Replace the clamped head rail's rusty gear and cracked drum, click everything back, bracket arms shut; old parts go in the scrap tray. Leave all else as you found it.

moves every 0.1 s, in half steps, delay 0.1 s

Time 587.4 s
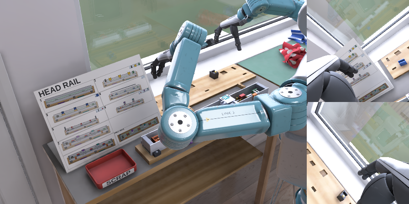C536 R566660572500600500430500571096t515488623i521606624m504606625e647634584 L503651489500600500570500429096t515512623i521394624m504394625e505637409

hold
R500506500e496512500 L500506500e498508504
R498518501e490538503 L498518501e495528510
R497534502499500498500e483562506 L498532504e490548515
R497546502e479576508 L498544504499500498500e489560516
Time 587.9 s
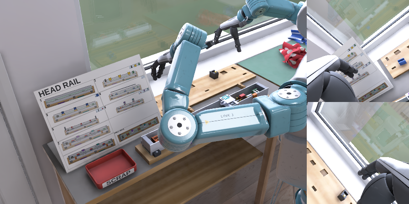C536 R566663572500600500430500571096t515488623i521606624m504606625e646637584 L503654489500600500570500429096t515512623i521394624m504394625e505640410

R498554501e482582509 L498554501e489564513
R500552500e485576509 L500554500e490560511
R500546500e485566509 L500546500e489554509
R500542500e483562510 L500542500e488552512
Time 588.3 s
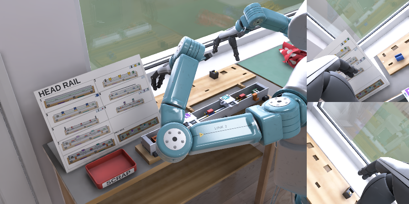C536 R566674572501600499430501571096t515488623i521606624m504606625e643653586 L503665490501600499570499429096t515512623i521394624m504394625e503653412

R500540500e483560510 L500542500e487552513
R500544500e480562510 L500544500e487552513
R500544500e480564510 L500544500e487552513
R500544500e480564510 L500542500e487552513
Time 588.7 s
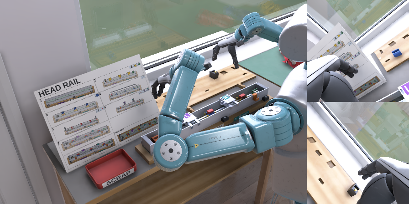C536 R566683572501600500430501571096t515488623i521606624m504606625e639667588 L503674490501600500570499429096t515512623i521394624m504394625e500664414

R500540500e480560510 L500540500e487550513
R502540499e484552512 L502540499e487550513
R502534499e486538515 L502534499e486548515
R502520499e488524514 L502522496501500502500e485540518
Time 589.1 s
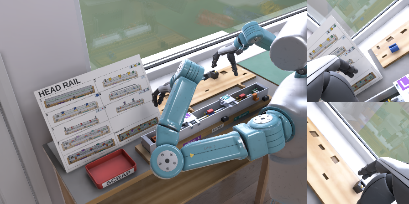C536 R566692572501600500430501571096t515488623i521606624m504606625e635679590 L503682490501600500570499429096t515512623i521394624m504394625e497675417

R501506497501500502500e493508509 Le491522512
R501498497 L502500499
L502498499
L500502500
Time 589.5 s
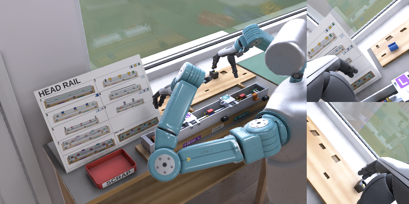C536 R566692572499600500430499571096t515488623i521606624m504606625e633682592 L503684489500600500570500429096t515512623i521394624m504394625e496680419

hold
hold
Le501492495
Le503478477
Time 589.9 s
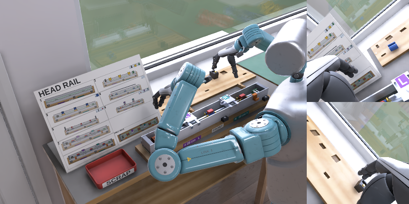C536 R566693572500600500430500571096t515488623i521606624m504606625e634682592 L503684489500600500570500429096t515512623i521394624m504394625e496680419

Le505466469
Le506468471
Le507468473
Le507474480
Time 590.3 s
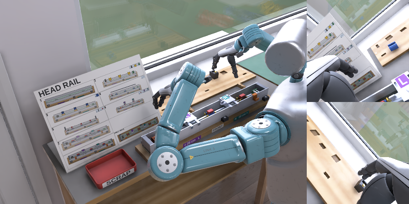C536 R566693572500600500430500571096t515488623i521606624m504606625e634682592 L503684489500600500570500429096t515512623i521394624m504394625e496674414

hold
hold
hold
R502500496500492500500t500505501i500495501m500495500 L508500505500508500500t500496501i500505501m500505500
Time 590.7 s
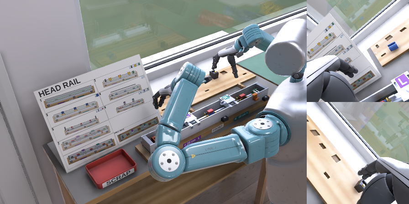C536 R566693572500600500430500571096t515488623i521606624m504606625e634682592 L503684489500600500570500429096t515512623i521394624m504394625e497671412

R504498491500484500500t500510501i500490501m500489500e517488506 L517500509500518500500t500490501i500510501m500511500
R506496487500474500500t500511501i500488501m500488500e528478509 L524500513500528500500t500490501i500512501m500512500
R507492484500468500500t500512500i500488500m500488500e534476510 L529502518502536499500t500488500i500512500m500512500
R509494483500466500500t500512500i500489500m500488500e534480510 L533502520500540500500t500488500i500511500m500512500
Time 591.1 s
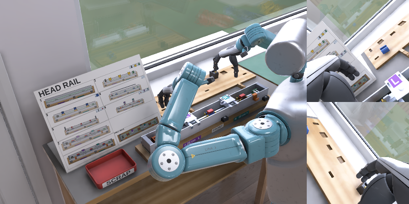C536 R567692570500600500421500561081t515499624i521594626m504595625e637680593 L507684491500600500559500419082t515502624i521406626m504405625e497671412

R509494483500464500500t500505500i500498500m500498500e530488508 L533500520500538500500t500496500i500502500m500502500
R509496483499464498500t501520499i500488499m500493499 L534500522500538500500t500481500i500511500m500507500
R508494481497464499500t500503500i500497500m500496500 L533502520502538499500t500496500i500503500m500504500
R508494481498464501500t500513499i500491500m500494500 L533502520500540500500t500486499i500509499m500506499
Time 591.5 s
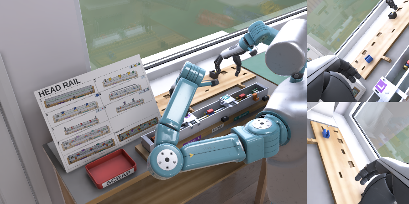C536 R569691566500600500408500538055t516514624i521582625m504586625e643677595 L514684496500600500534500406057t515488625i521417626m504414625e496672415

R508494481500464500500t499494500i500503500m500499500 L535502519500540500500t500505500i500498500m500501500
R508494481500464500500 L535500519500538500500
R508494481500464500500t500493500m500501500 L533500520500538500500
R509494483500466500500 L533500520500538500500
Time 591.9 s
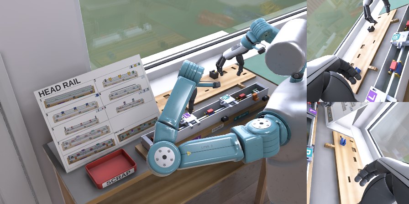C536 R570690562500600500401500513057t515512624i521583625m504584625e645678595 L521684500500600500506500400057t515489625i521417626m504416625e495674419

R509494483500466500500 L533502520499538498500
R508494481500464500500 L533502520499538498500e495504531
R508494481497464499500 L533502520500538500500
R508494481497464499500 L533500520502538499500
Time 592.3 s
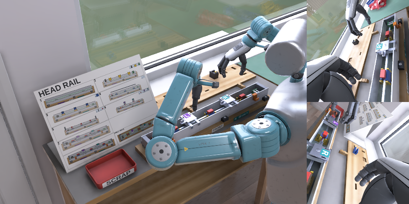C536 R572688558500600500401500487059t515510624i521584625m504584625e646680595 L528685504500600500478500402059t515490625i521416626m504416625e494675426

R509494483500464500500 L533502520500538500500
R508494481500464500500 L533502520500538500500
R508494481500464500500 L535500519500540500500
R508494481500464500500 L533500520500540500500
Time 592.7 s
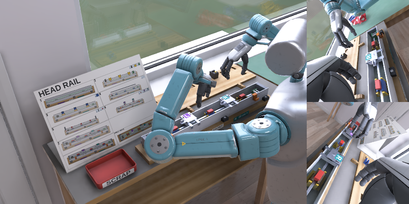C536 R574687554500600500408500462059t515510624i521584625m504584625e645681595 L535685508500600500452500412059t515490625i521416626m504416625e494677435

R509494483500466500500 L532502518500536500500
R509494483500466500500 L528502516500530500500
R508494481499466498500 L521500511500524500500
R505496485499472498500 L511500507
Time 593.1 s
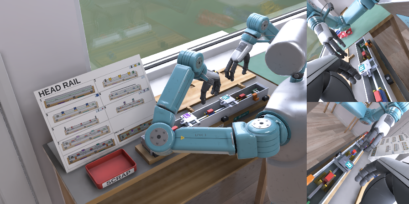C536 R576686551500600500421500439059t515510624i521584625m504584625e642682594 L541685512500600500432500427059t515490625i521416626m504416625e494678445

R503496489500478500500 L502500503500504500500
hold
R502500499500496500500 L500500500
hold
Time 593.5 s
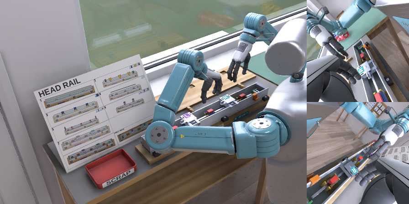C536 R576685549500600500429500429059t515510624i521584625m504584625e639682594 L542685512500600500429500430059t515490625i521416626m504416625e495679448

R500500500
hold
Le498488492
Le495470480
Le494454466
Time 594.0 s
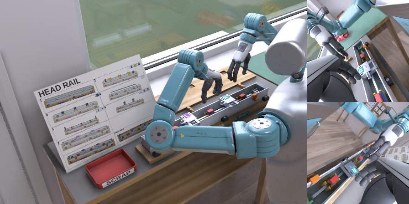C536 R576685549500600500429500429059t515510624i521584625m504584625e639682594 L542685512500600500429500430059t515490625i521416626m504416625e494678447

Le497452467
Le499454471
Le500456472
hold
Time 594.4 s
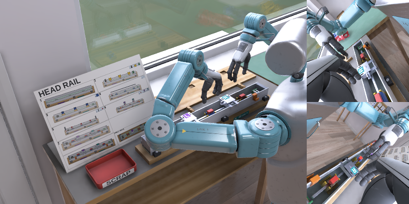C536 R576685549500600500429500429059t515510624i521584625m504584625e639682594 L542685512500600500429500429059t515490625i521416626m504416625e494668441

hold
hold
Re505494501
Re517476506
Re529460510
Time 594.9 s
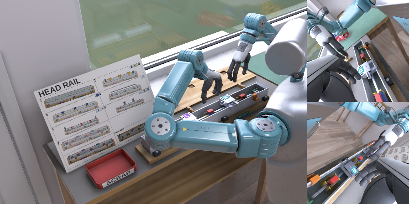C536 R576685549500600500429500429059t515510624i521584625m504584625e640682594 L542685512500600500429500429059t515490625i521416626m504416625e494665439

Re534452510
Re534446506
Re532446502
Re528450500
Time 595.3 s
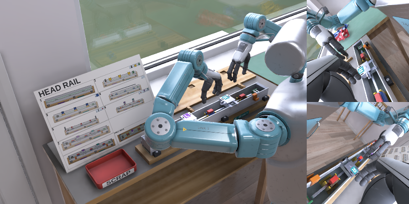C536 R576685549501600500429500429059t515510624i521584625m504584625e646672596 L542685512500600500429500429059t515490625i521416626m504416625e494665439

hold
Re509486499
hold
hold
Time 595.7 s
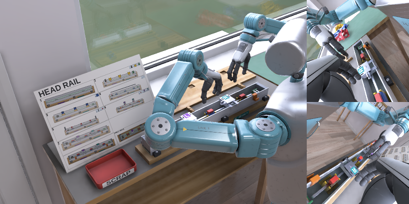C536 R576685549500600500429500429059t515510624i521584625m504584625e650665596 L542685512500600500429500429059t515490625i521416626m504416625e494665439

hold
hold
B500506497
B500518490
B500533481
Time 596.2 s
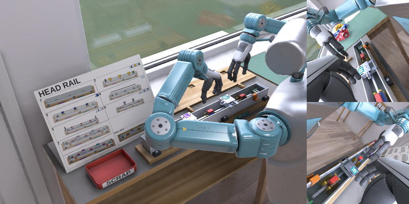C536 R576685548500600500429500430059t515510624i521584625m504584625e650665595 L542685512500600500429500430059t515490625i521416626m504416625e493665439

B501546474
B501554469
B502558467
B502558467
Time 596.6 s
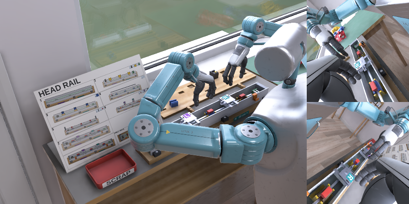C536 R570685540500600500424500435059t515510624i521584625m504584625e648665581 L533685507500600500424500435059t515490625i521416626m504416625e479665437

B501554469
B501546473
B501534480
B500519489
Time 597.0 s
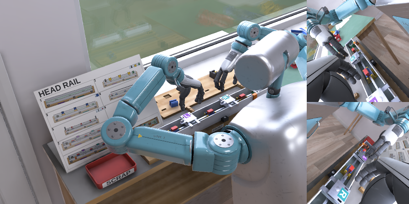C536 R561685530500600500418500442059t515510624i521584625m504584625e642665564 L521685500500600500418500443059t515490625i521416626m504416625e461665436

hold
L503500500500500500500
L501500501
hold
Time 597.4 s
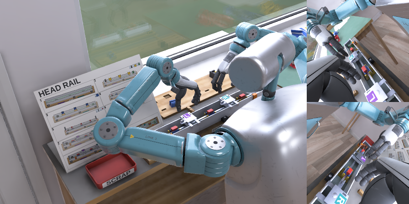C536 R560685528500600500417500444059t515510624i521584625m504584625e641665561 L519685499500600500417500444059t515490625i521416626m504416625e458665436

hold
hold
E495498
E477489
E454479
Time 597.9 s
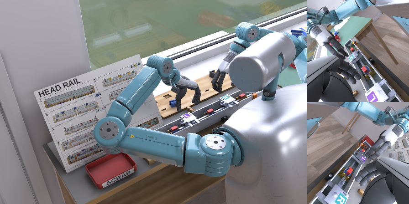C536 R560685529500600500417500444059t515510624i521584625m504584625e641665561 L519685499500600500417500444059t515490625i521416626m504416625e458665436

E442473
E451477
hold
hold
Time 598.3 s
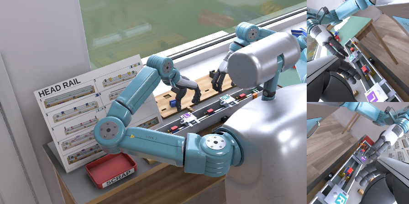C536 R560685529500600500417500444059t515510624i521584625m504584625e641665561 L519685499500600500417500444059t515490625i521416626m504416625e458665436

hold
hold
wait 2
R500504500 L500504500
R503522502 L503522502
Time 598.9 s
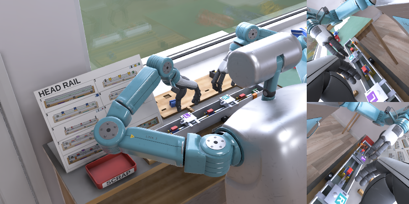C536 R560685529500600500417500444059t515510624i521584625m504584625e641665561 L519685499500600500417500444059t515490625i521416626m504416625e458665436

R506540502 L506542502
R504546501 L504548501
R503542495 L503542495
R506526487 L506526487
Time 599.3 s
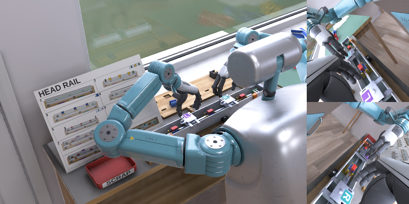C536 R560692529500600500417500444059t515510624i521584625m504584625e643669561 L520692500500600500417500444059t515490625i521416626m504416625e457669436

R512510479 L511512481
R516502477 L516502477
R518500476500500500500i501500500 L518500476t503500500
R525500473i502500500 L524500475t507500500
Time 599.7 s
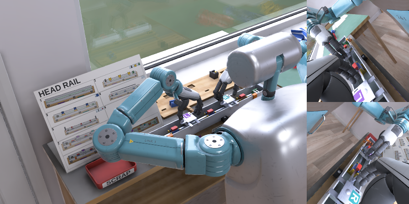C536 R562695526500600500417500445059t515510624i518584625m504584625e645670560 L521695497500600500417500444059t509490624i521416626m504416625e457670433

R528500476i504499500 L530500477t512500501
R526500486 L532500481t518499501
R527500492 L528498490t511498500
R530500498 L530500498
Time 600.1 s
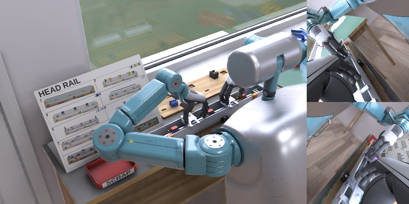C536 R567695522500600500417500444059t515510624i522584625m504584625e650670559 L527695493500600500417500445060t516491624i521416626m504416625e457670434

R528498502 L529498503t502499500e504486519
R504500501i500500501 L503498499t500499500
R474500499e471492507 L471498497t499499500
R457500503i499499500 L455500506t497498500
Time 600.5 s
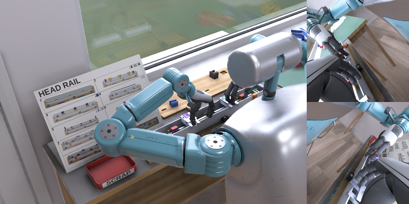C536 R571695522500600500417500444060t515510624i522584625m504584625e654671558 L531695492500600500417500444060t520491624i521416626m504416625e458668436

R460500509 L457500517t496500500
R473506515 L469504520t496500500
R483512518i500501500 L481512518
R493522510 L491522513
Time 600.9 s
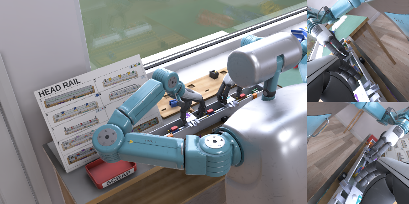C536 R564696523500600500417500444059t515510624i521583625m504584625e647670560 L523695495500600500417500444059t516490624i521416626m504416625e457670432

R499528502 L498528506
R501520498 L500520500
hold
hold
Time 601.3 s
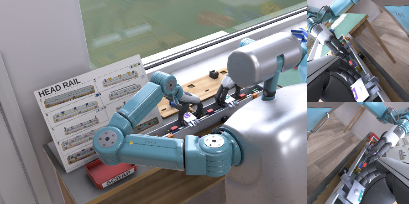C536 R563700524500600500417500444059t515510624i521584625m504584625e647672560 L522700497500600500417500444059t515490624i521416626m504416625e457672432

hold
Rt500506500i500495500m500495500 Lt500494500i500504500m500505500
hold
Ri500495500m500495500 Li500504500m500505500
Rt500504500i500495500m500495500 Lt500496500i500505500m500505500
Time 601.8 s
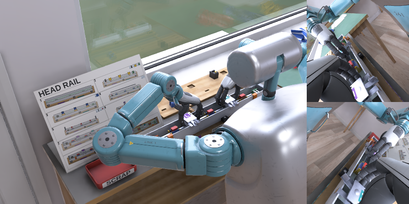C536 R563700524500600500417500444052t515514624i521580625m504580625e647672560 L521700496500600500417500444052t515486624i521419626m504420625e457672432

Rt500504500i500495500m500495500 Lt500496500i500505500m500505500
Ri500495500m500495500 Li500506500m500505500
Rt500503500i500495500m500495500 Lt500497500i500506500m500501500
Rt500499500i500499500m499500500 Lt500501500i500501499
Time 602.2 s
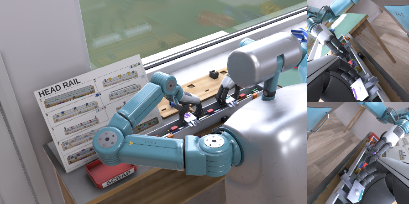C536 R563700524500600500417500444042t515518624i521575626m504575625e647672560 L522700496500600500417500444042t516482624i521425626m504425626e457672432

Rt501516497i499490498m500495499 Lt501485497i500511497m500506498
Rt503533490i499479494m500490496 Lt502468491i499521494m500512496
Rt504543483i499472490m501485495 Lt504457484i499529491m500516495
hold
R500496500t504543483i499471490m501484495 L500496500t504458483i499530490m500517495
R498490499t504542483 L500490500
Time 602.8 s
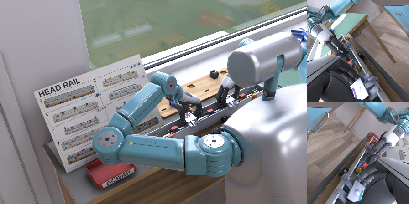C536 R563700524500600500417500444038t515521624i521573625m504573625e647673560 L522700496500600500417500444038t515479624i521427625m504426625e457672432

R497486501 L500486500i500530490
R499482502 L499482502
R500488500 L500488500
R500492500 L500492500
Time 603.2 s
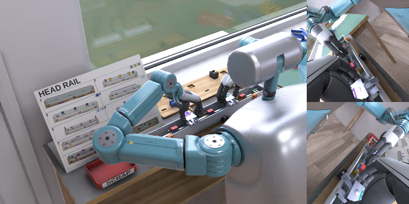C536 R563698524500600500417500444037t515521624i520573625m504573625e646672560 L522698496500600500417500444037t515479624i521427625m503427625e457671433

R500492500 L500492500
R500492500 L500492500
R500490500 L500488500
R500482500 L500482500
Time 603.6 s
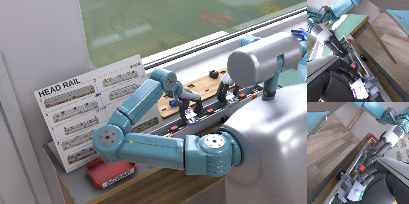C536 R563696525500600500417500444037t515521624i520573625m504573625e646671560 L521696496500600500417500444037t515479624i522427625m504427625e457670433

R501482498 L500482500
R501490498 L500490500
hold
hold
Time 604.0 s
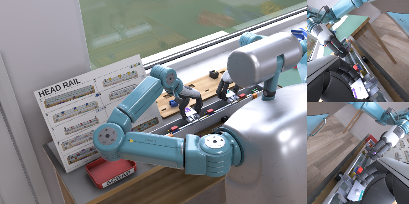C536 R563693524500600500417500444037t515521624i520573625m504573625e645669560 L521693496500600500417500444037t515479624i522427625m504427625e457669434

R506498523t504540484i501472491m500485495 L507498522t505460484i498527491m501515495
R514496548t503536488i501475493m500486496 L513496545t504464487i499524493m501514496
R521496572t502533489i500477493m500488496 L521496572t504467488i499523493m501512496
R526496587t502531490i499479494e533500491 L527496588t503469490i500521495e530486585
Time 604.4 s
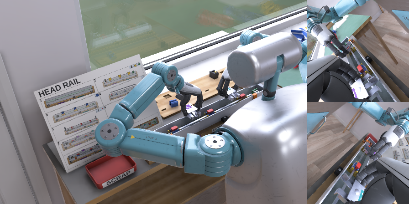C536 R565693531500600500417500444038t515520624i522572625m504573625e647670560 L523693503500600500417500444038t516479624i521427625m504426625e458669438

R529494597t502530491i499480495m500489497 L529496597t503470491i499520495m500511497
R531496600t502528492i499481495 L530496599t502471491
R530502599501500498500 L530502599t502472492i499519495m500510497
R528510598t502527492i499482495 L530510599500498500500t502473492i500519495
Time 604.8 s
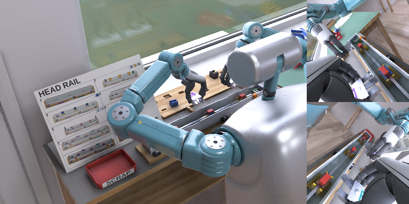C536 R571692551500600499417499444038t515520624i521573625m504573625e654671558 L529692523500600499417500444038t516479624i521427625m504426625e465667456

R529520597t502527493m500490497 L529520597
R530530595 L529530594i500518495
R529534594t502526493 L527536593502500501500t502474492e561506563
R526536590501498498500i500483496 L527538593t502474493i499518496e566504559
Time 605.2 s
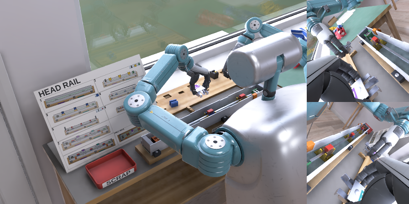C536 R577697571500600499417500444038t515520624i521572625m504573625e654673558 L536697543500600499417499444038t516480624i521427625m504426625e477668472

R525534584 L525534589
R522532575e479498505 L523534578
R515534553 L515536553
R509536530 L507538529502498501500
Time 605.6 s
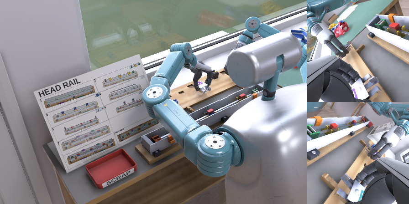C536 R582704588501600499418500443038t515520624i522572625m504573625e650674559 L541704560500600499417499444038t516480624i520427625m504427625e492669484

R502536511 L502534511
R501528503 L502528504
R500516500 L500516500
hold
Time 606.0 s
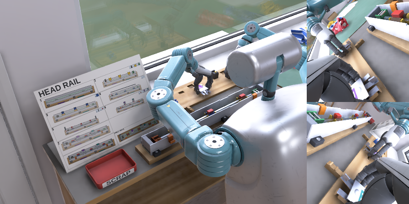C536 R583711591501600500418501443038t515520624i522572625m504573625e649676559 L541711562499600499418499443038t516480624i520427625m504427625e495673486

hold
hold
Rt502520496i499487497m500493498 Lt501480495i500513497m500507498
R498498499t501507499i500496499m500497499 Lt500493499i500504499m500502499
Rt500499500i500501500m500501500 L500498500t500501500i500499500m500499500
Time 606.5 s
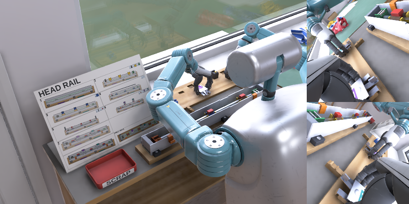C536 R583711591501600500418501443039t515520624i522572625m504573625e649677559 L541711562500600499418499443038t516480624i520427625m504427625e495673486

R500498500t500499500 Lt500501500i500499500m500499500
Rt500499500i500502500m500502500 Lt500501500i500498500m500498500
R500492500t500499500i500502500m500503500 L500494500t500502500i500498500m500498500
R500474500t500495500i500506500m500506500 L500474500t500505500i500495500m500495500
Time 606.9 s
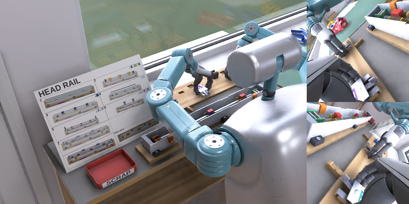C536 R583711591501600500418501443043t515517624i522574625m504575625e649677559 L541711562499600499418499443043t516483624i521425626m504425625e495673486

R500454500t500492500i500508500m500508500 L500454500t500508500i500492500m500492500
R501444498t500494500m500506500 L500444500t500506500m500494500
R500448500 L500448500
R500468500 L500466500
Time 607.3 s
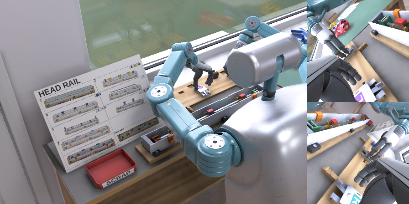C536 R583703591501600500418501443057t515511624i522582625m504583625e648674560 L541703562499600499418499443057t515489624i521418626m504418625e496669486

R500488500
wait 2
Li500499500
Lt500505501i499494501m500510497
Lt500513500i497486500m501530480
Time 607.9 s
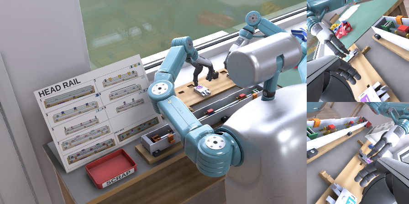C536 R583698591501600500418501443058t515510624i522583625m504584625e647672560 L541699562499600499418499443059t515490624i521416626m504417625e497667486

Lt500518499i496482498m502536462
Lt500517498i496485497m502526459
hold
hold
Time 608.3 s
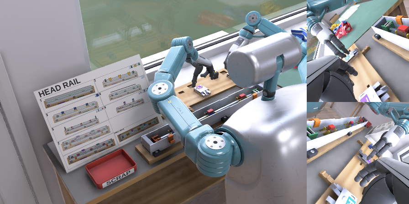C536 R583699591501600500418501443058t515510624i522583625m504584625e647672560 L541699562499600499418499443067t515508624i517398624m505454589e497667486

Lm500501494
Lm500500495
hold
hold
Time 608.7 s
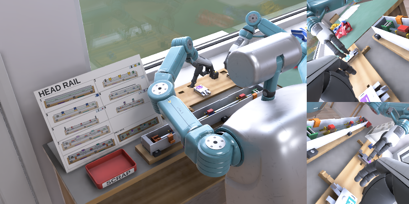C536 R583699591501600500418501443058t515510624i522583625m504584625e647672560 L541699562499600499418499443072t515512623i516395623m506457577e497667486

hold
Ri499501500
Rt501497501i499504501m501494498
Rt500490501i497512501m501478488
Rt500483499i495518499m501466471
Rt500482498i495517497m502469458
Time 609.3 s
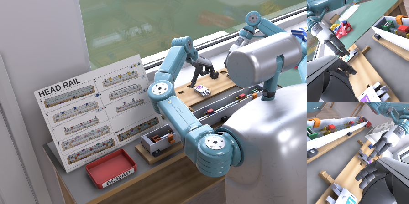C536 R583699591501600500418501443062t515503625i520592627m505568618e647672560 L541699562499600499418499443072t515512623i516395623m506456574e497667486

Rm501482466
Rm501494479
hold
Rm500500496
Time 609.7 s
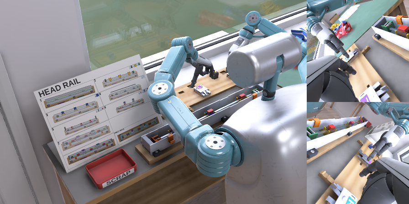C536 R583699591501600500418501443071t515488623i515605624m506543577e647672560 L541699562499600499418499443072t515512623i516395623m506456574e497667486

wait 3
R499498497i500498501 L499498497t500499500i500502501
R495488489t500505501i500487502 L495486489t500494501i500513502
R488476478t500511501i500482498 L488476478500502500500t500489501i500518497e475484483
R477480458t500512501i500486496 L478480454t500486500i500515495
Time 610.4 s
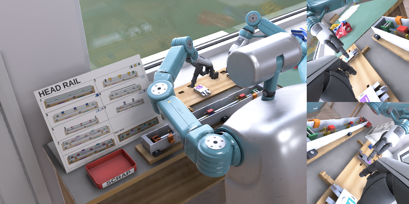C536 R582698590501600500418501443068t515489623i515602625m506543575e647672560 L541698562499600499418499443068t515510623i516399625m506456574e496666486

R468490440t500511499i500490489 L467492430t500487496i500511487
R460500423500498500500t500510494i500489485e515504496 L458500412500502500500t500488490i501511486
R454500411t500512486i501489488e509500497 L454500404t500488484i501511489
R453500406t500511484i501490493e500500500 L454500399498502499500t500490486i501510495
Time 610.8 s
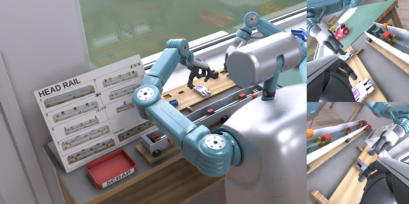C536 R577695580501600500418501443046t515503624i516583617m506543575e649672560 L536695551499600500417499444043t516495622i516418616m506456574e482666476

R453500406499498502500t501510488i501498498e494502501 L453500398498504499500t501489492i500502499
R451502407t501510494i500496500e485502504 L453502398t500494498i500501500
R451500404t500502500i501496499m500500499e475500505 L454500397t500497499i501506499m500500499
R451500404497498501500t500501499i500498500e467498507 L451500397498502499500t500501499i500503500m501500500
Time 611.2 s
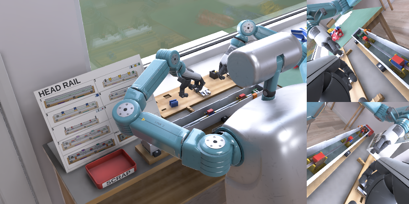C536 R566695558501600501418501442025t516519607i517573608m506543575e648672560 L525695528499600501416500446024t516480607i517427608m506456574e467669459

R451498407t500503499i500499500 L451498397498504499500t501497499i500501500
R451500407499498502500t500502499 L453502398t500497499i500502499m500500499
R451500407t500505498i501494498m500500498 L453500401t500492498i501508497m500500497
R453500406500498500500t501501500i500500501m500500501 L455500405498502499500t500499500i500499500m499500500
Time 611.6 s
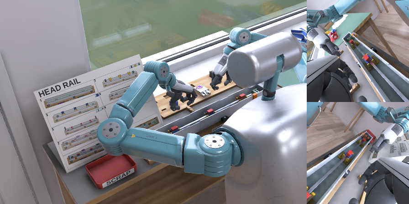C536 R556695539500600500419500441020t516522606i517570608m506544574e640671561 L515695506500600501415500447020t517478606i517431607m507456574e458671439

R453500408i500501500m500500501e437484501 L460502416498504499500e490500404
R456500415499498502500e439482498 L471512439m500500502
R462502427i500501500 L482518462
R472512448 L491516482
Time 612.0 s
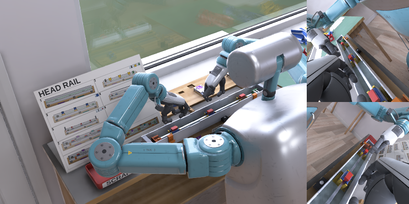C536 R546695519500600500420500440019t517523606i517570607m506543574e627668561 L507696489500600501414500448018t517476606i517430607m506456574e455672419

R482520466
R492516483
hold
hold
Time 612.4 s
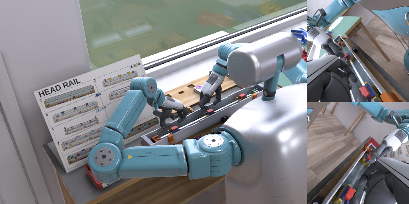C536 R542698511500600500420500440019t517523606i517570608m506543574e620669561 L506698487500600500414500448019t517477606i517430607m506456574e456673416

hold
hold
hold
R501500503
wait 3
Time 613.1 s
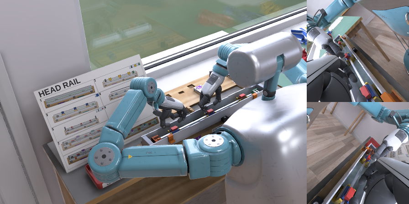C536 R542698511500600500420500440019t517523606i517570608m506543574e620669561 L506698487500600500414500448019t517477606i517430607m506456574e456673416

R500514500 L500514500
R500526500 L500526500
R500530500 L500530500
R500526500 L500524500
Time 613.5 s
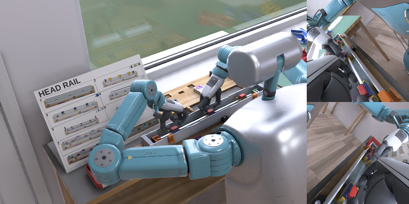C536 R542701511500600500420500440019t517523606i517570608m506543574e621670561 L506702487500600500414500448019t517477606i517430607m506456574e456674415

R500516500 L500514500
L501506498
hold
L500500500
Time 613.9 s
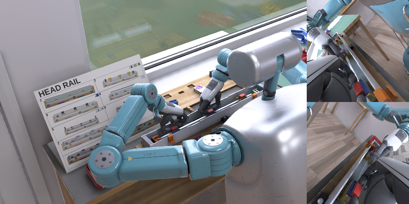C536 R542704511500600500420500440019t517523606i517570608m506543574e621672561 L506704487500600500414500448019t517477606i517430607m506456574e456675414

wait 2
Rt500503500i500497500 Lt500498500i500502500
Rt500505500i500495500 Lt501495500i501505500
hold
Rt500503500i500495500 Li500505500
Rt500502500i500495500 Lt500498500i500505500
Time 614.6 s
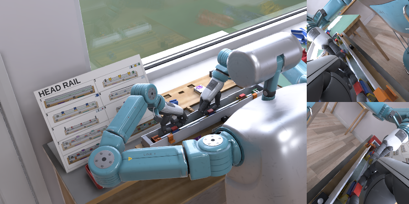C536 R542704511500600500420500440013t517527607i517566608m506543574e621672561 L506704487500600500414500448013t517473606i518434607m506456574e456675414

Rt500502500i500499500 Lt499503500
Rt500501499i501496498 Lt500494497i501507496m500500499
Rt501511495i502487493m500500497 Lt502484493i503515491m500500497
Rt502520490i504479488 Lt503477489i505521486
Rt503522488i505478485m500500497 Lm500500497
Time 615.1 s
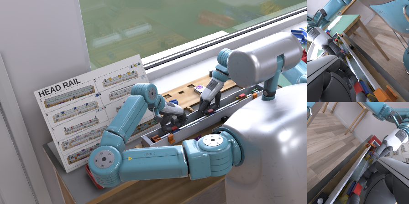C536 R542704511500600500420500440010t517529606i518564608m506543574e621672561 L506704487500600500414500448010t517472606i518437607m506456573e456675415

Rt503523488i505476485m500500497 Lt503476487i505524485m500500497
R501494498t503524487m500500497 L500494500m500500497
R501488498m500500497 L500488500m500500497
R501486498i505476484m500500497 L500486500
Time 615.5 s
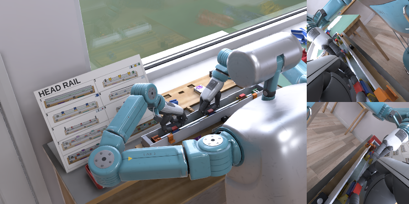C536 R542704511500600500420500440009t518529607i518564608m506544569e621672561 L506704487500600500414500448010t517471607i518437608m506456569e456675415

R501482498 L500484500i505524483m500500497
R502486501t502524485i505476483m500500497 L501490498
R499492502 L500492500m500500497
R500486500m500500497 L500486500
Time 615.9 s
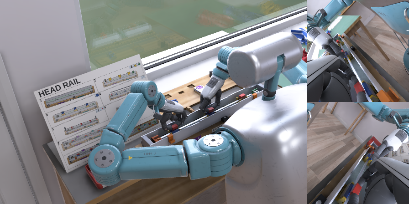C536 R542701511500600500420500440009t518529607i518563609m506544566e621671561 L506701487500600500414500448010t518471607i518437609m506456566e456674415

R501480498 L500480500
R500484500 L500486500t502476485m500499498
Rm500502499 L500494500
hold
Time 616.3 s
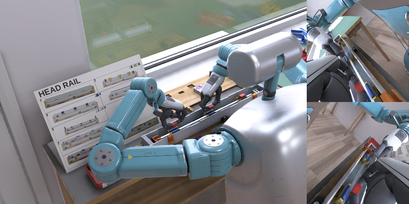C536 R542698511500600500420500440009t518529607i518564609m506544563e620669561 L506698487500600500414500448010t518471607i518437609m506456563e456673416

hold
R505490511t502523486i505477484 L505490511500498500500t501477487i505522485
R509482526500498500500t501519489i504480487 L509480526500494500500t501481489i504519488
R520486549t500515492i503484491 L519484547501490503500t500485492i503516491
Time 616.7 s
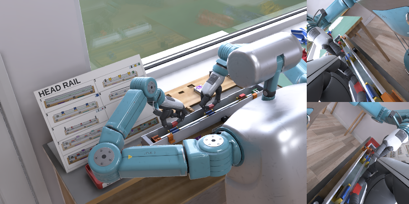C536 R542697512500600500420500440010t518529607i518564609m506545563e621669561 L506697487500600500415500448010t518471607i518437609m506455562e456673417

R526494568501498498500t500511494i503487493e547502505 L526494566501484503500t500489494i502513493e504488565
R532500584t500510495i502488494e553506504 L534500583501480503500t499490495i502511494e508486578
R535502591500498500500t500508495i501490494e552510501 L535502588501478503500t499492495i502510494
R534510583t500507496i500491495 L533510580501480503500t500493496i502509495
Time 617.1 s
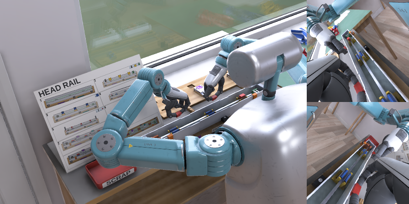C536 R547695525500600500421500439010t518529607i519563609m506546563e629669562 L511695500499600499421499439010t518471607i517437609m506455562e456670430

R528520567500498500500 L527522564502484501500t500494496i502509495
R517546543t500506497i502491496 L517546543502490501500t500494497i501508496
R508568527i502492496 L509568526502494501500t500495497i501508496
R504576515501500498500t500505497 L506576513
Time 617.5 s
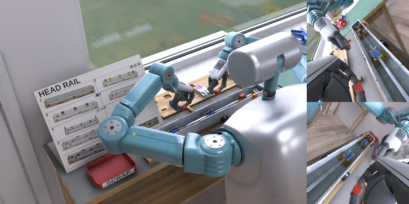C536 R553700539500600500422500438011t518529607i518564609m506546563e637674561 L517700514497600499428497430010t517471607i518436608m506455562e459671443

R504570508i501492496 L503570507503498499500
R501554503e509518497 L501554503
R500538500 L499538502
R500520500 L500518500i502507496
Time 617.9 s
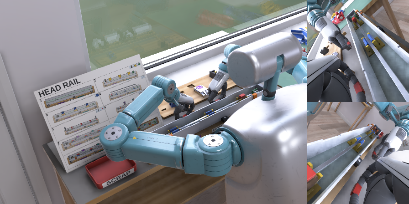C536 R554715542501600500422500438011t518529607i518564608m506546563e640680561 L517715516497600500429498429010t517471607i518436608m506455562e460678443

hold
Lt500496498i501507497
L500502500
hold
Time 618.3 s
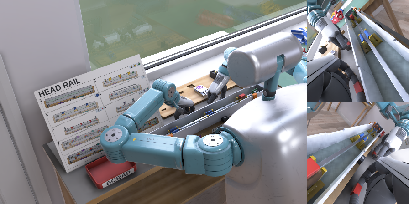C536 R554717541500600500422500438011t518529607i518564608m506546563e640681560 L517717516497600500429498429010t517471606i518436608m506455562e460680442

hold
Rt500504499i501494498 Lt500497498i501505498
Rt500501499i500498499 Lt500499499i500502499
Rt500499500i500501500 Lt500501500i500499500
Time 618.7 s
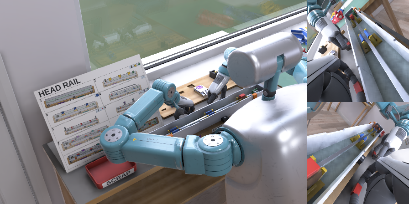C536 R554717541500600500422500438011t518529607i518564608m506546563e640681560 L517717516497600500429498429010t517471606i518436608m506455562e460680442

Rt500498500 Lt500502500i500499500
Rt500497500i500502500 Lt500503500i500498500
Rt500497500i500503500 Lt500503500i500497500
Rt499495500i499506500m500499502 Lt499506500i499494500m500500502
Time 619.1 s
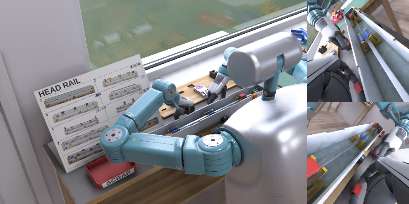C536 R554717542501600500422500438014t518527606i518566608m506546563e640681560 L517717516497600500429498429014t517473606i517434608m506455562e460680442

Ri499506500m500499505 Lt499504500m500501506
Rm500500506 Lm500502507
Ri500501499m500500506 Lm500501507
R500496500m500500506 L500498500m500500506
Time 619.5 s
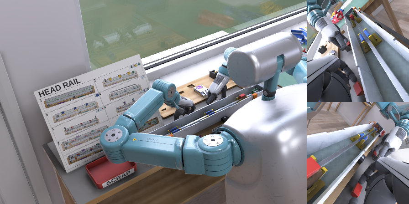C536 R554717542501600500422500438021t517522607i517572608m506545568e640681560 L517717516497600500429498429020t516478606i517429608m506457569e460680442

R500482500m500499505 L500486500
R500466500 L500470500
R504444498 L499454497m500500501e499470504
R509428497m500500501 L501442496500502500500m500500501
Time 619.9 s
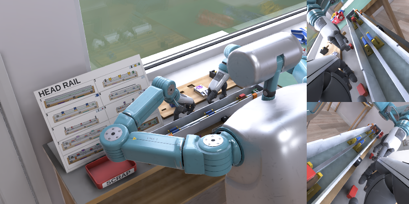C536 R554712542501600500422500438021t517522607i517571607m506544573e640680561 L517713516497600500429498429020t516478606i517429608m506457573e460678443

R515422496 L501428491502502501500
R525430495 L502422487503504502500
R548452489500502500500 L503434478505508503500
R570474482e568484488 L503458466507512504500
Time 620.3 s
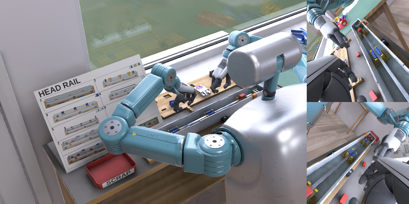C536 R558697540500600500422500438021t517522607i517571607m506544574e641673561 L518698514496600502428499431020t516478606i517429608m506457574e459671443

R581490480500502500500 L506482451510516507500
R580500481500502500500 L507498440513520509500
R562512486 L507506442512518508500
R540520491498502499500 L506506456508514506500
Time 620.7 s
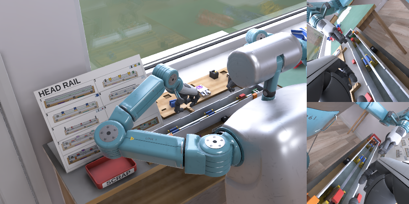C536 R574695537500600501420500439021t517522607i517571607m506544574e657672557 L519695503491599511420500440020t516478606i517429608m506457574e458669436

R518516495 L501504477503508502500
L501502491
hold
L500500500500500500500
R500500500
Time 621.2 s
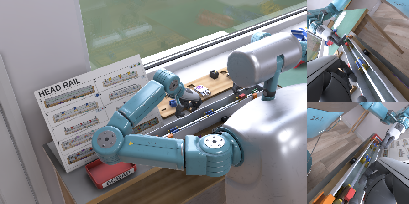C536 R578698536500600500420500440021t517522607i517571607m506544574e662673555 L519695499490599514417500444020t516478606i517429608m506457574e456670431

Lt510484503i505509504m499507501
Lt510478502
Lt509476499i504510503m499506502
Lt507476495i501510502m500504505
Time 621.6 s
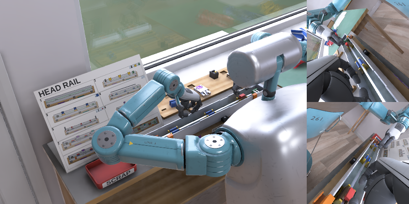C536 R578698536500600500420500440021t517522607i517571607m506544574e662673555 L519695499490598515417500444003t524466609i521435612m506462575e456670431

Lt505483497i500510502m500503506
Lt504490500i499510501m500502505
Lt503496503i499510501
Lt503499505i499510500
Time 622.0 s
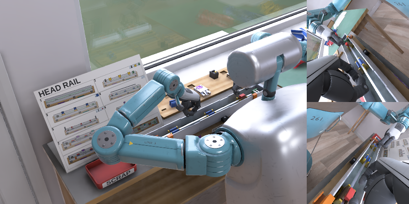C536 R578698536500600500420500440021t517522607i517571607m506544574e662673555 L519695499490598514417500444000t532445608i521445616m506466582e456670431

Lt503501506i499510500
Lt503502505i499509500
Lt503503504i500505501
Lt503503503i500500503
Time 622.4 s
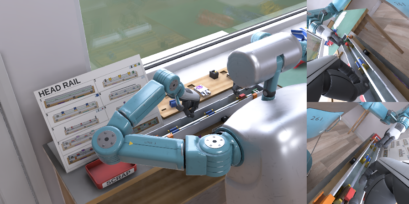C536 R578698536500600500420500440021t517522607i517571607m506544574e662673555 L519695499490598514417500444000t536447615i520455617m505467582e456670431

Li501497504
R500502500 Lt503502502i500495504
R500514500 Lt503502501
R502526501 Lt504502501
R502528501 Lt505501500
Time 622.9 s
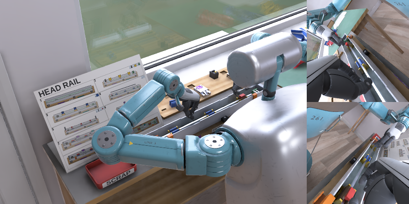C536 R578699536500600500420500440021t517522607i517571607m506544574e663673555 L519695499490598514417500444000t540450618i521451622m505467582e456670431

R500524500 Lt506501499
R500516500 Lt505500499
hold
hold
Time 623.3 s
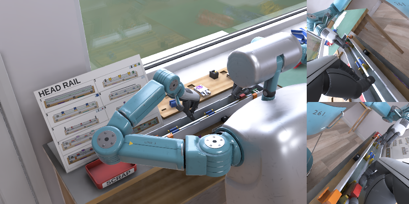C536 R578704536500600500420500440021t517522607i517571607m506544574e664675554 L519695499490598514417500444000t546451618i520451622m505467582e456670431

hold
Rt501505500i501495500
hold
Ri500495500
Rt500502500i500495500
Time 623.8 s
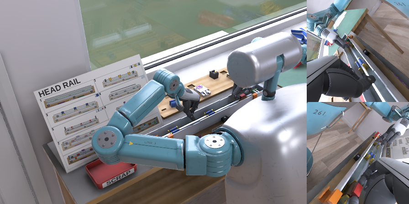C536 R578704536500600500420500440016t517525607i518568607m506544574e664675554 L519695499490598514417500444000t548451617i520451622m505467582e456670431

Ri500495500
Rt500502500i500500501
Rt500503500i500501500
Rt500503498i501495498
Rt501512495i503485493m500500497
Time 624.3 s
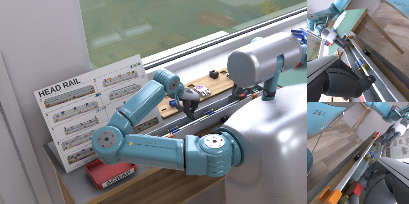C536 R578704536500600500420500440011t517529607i517566608m506544574e664675554 L519695499490598514417500444000t548451617i520451622m505467582e456670431

Rt502520489i504478487
R500496500t503523488i505477485m500500497
R501490498t502524487i504476485m500500497
R501486498i504476484m500500497
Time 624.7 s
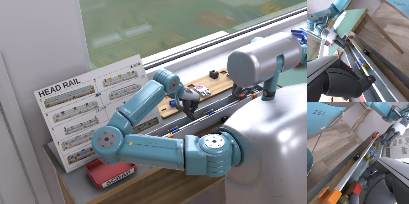C536 R578704536500600500420500440010t518529607i518564608m506544571e664675554 L519695499490598514417500444000t548451617i520451622m505467582e456670431

R500484500t503524486m500500497
R500490500m500500497
R500492500
R500488500t502524485m500500497
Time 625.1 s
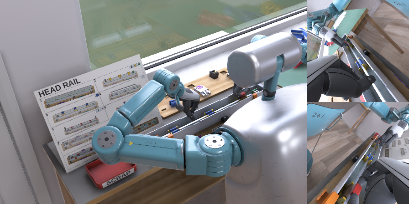C536 R578701536500600500420500440010t518529607i518563608m506544567e663674554 L519695499490598514417500444000t548451617i520451622m505467582e456670431

R500482500
R500482500m500500497
hold
hold
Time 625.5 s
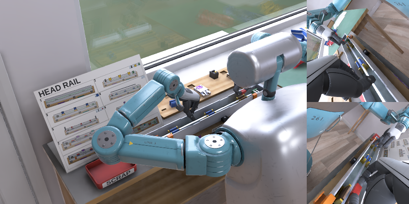C536 R578698535500600500420500440010t518529607i518564608m506544564e663673555 L519695499490598514417500444000t548451617i520451622m505467582e456670431

hold
R493490510t502521488i504479486m500501499
R487480523t501517491i503482490
R476484539t500513493i502486492
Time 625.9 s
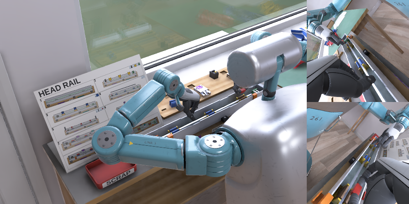C536 R577697537500600500420500440010t518529607i518564608m506545563e662673555 L519695499490598514417500444000t548451617i520451622m505467582e456670431

R469496554t500511495i502488494e468496512
R468512555500502500500t500509495i502489494
R472528549t500508496i502490495
R479552534t500507496i502491495
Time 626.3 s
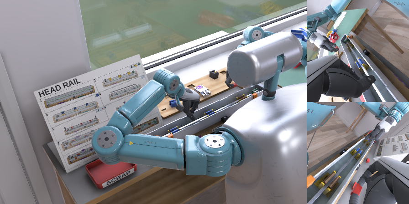C536 R571697547500600500420500441010t518529607i518564608m506545562e656672557 L519695499490598515417500444000t548451617i520451622m505467582e457670431

R487570523i502492496
R493574510t500506497
R497566505i501492496
R498550503
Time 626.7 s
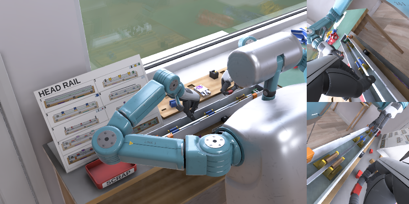C536 R569709551500600500420500441010t518529607i518564608m506545562e654678558 L519695499490598514417500444000t548451617i520451622m505467582e457670431

R499536502
R500520500t500505497
hold
Rt500505498i501493497
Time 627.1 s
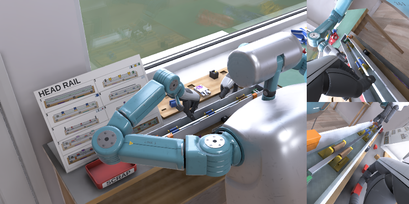C536 R568717552500600500419500441010t518529606i518563608m506545562e655682557 L519695499490598515417500444000t548451617i520451622m505467582e457670431

hold
hold
Rt500502499i501496499
Rt500500499i500499500
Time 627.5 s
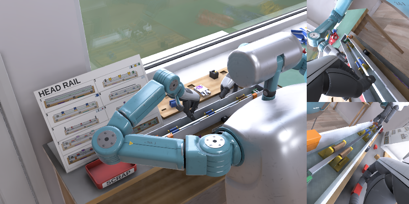C536 R568717552500600500419500441010t518529606i518563608m506545562e655682557 L519695499490598514417500444000t548451617i520451622m505467582e457670431

Rt500499500i500501500
Rt500498500i500502500
Rt500497500
Rt500497501i500503500
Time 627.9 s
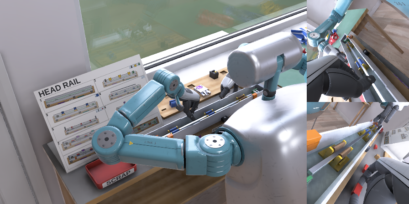C536 R568717552500600500419500441012t518528606i518565608m506545562e655682557 L519695499490598514417500444000t548451617i520451622m505467582e457670431

Rt499494500i499507499m500499504
Rt499496500i499506499m500498507
Rm500499509
hold
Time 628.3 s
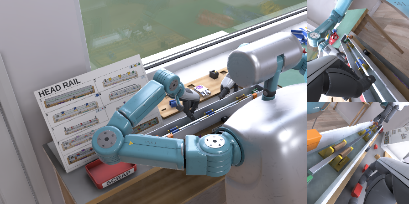C536 R568717552500600500419500441020t517522606i517572607m506543567e655682557 L519695499490598514417500444000t548451617i520451622m505467582e457670431

R500490500m500500505e501486503
R500474500m500500503e501482503 Le500494500
R501454498i500499500
R499436494
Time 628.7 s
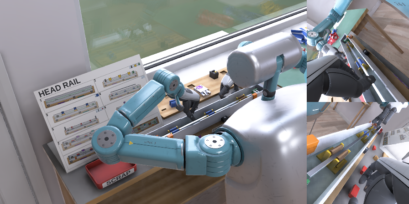C536 R569714552500600500420500441021t517522606i517572607m506543574e655680557 L519695499490598514417500444000t548451617i520451622m505467582e456670431

R497426491502502501500
R494420487
R490432472505500503500
R483456453507502504500
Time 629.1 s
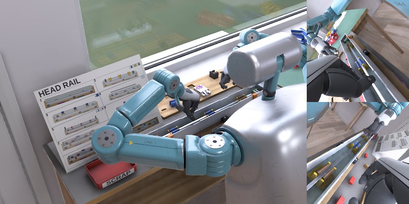C536 R568698549499600501419500441020t517522606i517571607m506543574e653674558 L519695499490598514417500444000t548451617i520451622m505467582e456669431

R477480434510504507500
R470496415512504511500e483484503
R470506412514502512500
R475508426511502509500
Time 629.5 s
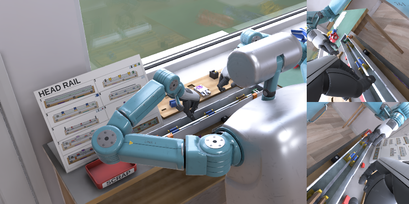C536 R562694535494599510418500443020t517522606i517571607m506543574e650671559 L519695499490598514417500444000t548451617i520451622m505467582e456669431

R485504451506502506500
R493502478
hold
R500502500500498500500
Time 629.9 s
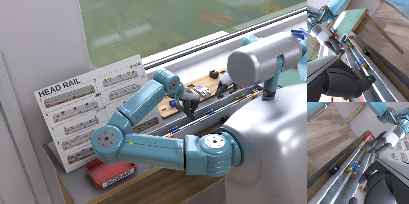C536 R559695526490599514417500444020t517522606i517571607m506543574e646669560 L519695499490598514417500444000t548451617i520451622m505467582e456669431

hold
hold
Rt503504503i503494503m500493501
Rt510522502i505491504
Rt509524500i504490504m500494502
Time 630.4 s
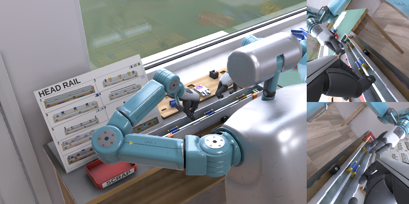C536 R559695526490599514417500443018t518523607i517570608m506542575e646670560 L519695499490598514417500444000t548451617i520451622m505467582e456669431

Rt508525497i502490502m499496505
Rt506520496i500490502m499497506
Rt505513498i500490501m500498505
Rt504508501i499490501
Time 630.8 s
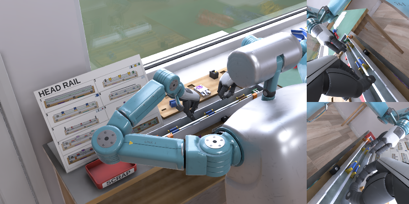C536 R559695526490599514417500444000t528549608i522559613m505534580e646670560 L519695499490598514417500444000t548451617i520451622m505467582e456669431

Rt503503504i499490500
Rt503500506i499490500
Rt503498505i499490499
Rt503497504i499493500
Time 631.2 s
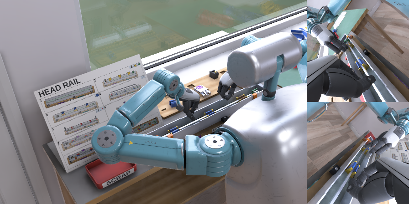C536 R559695526490599514417500444000t534555612i521549616m506533582e646670560 L519695499490598514417500444000t548451617i520451622m505467582e456669431

Rt503497503i500497502
Rt503498503i501501504
Ri501504504
Rt503499501i501505504
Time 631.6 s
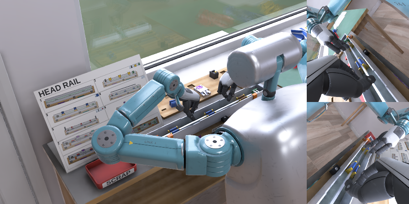C536 R559695526490599514417500444000t538551617i520544618m506533582e646670560 L519695499490598514417500444000t548451617i520451622m505467582e456669431

Rt503498501i500504503
Rt503498501i500503502
Rt504498500
Rt506499499
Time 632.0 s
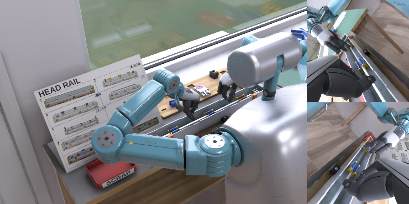C536 R559695526490599514417500444000t541550618i521549623m506533582e646670560 L519695499490598514417500444000t548451617i520451622m505467582e456669431

R500506500 L500508500
R500520500 L499522502
R500532500500502500500 L499532502
R499534502t501500500 L502532501
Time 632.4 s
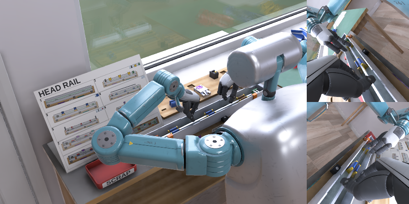C536 R559697526490598514417500444000t547549617i521550623m506533582e646670560 L519697499490598515417500444000t548451617i520451622m505467582e456670430

R500530500 L502530501
R500526500 L500528500
R500520500 L498520499
hold
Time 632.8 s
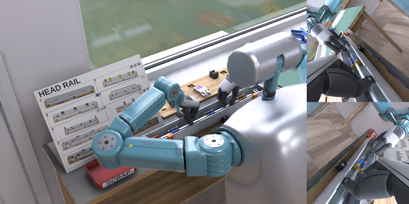C536 R559703526490599514417500444000t548549617i521550623m506533582e647674560 L519703499490598514417500444000t548451617i520451622m505467582e456674430

L500502500i501499501
hold
Ri499500500 Li501499501
Ri499499500 Lt489500502
Lt481500503i500500501
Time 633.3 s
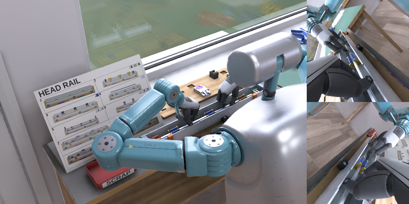C536 R559705526490599514417500444000t548549617i520550623m506533582e647674560 L519705499490598515417500444000t547451617i521450623m505467582e456674429

Li499501500
Ri501500500 Lt483499501i499501499
Lt476497500i499501498
Ri501501500 Lt473496499i500499498
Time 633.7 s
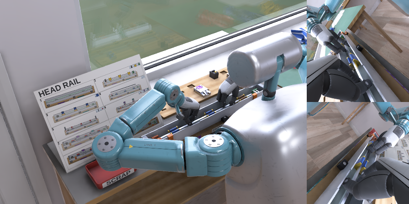C536 R559705526490598514417500444000t548549617i520549623m506533582e647674560 L519705499490599514417500444000t536451619i520451623m505467582e456674429

Ri501502500 Lt473496498
L498500503i502499500
Ri501503501 Lt473498499i503499501
Ri500503501
Ri499502502
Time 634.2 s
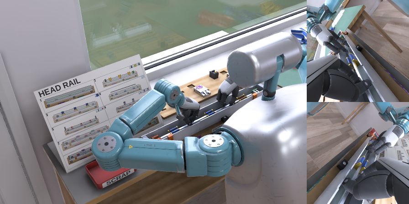C536 R559705527490598514417500444000t548548617i521550623m506533582e647674560 L519705499491599514417500444000t536451619i521451622m505467582e456674429

Ri498501502
Ri498500501
Ri499498499
Rt480501503i500497498
Ri501498499
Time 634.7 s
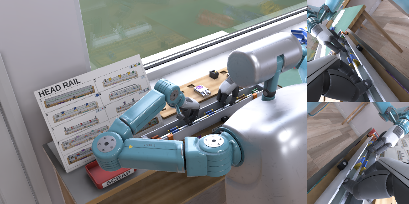C536 R559705526490599514417500444000t548548617i519551624m506533582e647674560 L519705499491599514418500443000t536451619i521451622m505467582e456674429

Ri501500500
Rt485502500i502501500 Lt489500501i500499502
Rt478503499i503501499
Rt474503498 Lt488500501i499499502
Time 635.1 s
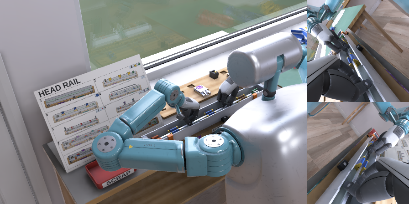C536 R559705526490599514417500444000t537549620i520549623m506533582e647674560 L519705499490598514418500443000t536451619i521451622m505467582e456674429

Ri503502500 Li500498502
Rt473503499 Lt489500501i501497501
Ri501505503 Lt489500502
hold
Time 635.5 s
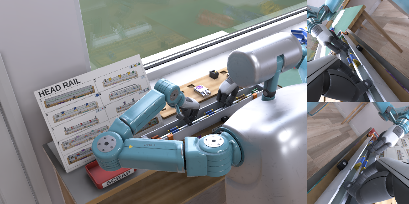C536 R559705526490599514417500445000t537548619i522548621m506533582e647674560 L519705499490598514417500444000t536451619i520451624m505467582e456674429

hold
hold
R499488502 L499490502
R499474502 L499476502
R499460502 L499460502
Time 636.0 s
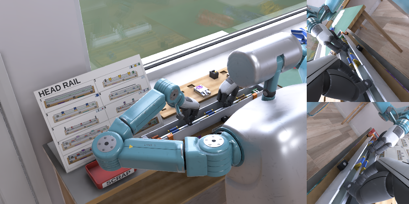C536 R559704526491599514417500445000t536549619i521549623m506533582e647674560 L519704499490599514417500444000t537451620i520450623m505467582e456674429

R499454504e494472501 L501452503
R507458512 L506458513
R512468525 L513468528
R522484553500498500500 L523482556e515482563
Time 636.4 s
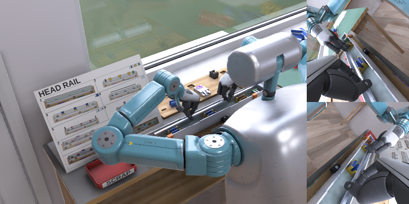C536 R559697527490598514417500445000t536549619i521549623m506533582e647669560 L519697500490598515417500444000t537451620i520450623m505467582e457670432

R531494579 L531492579
R539500593 L539498593
R541500597 L541500597
R541500597 L542500598
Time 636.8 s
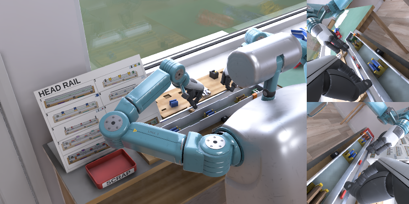C536 R566693542490598514417500445000t536549619i521549623m506533582e655671558 L525693515490599514417500444000t537451620i520450623m505467582e461667448

R539500596 L541500597
R537504588e517498492 L536504589e550492569
R532510574 L531510576
R520528552 L521528551
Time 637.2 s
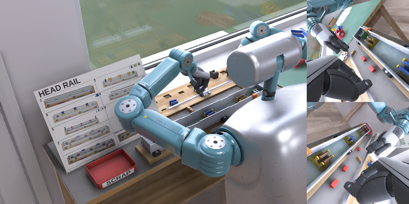C536 R574694562490599514417499444000t536549619i521549623m506533582e661672556 L534694535490599514417500444000t537451620i520450623m505467582e472666466

R512546529 L512546529
R504554512 L503554514
R501550503 L502548504
R500530500 L501530498500502500500
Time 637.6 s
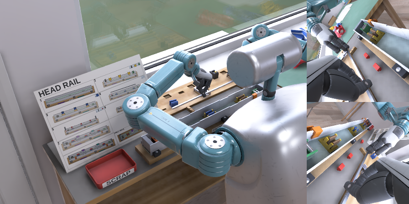C536 R577702570490599514417500444000t536549619i521549623m506533582e663675555 L537702543490599514417500444000t537451620i520450623m505467582e476670471

R499510497
hold
hold
R500500500 L500500500
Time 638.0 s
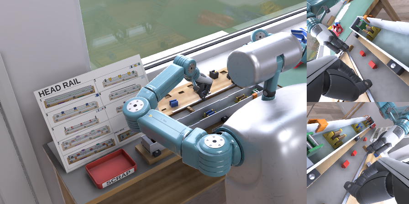C536 R577706570490598514417500445000t536549619i521549623m506533582e664676554 L537706543490598514417500444000t537451620i520450623m505467582e476673471

R500506500 L500508500
R501520498 L501520498
R502528497 L501528498
R501528498 L501528498
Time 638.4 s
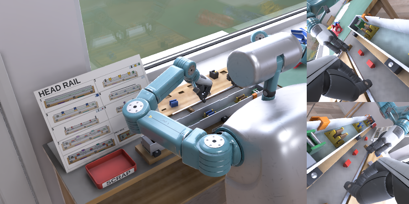C536 R577708570490598514417500445000t536549619i521549623m506533582e664677554 L537709542490599514417500444000t537451620i520450623m505467582e476674470

R501520498 L501520498
R500510500 L500510500
R500502500
hold
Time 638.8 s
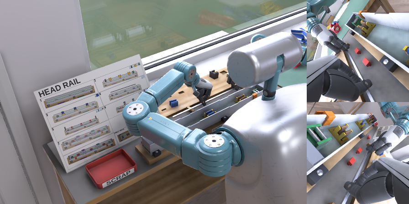C536 R577712570490598514417500445000t536549619i521549623m506533582e665678553 L537712542490598514417500444000t537451620i520450623m505467582e475676470

hold
Lt497500500i500500499
Lt500501499i501500498
Lt500501499i501500498
Lt500501500
Lt501502501i501499501
Lt501502502i501499502
Lt500500501i499502501
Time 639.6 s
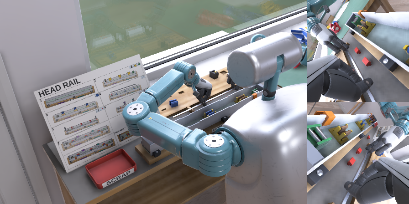C536 R577712569490599514417500445000t536549619i521549623m506533582e665678553 L537712543490598514417500444000t541451618i521451621m505467582e476676470

hold
hold
Rt498500501i500501500 Lt502500500i500498501
Rt500500501 Lt500500499i501496501
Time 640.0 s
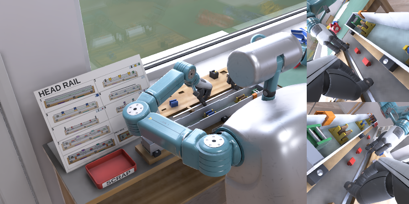C536 R577712569490598514417500445000t536549619i521549623m506533582e665678553 L537712542490599514417500445000t541451619i520452622m505467582e476676470

Rt500500502 Li501495501
Rt500499502i500502501 Lt503500499i501495500
Rt500498502i500503502 Lt503500500
Rt500497501i501503502 Lt502500501i500497501
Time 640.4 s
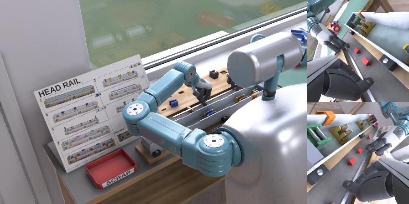C536 R577712570490598514417500444000t540549620i520549623m506533582e665678553 L537712542490599514417500445000t543451618i521449622m505467582e475676470

Rt500496501 Lt505500499i500500502
Li499505500
Lt503500499i499508499
Li500508498
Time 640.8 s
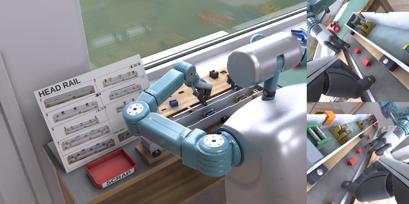C536 R577712570490598514417500444000t541547620i521550624m506533582e665678553 L537712542490599514417500445000t547451617i521449624m505467582e476676470

hold
Li500501499
Li500493501
R500500500 Li499490502
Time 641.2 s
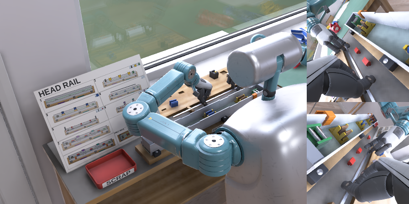C536 R577712570490598514417500444000t541546620i521550624m506533582e665678553 L537712542490599514417500445000t548451617i521456622m505467582e476676470

R498498503 L498496503i499490501
R498490503 L498488503i499490501
R498476503 L498476503i500497500e499480502
R500466500e495484504 L500468500i501504500
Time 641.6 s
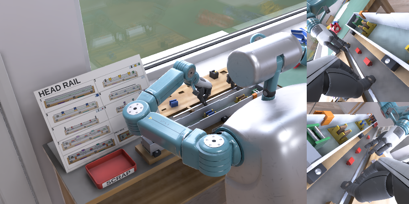C536 R577711570490599514417500444000t541545621i521551624m506533582e664678554 L537710543490599514417500445000t548452617i520443623m505467582e476676470

R500464500500502500500t505505496i499497498 L500466500i501507500
R500472500t507504496i499498498 L500472500
R500488500500500500500t507503497 Li500503499
hold
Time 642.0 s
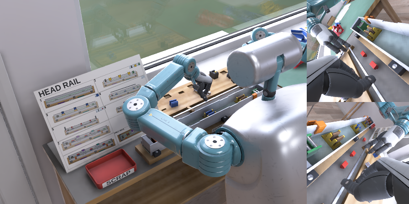C536 R577704570490598514417500445000t546549618i521549622m506533582e663676554 L537704543490598514417500445000t548451617i521449623m505467582e476671471

R500500500
hold
Rt493485505i500514503m500509493 L502496501t493514505i500485503m501491493
Rt479470503i496530495m500510492 L506478499t479530504i496469495m501490492
Rt473471495i495526485 L514460497t473529495i495474484
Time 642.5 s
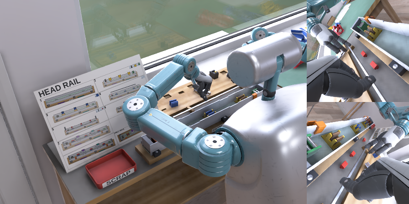C536 R577704570490598515417500444000t547546618i521553623m506535580e663675554 L537704543490599514417500445000t547454618i521447623m506465580e476671471

Rt475479486i496515484 L531458494497500498500t476521486i496486484
Rt486490487i499501491 L548470493495500497500i499500490
Rt494499491i500499497 L573484489493502493500t494502491i500506497
Rt498499499 L592494485491502492500t499494497i501505500
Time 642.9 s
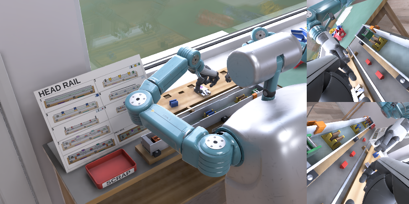C536 R577704570490598515417500444028t518517610i516576608m506543574e663675554 L543697542492599513417500445028t518483610i516424608m506457574e479667474

Rt500505498i501493498m500500499 L603500483491500492500t499497499i500504500
Rt500502499i500498500m501500500 L606500482491500492500t500491498i501510497m500500498e550490536
Rt500504498i500497499 L599500482491502492500t500498500i500501500m499500500e550490533
Rt500501500i499502501m500500501 L585504485491502492500t501498500m500500501e546496528
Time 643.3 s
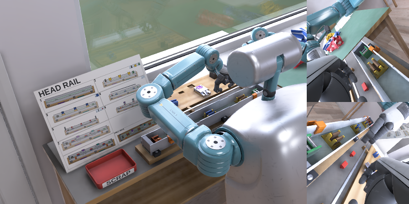C536 R577704570490598515417500444022t516520606i517571607m506543574e663675554 L564696538497600506416501445019t516478606i517432607m506457574e489665481

Rt500500501 L563514489494500494500m500500501
Ri500502501 L541520493498500496500
Rt500499500i500501500 L519516496
hold
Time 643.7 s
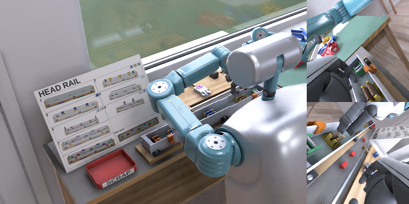C536 R577704570490598515417500444022t516521607i516573608m506543575e663676554 L578698536501600502416502446018t517476606i517430608m506457574e496665486

hold
hold
L499516502
L499530502498500499500
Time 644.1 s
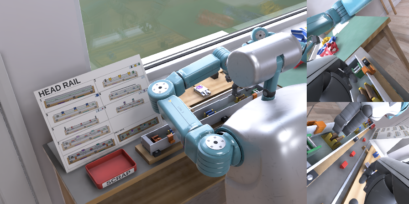C536 R577704570490598515417500444023t516520606i517573608m506543575e663676554 L579699535502600502416503446018t517476606i517430608m506457574e496666486

L499534502
L500526500
L498516499
hold
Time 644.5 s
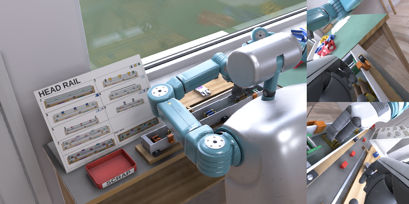C536 R577704570490598515417500444023t516520606i517573608m506543575e663676554 L579705536502600501416503446018t517476606i517430608m506457574e496670486

L500504500
Lt500501501
hold
Lt501496501i501505500
hold
Li500505500
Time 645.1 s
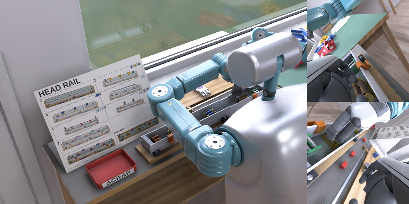C536 R577704570490598515417500444023t516520606i517573608m506543575e663676554 L578705535502600501416502446016t517475606i517433608m506457574e496670486

Li500501500
Lt500496500
Li500500499
Lt500495500
hold
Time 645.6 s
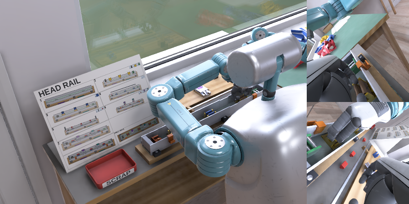C536 R577704570490598515417500444023t516520606i517573608m506543575e663676554 L578705535502600501416503446014t517474606i517433608m506457574e496670486

Lt500499500i500502500
Lt501497499i501504499m500500498
Lt501494498i501506498m500500497
Lm500500497
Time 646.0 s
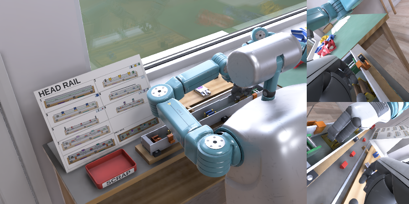C536 R577704570490598515417500444023t516520606i517573608m506543575e663676554 L578705535502600501416503446014t517474606i517433608m506457574e496670486

L502498501i501506497m500500497
L502486501m500500497
L502468501m500500497
L500448500t500494498m500500497
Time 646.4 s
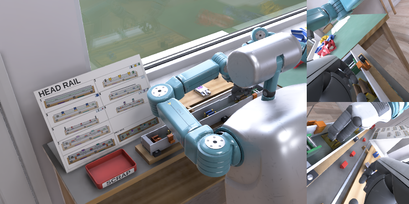C536 R577704570490598514417500444023t516520606i517573608m506543575e663676554 L578704536502600501416502446014t517474607i517434608m506457570e496669486

L498444499
L493452496m500500497
L483464489e487478491
L469476482m500500497e472482481
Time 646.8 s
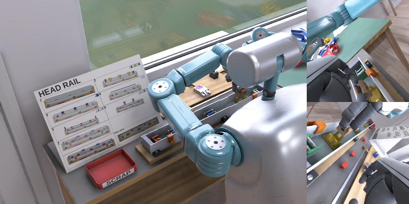C536 R577704570490598515417500444023t516520606i517573608m506543575e663676554 L578694535502600501416502446014t517474607i517434608m506456566e497664486

L450488471
L428496457
L413502447i501506498m500499499
L408500443
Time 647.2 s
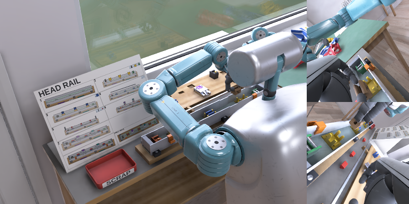C536 R577704570490598515417500444023t516520606i517573608m506543575e663675554 L568690529502600502416503446014t517474607i517434608m506456564e487663480

L408500443
L408500443e430510422
R496490499 L406500442
R489470495 L408500443
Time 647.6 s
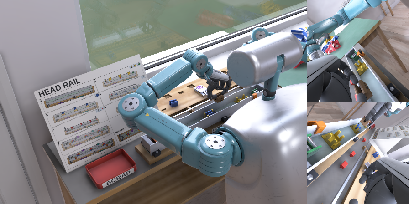C536 R577704570490598514417500444023t516520606i517573608m506543575e663675554 L549691517503600502416503446014t517473607i517434608m506456563e471667465

R473462489498502499500 L408500443
R457472481497504498500 L405500444
R436486474495506497500 L405500444
R414496464494506498500 L407500445
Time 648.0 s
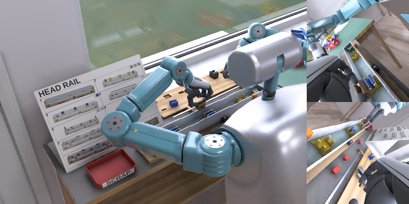C536 R572698568491599514416500446023t516520606i517573608m506543575e658674557 L529690505503600502416503446014t517473607i517434608m506456563e461670446

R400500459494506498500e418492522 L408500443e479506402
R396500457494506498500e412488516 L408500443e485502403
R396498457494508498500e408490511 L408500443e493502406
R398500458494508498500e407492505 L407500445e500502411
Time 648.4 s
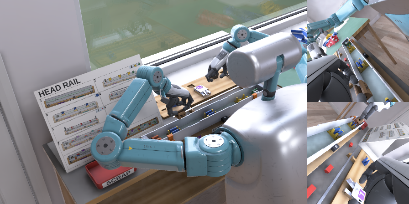C536 R552697560494599509414499449023t516520606i517573608m506543575e641672561 L510690493503600502416503446014t517473607i517434608m506456563e456672425

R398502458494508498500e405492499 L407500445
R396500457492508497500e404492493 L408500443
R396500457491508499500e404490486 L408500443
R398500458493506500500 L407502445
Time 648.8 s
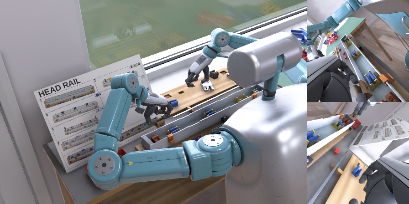C536 R531698550496600504411499455023t516520606i517573608m506543575e621670561 L490690481503600502416503446014t517473607i517434608m506456563e456673407

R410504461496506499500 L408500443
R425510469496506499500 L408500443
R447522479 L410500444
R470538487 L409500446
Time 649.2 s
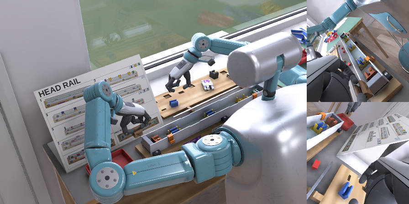C536 R512698542498600500409498459023t516520606i517573608m506543575e602669556 L471690469503600502416503446014t517473607i517434608m506456563e459672396

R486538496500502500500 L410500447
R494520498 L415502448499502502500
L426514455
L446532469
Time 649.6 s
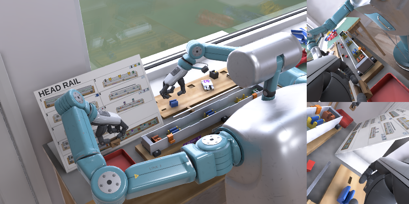C536 R507705541498600499408498460023t516520606i517573608m506543575e599672554 L452691458503600502416503446014t517473607i517434608m506456563e460671392

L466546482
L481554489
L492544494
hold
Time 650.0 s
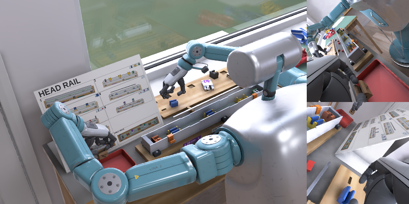C536 R507705541498600499408498460023t516520606i517573608m506543575e599672554 L444698453503600501416503447014t517473607i517434608m506456563e461672390

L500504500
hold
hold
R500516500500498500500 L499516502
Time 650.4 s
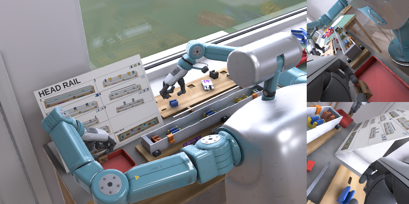C536 R507704541498600499408498460023t516520606i517573608m506543575e599672554 L443702453502600501416503447014t517473607i517434608m506456563e461672389

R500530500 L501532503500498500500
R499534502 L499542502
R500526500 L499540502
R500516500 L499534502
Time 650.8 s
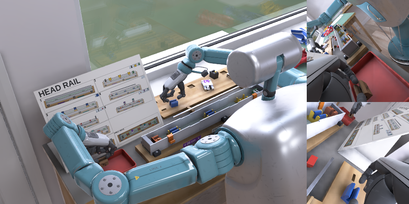C536 R507710541498600499409498459023t516520606i517573608m506543575e599675554 L443708453502600501416503446014t517473607i517434608m506456563e462673388

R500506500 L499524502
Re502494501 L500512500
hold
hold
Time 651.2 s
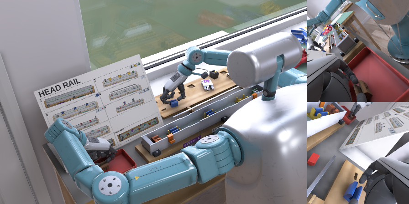C536 R507711541498600499409498459023t516520606i517573608m506543575e599676555 L443713453502600501416503446014t517473607i517434608m506456563e462673388

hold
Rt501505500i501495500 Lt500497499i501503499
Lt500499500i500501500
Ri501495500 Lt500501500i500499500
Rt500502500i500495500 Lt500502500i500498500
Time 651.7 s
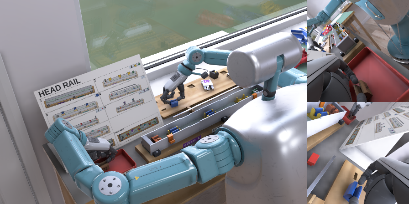C536 R507711541498600499409498459017t517524606i517569608m506543575e600675555 L443713453502600501416503446014t517473607i517433608m506456563e462673388

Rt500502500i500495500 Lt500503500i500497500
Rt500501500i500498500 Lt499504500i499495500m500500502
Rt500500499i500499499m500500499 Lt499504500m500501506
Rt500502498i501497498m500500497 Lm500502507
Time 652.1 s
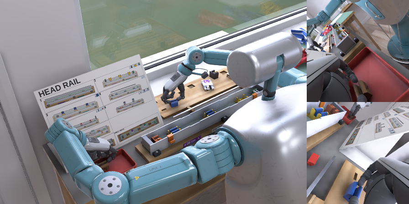C536 R507711541498600499409498459015t517525607i517567608m506543575e600675555 L443713453502600501416503446020t517477607i517429608m506456564e462673388

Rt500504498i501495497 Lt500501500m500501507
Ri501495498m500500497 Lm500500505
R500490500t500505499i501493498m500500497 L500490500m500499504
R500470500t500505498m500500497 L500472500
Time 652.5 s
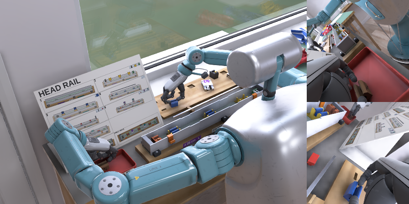C536 R507711541498600499409498459015t517525607i518567608m506543571e600675555 L443713453502600501416503446022t516479607i517428608m506457572e462673388

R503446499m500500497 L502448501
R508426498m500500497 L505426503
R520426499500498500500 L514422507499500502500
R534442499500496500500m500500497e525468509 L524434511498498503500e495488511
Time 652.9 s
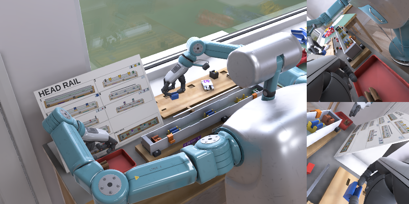C536 R508699540498600499409498459015t517525607i518567608m506543567e599671555 L444701454502600501416502446022t517479607i517428608m506456574e461673390

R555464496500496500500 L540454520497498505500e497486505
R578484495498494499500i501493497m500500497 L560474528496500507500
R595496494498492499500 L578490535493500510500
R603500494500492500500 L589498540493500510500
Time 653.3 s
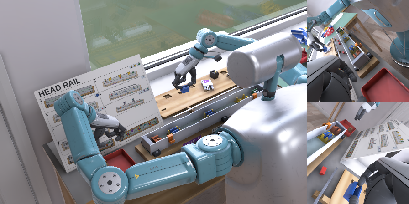C536 R522693540498600499410498456015t517525607i517567608m506544564e608667558 L454692458497600498416497445022t517479607i517428608m506456574e461671391

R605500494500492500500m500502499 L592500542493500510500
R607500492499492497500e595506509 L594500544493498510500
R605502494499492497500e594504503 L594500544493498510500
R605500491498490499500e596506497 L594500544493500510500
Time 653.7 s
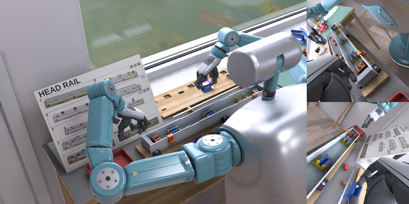C536 R544692538498600500413498451016t517525607i517567608m506545563e628669562 L473692467489599493418487445022t517479607i517428608m506456574e459671395

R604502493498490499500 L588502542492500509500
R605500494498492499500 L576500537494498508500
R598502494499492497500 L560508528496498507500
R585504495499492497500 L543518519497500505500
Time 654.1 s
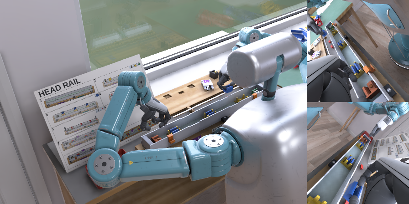C536 R566692537498600499416498446016t517525607i517567608m506545563e648671560 L490692475481598488419478445022t517479607i517428608m506456574e456671409

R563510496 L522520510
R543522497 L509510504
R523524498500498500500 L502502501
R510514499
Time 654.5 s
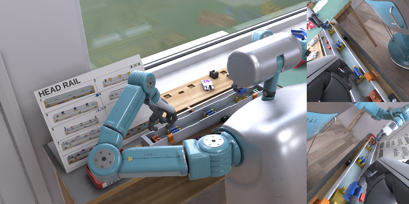C536 R578696536498600499418498443016t517525607i517567608m506545563e662673555 L494695477480597487419476446022t517479607i517428608m506456574e456672414

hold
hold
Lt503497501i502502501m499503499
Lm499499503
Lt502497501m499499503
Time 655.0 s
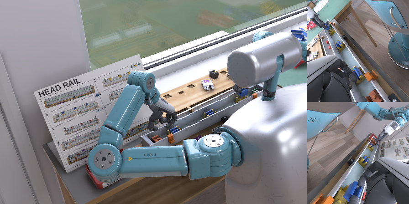C536 R578697536498600499418498443016t517525607i517567608m506545563e664673554 L494695477480597487419476446021t517478607i517428608m506457574e456672414

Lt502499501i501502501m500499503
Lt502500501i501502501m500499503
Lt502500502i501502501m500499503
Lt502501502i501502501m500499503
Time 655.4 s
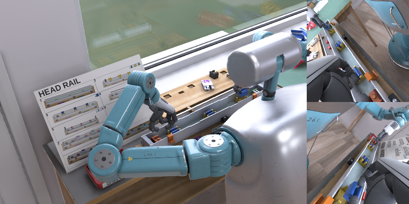C536 R578696536498600499418498443016t517525607i517567608m506545563e664673554 L494695477480597487419476446018t521476608i519431610m505456578e456672414

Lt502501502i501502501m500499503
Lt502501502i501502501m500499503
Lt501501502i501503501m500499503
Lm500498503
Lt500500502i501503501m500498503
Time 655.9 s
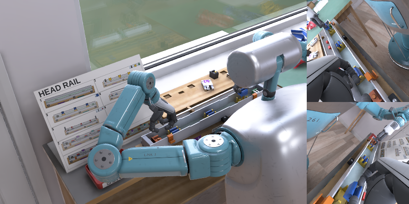C536 R578696536498600499418498443016t517525607i517567608m506545563e664673554 L494695477480597487419476446018t523477611i521434611m505455582e456672414

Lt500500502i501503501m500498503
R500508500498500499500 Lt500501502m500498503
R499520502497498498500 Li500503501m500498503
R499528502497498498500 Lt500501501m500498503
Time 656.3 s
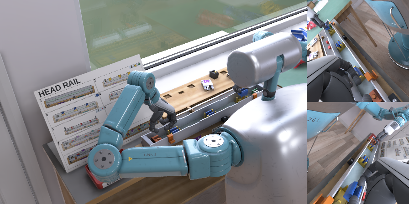C536 R578697536499600499418498443016t517525607i517567608m506545563e664674554 L494695477480597487419476446018t523478614i522437613m505452586e456672414

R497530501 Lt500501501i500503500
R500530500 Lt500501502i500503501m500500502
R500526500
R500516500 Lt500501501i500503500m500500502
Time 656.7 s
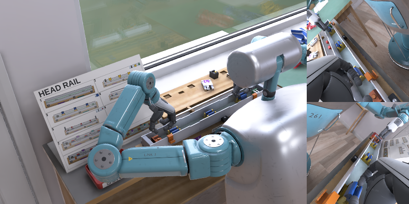C536 R578703536500600497419498442016t517525607i517567608m506545563e664676554 L494695477480597487419476446019t523479615i522441613m505451589e456672414

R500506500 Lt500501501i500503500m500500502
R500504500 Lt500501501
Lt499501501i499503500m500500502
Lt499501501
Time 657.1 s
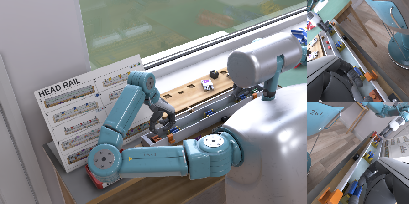C536 R578705536500600497418498442016t518526607i517567608m506545563e664677554 L494695477480597487419476446018t523480617i522444614m505451592e456672414

R500502500498500499500t499503499i501494498 Lt493504504i499506502m500500507
Rt499501499i500498499 Lt494504504i500504502
Rt500499500i500501500 Lt495504504i500502503m500500507
Rt500498500 Lt498503503i500497504m500499507
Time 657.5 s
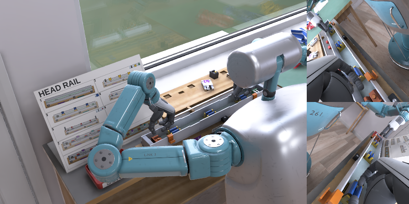C536 R578705536500600497418498442016t518526607i517567608m506545563e664677554 L494695477480597487419476446019t518484620i520449616m505451598e456672414

R499502502t500497500i500502500 Lt499504502i500496504m500499507
Rt500496500i500503500 Lt499505502i500495504m500498507
Rt499495500i499505500 Li500495504m499498507
Rt499496501i499505501 Li501495504m499498507
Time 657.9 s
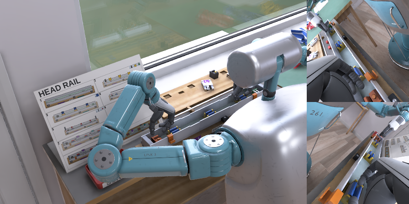C536 R578705536500600497418498442020t518523606i518568608m506545563e664677554 L494695477480597487419476446028t515489624i521444621m505449608e456672414

R500498500i499505501 Li500495503m500497506
R500482500e499488502 Li500497502m500496506
R499464502t500501500i499504501e495480504 Lm500496506
R500456500t500502500i500501500m500499504 Lm500496506
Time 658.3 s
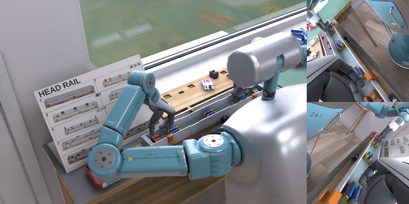C536 R578703536500600497418498442025t517519607i517573609m506545563e664676554 L494695477480597487419476446034t515491625i521438625m505445616e456672414

R498458499i500499499m500499506 L500504500m500496506
R500474500i500498499m500500506 L500518500m500495505
R500490500m500500506 L498532499m500496504
Rt499500500m500499505 L500536500
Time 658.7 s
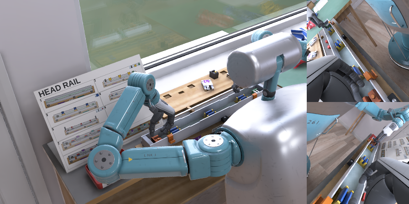C536 R578696536500600497418498442023t517521607i517573608m506545569e662673555 L494697477480597487419476446037t515491625i521438626m505439624e456672414

Rm500499504 L500532500
R500500500 L500530500
L500528500
Rm500500501 L500520500m499498501
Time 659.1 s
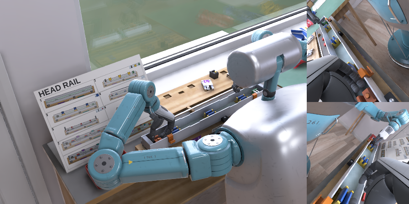C536 R578696536500600497418498442022t517521607i517573608m506544573e662673555 L494703477480597487420476446036t515491625i521438626m505441624e456675412

Lm499492503
Lt501501499m498487504
L500512500t501502500m497482505
L500512500496500502500t501504500m497480504
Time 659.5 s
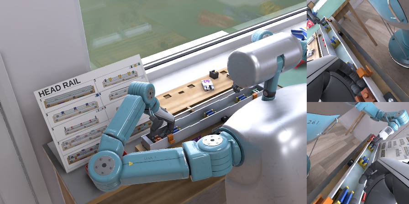C536 R578696535500600497418498442022t516521607i517573608m506544574e662673555 L494704477481597488419478445035t515490624i521438626m504442624e456675410

Lt502480500i500519492m501514491
Lt499478501i499521491m501516490
Lt495479501i498518491
Lt493474498i498515490m501507495
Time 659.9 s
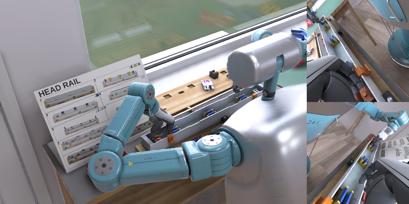C536 R578696536500600497418498442022t516521607i517573608m506544574e662673555 L493705476480597487419476446022t514487626i521451620m504450619e456675410

Lt494464494i499519487m501508494
Lt494461493i500518488m501509493
Lt493460492m499509492
Lm499510492
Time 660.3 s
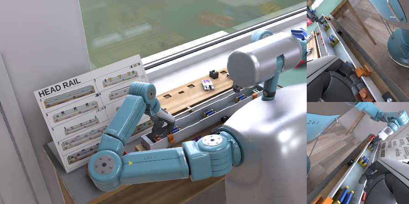C536 R578696535500600497418498442022t516521607i517573608m506544574e662673555 L494705476480597486420475445022t511488627i521453620m505451618e456675411

Lt496461492m501510491
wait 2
Rt500500501i500501502
Rt501495508i499507510
Rt501484516i498520517
Rt502473515i499526513
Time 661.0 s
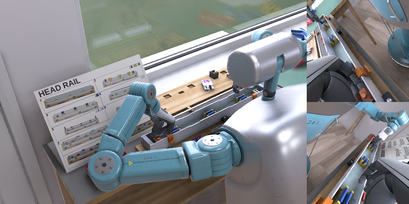C536 R578696535500600497418498442024t517520609i516575612m506544574e662673555 L494705476480597486420475445021t511488627i521453620m504451617e456675411

Rt498472507i500520505
Rt499483501i501512499
Rt498493499i501506499
Rt499497499
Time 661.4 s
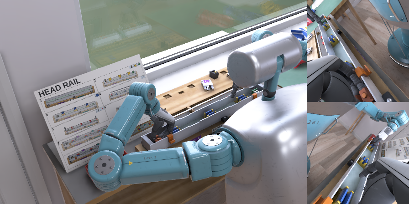C536 R578696535500600497418498442069t516490623i515603624m506544574e662673555 L494705476480597486420475445021t511488627i521453620m504451617e456675411

Rt499498500i500501500
hold
hold
hold
R493500524498500503500t500511502i500495502 L502498504
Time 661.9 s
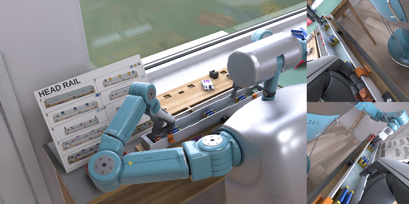C536 R578696535500600497418498442072t515488623i515606624m506544574e662673555 L494705476480597486420475445021t511488627i521453620m504451617e456675411

R485500550496502507500t500517502i500489502 L502492504
R478502576495502511500i500489501 L502488504
R474500593494502513500t500511500i500488500 L502486504
R471500604493502514500t500509500i500490500 L502484504
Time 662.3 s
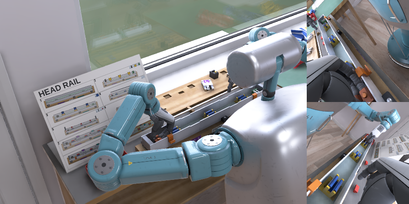C536 R575696545496600494418493443052t516502625i515595626m506544574e661674555 L494705476480597486420476445021t511487627i521452620m504450617e456675411

R471500604493502514500t500511500i500488500e462508513 L502484504
R470502605493502514500t500511500i500488500e455504513 L501492503t511466494m501513490
R469500604493504514500t500510500i500489500e447502515 L499496502t520468496i498516489m501514489
R469500604493504514500t500508500i500490500 L500494500t525468495
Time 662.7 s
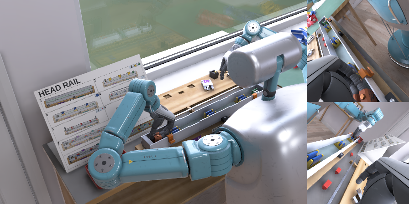C536 R568695569484598487419479445031t515516625i515579626m506544574e653677558 L494702477480597487420476446020t506485626i521453620m504448618e456675412

R470502603493502514500t500508498i500489498m500500499 L500492500m501512490
R474504589494502513500t500499500i500498500m500500501 L500482500t508467495m500507493
R479508570498502511500t500502500i500497500m500500501 L501470498t494467495
R487518549500502507500t501515497i502485497m500500498 L502458497
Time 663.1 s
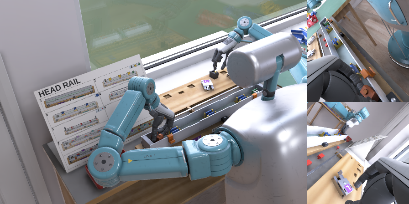C536 R562696588474595482421468448021t515522624i516571625m506543574e637677561 L494700477480597487419476446019t524487627i521451620m505454612e456674413

R491530528499502504500t500501500i499500500m500500499 L501458498
R496524514m500500501 L500472500m499507494e500484507
Rm500500501 Lt500467495m499508493
Lm499509492
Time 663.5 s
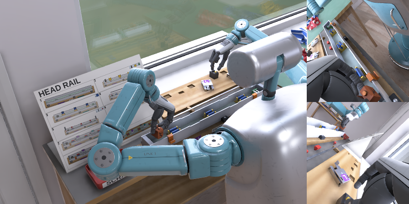C536 R560701594471594481421465449017t515524624i515569625m506543574e630677561 L494692477480597487420476446020t517487627i521451620m506452612e456671415

Ri500501500 Lm499509491
Lt501466495m499509491
R500500500 Lm499509491
R500502500 L497500498
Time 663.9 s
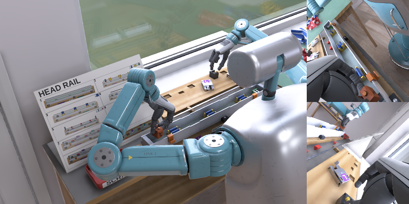C536 R560700594471594482421466449020t515522624i515571625m506544574e630677561 L494693477480597486420476446020t517487627i521451620m505453611e456671415

R500512500500498500500 L483498486
R499524502 L463498473
R499528502 L440496457
R500526500 L424496444
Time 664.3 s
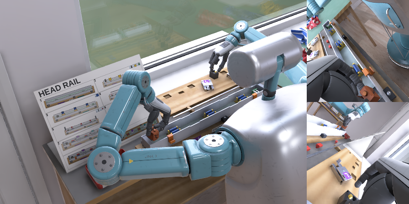C536 R560704594471594481422466448020t515522624i515571625m506544574e629678561 L489692473480597487420476446020t517487627i521451620m505453611e456671411

R500522500 L417494437500498500500
R500520500 L417494437
R500514500 L418494440
L424498444499500502500
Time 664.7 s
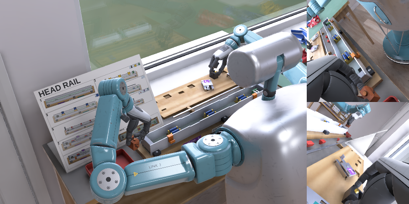C536 R560708594471594481422466448020t515522624i515571625m506544574e629680561 L471691460481597487420477445020t517487627i521451620m505453611e460670395

L441510455
L457524467
L473538482
L485544490
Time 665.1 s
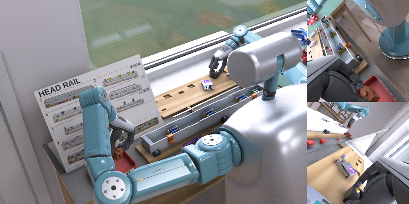C536 R560709594471594481422466448020t515522624i515571625m506544574e629681561 L460694451480597487420476445020t517487627i521451620m505453611e463669386

L493530496
hold
hold
L502500501
hold
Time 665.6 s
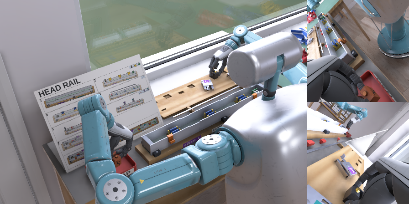C536 R560708594471594481422466448020t515522624i515571625m506544574e629681561 L458699450480597486420476445020t517487627i521451620m505453611e465669383

L500508500
L499522502
L499534502
L499542504
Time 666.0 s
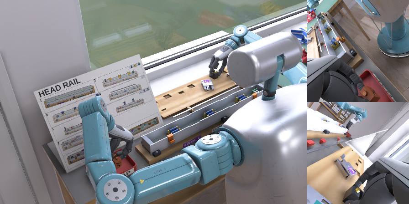C536 R560708594471594481422466448020t515522624i515571625m506544574e629681561 L458702451480597486420476445020t517487627i521451620m505453611e465669382

L501538503
L499528502
L500518500
hold
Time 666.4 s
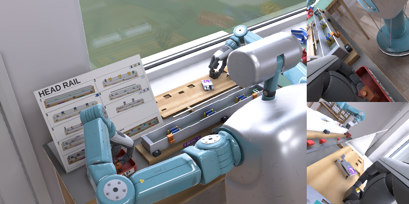C536 R560708594471594481422466448020t515522624i515571625m506544574e629681561 L458709451480597486420476445020t517487627i521452620m505453611e466669381

hold
hold
Lt498506498i501484506m501492508
Lt497514496i501478507m501489509
L500504500500500500500i500478506m501486510
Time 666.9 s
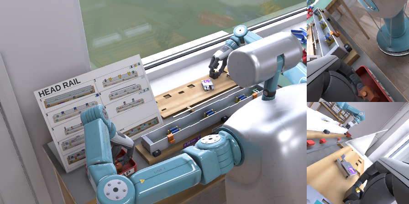C536 R560709594471594481422466448020t515522624i515571625m506544574e629681561 L458710451480597486420476445021t517488627i521452620m505453611e466669381

Li500490502m500493506
Lt499504499i500505499m499503503
Li500510499m498508501
Li500509499m499508499
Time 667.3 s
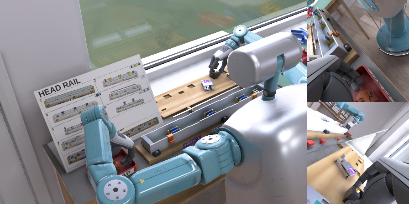C536 R560708594471594481422466448020t515522624i515571625m506544574e629681561 L458710451480597486420475445050t514501623i521432626m506441622e466669381

Li500505499
Li500503500m500503500
hold
hold
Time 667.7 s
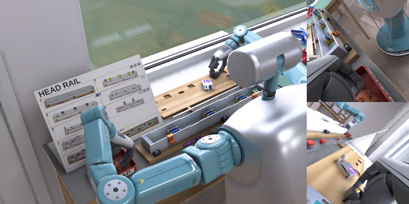C536 R560708594471594481422466448020t515522624i515571625m506544574e629681561 L458710451480597486420476445041t514501624i521441625m505449622e466669381

Rt500506500i500496500 L500488500
L500476500
Ri500495500 L500462500
Ri500495500 L498456499
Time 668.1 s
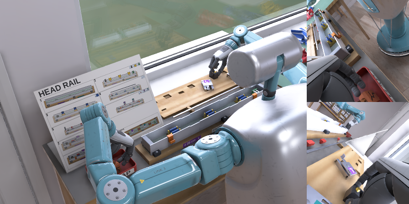C536 R560708594471594481422466448014t515526625i515568625m506543574e629681561 L458707451480597486420476445040t514501623i521442626m505450622e466669381

Rt500502499i500498499 L491454496503500495500
R500498500t500507498i501495498m500500499 L484456494508500488500
R500486500t501511497i502492497m500500497 L474454492513500480500
R500470500i501491498 L468454490516502477500
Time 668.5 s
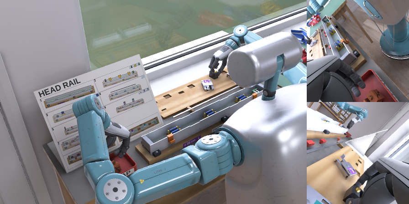C536 R560708594471594481421466448013t515527624i515566625m506543573e629681561 L456697451485598490419482444040t514501623i521442626m505450622e465669383

R497444498m500500497 L471462490514502478500
R496426492m500500497e496460507 L478474493511500483500
R491424482m500500497e504462505 L488486497506500492500
R484436470m500500497
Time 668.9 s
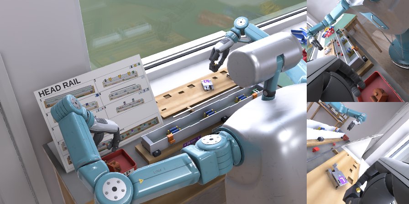C536 R559696593472594481422466448012t515528624i515566625m506544569e629676561 L451690449499600500417500444040t514501623i521442626m505450622e464669384

R471460449
R459480429m500500497
R453496413
R447500407m500500497 L500500500
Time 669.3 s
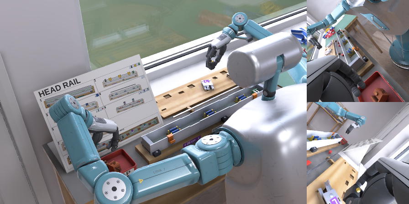C536 R552688581472594482421466448012t515528624i515566625m507544566e632674562 L451690449499600500417500444040t514501623i521442626m505450622e464669385

R446500404e504510501
R445500403e497504501
R446500404m500501499e487500501
R445500403499498502500e478502500
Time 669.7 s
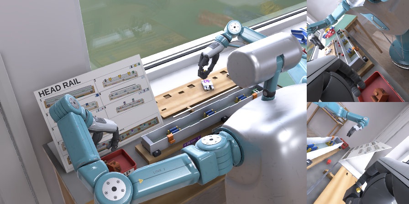C536 R541689561472594482421466448012t515528624i515566625m507544564e634677561 L451690449499600500417500444040t514501623i521442626m505450622e464669385

R445500403e471500500
R445500403e464496500
R446500404
R446500404
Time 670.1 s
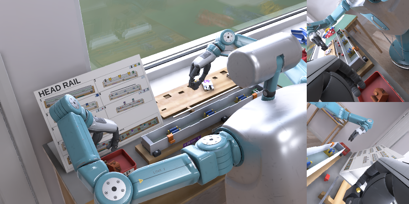C536 R530689540472594481422466448012t515528624i515566625m507545563e628676561 L451690449499600500417499444040t514501623i521442626m505450622e464669385

R446500404
R446500404
R446498404e438478488
R446500401e433472484
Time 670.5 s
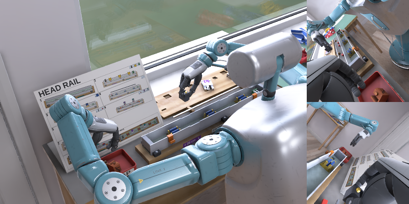C536 R518689520472594481422466448012t515528624i515566625m507545563e617675560 L451690449499600500417499444040t514501623i521442626m505450622e464669385

R445500403
R446502404 L500500500
R446500404
R446498404
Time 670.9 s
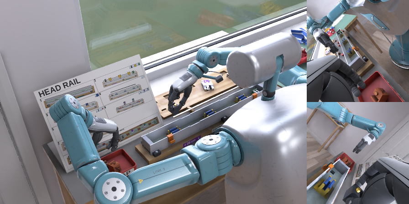C536 R507689499472594481422466448012t515528624i515566625m507545563e602669556 L451690449499600500417499444040t514501623i521442626m505450622e464669385

R446500404e423476453
R449500408e428476449
R456506422e442476454
R465514441e459468461
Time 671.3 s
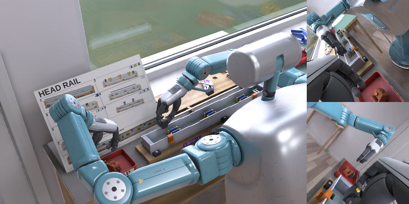C536 R496689480472594481422466448012t515528624i515566625m507545563e586665546 L451690449499600500417499444040t514501623i521442626m505450622e464669385

R478530464e478474476
R488538478e487482484
R496530492e494494494
hold
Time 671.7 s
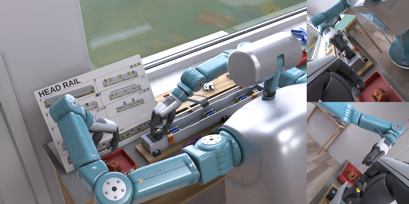C536 R492694473472594481422466448012t515528624i515566625m507545563e580660540 L451690449499600500417499444040t514501623i521442626m505450622e464669385

hold
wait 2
Lt504492501i500506498m500505497
Lt503491502
Lt503491501i500506498m500505497
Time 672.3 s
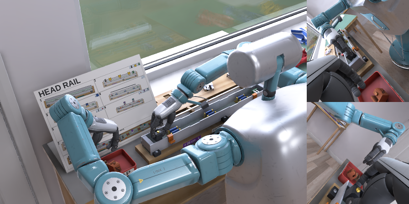C536 R492696472471594481422466448012t515528624i515566625m507545563e580659540 L451690449499600500417500444038t515500624i521443625m505451621e464669385

Lt503491501i499504499m500505496
Lt504491501m500505496
Lt504491500m501505496
Lt504490500m501505496
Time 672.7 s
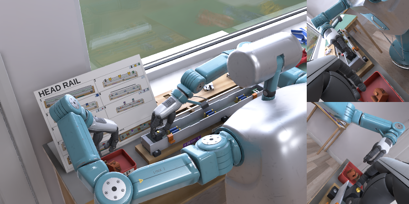C536 R492696472471594481422466448012t515528624i515566625m507545563e580659540 L451690449499600500417500444021t518490625i521449623m504457617e464669385

Lt503490499m500505496
Lt503491499m500504496
Lt502492499m500504496
Lt502493500
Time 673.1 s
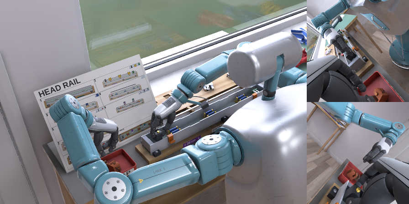C536 R492696472471594481422466448012t515528624i515566625m507545563e580659540 L451690449499600500417500444005t523477625i520450623m505464612e464669385

Lt502494500m500502497
Lt501494499
R500508500503500499500 Lt501492499m500501498
R500524500508498498500 Lt501493499m500501498
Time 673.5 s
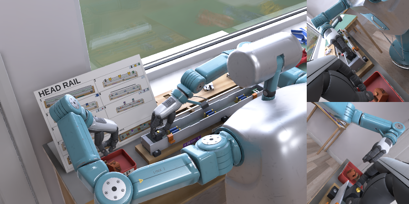C536 R492696472471594481422466448012t515528624i515566625m507545563e580659540 L451690449499600500417500444000t525469625i520450623m505467608e464669385

R501534498511498498500 Lt501494499
R500534500508500498500 Lt501493498m500500498
R500528500506500499500 Lt501493498m500500498
R500524500 Lt501493498
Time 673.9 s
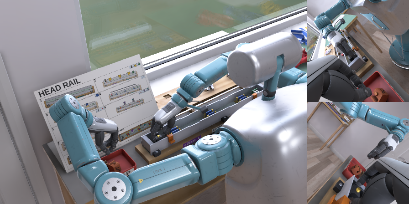C536 R492702473473595487422470445012t515528624i515566625m507545563e579660539 L451690449499600500417500444000t526462623i520450623m505468606e464669385

R501518498 Lt501494498i500501499m500501498
Lt501493498
Lm500500498
R498508499 Lt501493498m500500498
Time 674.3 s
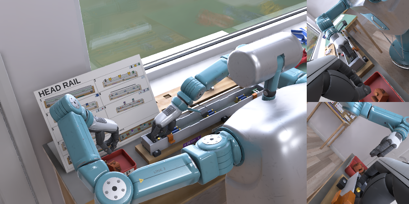C536 R492704473472595487422470445012t515528624i515565625m507545563e578662539 L451690449499600500417499444000t527458622i521448624m505468603e464669385

hold
Rt500507499i501494499 Lt501494498m500500498
Rt500502500i500498500
Rt500499500i500501500 Lm500500498
Rt500499500i500502500 Lm500500498
Rt500498500i500503500 Lm500500498
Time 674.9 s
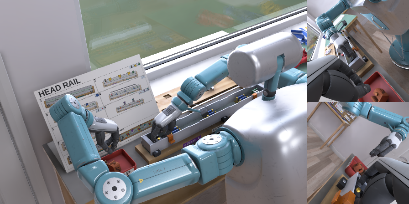C536 R492704473472595487422470445014t515527624i515566625m507545563e578662539 L451690449499600500417499444000t528456622i521447624m505468599e464669385

Lm500500498
Lm500500498
Ri500504500 Lm500500498
Lm500500498
Ri500505501 Lm500500498
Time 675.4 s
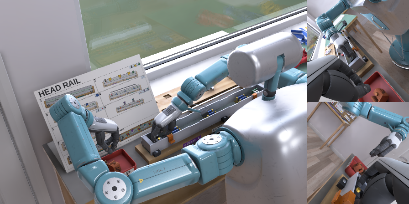C536 R492704473472595487422469445015t515525624i515566624m507545563e578662539 L451690449499600500417499444000t528456622i521447624m505469596e464669385

R498506499 Lm500500498
R497494498i499506501 Lm500500498
R497480498 Lm500500498
R497466498e499474494 Lm500500498
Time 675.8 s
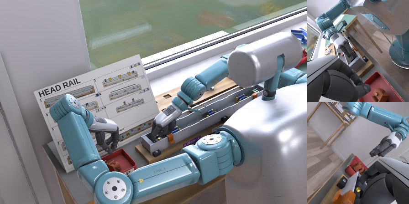C536 R492704473472595487422470445016t515525624i515567625m507545563e578662539 L451690449499600500417499444000t528456622i521447624m505469594e464669385

R500462500i500505500 Lm500500498
R498464511 Lm500500498
R497472522t500499500i500499500m500499504 Lm500500498
R496478531i500498500m500499507 Lm500500498
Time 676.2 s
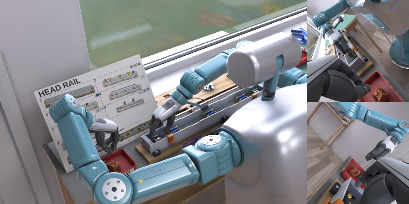C536 R491697473473595488422471445018t515525624i515572625m507545563e579657539 L451690449499600500417500444000t528456622i521447624m505468591e464669385

R496482531t500498500m500498507 Lm500500498
R497490522m500500506 Lm500500498
Rm500501504 Lm500500498
Rm500500502
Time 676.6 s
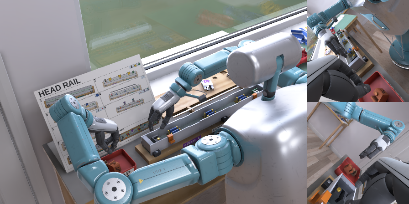C536 R491693479473595488422471445018t515524624i515571625m507543571e581658541 L451690449499600500417500444000t528456622i521447624m505468589e464669385

Rm500500502 Lm500500498
hold
R509500508 L509500508t511495497m500498495
R524500526501500498500 L524502526
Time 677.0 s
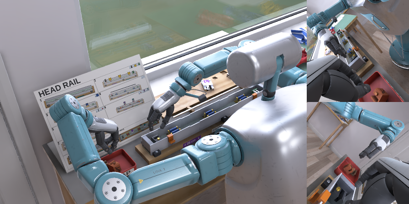C536 R491693479473595488422471445019t515523624i515571625m507543574e581658541 L451690449499600500417500444000t529456622i521447624m505468586e464669385

R544500546504502498500e544494535 L544502549502500501500t510496497
R560500565505502496500e562492544 L561502567503500502500t508499498
R571500574506500494500e574494547 L571502577504500501500t508500498e486502532
R574500576506500494500 L574504581504500501500t507500498
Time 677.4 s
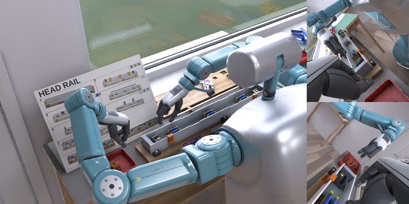C536 R501693490474596491421474445019t515523624i515571625m507543574e589657547 L461690460498600501417499444000t542451619i521450623m505466582e462670388

R574500576508500496500 L574502581506500502500
R574500576506500494500 L575504579
R573502578507502493500e584504530 L575504579503500502500
R573502578507502493500e584502522 L574504581505500503500
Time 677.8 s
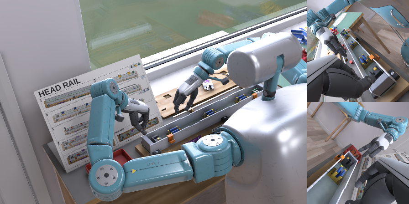C536 R517693506477597495420479444019t515523624i515571625m507543574e607658556 L477691477497600504417500444000t548451617i521450623m505466582e458672399

R573500578506500494500e584506518 L572502580
R574500576506500494500 L572502580504500501500
R573502578506500494500 L574504581504500501500e497500587
R571500577508502496500 L574502581506500502500e503494589
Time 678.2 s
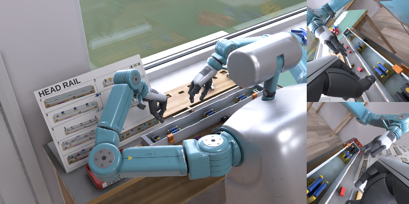C536 R532693523481598500419484444019t515523624i515571625m507543574e625660560 L492692494495600506417499444000t548451617i521450623m505466582e456673416

R574500576508502496500 L575502579505500503500e509494590
R574500576507500493500 L573504578505500503500e517496593
R573500578507500493500 L573504578e522494592
R571500577506502494500 L572504580506500502500e528494591
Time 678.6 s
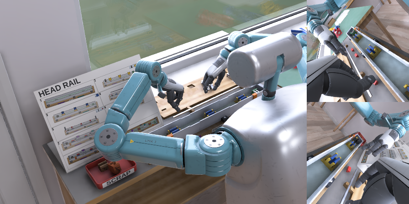C536 R546693537483599505418489443019t515523624i515571625m507543574e641662560 L506692509493599509417499444000t548451617i521450623m505466582e457672436

R573502578506502494500 L574504581e535492591
R573500578506502494500 L574502581506500502500e542490588
R572500575508500496500 L573502578e549490586
R571500574508500496500 L571504577505500503500e553490579
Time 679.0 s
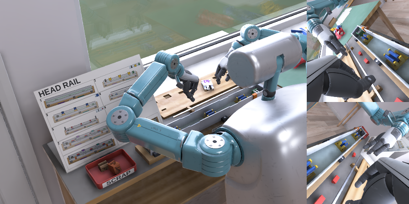C536 R563693555487599510417495444019t515523624i515571625m507543574e654664558 L523693528492599512417500444000t548451617i521450623m505466582e465670455

R562508566506502494500 L562510568e549494567
R547518548505502496500 L548522551504500501500
R529534532 L530536534
R517544518502500497500 L515544520
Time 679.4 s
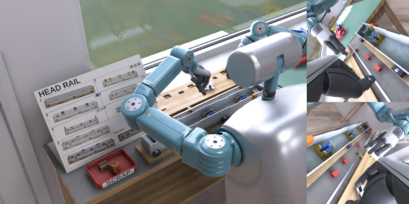C536 R575696568490598514417499444019t515523624i515571625m507543574e662666555 L535696541491599514417500444000t548451617i521450623m505466582e475669469

R509540511 L509540508502500501500
R502522504 L503522502
hold
hold
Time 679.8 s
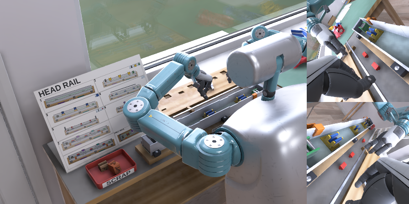C536 R577702570491599514417500444019t515523624i515571625m507543574e664668554 L537702543490598514417500444000t548451617i521450623m505466582e476673471

hold
Rt508507500i505496500m499493502
Rt518524496i506487500
Rt517525496i505487500m499494503
Rt514518495i502486498m500496505
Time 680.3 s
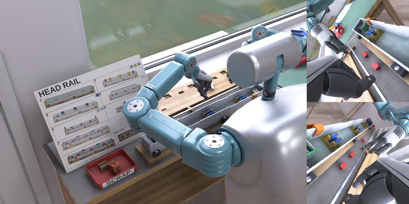C536 R577702570491599514417500444000t527537623i520563625m506537576e664668554 L537702543490598514417500444000t548451617i521450623m505466582e476673471

Rt511508496i500489497m500497506
Rt510502498
Rt508501498
Rt507500498
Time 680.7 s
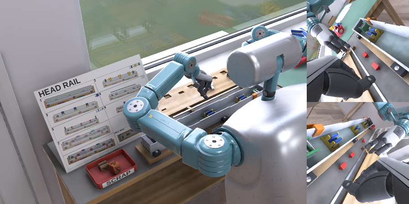C536 R577702570491599514417500444000t541548619i521550623m506533582e664668554 L537702543490598514417500444000t548451617i521450623m505466582e476673471

Rt505500498
hold
hold
R500514500t501500500 L500514500
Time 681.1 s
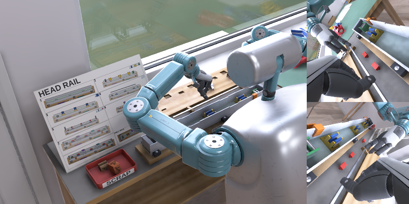C536 R577702570491599514417500444000t547549617i521550622m506533582e664668554 L537702543490598514417500444000t548451617i521450623m505466582e476673471

R502528501 L500528500
R502536501 L500534500
R500532500 L502532501
R500528500 L502530501
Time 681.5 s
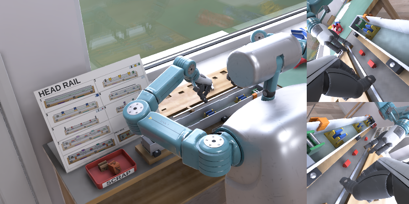C536 R577708570491599514417500444000t548549617i521550622m506533582e665670554 L537708543490598514417500444000t548451617i521450623m505466582e476676471

R500524500 L500524500
R500516500 L500514500
hold
Ri501500501 L500500500
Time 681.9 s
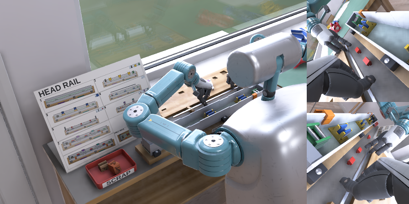C536 R577712570491599514417500444000t548549617i520550622m506533582e665672554 L537712543490598514417500444000t548451617i521450623m505466582e476679470

hold
Ri501499501
Ri500499500
Ri499499499 Lt480499503
Ri499499498
Ri499500498 Lt483499502
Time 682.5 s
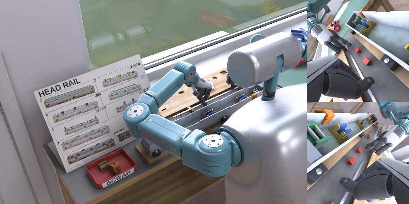C536 R577712570491599514417500444000t548549617i521549623m506533582e665672554 L537712543490598514417500444000t539451619i520450623m505466582e476679470

Ri499501499 Lt481498500
Ri500502500 Lt473497499i501501500
Ri501501501 Lt473497499i502501500
Lt473497499
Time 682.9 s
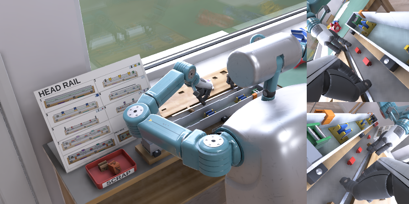C536 R577712570491599514417500444000t548549617i520550621m506533582e665672554 L537712543490598514417500444000t535451619i520451623m505466582e476679470

Ri501500501
Ri500499501 Lt472496499i502500501
hold
Ri499499501
Ri499499500
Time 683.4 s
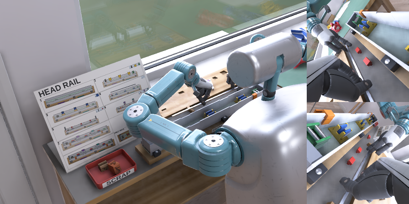C536 R577712570491599514417500444000t548549617i521550623m506533582e665672554 L537712543490598514418500443000t536452620i521451623m505466582e476678470

hold
Rt488500503i500499499
Rt480501503i500501499
hold
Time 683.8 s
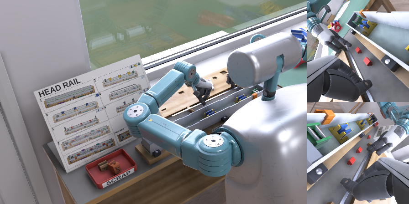C536 R577712570491599514417500444000t542549619i520548623m506533582e665672554 L537712543490598514418500443000t536452620i521451623m505466582e476678470

Rt483502501i501502500
Rt477502501i502502501
Rt473502499i503502501
Rt472501500
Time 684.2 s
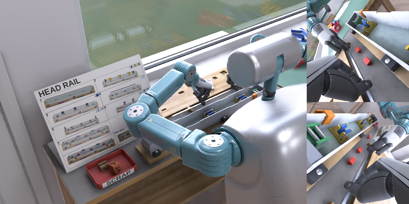C536 R577712570491599514417500445000t536550619i521549622m506533582e665672554 L537712543490598514418500443000t536452620i521452623m505466582e476678470

Ri503503502
Rt472501500
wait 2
R502490501 L500490500
R502476501e500486500 L500478500
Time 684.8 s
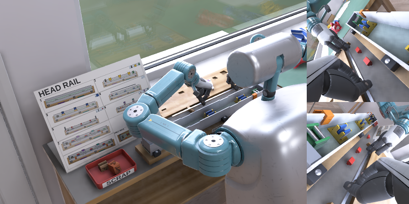C536 R577712570491599514417500445000t537549619i521548623m506533582e665672554 L537712543490598514418500443000t536452620i521452623m505466582e476678470

R500462500 L500462500
R501452498 L499452497e501468503
R498440496 L496440495e500460500
R496434488 L494432487
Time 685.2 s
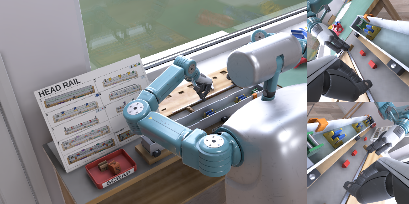C536 R577705570491599514416500445000t537548619i521548623m506533582e665669554 L537705543490598514418500443000t536452620i521452623m505466582e476674471

R487446469 L488446468
R478468449 L478468449
R470486427500498500500 L469486428
R465494412 L463494412
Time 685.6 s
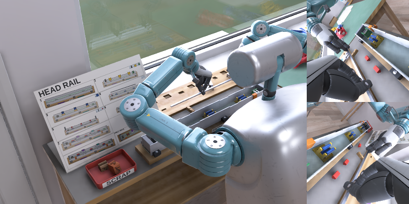C536 R574694564491599515417500445000t537548619i521548623m506533582e663665554 L535694537490598514418500443000t536452620i521452623m505466582e473669467

R463498405 L461500404
R461500404e472482510 L459500403
R461502404e463478512 L461500404e458502409
R461500407e456480512 L461502407e464500406
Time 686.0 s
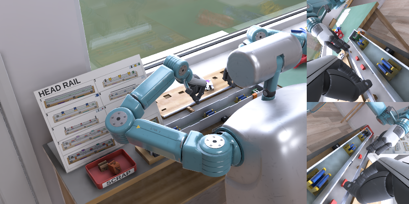C536 R567693545491598515416501445000t537548619i521548623m506533582e659663556 L527693518490598515418500443000t536452620i521451623m505466582e463671452

R469502421e459482511 L469502421
R476506438 L475506440
R487518465 L485516466
R493526486 L493526486
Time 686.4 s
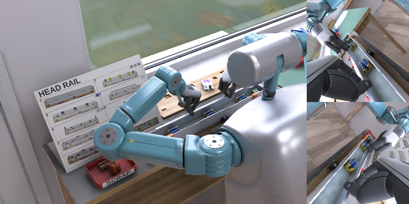C536 R560694528491598515416501445000t537548619i521548623m506533582e650659558 L520694501490598515418500443000t536452620i521451623m505466582e457671434

R498522496 L498520496
L500508500
hold
hold
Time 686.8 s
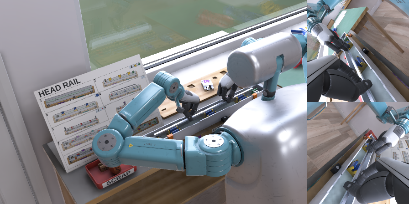C536 R559698526491598515417500445000t537548620i521548623m506533582e649660559 L519698499490598515418500443000t536452620i521451623m505466582e456673431

L500500500
R501506498 L498506499
R501516496 L498516496
R501524496 L499524494
R499526497 L499524497
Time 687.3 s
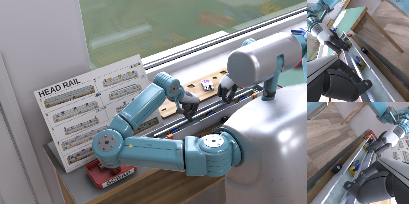C536 R559699526490598515417500445000t537548619i521548623m506533582e649661559 L519699499490598514418500443000t536452620i521451623m505466582e456674431

R500524500 L500522500
R502522501 L500522500
R502516501 L500516500
L500508500
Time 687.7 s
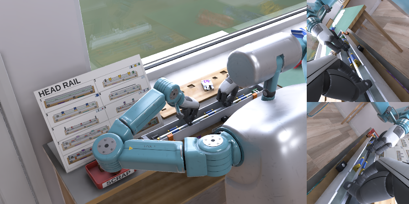C536 R559704526491598514417500445000t537548619i521548623m506533582e649663559 L519704499490598514418500443000t536452620i521451623m505466582e456677430

R500504500
hold
hold
Lt494499500i500499499
Lt500499499
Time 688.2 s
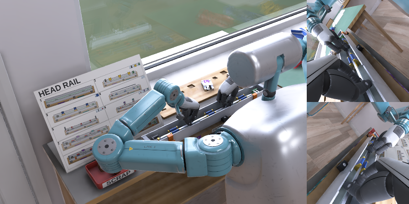C536 R559705526490598514417500445000t537548619i521548623m506533582e649664559 L519704499490598514418500443000t536452620i521451623m505466582e456677429

hold
Lt500499499
Lt500499500
hold
Lt500501501
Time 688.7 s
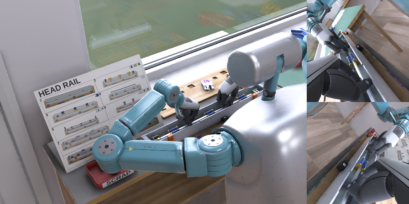C536 R559705526491599514417500445000t537548619i521548623m506533582e649664559 L519705499490598515417500444000t540451618i521451622m505466582e456677429

Lt501502502
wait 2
Rt503501500i498502500 Lt502499497
Rt506501499i498504500 Lt499498496
Ri497505499 Lt499498496
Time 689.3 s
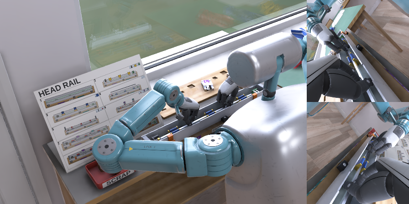C536 R559705526491599514417500445000t538549619i520549623m506533582e649664559 L519705499490598515417500444000t542452618i521451622m505466582e456677429

R500502500500498500500t506500499i499505500 Lt504500499
Rt506500498i501503500 Lt506501500
Rt506500498i502499501 Lt506501501
Rt503500499i502495501
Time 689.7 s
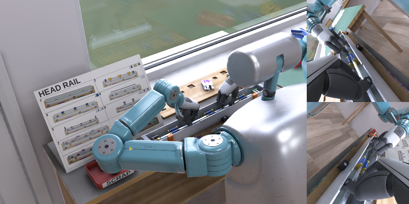C536 R559705526491599514417500444000t546549618i520553622m506533582e649664559 L519705499490598514417500444000t546451616i521451622m505466582e456677429

Ri501490498
Rt499500500i500490498
Ri499490497
Ri499495498
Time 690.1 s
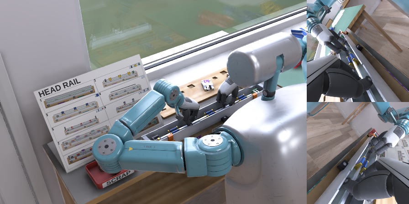C536 R559705526490599514417500444000t548549617i521545622m506533582e649664559 L519705499490598514417500444000t548451617i521451622m505466582e456677429

Ri500502500
Ri500510502
Ri500510502
R499496502i499510501 L499498502
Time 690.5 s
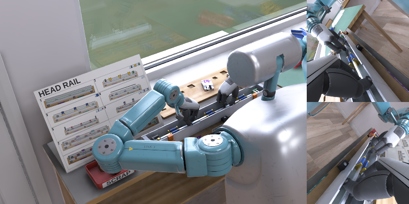C536 R559705526491599514417500444000t547549617i520546621m506533582e649664559 L519705499490598514417500444000t548452617i521451622m505466582e456677429

R498488503i499512502 L499490502
R499476502i500510503 L499476502
R500468500i501499501 L499466502
R498464499i501493499 L499464502
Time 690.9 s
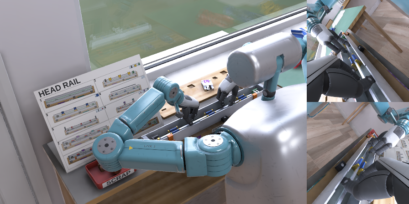C536 R559702526491599514417500444000t547549617i520559624m506533582e649663559 L519702499490598514417500444000t548452617i521451622m505466582e456676430

R497472501i501491498 L500472500
R500486500i500495499
hold
hold
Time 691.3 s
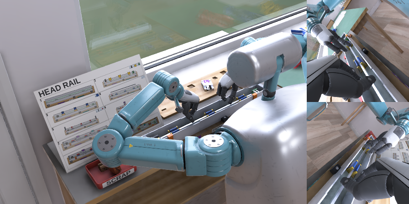C536 R559697526490599514417500444000t547549617i521550623m506533582e648661559 L519697499490598514417500444000t548452617i521451622m505466582e457673431

hold
Lt500501500i500497501
Lt496514506i500484505m500499499
Lt487536510i499464506m501496496
Lt479550507i497454502m501494496
Lt475547500i496461496m500492495
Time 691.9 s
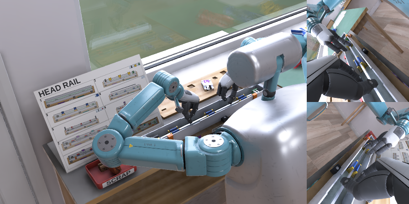C536 R559697526490599514417500444000t547549617i521550623m506533582e648661559 L519697499490598514417500444001t544466623i521434628m506465580e456674431

Li495478495m500495498
Lt487514497m500497498
Lm500498498
hold
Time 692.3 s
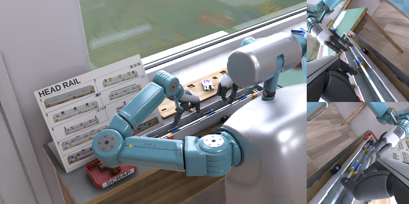C536 R559697526490599514417500444000t547549617i521550623m506533582e648661559 L519697499490598514417500444069t519511624i516396624m506458576e457674431

hold
Rt501498501i500503501
Rt497485506i500516505m500502499
Rt487464510i498536506m500503499
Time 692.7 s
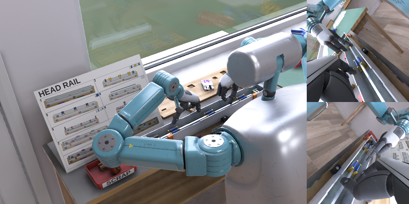C536 R559697526490599514417500444000t548548617i521551623m506533582e648661559 L519697499490598514417500444072t515512623i516394624m506456574e456674431

Rt475450507i497547501m500507494
Rt477453500i495539495m500508493
Rt485470496
Rt489486496
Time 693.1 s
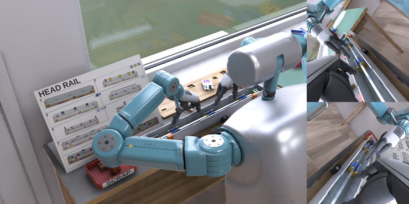C536 R559697526490599514417500444060t524496626i517600626m506541575e648661559 L519697499490598514417500444072t515512623i516394624m506456574e456674431

hold
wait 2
Rt499500500
Ri500504499
R499500502t500508502i500498501 L498498499t500493502i500502501
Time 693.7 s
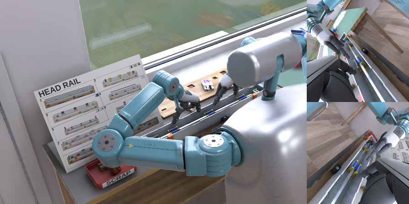C536 R559697526490599514417500444070t516488623i516602625m506543574e648661559 L519697499490598514417500444072t515512623i516394624m506456574e456674431

R492498519495498497500t500514502i500492501 L493490493498500499500t500487502i500507502
R486496539490496493500t500515500i500489501e491502503 L484480484t500484501i500511501
R482502555485494490500t500513495i500489496 L467482471495500497500i500512501
R482510560483492489500t500511489i500490492 L452492456492500494500t500491500i500511500e494496433
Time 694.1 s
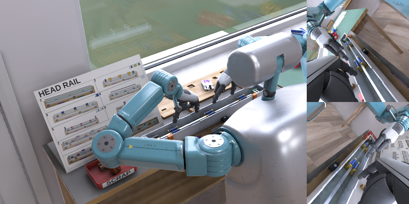C536 R557697530493599511418500443054t516500625i516595626m506543574e647661559 L517695498491599514417500444057t516500625i516402626m506456574e456673429

R484532549487494491500t500511484i499489485 L439500444490500493500t499489500i499511500e497498414
R488552533493496493500t500510487i500489486 L431502434490500493500t500486500i500511500
R493560517496498495500t501512492i501490490 L427502429488500492500t500489500i500511500
R498554511t500507498i500499500 L426502431488500492500t500491500i500511500
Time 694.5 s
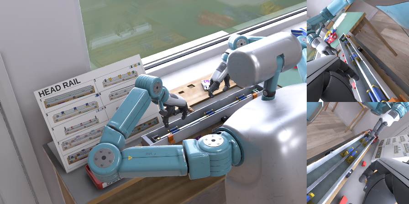C536 R555701539498600501420499439034t516513612i515581614m506543574e642665561 L507694488494599509417500444039t515489625i515415626m506456574e456672413

R499534504t501513496i502487495m501500498 L437502443489500495500t500492500i500512500
Rt501502500i501495499m500501500 L454500457491500496500t500491500i500513500
Rt500499500i500500498 L475500476t500490500i500512500
Rt500495501i500500501 Lt501492498i501510498
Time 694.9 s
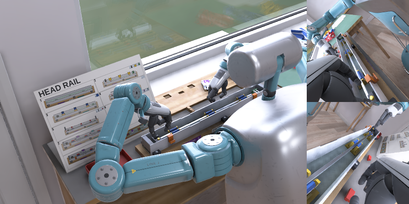C536 R554710541500600500421500439014t517527605i517568607m506543573e642669561 L492695474500600501417500444018t515476625i515431626m506456574e459672398

Rt500499500i500501500 Lt500499500i500503500
Lt500499500i500502500
Lt501486496i502515495m500500498
R499506502500498500500 Lt500497500i499500500m500500501
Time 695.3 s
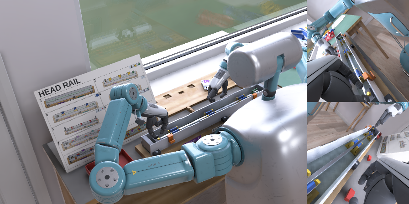C536 R554710541500600500421500439019t517523606i517570607m506544574e642669561 L491694473500600500417500444009t515471624i516438626m506456574e459672397

R501520503500494500500 Li499496501m500500501
R501532503500492500500 L500504500
R499532502 L499514502
R500524500 L499522502
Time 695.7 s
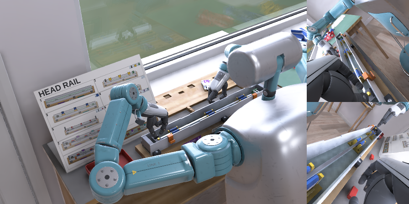C536 R554714541500600500423500436019t517524606i517571607m506544574e642671561 L491695473500600500417500444004t515467624i516440625m506456575e459672397

R500512500 L499524502t500501500
L500522500
L498522499
L498522499
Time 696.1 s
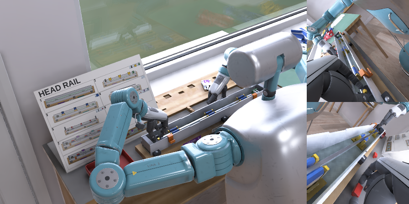C536 R554717541500600500423500436019t517524606i517571607m506544574e642673561 L491699473500600500417500444005t515468624i515439625m506456575e459673396

L499528502
L500530500
L500530500
L500528500t500504502i500501500
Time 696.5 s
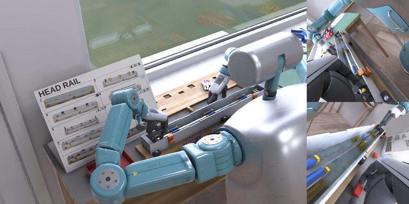C536 R554717541500600500423500436019t517524606i517571607m506544574e642673561 L491700473499600501417500444005t515467623i515438625m506456575e459673395

L500520500t501499500i501505498m500501499
L500514500t501494499i501510497m500500497
L500508500t502491498i502512497
L501504498t501488497i502513496m500500497
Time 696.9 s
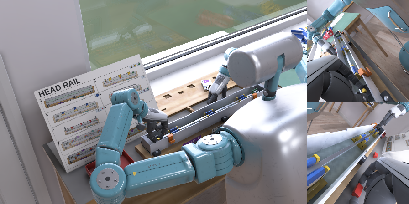C536 R554717541500600500423500436019t517524606i517571607m506544574e642673561 L491700473499600500417499444004t515467623i516440625m506456574e459673395

Lt501490497i502511496m500500497
R500500500 Lt501494498i501507497m500500497
Lt501496499i501505498m500500497
Lt501498500i501503499m500500497
Rt500502500i500498500 Lt500499500i500502500m500500497
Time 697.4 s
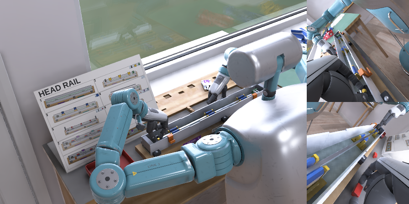C536 R554717541500600500423500436019t517524606i517571607m506544574e642673561 L491700473500600500417500444003t515466623i516441625m506456568e459673395

Rt500505500i500495500 Lt501500500
Lt501501500i500501500m500501500
Ri500495500 Lm500500502
Ri500495500 Lt501502501i500499500m500500503
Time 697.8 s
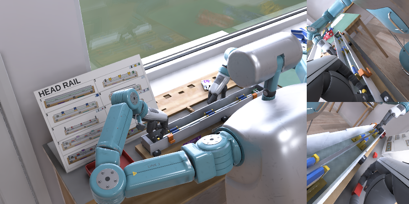C536 R554717541500600500423500436013t517528606i517567607m506544574e642673561 L491700473500600500417500444003t515467623i516442625m506456567e459673395

Ri501495500 Lm500500503
Rt500498499i500499499
Rt500501499i500498499m500500498 Lt501501500i500499500m500500502
R500498500t501504498i501497498m501500497 Lm500500502
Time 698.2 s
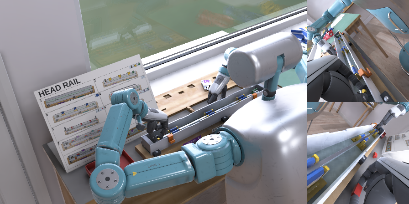C536 R554717541500600500423500436012t517527606i518564608m506544574e642673561 L491700473500600500417500444003t514466624i516441625m506456570e459673395

R500484500 Li500499500
R500466500t501505498i501494498m500500497e497478501 Lt501500500
R497444498t500505499m500500497e494468501 Lt501497499i500503499m500500499
R496430495m500500497e493466500 Lt502494499i501506499m500500497
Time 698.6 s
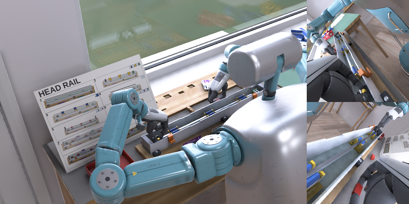C536 R554712541500600500423500436010t518529605i518564607m506544570e642671561 L491700473500600500417500444003t514466623i516441625m506456571e459673395

R494428487m500500497e488468499 Lt501493499i501509498
R491436474m500500497e488468499 Lm500500497
R483456457498502499500 Lt501495499i501506498m500500497
R474476442m500500497 Lt501497499i500504499m500500497
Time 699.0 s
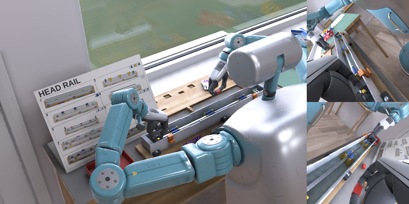C536 R553698537500600500423500436009t517530606i518564608m506544567e639664561 L491699473500600500417500444002t514466624i516442625m507456568e459673395

R468490426500502500500 Lt501498499i500503499m500499498
R466498414500502500500 Lt501499500i500502500
R469502417500504500500m500501498 Lt501500500i500501500m500500502
R471502428e457478495 Lm500501503
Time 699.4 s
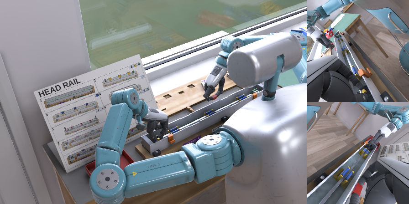C536 R546696521501600500422500438009t517530606i518564608m506544564e631660561 L491699473500600500417500444003t514466624i516442625m507455566e459673395

R478510447e469484496 Lt501501500i500500499m500501504
R485518466
R492516483 Lm500500502
R499508494 Lm500500502
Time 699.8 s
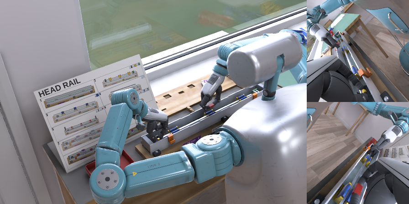C536 R542699511501600500421500438010t517530606i518564608m506545563e624657560 L491700473500600500417500444003t514466623i516441625m507456570e459673395

R500502500499500502500 Lt501499500i500502500
Lt501496499i501505499m500500499
Li501506499m500500497
R500504500500502500500 L498504499t501497500i500504499
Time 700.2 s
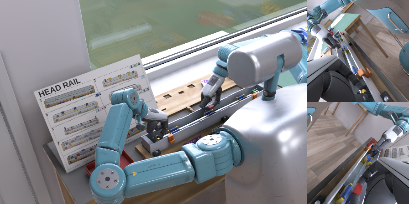C536 R542699511500600500421500438010t517530606i518564608m506545563e623658560 L491700473500600500417500444003t514466623i516442625m507456570e459673395

R497510501500506500500 Lt501498500i500502499m500500497
R497518501500506500500 Lt501499500m500500499
R499524502500504500500 Lt501500500i500501500
R500520500 Lt501501500i500501500m500500502
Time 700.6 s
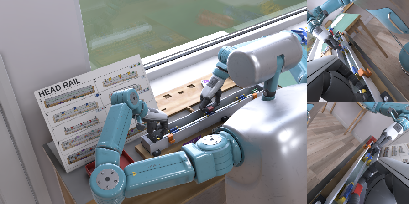C536 R542702511500600500419500441010t517530606i518564608m506545563e624658560 L491700473500600500417500444002t514466624i516441625m507456568e459673395

R500510500
R500504500 Lm499500503
Lt501501501
Li500499500m500500502
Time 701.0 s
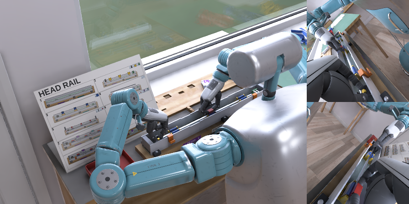C536 R542704511500600500419499441010t517530606i518564608m506545563e624660560 L491700473500600500417500444002t514466623i516441625m506457570e459673395

Rt501503499i501495498 Lt501500500i500501500
Rt500501499i500498499 Lt501496499i501506499
Rt500499500i500501500 Lt502491497i502511496m500500498
Ri500501500 Lt502487496i502514495m500500497
Rt499498500i500501500 Lm500500497
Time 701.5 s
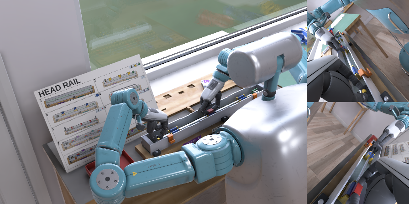C536 R542704511500600500419499441011t518529606i518565608m506545563e624660560 L491699473500600500417500444002t515466624i516442625m507456571e459673395

Rt500497500i500502500 Lm500500497
Rt499495501i499505499m500500501 Lm500500497
Rt499496500i499504500m500499505 Lm500500497
Rt500498500m500499506
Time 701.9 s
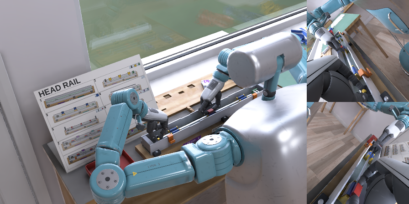C536 R542704511500600500419499441016t517526607i517568608m506545563e624660560 L491699473500600500417500444002t514466624i516442625m507456567e459673395

Rm500500506 Lm500500497
R500498500m500500506
R500490500500498500500m500500505 L500502500
R503480502500496500500 L500498500m500499499
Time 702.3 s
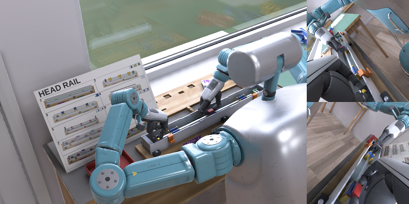C536 R542704511500600500419499441019t517524607i517570608m506544570e624660560 L491699473500600500417500444002t514466624i516442625m507456564e459673395

R513482509m500500502
R523490516
R523502516
R518510512
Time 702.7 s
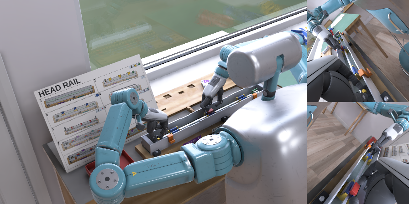C536 R545701513500600500420499440018t517524607i517570608m506544574e627659561 L491699473500600500417500444002t514466624i516442625m507455563e459673395

R510518507
R503526502
R502534501i500500501e497510501
R503538502502498497500e497508501
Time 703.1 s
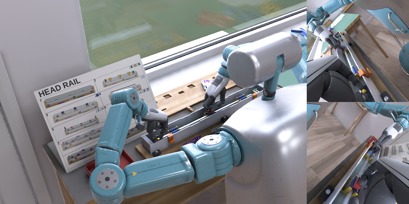C536 R546702514498600499420498440018t517524607i517569605m506544574e630661561 L491699473500600500417500444002t514466624i516442625m507455563e459673395

R505522503i499501504 L500498500
R506504502i499502506
R503494499i499502506
R493490496i499501505
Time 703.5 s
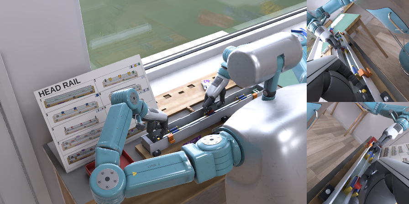C536 R546702514498600499420498440018t517524607i517570605m506544574e630661561 L491699473500600500417500444002t514466624i516442625m507455563e459673395

R482492488
R472498481
R478512483
R488522489i500500498
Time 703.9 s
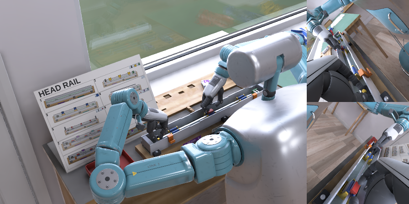C536 R543701512500600500421500439019t517524607i516571610m506544574e625659560 L491699473500600500417500444002t514466624i516442625m507455563e459673395

R497518498
hold
R500500500
Ri500499499
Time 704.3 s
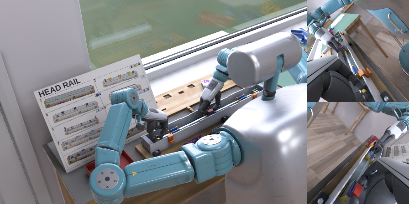C536 R542704511500600500420500439019t517524607i517571608m506544574e623660560 L491699473500600500417500444002t514466624i516442625m507455563e459673395

hold
Rt501505500i501495500 Lt502488496i502513495
Rt500505500 L498500499t501493498i501507497m500500503
Rt500504500i500495500 Lt501500500i500500499m500503506
Rt500502500i500495500 Lt501502501i500497500m499501510
Rt500497500i501495500 L500496500t501503501
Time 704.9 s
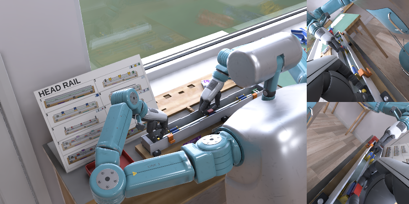C536 R542704511500600500420500439012t517528607i517566608m506544574e623660560 L491699473500600500417500444002t515465624i516441625m507456566e459673395

Rt500501498i501496498m500500499 L500488500
R500500500t501508496i502492495m500500497 L500480500m500500502
R502496501t501513494i502488492 L500478500
Rt501512495i502488493m500500497 L503482499m500500501
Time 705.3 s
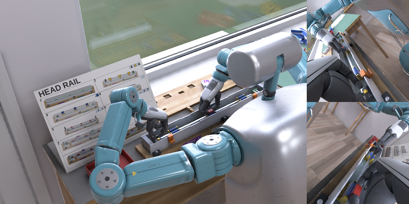C536 R542704511500600500420500439011t518528606i518563608m506544573e623660560 L491697473500600500417500444005t515468625i516439625m506457573e459673396

R500494500t501513495i503485493m500500497 L503490499
Rm500500497
Rt501513494m500500497
Rm500500497 L500500500
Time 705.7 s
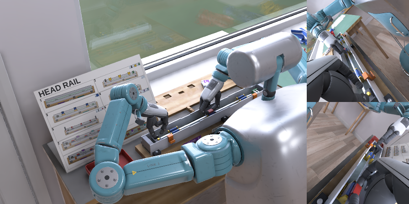C536 R542704511500600500420500439010t518529607i520563609m506544569e623660560 L491695473500600500417500444006t515468625i516439625m506457574e459672397

R501496498500500500500
Ri501485491m500500497 Lt500504501i499494502
Lt499516502i498481503
Lt499531501i499467500
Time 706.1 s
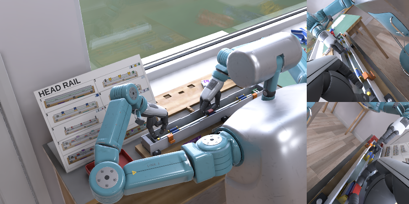C536 R542704511500600500420500440010t519529607i520563609m506544566e623660560 L491695473500600500417500444007t515469625i516437626m506457574e459672397

Rm500501498 Lt500537498i500464497
Lt501529496i501474495
Li501487497
hold
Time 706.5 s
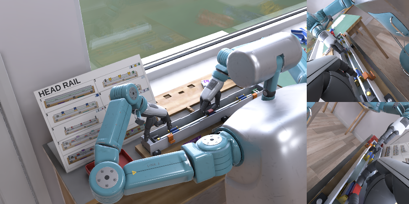C536 R542704511500600500420500440010t519529607i520563609m507545563e623660560 L491695473500600500417500444063t515505625i515398625m506456574e459672397

hold
hold
hold
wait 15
R501498498t500507497i500492496 L512500518500498500500t500489502i500505502
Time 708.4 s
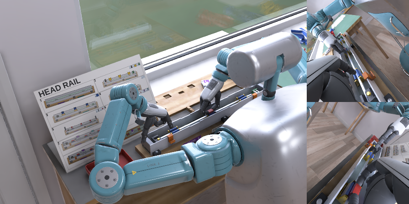C536 R542704511500600500420500440010t519529607i520563609m507545563e623660560 L491695473500600500417500444072t515512623i515394624m506457574e459672397

R501500498t499500500i500499500 L525500541500494500500t500484501i500511502e488500543
Rt500499500i500501500e503492499 L539502564500492500500t500484497i500511502
R501496498t500498500i500502500 L549502578500490500500t500488491i500512498
R501480498t500497500i500502500 L555502587500488500500t500488484i500510493
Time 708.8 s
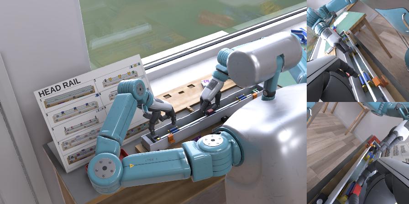C536 R542703511500600500420500440012t518528607i520565609m507545563e623659560 L497695483500600500420500441049t516495622i515406626m506457574e457672405

R503466502t500497500i500503499 L555502590500486500500t500491486i500510487
R507464512t499495500i499506499m500499504 L555502587503486499500t501489490i501511484
R515472524t499497499i498505499m500499506 L553504586503488499500t500494496i501510489
R531484547m500500506 L550508579502490501500i501510495e514494584
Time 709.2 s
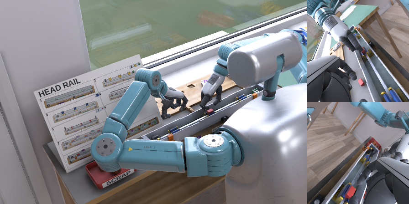C536 R543697512500600500420500440018t518524607i519569608m507544565e624657560 L509695501500600500426500433028t516482607i516422610m506456574e456673427

R546494567m500500506 L543516569500490500500t500496500i500502499
R556500581i499500500m500500505 L530538549501492498500i500504499
R559500588m500499504e577518496 L519556532503494499500i500502500
R559500588e572514493 L510562517t500503500i500501500
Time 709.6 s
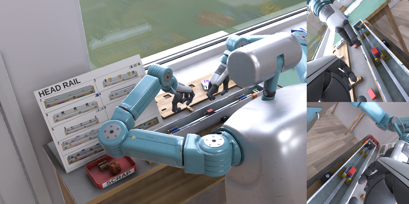C536 R553696527500600500420500440020t517523606i517571608m506544572e636660561 L516701514500600499430500429020t516477606i517428608m506456574e459674442

R559500588e564514490 L506554509t500499499i500505499m500500499
R555504580m500500501e553514490 L501534503t500499500i500501500m501500500
R547512570 Lt500497499i500503499m500500499
R534534549 Lt501500500i500498500m500500501
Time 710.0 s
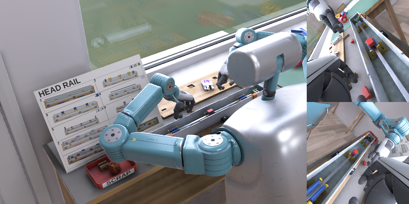C536 R564696544499600500420499440019t517523606i517571608m506543574e650663559 L518710516500600500430500428018t516477606i517431607m506457574e460679443

R523556534
R511564519 L500500500
R506556509
R502534504
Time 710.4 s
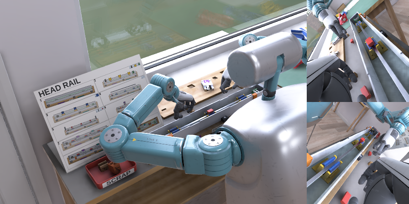C536 R569708551500600500420500440019t517523606i517571608m506543574e655669558 L518710516500600500430500428019t517477606i517429607m506457575e460679443

hold
hold
hold
R499516502500502500500 L499516502500502500500
R498530503 L499530502500504500500
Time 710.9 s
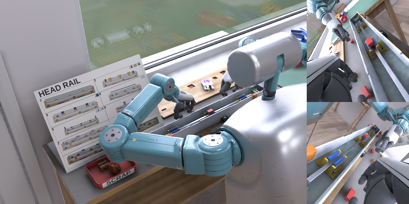C536 R569710551500600500420500440019t517523606i517571608m506543574e656670557 L518710516500600500430500428019t517477606i517429607m506457575e460679443

R499534502 L499534502
R500528500 L499528502
R500518500 L500516500
hold
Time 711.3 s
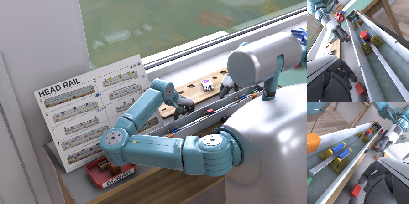C536 R569716552500600500420500440019t517523606i517571608m506543574e656673557 L517716516500600500429500429019t517477606i517429607m506457575e460682442

hold
hold
Rt500505500i500495500 Lt500495500i500505500
hold
Ri501494499
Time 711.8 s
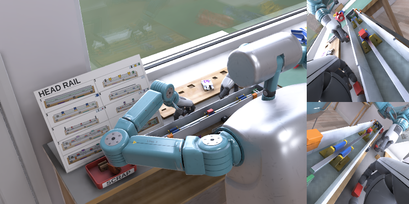C536 R569717552500600500420500440018t517524606i517570608m506543574e656673557 L517717516500600500429500429018t517476606i517430607m506457575e460683442

Rt500502500i501494500 Li500505500
Ri501495500 Lt500499500
Rt500498500i500500499 Li500500501
Rt500500499i500499498m500500499 Lt500500499i500501499m500500499
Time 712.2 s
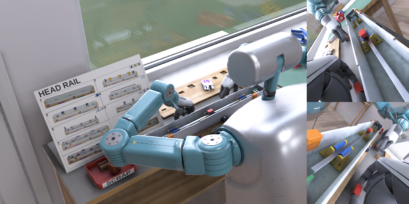C536 R569717552500600500420500440011t517527607i518563608m507543574e656673557 L517717516500600500429500429011t517472606i518436608m506457575e460683442

Rt500503498i500497498m500500497 Lt500498499i501503498m500500497
Rt500505498 Lt500496498i501505497
Rt501505499i501495499m500500497 Lt500497499m500500497
R500490500i501494498m500500497 L500492500t501495499i501506499m500500497
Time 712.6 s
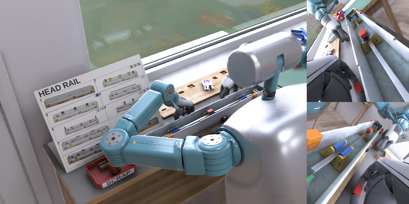C536 R569717552500600500420500440010t517528605i518563607m507543572e656673557 L517717516500600500429500429010t517471606i518436607m506456572e460683442

R500474500t501504499m500500497e500484500 L500474500m500500497
R501456498i501494498m500500497e500476500 L498452499i501506498m500500497
R502442497t500504498m500500497 L498434496500502500500t500495498m500500497
R504434491 L497430491
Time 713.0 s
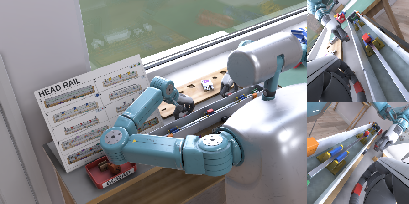C536 R569712552500600500420500440009t518529606i518563608m507543568e656670557 L517712516500600500429500429010t518471607i518436608m506456569e460680443

R507432486i501493497m500500497 L492432483500504500500m500500497
R515442474 L486446467500508500500
R524462461 L480466451500512500500m500500497
R529482450m500501498 L474484432498516499500
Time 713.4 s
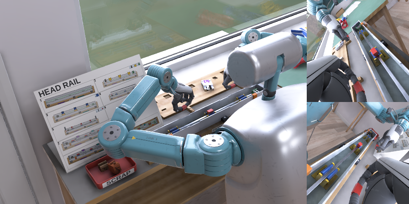C536 R571699548500600500420500440009t518530606i518563608m507544565e657666557 L516698512500600500427500432010t518471607i518436608m506456565e459674441

R531494446498498499500 L468496418498520499500e484498424
R527506453e531496487 L466500417500520500500m500499499
R520518467 L471500425500518500500
R512518482 L477506441497514501500
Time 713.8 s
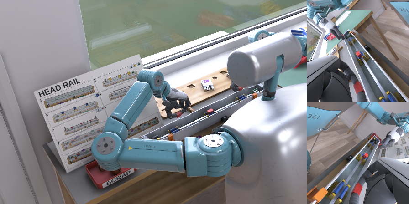C536 R577697538500600500420500440009t518530606i518563608m507544563e663665554 L510696496500600501419501442010t518471607i518436608m506456563e456674426

R504510493 L483520460497510501500
L491520477
R500500500 L497510491
hold
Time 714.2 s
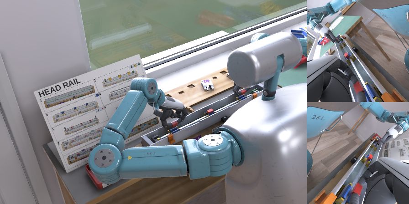C536 R578699536500600500420500440009t518530606i518563608m507544563e665666553 L506699487500600500415500448010t518471607i518436608m506455563e456675416

hold
hold
R499508502 L499508502
R499516502502502501500 L499516502
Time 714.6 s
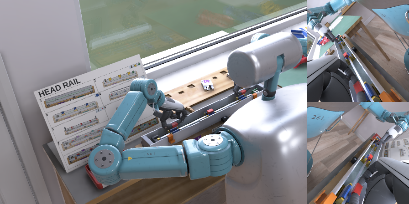C536 R578699536500600499420500440009t518530606i518563608m507544563e665666553 L506699487500600500415500448010t518471607i518436608m506455563e456675416

R499522502 L499522502
R500520500 L500522500
R498514499 L500514500
L500506500
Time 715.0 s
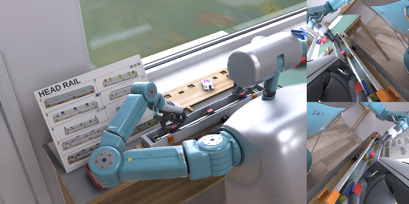C536 R578703536500600500420500440009t518530606i518563608m507544563e666667553 L506703487500600500415500448010t518471607i518436608m506455563e456676415

R500502500
hold
hold
Rt500502499i501496498 Lt500498499i500503499
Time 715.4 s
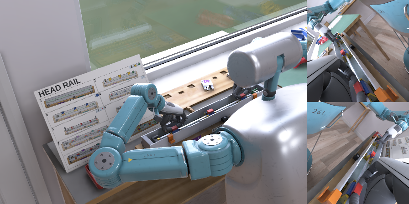C536 R578704536500600500420500440009t518530606i518563608m507544563e666667553 L506704487500600500415500448010t518471606i518436608m506455563e456677415

Rt500499500i500499500 Lt500501500i500501500
Ri500501500 Li500499500
Rt500498500i500501500 Lt500502500i500498500
Rt500498500i500502500 Lt500502500i500497500
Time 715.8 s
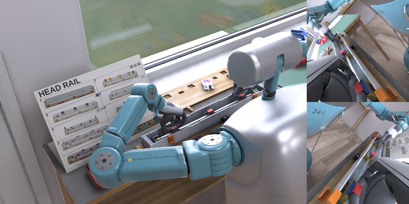C536 R578704536500600500420500440011t518528606i517565608m507544563e666667553 L506704487500600500415500448012t518472607i518435608m506455563e456677415

Rt500497500i500503499 Lt500503500i500497500
Rt499495500i499506499m500499504 Lt499504500i499496500m500501504
Rt499497500i499504500m500500506 Lm500502507
Rm500500506 Lt499501500m500501508
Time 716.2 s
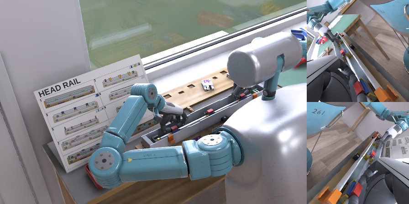C536 R578704536500600500420500440016t518525606i517568608m507544564e666667553 L506704487500600500415500448016t518475607i517432608m506456564e456677415

Rm500500506 Lm500500506
R501494498m500499505 L498494499m500499504
R503482499m500500504 L496482495m500499503
R511478505500498500500 L486478488500502500500m500500502
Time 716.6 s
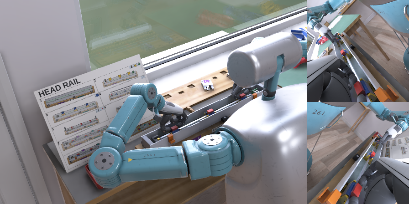C536 R578704536500600500420500440019t517523606i517570608m507543572e666667553 L506704487500600500415500448018t517476607i517430608m506457572e456677415

R522486514 L473486482
R525498517 L472502481
R520508513 L483518489
R512516508 L493528496
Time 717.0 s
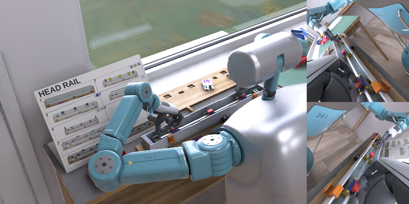C536 R582701538500600500420500440019t517523606i517570608m507544574e668667552 L501701483500600500414500449018t517476607i517430608m506457574e456676411

R507522504 L498534499
R501530503 L497528498
R501538503 L495508497
R502530504 L498496499i499500505
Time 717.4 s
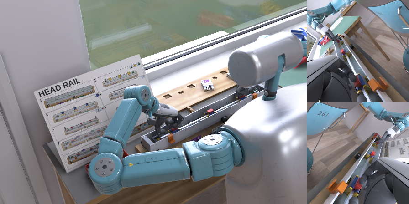C536 R583703538498600500420498440018t517523606i517569604m507544574e670668551 L501703483502600502414502448018t517476607i517430605m506457574e456676409

R505512503i499501506 L506492506
R503498502i499501507 L515492513
R498490499i499501506 L525496519
R486492493i499501505 L527506518
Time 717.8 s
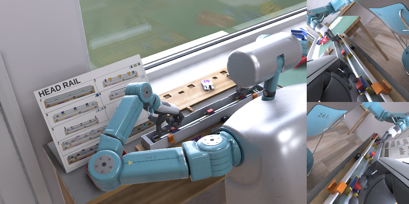C536 R583702539499600499420499440018t517523606i517569607m507544574e670668551 L503701485500600500414500449018t517476607i517430609m506457574e456676412

R472496484e474486514 L517518511i500500499
R472506481 L505518503
R483518489i500502500 L500510500i500500499
R496520495i500501498 Li500500499
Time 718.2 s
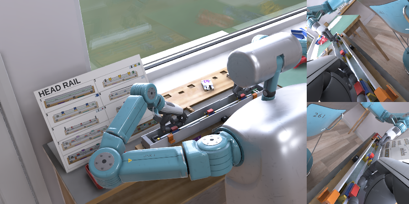C536 R578702536500600500420500440019t517523606i516570611m507544574e666666553 L506704487500600500414500449018t517476607i517430608m506457574e456677416

R499512497i500500497
hold
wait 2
Rt500505500i501495500 Lt501495500i501505500
hold
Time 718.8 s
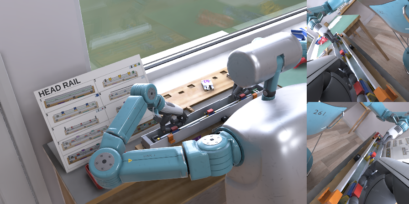C536 R578704535500600500420500440019t517523606i517570608m507544574e666667553 L506704487500600500414500449018t517476607i517430608m506457574e456677415

Ri501495500 Li501505500
Rt500502500i500495500 Lt500498500i500505500
Rt500498500i500498499 Li499500500
Rt500503498i501494497m500500498 Lt499500499i500503499
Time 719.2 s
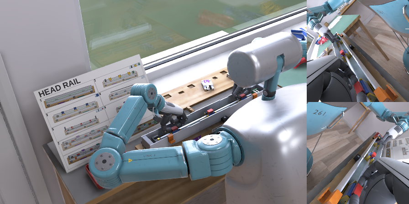C536 R578704535500600500420500440012t517528607i518565608m507544574e666667553 L506704487500600500414500449011t518472607i518435608m506457574e456677415

Rt500509496i502489494m500500497 Lt500495497i501508496m500500497
Rt501512495i503488493m500500497 Lt501489495i503513494
R500498500i502488494m500500497 L500500500t501489495i502513493m500500497
R499496502t501513495i502486494m500500497 L500496500t502487495i503515493m500500497
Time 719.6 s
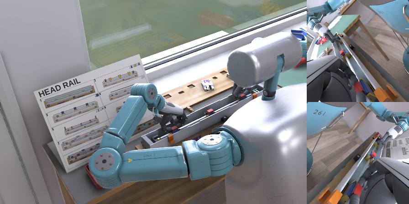C536 R578704535500600500420500440010t518529606i518564607m507544571e666667553 L506704487500600500414500449010t518471606i518436608m506457572e456678415

R500494500i502485493m500500497 Lm500500497
Rt501513494m500500497 L500496500m500500497
Lt501486494m500500497
Rt501514493m500500497
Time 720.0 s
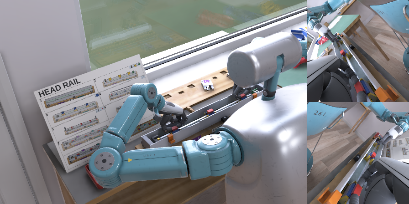C536 R578704535500600500420500439010t517529607i518563608m507544567e666667553 L506704487500600500414500449009t518471607i519437609m506457568e456677416

Lm500500497
Rt501510495i502489494 Lt500490495i501511494
R499498502t500504498i501496498m500500501 Lt500496498i500504498m500500501
Rt500499500i500501500m500500502 L501500498t500501500i500499500
R499500502t500498500 Lt500502500
R500498500t499497500i499502500 L501498498t500503500i500498500
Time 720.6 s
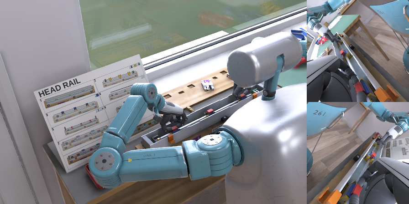C536 R578704535500600500420500440010t518529607i518563609m507544565e666667553 L506704487500600500414500449010t518471607i519436609m506457566e456677416

R500486500t499497500i499502500 L501486498t500503500i500498500
R500472500t499495500i499507499m500500501 L500472500t500506500i500493499m500500501
R500466500t500497500i500506499m500500504 L499466502t499503500i499495499m500500504e497484505
R500466500t500499499i500503499m500500505 L500468500m500500505e498482506
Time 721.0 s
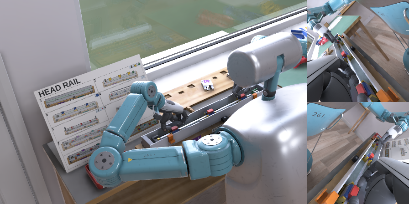C536 R578701536500600500420500440016t517524607i517567609m507544567e665666553 L506701487500600500414500449016t518475607i519432609m506457567e456676416

R500480500m500500505 L500478500m500500505
R501492498m500500504 Li499500500
Lm500500502
R500500500
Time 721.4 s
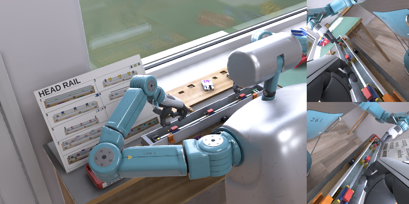C536 R578696535500600500420500440019t517523606i517571608m507544573e664665554 L506696487500600500414500449019t517477607i517429608m506457573e456674417

Lm500500501
Lt500500501i500499502
Lt501505508i499492510m499499512
Lt501517516i501479516m498490532
Lt501529515i502472513m498462547
Lt498529508i504478506m498441537
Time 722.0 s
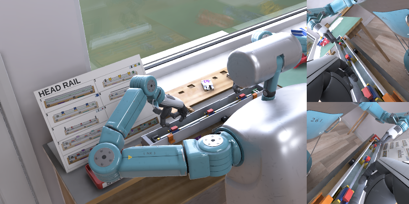C536 R578696536500600500420500440019t517523606i517571608m507544574e664665554 L506696487500600500414500449030t518483616i516419619m506456588e456674417

Lt498518501i504490501m500455518
Lt497508499i503495499m500474502
Lt499503499m500488499
Lm500492500
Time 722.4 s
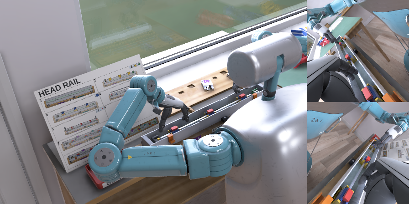C536 R578696536500600500420500440019t517523606i517571608m507544574e664665554 L506696487500600500414500449096t516511623i521397625m504401625e456674417

Lt500501500
hold
hold
hold
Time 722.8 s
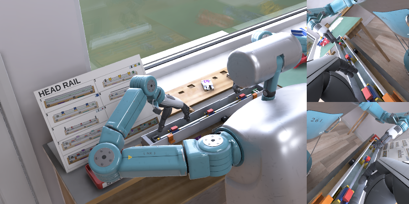C536 R578696536500600500420500440019t517523606i517571608m507544574e664665554 L506696487500600500414500449096t515513623i521394624m504393625e456674417

Rt500498504i499504506m499500505
Rt501489514i500514515m499502521
Rt502476517i501527516m498522542
Rt498469512i503529509m498555544
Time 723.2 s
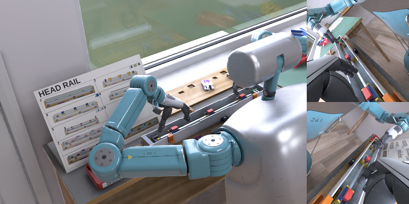C536 R578696536500600500420500440030t518517616i516581620m506544588e664665554 L506696487500600500414500449096t515512623i521394624m504393625e456674417

Rt498476504i505518502m499553529
Rt498488499i504508499m500536509
Rt499495499m500518500
hold
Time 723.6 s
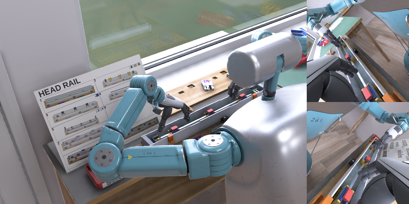C536 R578696536500600500420500440096t516489623i521606624m504599626e664665554 L506696487500600500414500449096t515512623i521394624m504393625e456674417

hold
R501486510t500505501i500497501m500498499 L503486509t500495501i500507501m500503500
R502476523t500511501i500492501m500491499 L510474521t500490501i500513501m500509500
R504480541t500516501i500489501m500489500 L520478542500498500500t500487501i500515501m500512500
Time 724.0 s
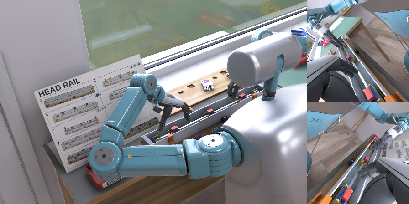C536 R578694537500600500420500440096t515491624i521604625m504604625e664665554 L506694488500600500414500449096t515510623i521399625m504395625e456674418

R507490558t500513500i500488500m500487500 L528492562t500488501i500513500m500512500
R507498579498502499500t500511500i500489500m500487500 L537500581500498500500i500505500m500512500
R507500594i500490500m500490500e489498505 L544500592i500505500m500511500
R508500599i500495500m500495500 L545500598502496501500t500498498m500505500
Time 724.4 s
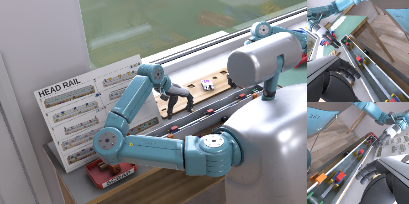C536 R579692550500600499420499440066t516507624i521589625m504588625e663665554 L513693502500600499415500448069t516496626i521413625m504411625e457673433

R508500599t500502500i500501500m500500501 L545500598t500500499i500501500m500501500e532486592
R508502599503502499500t500507500i500498500m500499500 L546500596501498498500t500495500i500506500m500503500e539486586
R508500599t500501500i500498500 L544500597501498498500t499499500i500501500m500502500
R509500595t500504500i500496500m500497500 L544500597503496499500t500498500i500501500m500501500
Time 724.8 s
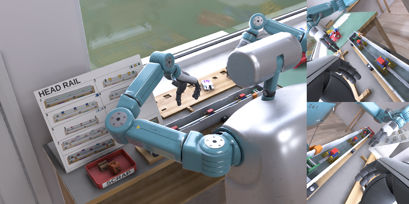C536 R581692571500600499419500441058t516512624i521585626m504585625e659664556 L522693522500600499416500446062t516494625i521418625m504416625e464671454

R507504587t500497500i500499500m500499500 L545500598t500489500i500506500m500504500
R506518567 L545498598502498501500t500499500i500499500m500500499
R505532547 L545500598502496501500t500497500i500501500m500501500
R503542528 L543500594t500503500i500496500m500498500
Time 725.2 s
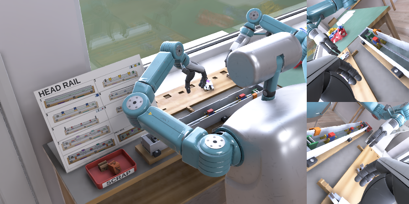C536 R583695588500600499419500441058t515511624i521583626m504583625e650665559 L532692542500600499417499445055t515489625i521419625m504418625e476668471

R501542517 L539502589e578482560
R500528507 L531514572503498499500e565490543
L523528552
L513540531
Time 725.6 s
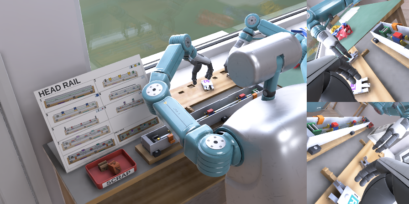C536 R583702591500600500419500441058t515510624i521583626m504584625e649668560 L540694559500600499418500443059t515490625i521417625m504416625e492666484

L506546516
L500532507
R500500500 L499512502
hold
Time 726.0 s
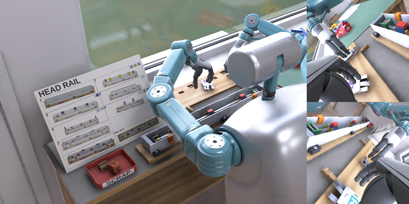C536 R583702591500600500419500441058t515510624i521583626m504584625e649668559 L541702562500600500418500443059t515490625i521417625m504416625e496670486

hold
hold
R500514500 L503500507500506500500
R500528500500502500500 L508500513500514500500e529486515
R500534500 L514500519498522499500e551476525
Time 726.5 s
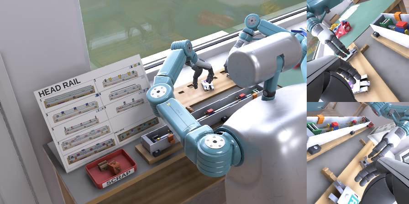C536 R583703591500600500419500441058t515510624i521583626m504584625e649668559 L541702563500600500417500444059t515490625i521417625m504416625e497670486

R500534500 L515500524500528500500e576472530
R499528502 L517500526500530500500e609472532
R500522500 L513498521502522501500
R500516500 L506500509502512501500e598482515
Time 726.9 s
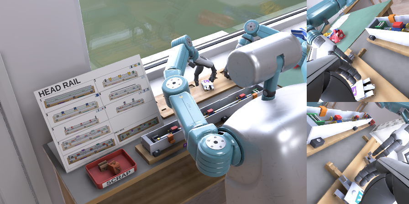C536 R583709591500600500419500442058t515510624i521583626m504584625e650671559 L544702567501600500408500461059t515490625i521417625m504416625e512664492

Le553490507
hold
Ri500501500
Rm500501500
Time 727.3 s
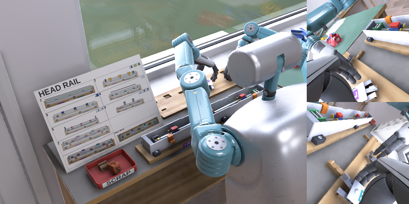C536 R583711591500600500419500442058t515510624i521583625m504583625e650671559 L545702568500600500406500466059t515490625i521417625m504416625e525662494

hold
Rt500501500i500500499m500500501 L500500500
Rt500505500i500495500m500495500 L498492499e466502497
L498482489500496500500e417504490
Rt500505500i500495500m500495500 L493478478
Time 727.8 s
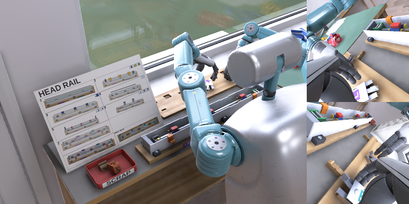C536 R583711591500600500419500442054t515512624i521581625m504582625e650672559 L545701568500600500406500465059t515490625i521417625m504416625e523662494

Rt500504500i500495500m500495500 L491468470500494500500
Rt500504500i500495500m500495500 L485458454500492500500
Rt500504500i500495500m500495500 L474456434498490499500
Rt500504500i500495500m500495500 L461466418498492499500
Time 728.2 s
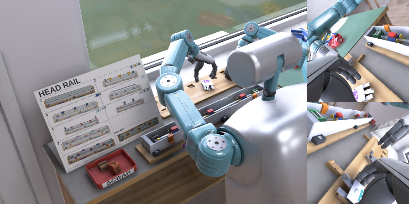C536 R583711591500600500419500442046t515516624i521576625m504576625e650672559 L543694562499600500408499461059t515490625i521417625m504416625e503661489

Rt499500500i500495500m500495500 L454476411500494500500
Rt500502500i500499500m500499500 L450484409498496499500e406500428
R502496501t501512498i500494499m500497499 L449486408498496499500e418498425
R502478501t502523495i499488497m500495498 L449484408498496499500e427498422
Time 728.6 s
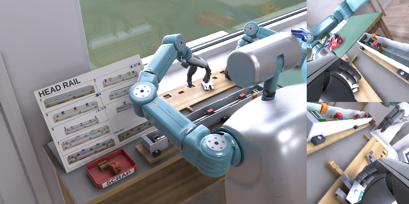C536 R583711591500600500419500442042t515516625i521573625m504573625e650672559 L532688542499600500410500456059t515490625i521417625m504416625e481660475

R499452497t502527493i499484496m500492497 L449484408498496499500e435500420
R496428492e496466499 L447484407498496499500e442502418
R494422484t501526493i500482495m500490497e497464498 L446484408e449502415
R491436470e505472496 L449482408500496500500
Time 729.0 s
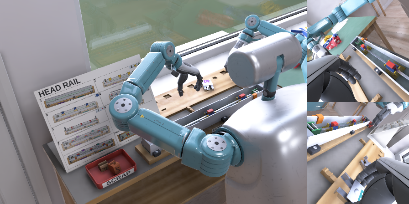C536 R582700590500600500419500442038t516520624i521573625m504573625e649668559 L522685523500600500412500452059t515490625i521417625m504416625e467661458

R486458449 L449482408499496502500
R479482428498502499500 L449484408497496501500
R472496409 L448486409498496499500
R470502401 L448486409498496499500
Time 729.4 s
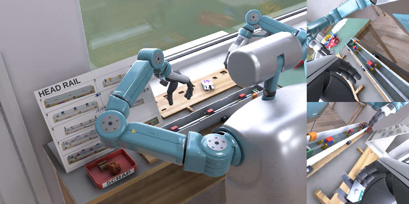C536 R579693578501600500418501442038t515519624i521572625m504573625e652664558 L511682503500600500414500450059t515490625i521417625m504416625e459661438

R469502395499502502500 L448484409498496499500
R468504397e512498496 L448484409497496501500
R468504397e504490498 L448484409499496502500e502502400
R468504397 L448484409500496500500e510500399
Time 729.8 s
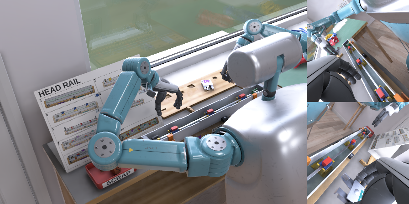C536 R572694556501600500418501443038t515519624i521572625m504573625e656664557 L500679484500600500415500447059t515490625i521417625m504416625e456664418

R469502395497502501500 L451484414500496500500
R468502397 L460488430
R470502405 L470492451497498501500
R476502421 L485496476
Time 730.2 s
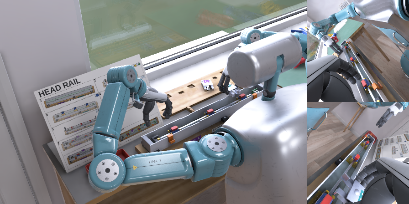C536 R566694535501600499417500444038t515519624i521572625m504573625e653662558 L491676468500600501417500445059t515490625i521417625m504416625e459664399

R483502443 L496498492
R491500470
hold
hold
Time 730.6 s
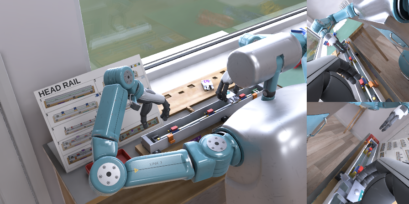C536 R563694524501600499417500444038t515519624i521572625m504573625e648661559 L490676466500600500417500444059t515490625i521417625m504416625e459665396

hold
R499508502
R499514502502502501500
R500516500e504498498
R500516500
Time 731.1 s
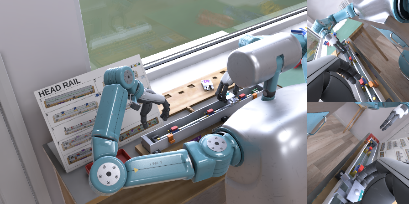C536 R563696525500600500417500445038t515519624i521572625m504573625e649661559 L490676466500600500417500444059t515490625i521417625m504416625e459665396

R500516500
R500516500
R502510501
R503506502
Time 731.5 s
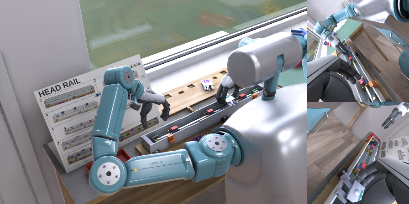C536 R563699525500600500417500445038t515519624i521572625m504573625e649662559 L490676466500600500417500444059t515490625i521417625m504416625e459665396

R500504500t503527493i499483496
R495506497
R497508498
R500514500
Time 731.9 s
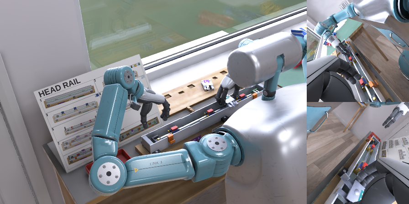C536 R562700524500600500417500445038t515519624i521572625m504572625e649662559 L490676466500600500417500444059t515490625i521417625m504416625e459665396

R500520500
R502524501
hold
hold
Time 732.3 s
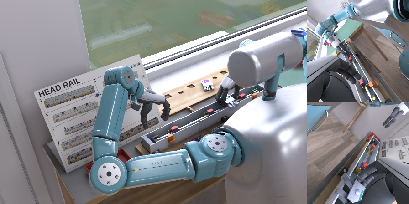C536 R562701524499600500417499445038t515519624i521571625m504572624e650663559 L490676466500600500417500444059t515490625i521417625m504416625e459664396

R501514503
R501508503
R499500502
R500496500
R500496500
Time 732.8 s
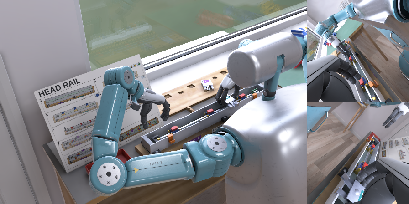C536 R563700524500600500417500445038t516519624i521571625m504572625e649663559 L490676466500600500417500444059t515490625i521417625m504416625e459665396

hold
R499496502
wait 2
R500498500t501514497i500491498m500495499
R500500500t499500500i500499500m500499500
Rt500499500i500501500m500501500
Rt500499500i500502500m500502500
Rt500499500i500502500m500502500
R500498500t500498500i500503500m500503500
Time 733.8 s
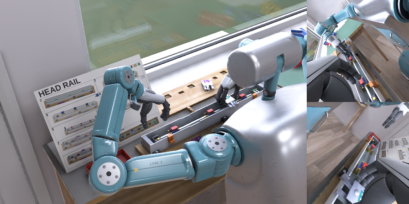C536 R563700524500600500417500445043t515516624i521574625m504574625e649663559 L490676466500600500417500444059t515490625i521417625m504416625e459665396

R500484500t500493500i500508500m500508500
R501470496i500508500m500508500
R502472482t500496500
R505484467
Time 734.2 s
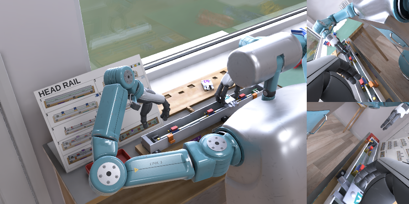C536 R563696524500600500417500445057t515510624i521582625m504582625e649661559 L490676466500600500417500444059t515490625i521417625m504416625e459665396

R506496456e494482498
R503500452
R493504459
R481504471
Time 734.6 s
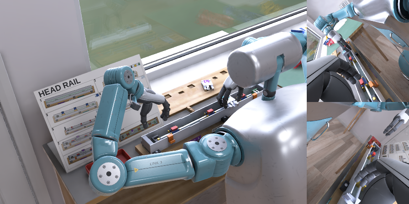C536 R563695515500600500417500445058t515510624i521583625m504583625e647658559 L490676466500600500417500444059t515490625i521417625m504416625e459665396

R475504481
R474500485
R473500489
R474500492t500501500
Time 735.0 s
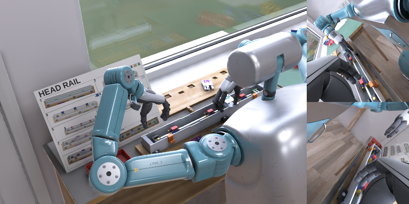C536 R558695511500600500417500445058t515510625i521583625m504583625e641657560 L490676466500600500417500444059t515490625i521417625m504416625e459665396

R473500497
R473500501
R474502507
R474502509
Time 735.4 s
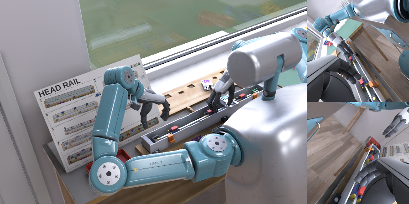C536 R553695510500600500417500445058t515510624i521583625m504583625e634656560 L490676466500600500417500444059t515490625i521417625m504416625e459665396

R478500514
R482500517t499501500
R483500518e493498500
R482500519e491496499
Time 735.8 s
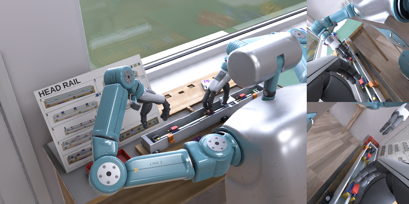C536 R549696513500600499417500445058t519510625i521583625m504583625e631657560 L490676466500600500417500444059t515490625i521417625m504416625e459665396

R483500522t494502499
R483500522t489503499
R487500520t487503500
R491500513t482503500
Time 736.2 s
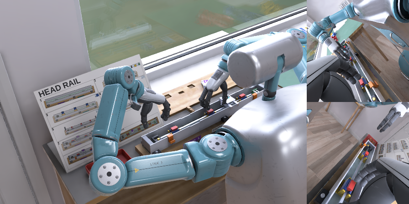C536 R546696516501600499416500446059t528509624i521583625m504583625e630656560 L490675465500600500417500444059t515490625i521417625m504416625e459665396

R499496502t480503500
R504494491t478504499
R508492484
R509486482t479505498
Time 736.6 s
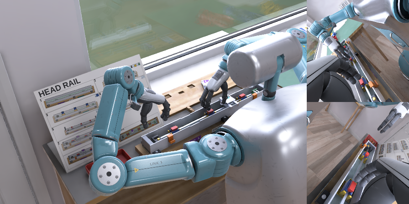C536 R547695514501600499416500446059t520509624i521583625m504583625e630656560 L490676466500600500417500444059t515490625i521417625m504416625e459665396

R507470486t482504498
R506458492
R503452495t495500499
R503456495t510498501e497476493
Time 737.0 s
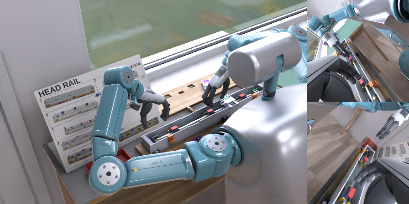C536 R549689511500600500416500445055t501513622i521583625m504583625e630653560 L490676466500600500417500444059t515490625i521417625m504416625e459665396

R502472497t513497502e497480493
hold
Rt505499501
hold
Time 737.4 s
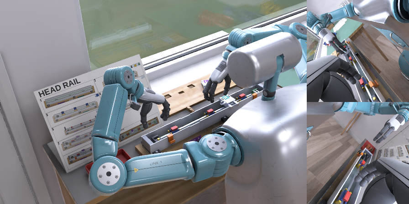C536 R549684511500600500417500445058t514510624i521583625m504583625e630650559 L490676466500600500417500444059t515490625i521417625m504416625e459665396

R500500500
R499500512500502500500t500499500i500501500m500501500
R499502533500506500500
R498506561500512500500
R498508585500518500500
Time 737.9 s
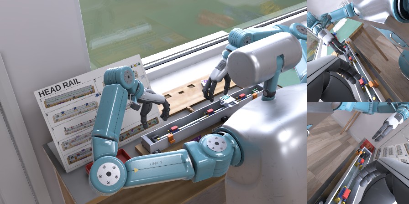C536 R549684514500600500416500446059t515510625i521583625m504584625e632651559 L490676466500600500417500444059t515490625i521417625m504416625e459665396

R498510600500522500500
R499508603500522500500e529510500
R499508603501520498500
R497508604503522499500
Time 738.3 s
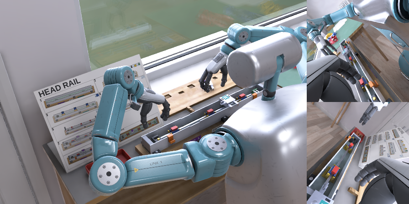C536 R549686533500600499409500459059t515510625i521584625m504584625e638655560 L490676466500600500417500444059t515490625i521417625m504416625e459665396

R499510605502522501500
R499510605502522501500
R498510600500520500500
R496512592501520498500e494502501
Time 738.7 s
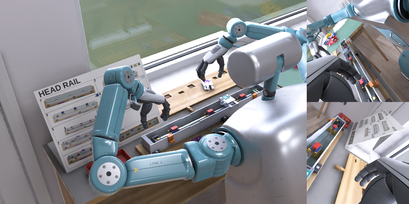C536 R549688555500600500404500473059t515510625i521584625m504584625e640658560 L490676466500600500417500444059t515490625i521417625m504416625e459665396

R498524575503516499500
R499542555502512501500
R499554533502508501500
R501558517
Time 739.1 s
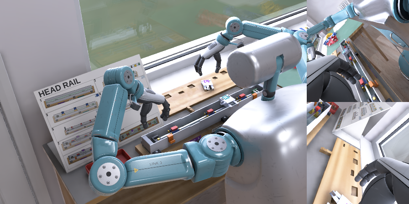C536 R548693571500600500401500485059t515510625i521584625m504584625e639660560 L490676466500600500417500444059t515490625i521417625m504416625e459665396

R500544507
hold
R500504500
hold
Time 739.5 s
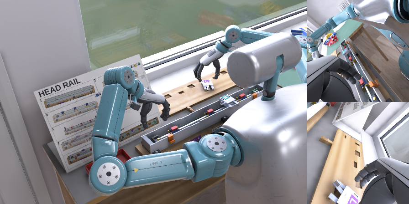C536 R548702574500600500401500486059t515510625i521584625m504584625e640664561 L490676466500600500417500444059t515490625i521417625m504416625e459665396

hold
R500514500500502500500
R500526500
R500534500
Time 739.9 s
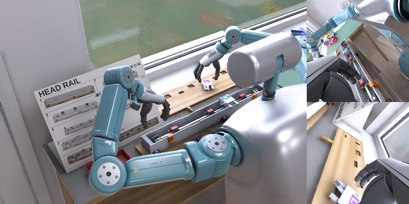C536 R548704574500600500401500487059t515510625i521584625m504584625e640665561 L490676466500600500417500444059t515490625i521417625m504416625e459665396

R500532500e503508499
R500530500e503504499
R500524500
R500516500
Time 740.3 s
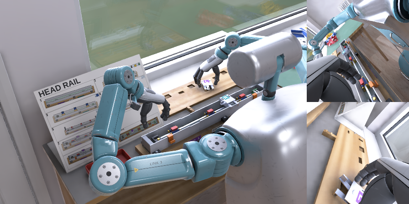C536 R548710574500600500401500487059t515510625i521584625m504584625e640667561 L490676466500600500417500444059t515490625i521417625m504416625e459665396

hold
hold
Rt500505500i500495500m500495500
hold
Ri500495500
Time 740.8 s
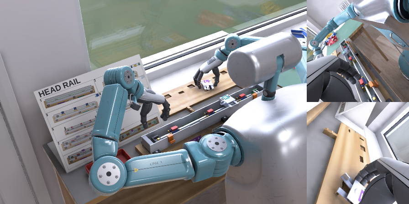C536 R548711574500600500401500487058t515510625i521583625m504583625e641667561 L490676466500600500417500444059t515490625i521417625m504416625e459665396

Rt500504500i500495500m500495500
Rt500504500i500495500m500495500
Rt500504500i500495500m500495500
Rt500504500i500495500m500495500
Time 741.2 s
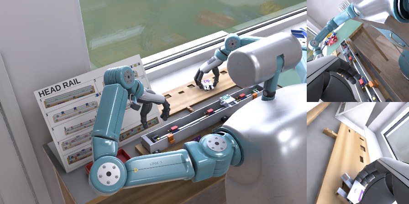C536 R548711574500600500401500487047t515515625i521577625m504576625e640667561 L490676466500600500417500444059t515490625i521417625m504416625e459665396

Rt500504500i500495500m500495500
Rt500505500i500495500m501500500
Rt500500499i500494500m500501500
Rt501506499i500496499m500497499
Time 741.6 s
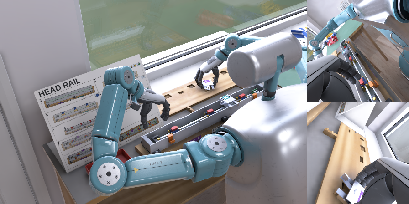C536 R548711574500600500401500487042t515516625i521573626m504573625e640667561 L490676466500600500417500444059t515490625i521417625m504416625e459665396

Rt501516497i500490497m500493498
R500502500498502499500t502526494i499485496m500491498
Rt502528494i499484496m500491498
R500490500500500500500i499484496
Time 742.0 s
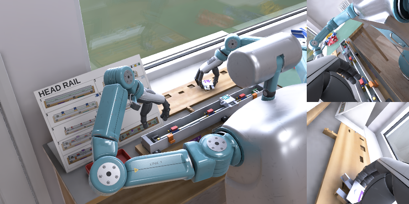C536 R548711574500600500401500488039t515518624i521571625m504572625e640667561 L490676466500600500417500444059t515490625i521417625m504416625e459665396

R499470502
R498444499t502527493i500483496m501490497
R497422491500498500500
R493422478500496500500
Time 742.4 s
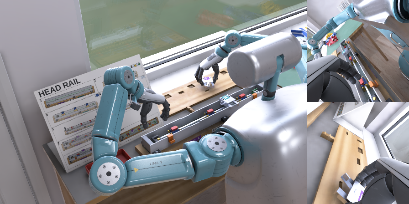C536 R548707574500600500401500488038t515519624i521572625m504572625e640665561 L490676466500600500417500444059t515490625i521417625m504416625e459665396

R487442462500494500500
R480468441500490500500e487480498
R471488421498486499500e479482498
R465500404498482499500e474488499
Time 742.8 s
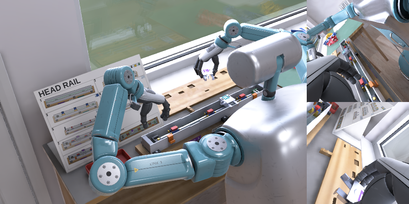C536 R545693566500600500401500483038t515519624i522572625m504572625e637660560 L490676466500600500417500444059t515490625i521417625m504416625e459665396

R464502399499482502500e467490499
R465504397499482502500
R465502397498482499500
R464502396498482499500
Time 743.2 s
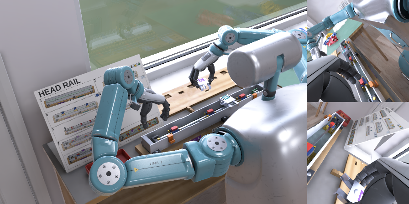C536 R538693546500600500404500471038t515519624i522572625m504572625e631657560 L490676466500600500417500444059t515490625i521417625m504416625e459664396

R463502398497482501500e442488493
R465502397499482502500e442486490
R465502397499482502500e435488485
R465502397497482501500e431488480
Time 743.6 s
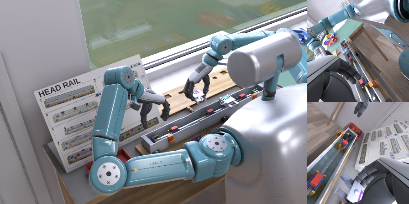C536 R531694524501600499409500459038t515519624i522572625m504572625e619655559 L490676466500600500417499444059t515490625i521417625m504416625e459665396

R464502399498482499500
R468504408500484500500
R474502427499488502500
R483500453499492502500
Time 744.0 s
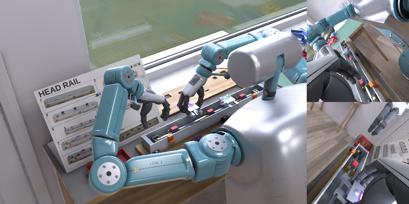C536 R523694503501600499415500447038t515519624i522572625m504572625e604652554 L490676466500600500417500444059t515490625i521417625m504416625e459664396

R493500478
hold
hold
Rt503526493
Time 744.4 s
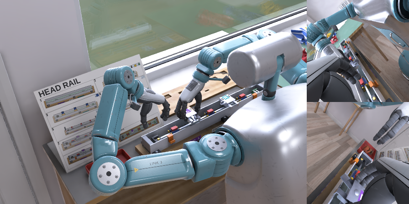C536 R521694496501600499417500444038t515519624i522572625m504572625e599652552 L490676466500600500417500444059t515490625i521417625m504416625e459664396

hold
R500504500502500501500
R500510500503500502500
R500514500
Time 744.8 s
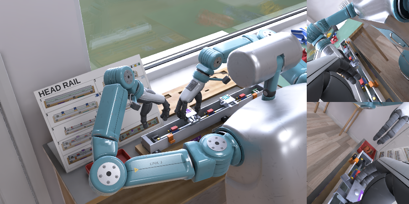C536 R521695497500600499417500444038t515519624i522572625m504572625e600652552 L490676466500600500417500444059t515490625i521417625m504416625e459664396

R500514500
R500516500
R500516500
R502512501e502500501
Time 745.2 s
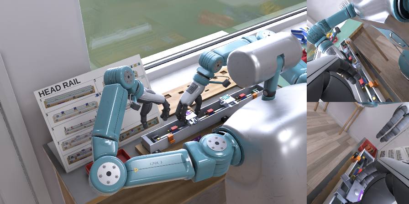C536 R521698497499600500417499444038t515519624i522572625m504572625e600654552 L490676466500600500417500444059t515490625i521417625m504416625e459664396

R502506501e504492501
R498504499e498498499
R497504498
R497510498
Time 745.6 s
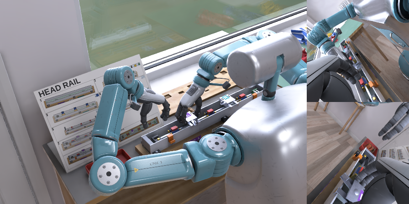C536 R521700497499600500417499444038t516519624i522572625m504572625e600653552 L490676466500600500417500444059t515490625i521417625m504416625e459665396

R500512500
R502518501
R502522501
R502522501
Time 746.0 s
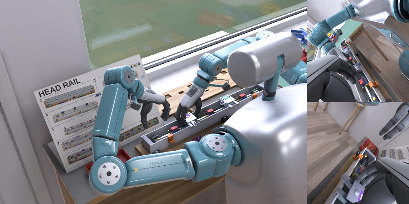C536 R521700496499600500417499444038t515518624i522571625m504571625e599654553 L490675466500600500417500444059t515490625i521417625m504416625e459665396

hold
R501514503
R501506503
R501500503
R502494501
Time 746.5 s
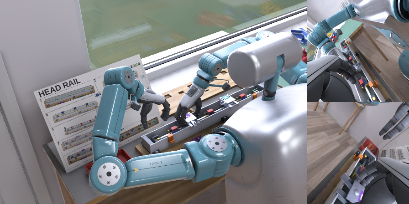C536 R521700496499600500417499444038t515518624i522571625m504571625e599654553 L490676466500600500417500444059t515490625i521417625m504416625e459665396

R502494501
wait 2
R501498503t501514498i499491498m500495499 Lt500499500
R501500503t500499500i500499500m500499500
Ri500501500m500501500
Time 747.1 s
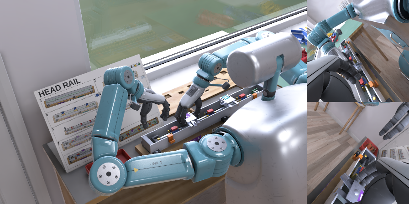C536 R521700497499600500417499444039t516518624i522572626m504572625e599654553 L490676466500600500417500444059t515490625i521417625m504416625e459665396

Rt500499500i500501500m500501500
Rt500498500i500502500m500502500
R500496500t500497500i500502500m500502500
R500480500t500493500i500509500m500509500
R502460501i499510499m500509499 L503502502
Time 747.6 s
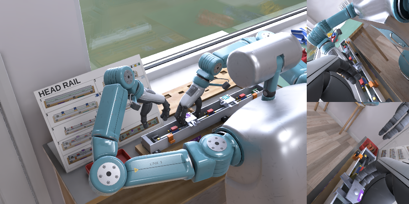C536 R521700497500600500417500444045t515515624i522575626m504575626e600654553 L490676466500600500417500444058t515489625i521417625m504416625e459665396

R508450503t500497500i499507500 L519510511
R516452508m500502500e519474501 L540520522
R537462520e539478510 L564530533
R559472530i500499500 L581536540
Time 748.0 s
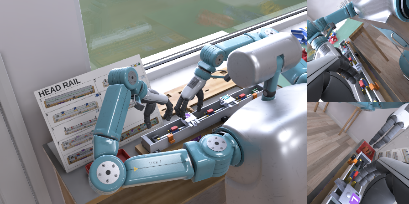C536 R523691498499600500417499444059t515510624i521584626m504584625e601650552 L494678468500600500417500444058t515489625i521417625m504416625e459665398

R577478540 L590540546
R585482545 L590542546
R587482546e593508519 L585540542
R590482546e596506511 L574536537
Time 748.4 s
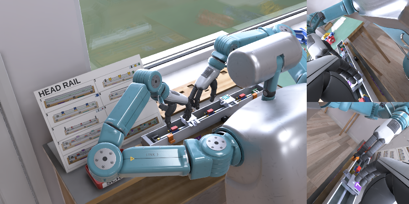C536 R537686505499600500417499444058t515510624i521583626m504583626e617650557 L511686477499600499417499444058t515489625i521417625m504416625e456665410

R590480546 L548534525
R590480546 L524534511
R587482546 L501526498
R587482546 L486512488
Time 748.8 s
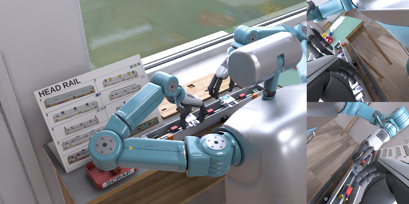C536 R556681515499600500417499444058t515510624i521583626m504583626e638653559 L522693483499600499417499444058t515489625i521417625m504416625e456665420

R589482547e590516481 L477504487
R585482545499500497500e586512476 L475502488
R571484538 L474500492m500501500
R552488527 L472500495
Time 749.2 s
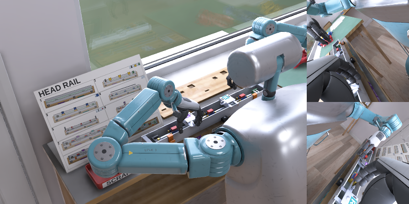C536 R575678525499600500417499444058t515510624i521583626m504583626e658657555 L519695480500600500417500444058t515489625i521417625m504416625e456667415

R526494515 L471500500
R508498506 L471500504
L474500509m500501500
L476500515
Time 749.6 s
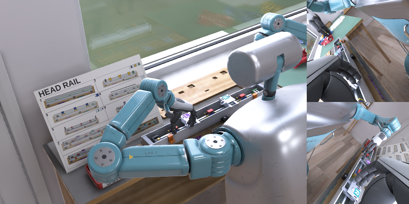C536 R582676528500600500417499444058t515510624i521583626m504583626e664658553 L513695480500600500417500444058t515489625i521417625m504416625e456668411

L479500517m500501500
L481500518m500501500e498496506
L484500520
L483500522m498502500
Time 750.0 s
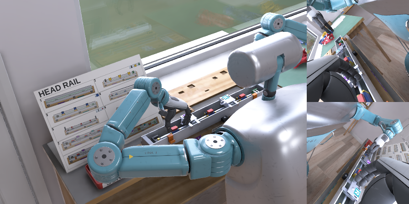C536 R582676528500600500417500444058t515510624i521583626m504583626e664658553 L509695483500600499417500445058t515489625i521417625m506416625e456668412

R499500502 L485500519
L488500514m495503500
L495498504m494503500
L502496494m493503500
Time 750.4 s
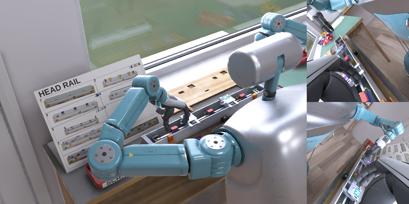C536 R582676528500600500417500444058t515510624i521583626m504583626e664658553 L508695484500600499416499446059t515489625i521417625m509415625e456668414

L506490487m493504500
L509484487
L508468488m497504499
L506458492m500500499
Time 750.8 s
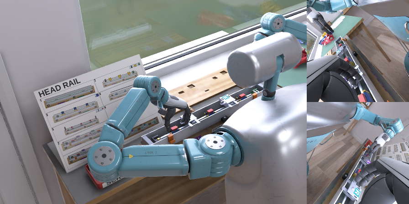C536 R582676528500600500417500444058t515510624i521583626m504583626e664658553 L509693482500600500417500445057t515489625i521417625m502418626e456667412

L503454495m502498500
L502460497m503497500
L501476498
hold
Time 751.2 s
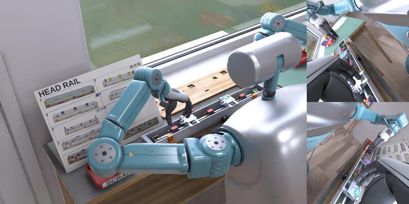C536 R582676528500600500417500444058t515510624i521583626m504583626e664658553 L510684481500600500417500444058t515489625i521417625m503418625e456664413

hold
hold
L491494492t500506500i500494500m500494500
L478484483t500512500i500489500m500489500
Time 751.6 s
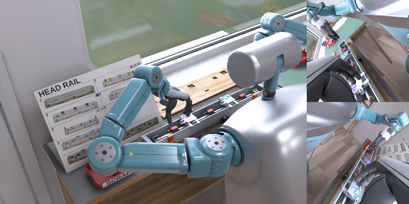C536 R582676528500600500417500444058t515510624i521583626m504583626e664658553 L510683480500600500417500444058t515490625i521416625m504416625e456664413

L464474471t500515500i500485500m500485500
L456470465
L458474469e506494458
L470480477500500500500e506494470
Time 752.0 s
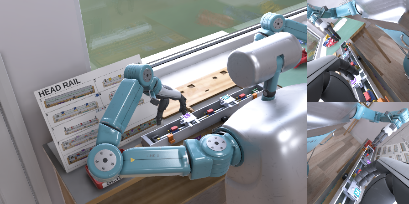C536 R582676528500600500417500444058t515510624i521583626m504583626e664658553 L503679475500600500417500444087t515504625i521401626m504402625e457664407

L485488487
hold
hold
hold
hold
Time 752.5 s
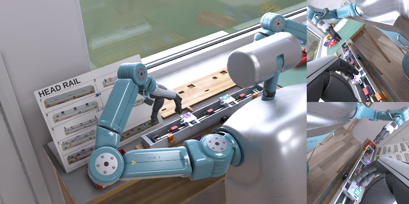C536 R582676528500600500417500444058t515510624i521583626m504583626e664658553 L499676472500600500417500444090t515505625i521400626m504401625e458663403

hold
L501500503
hold
hold
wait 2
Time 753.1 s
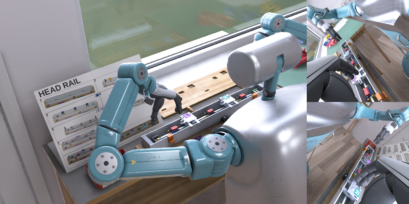C536 R582676528500600500417500444058t515510624i521583626m504583626e664658553 L499676472500600500417500444090t515505625i521400626m504401625e458663404

hold
hold
hold
hold
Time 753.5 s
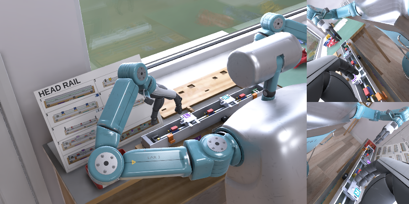C536 R582676528500600500417500444058t515510624i521583626m504583626e664658553 L499676472500600500417500444090t515505625i521400626m504401625e458663404

hold
hold
hold
hold
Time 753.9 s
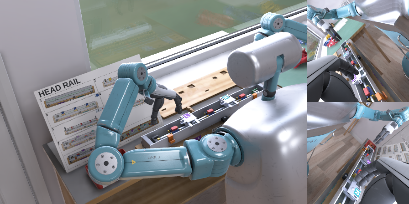C536 R582676528500600500417500444058t515510624i521583626m504583626e664658553 L499676472500600500417500444090t515505625i521400626m504401625e458663404

done
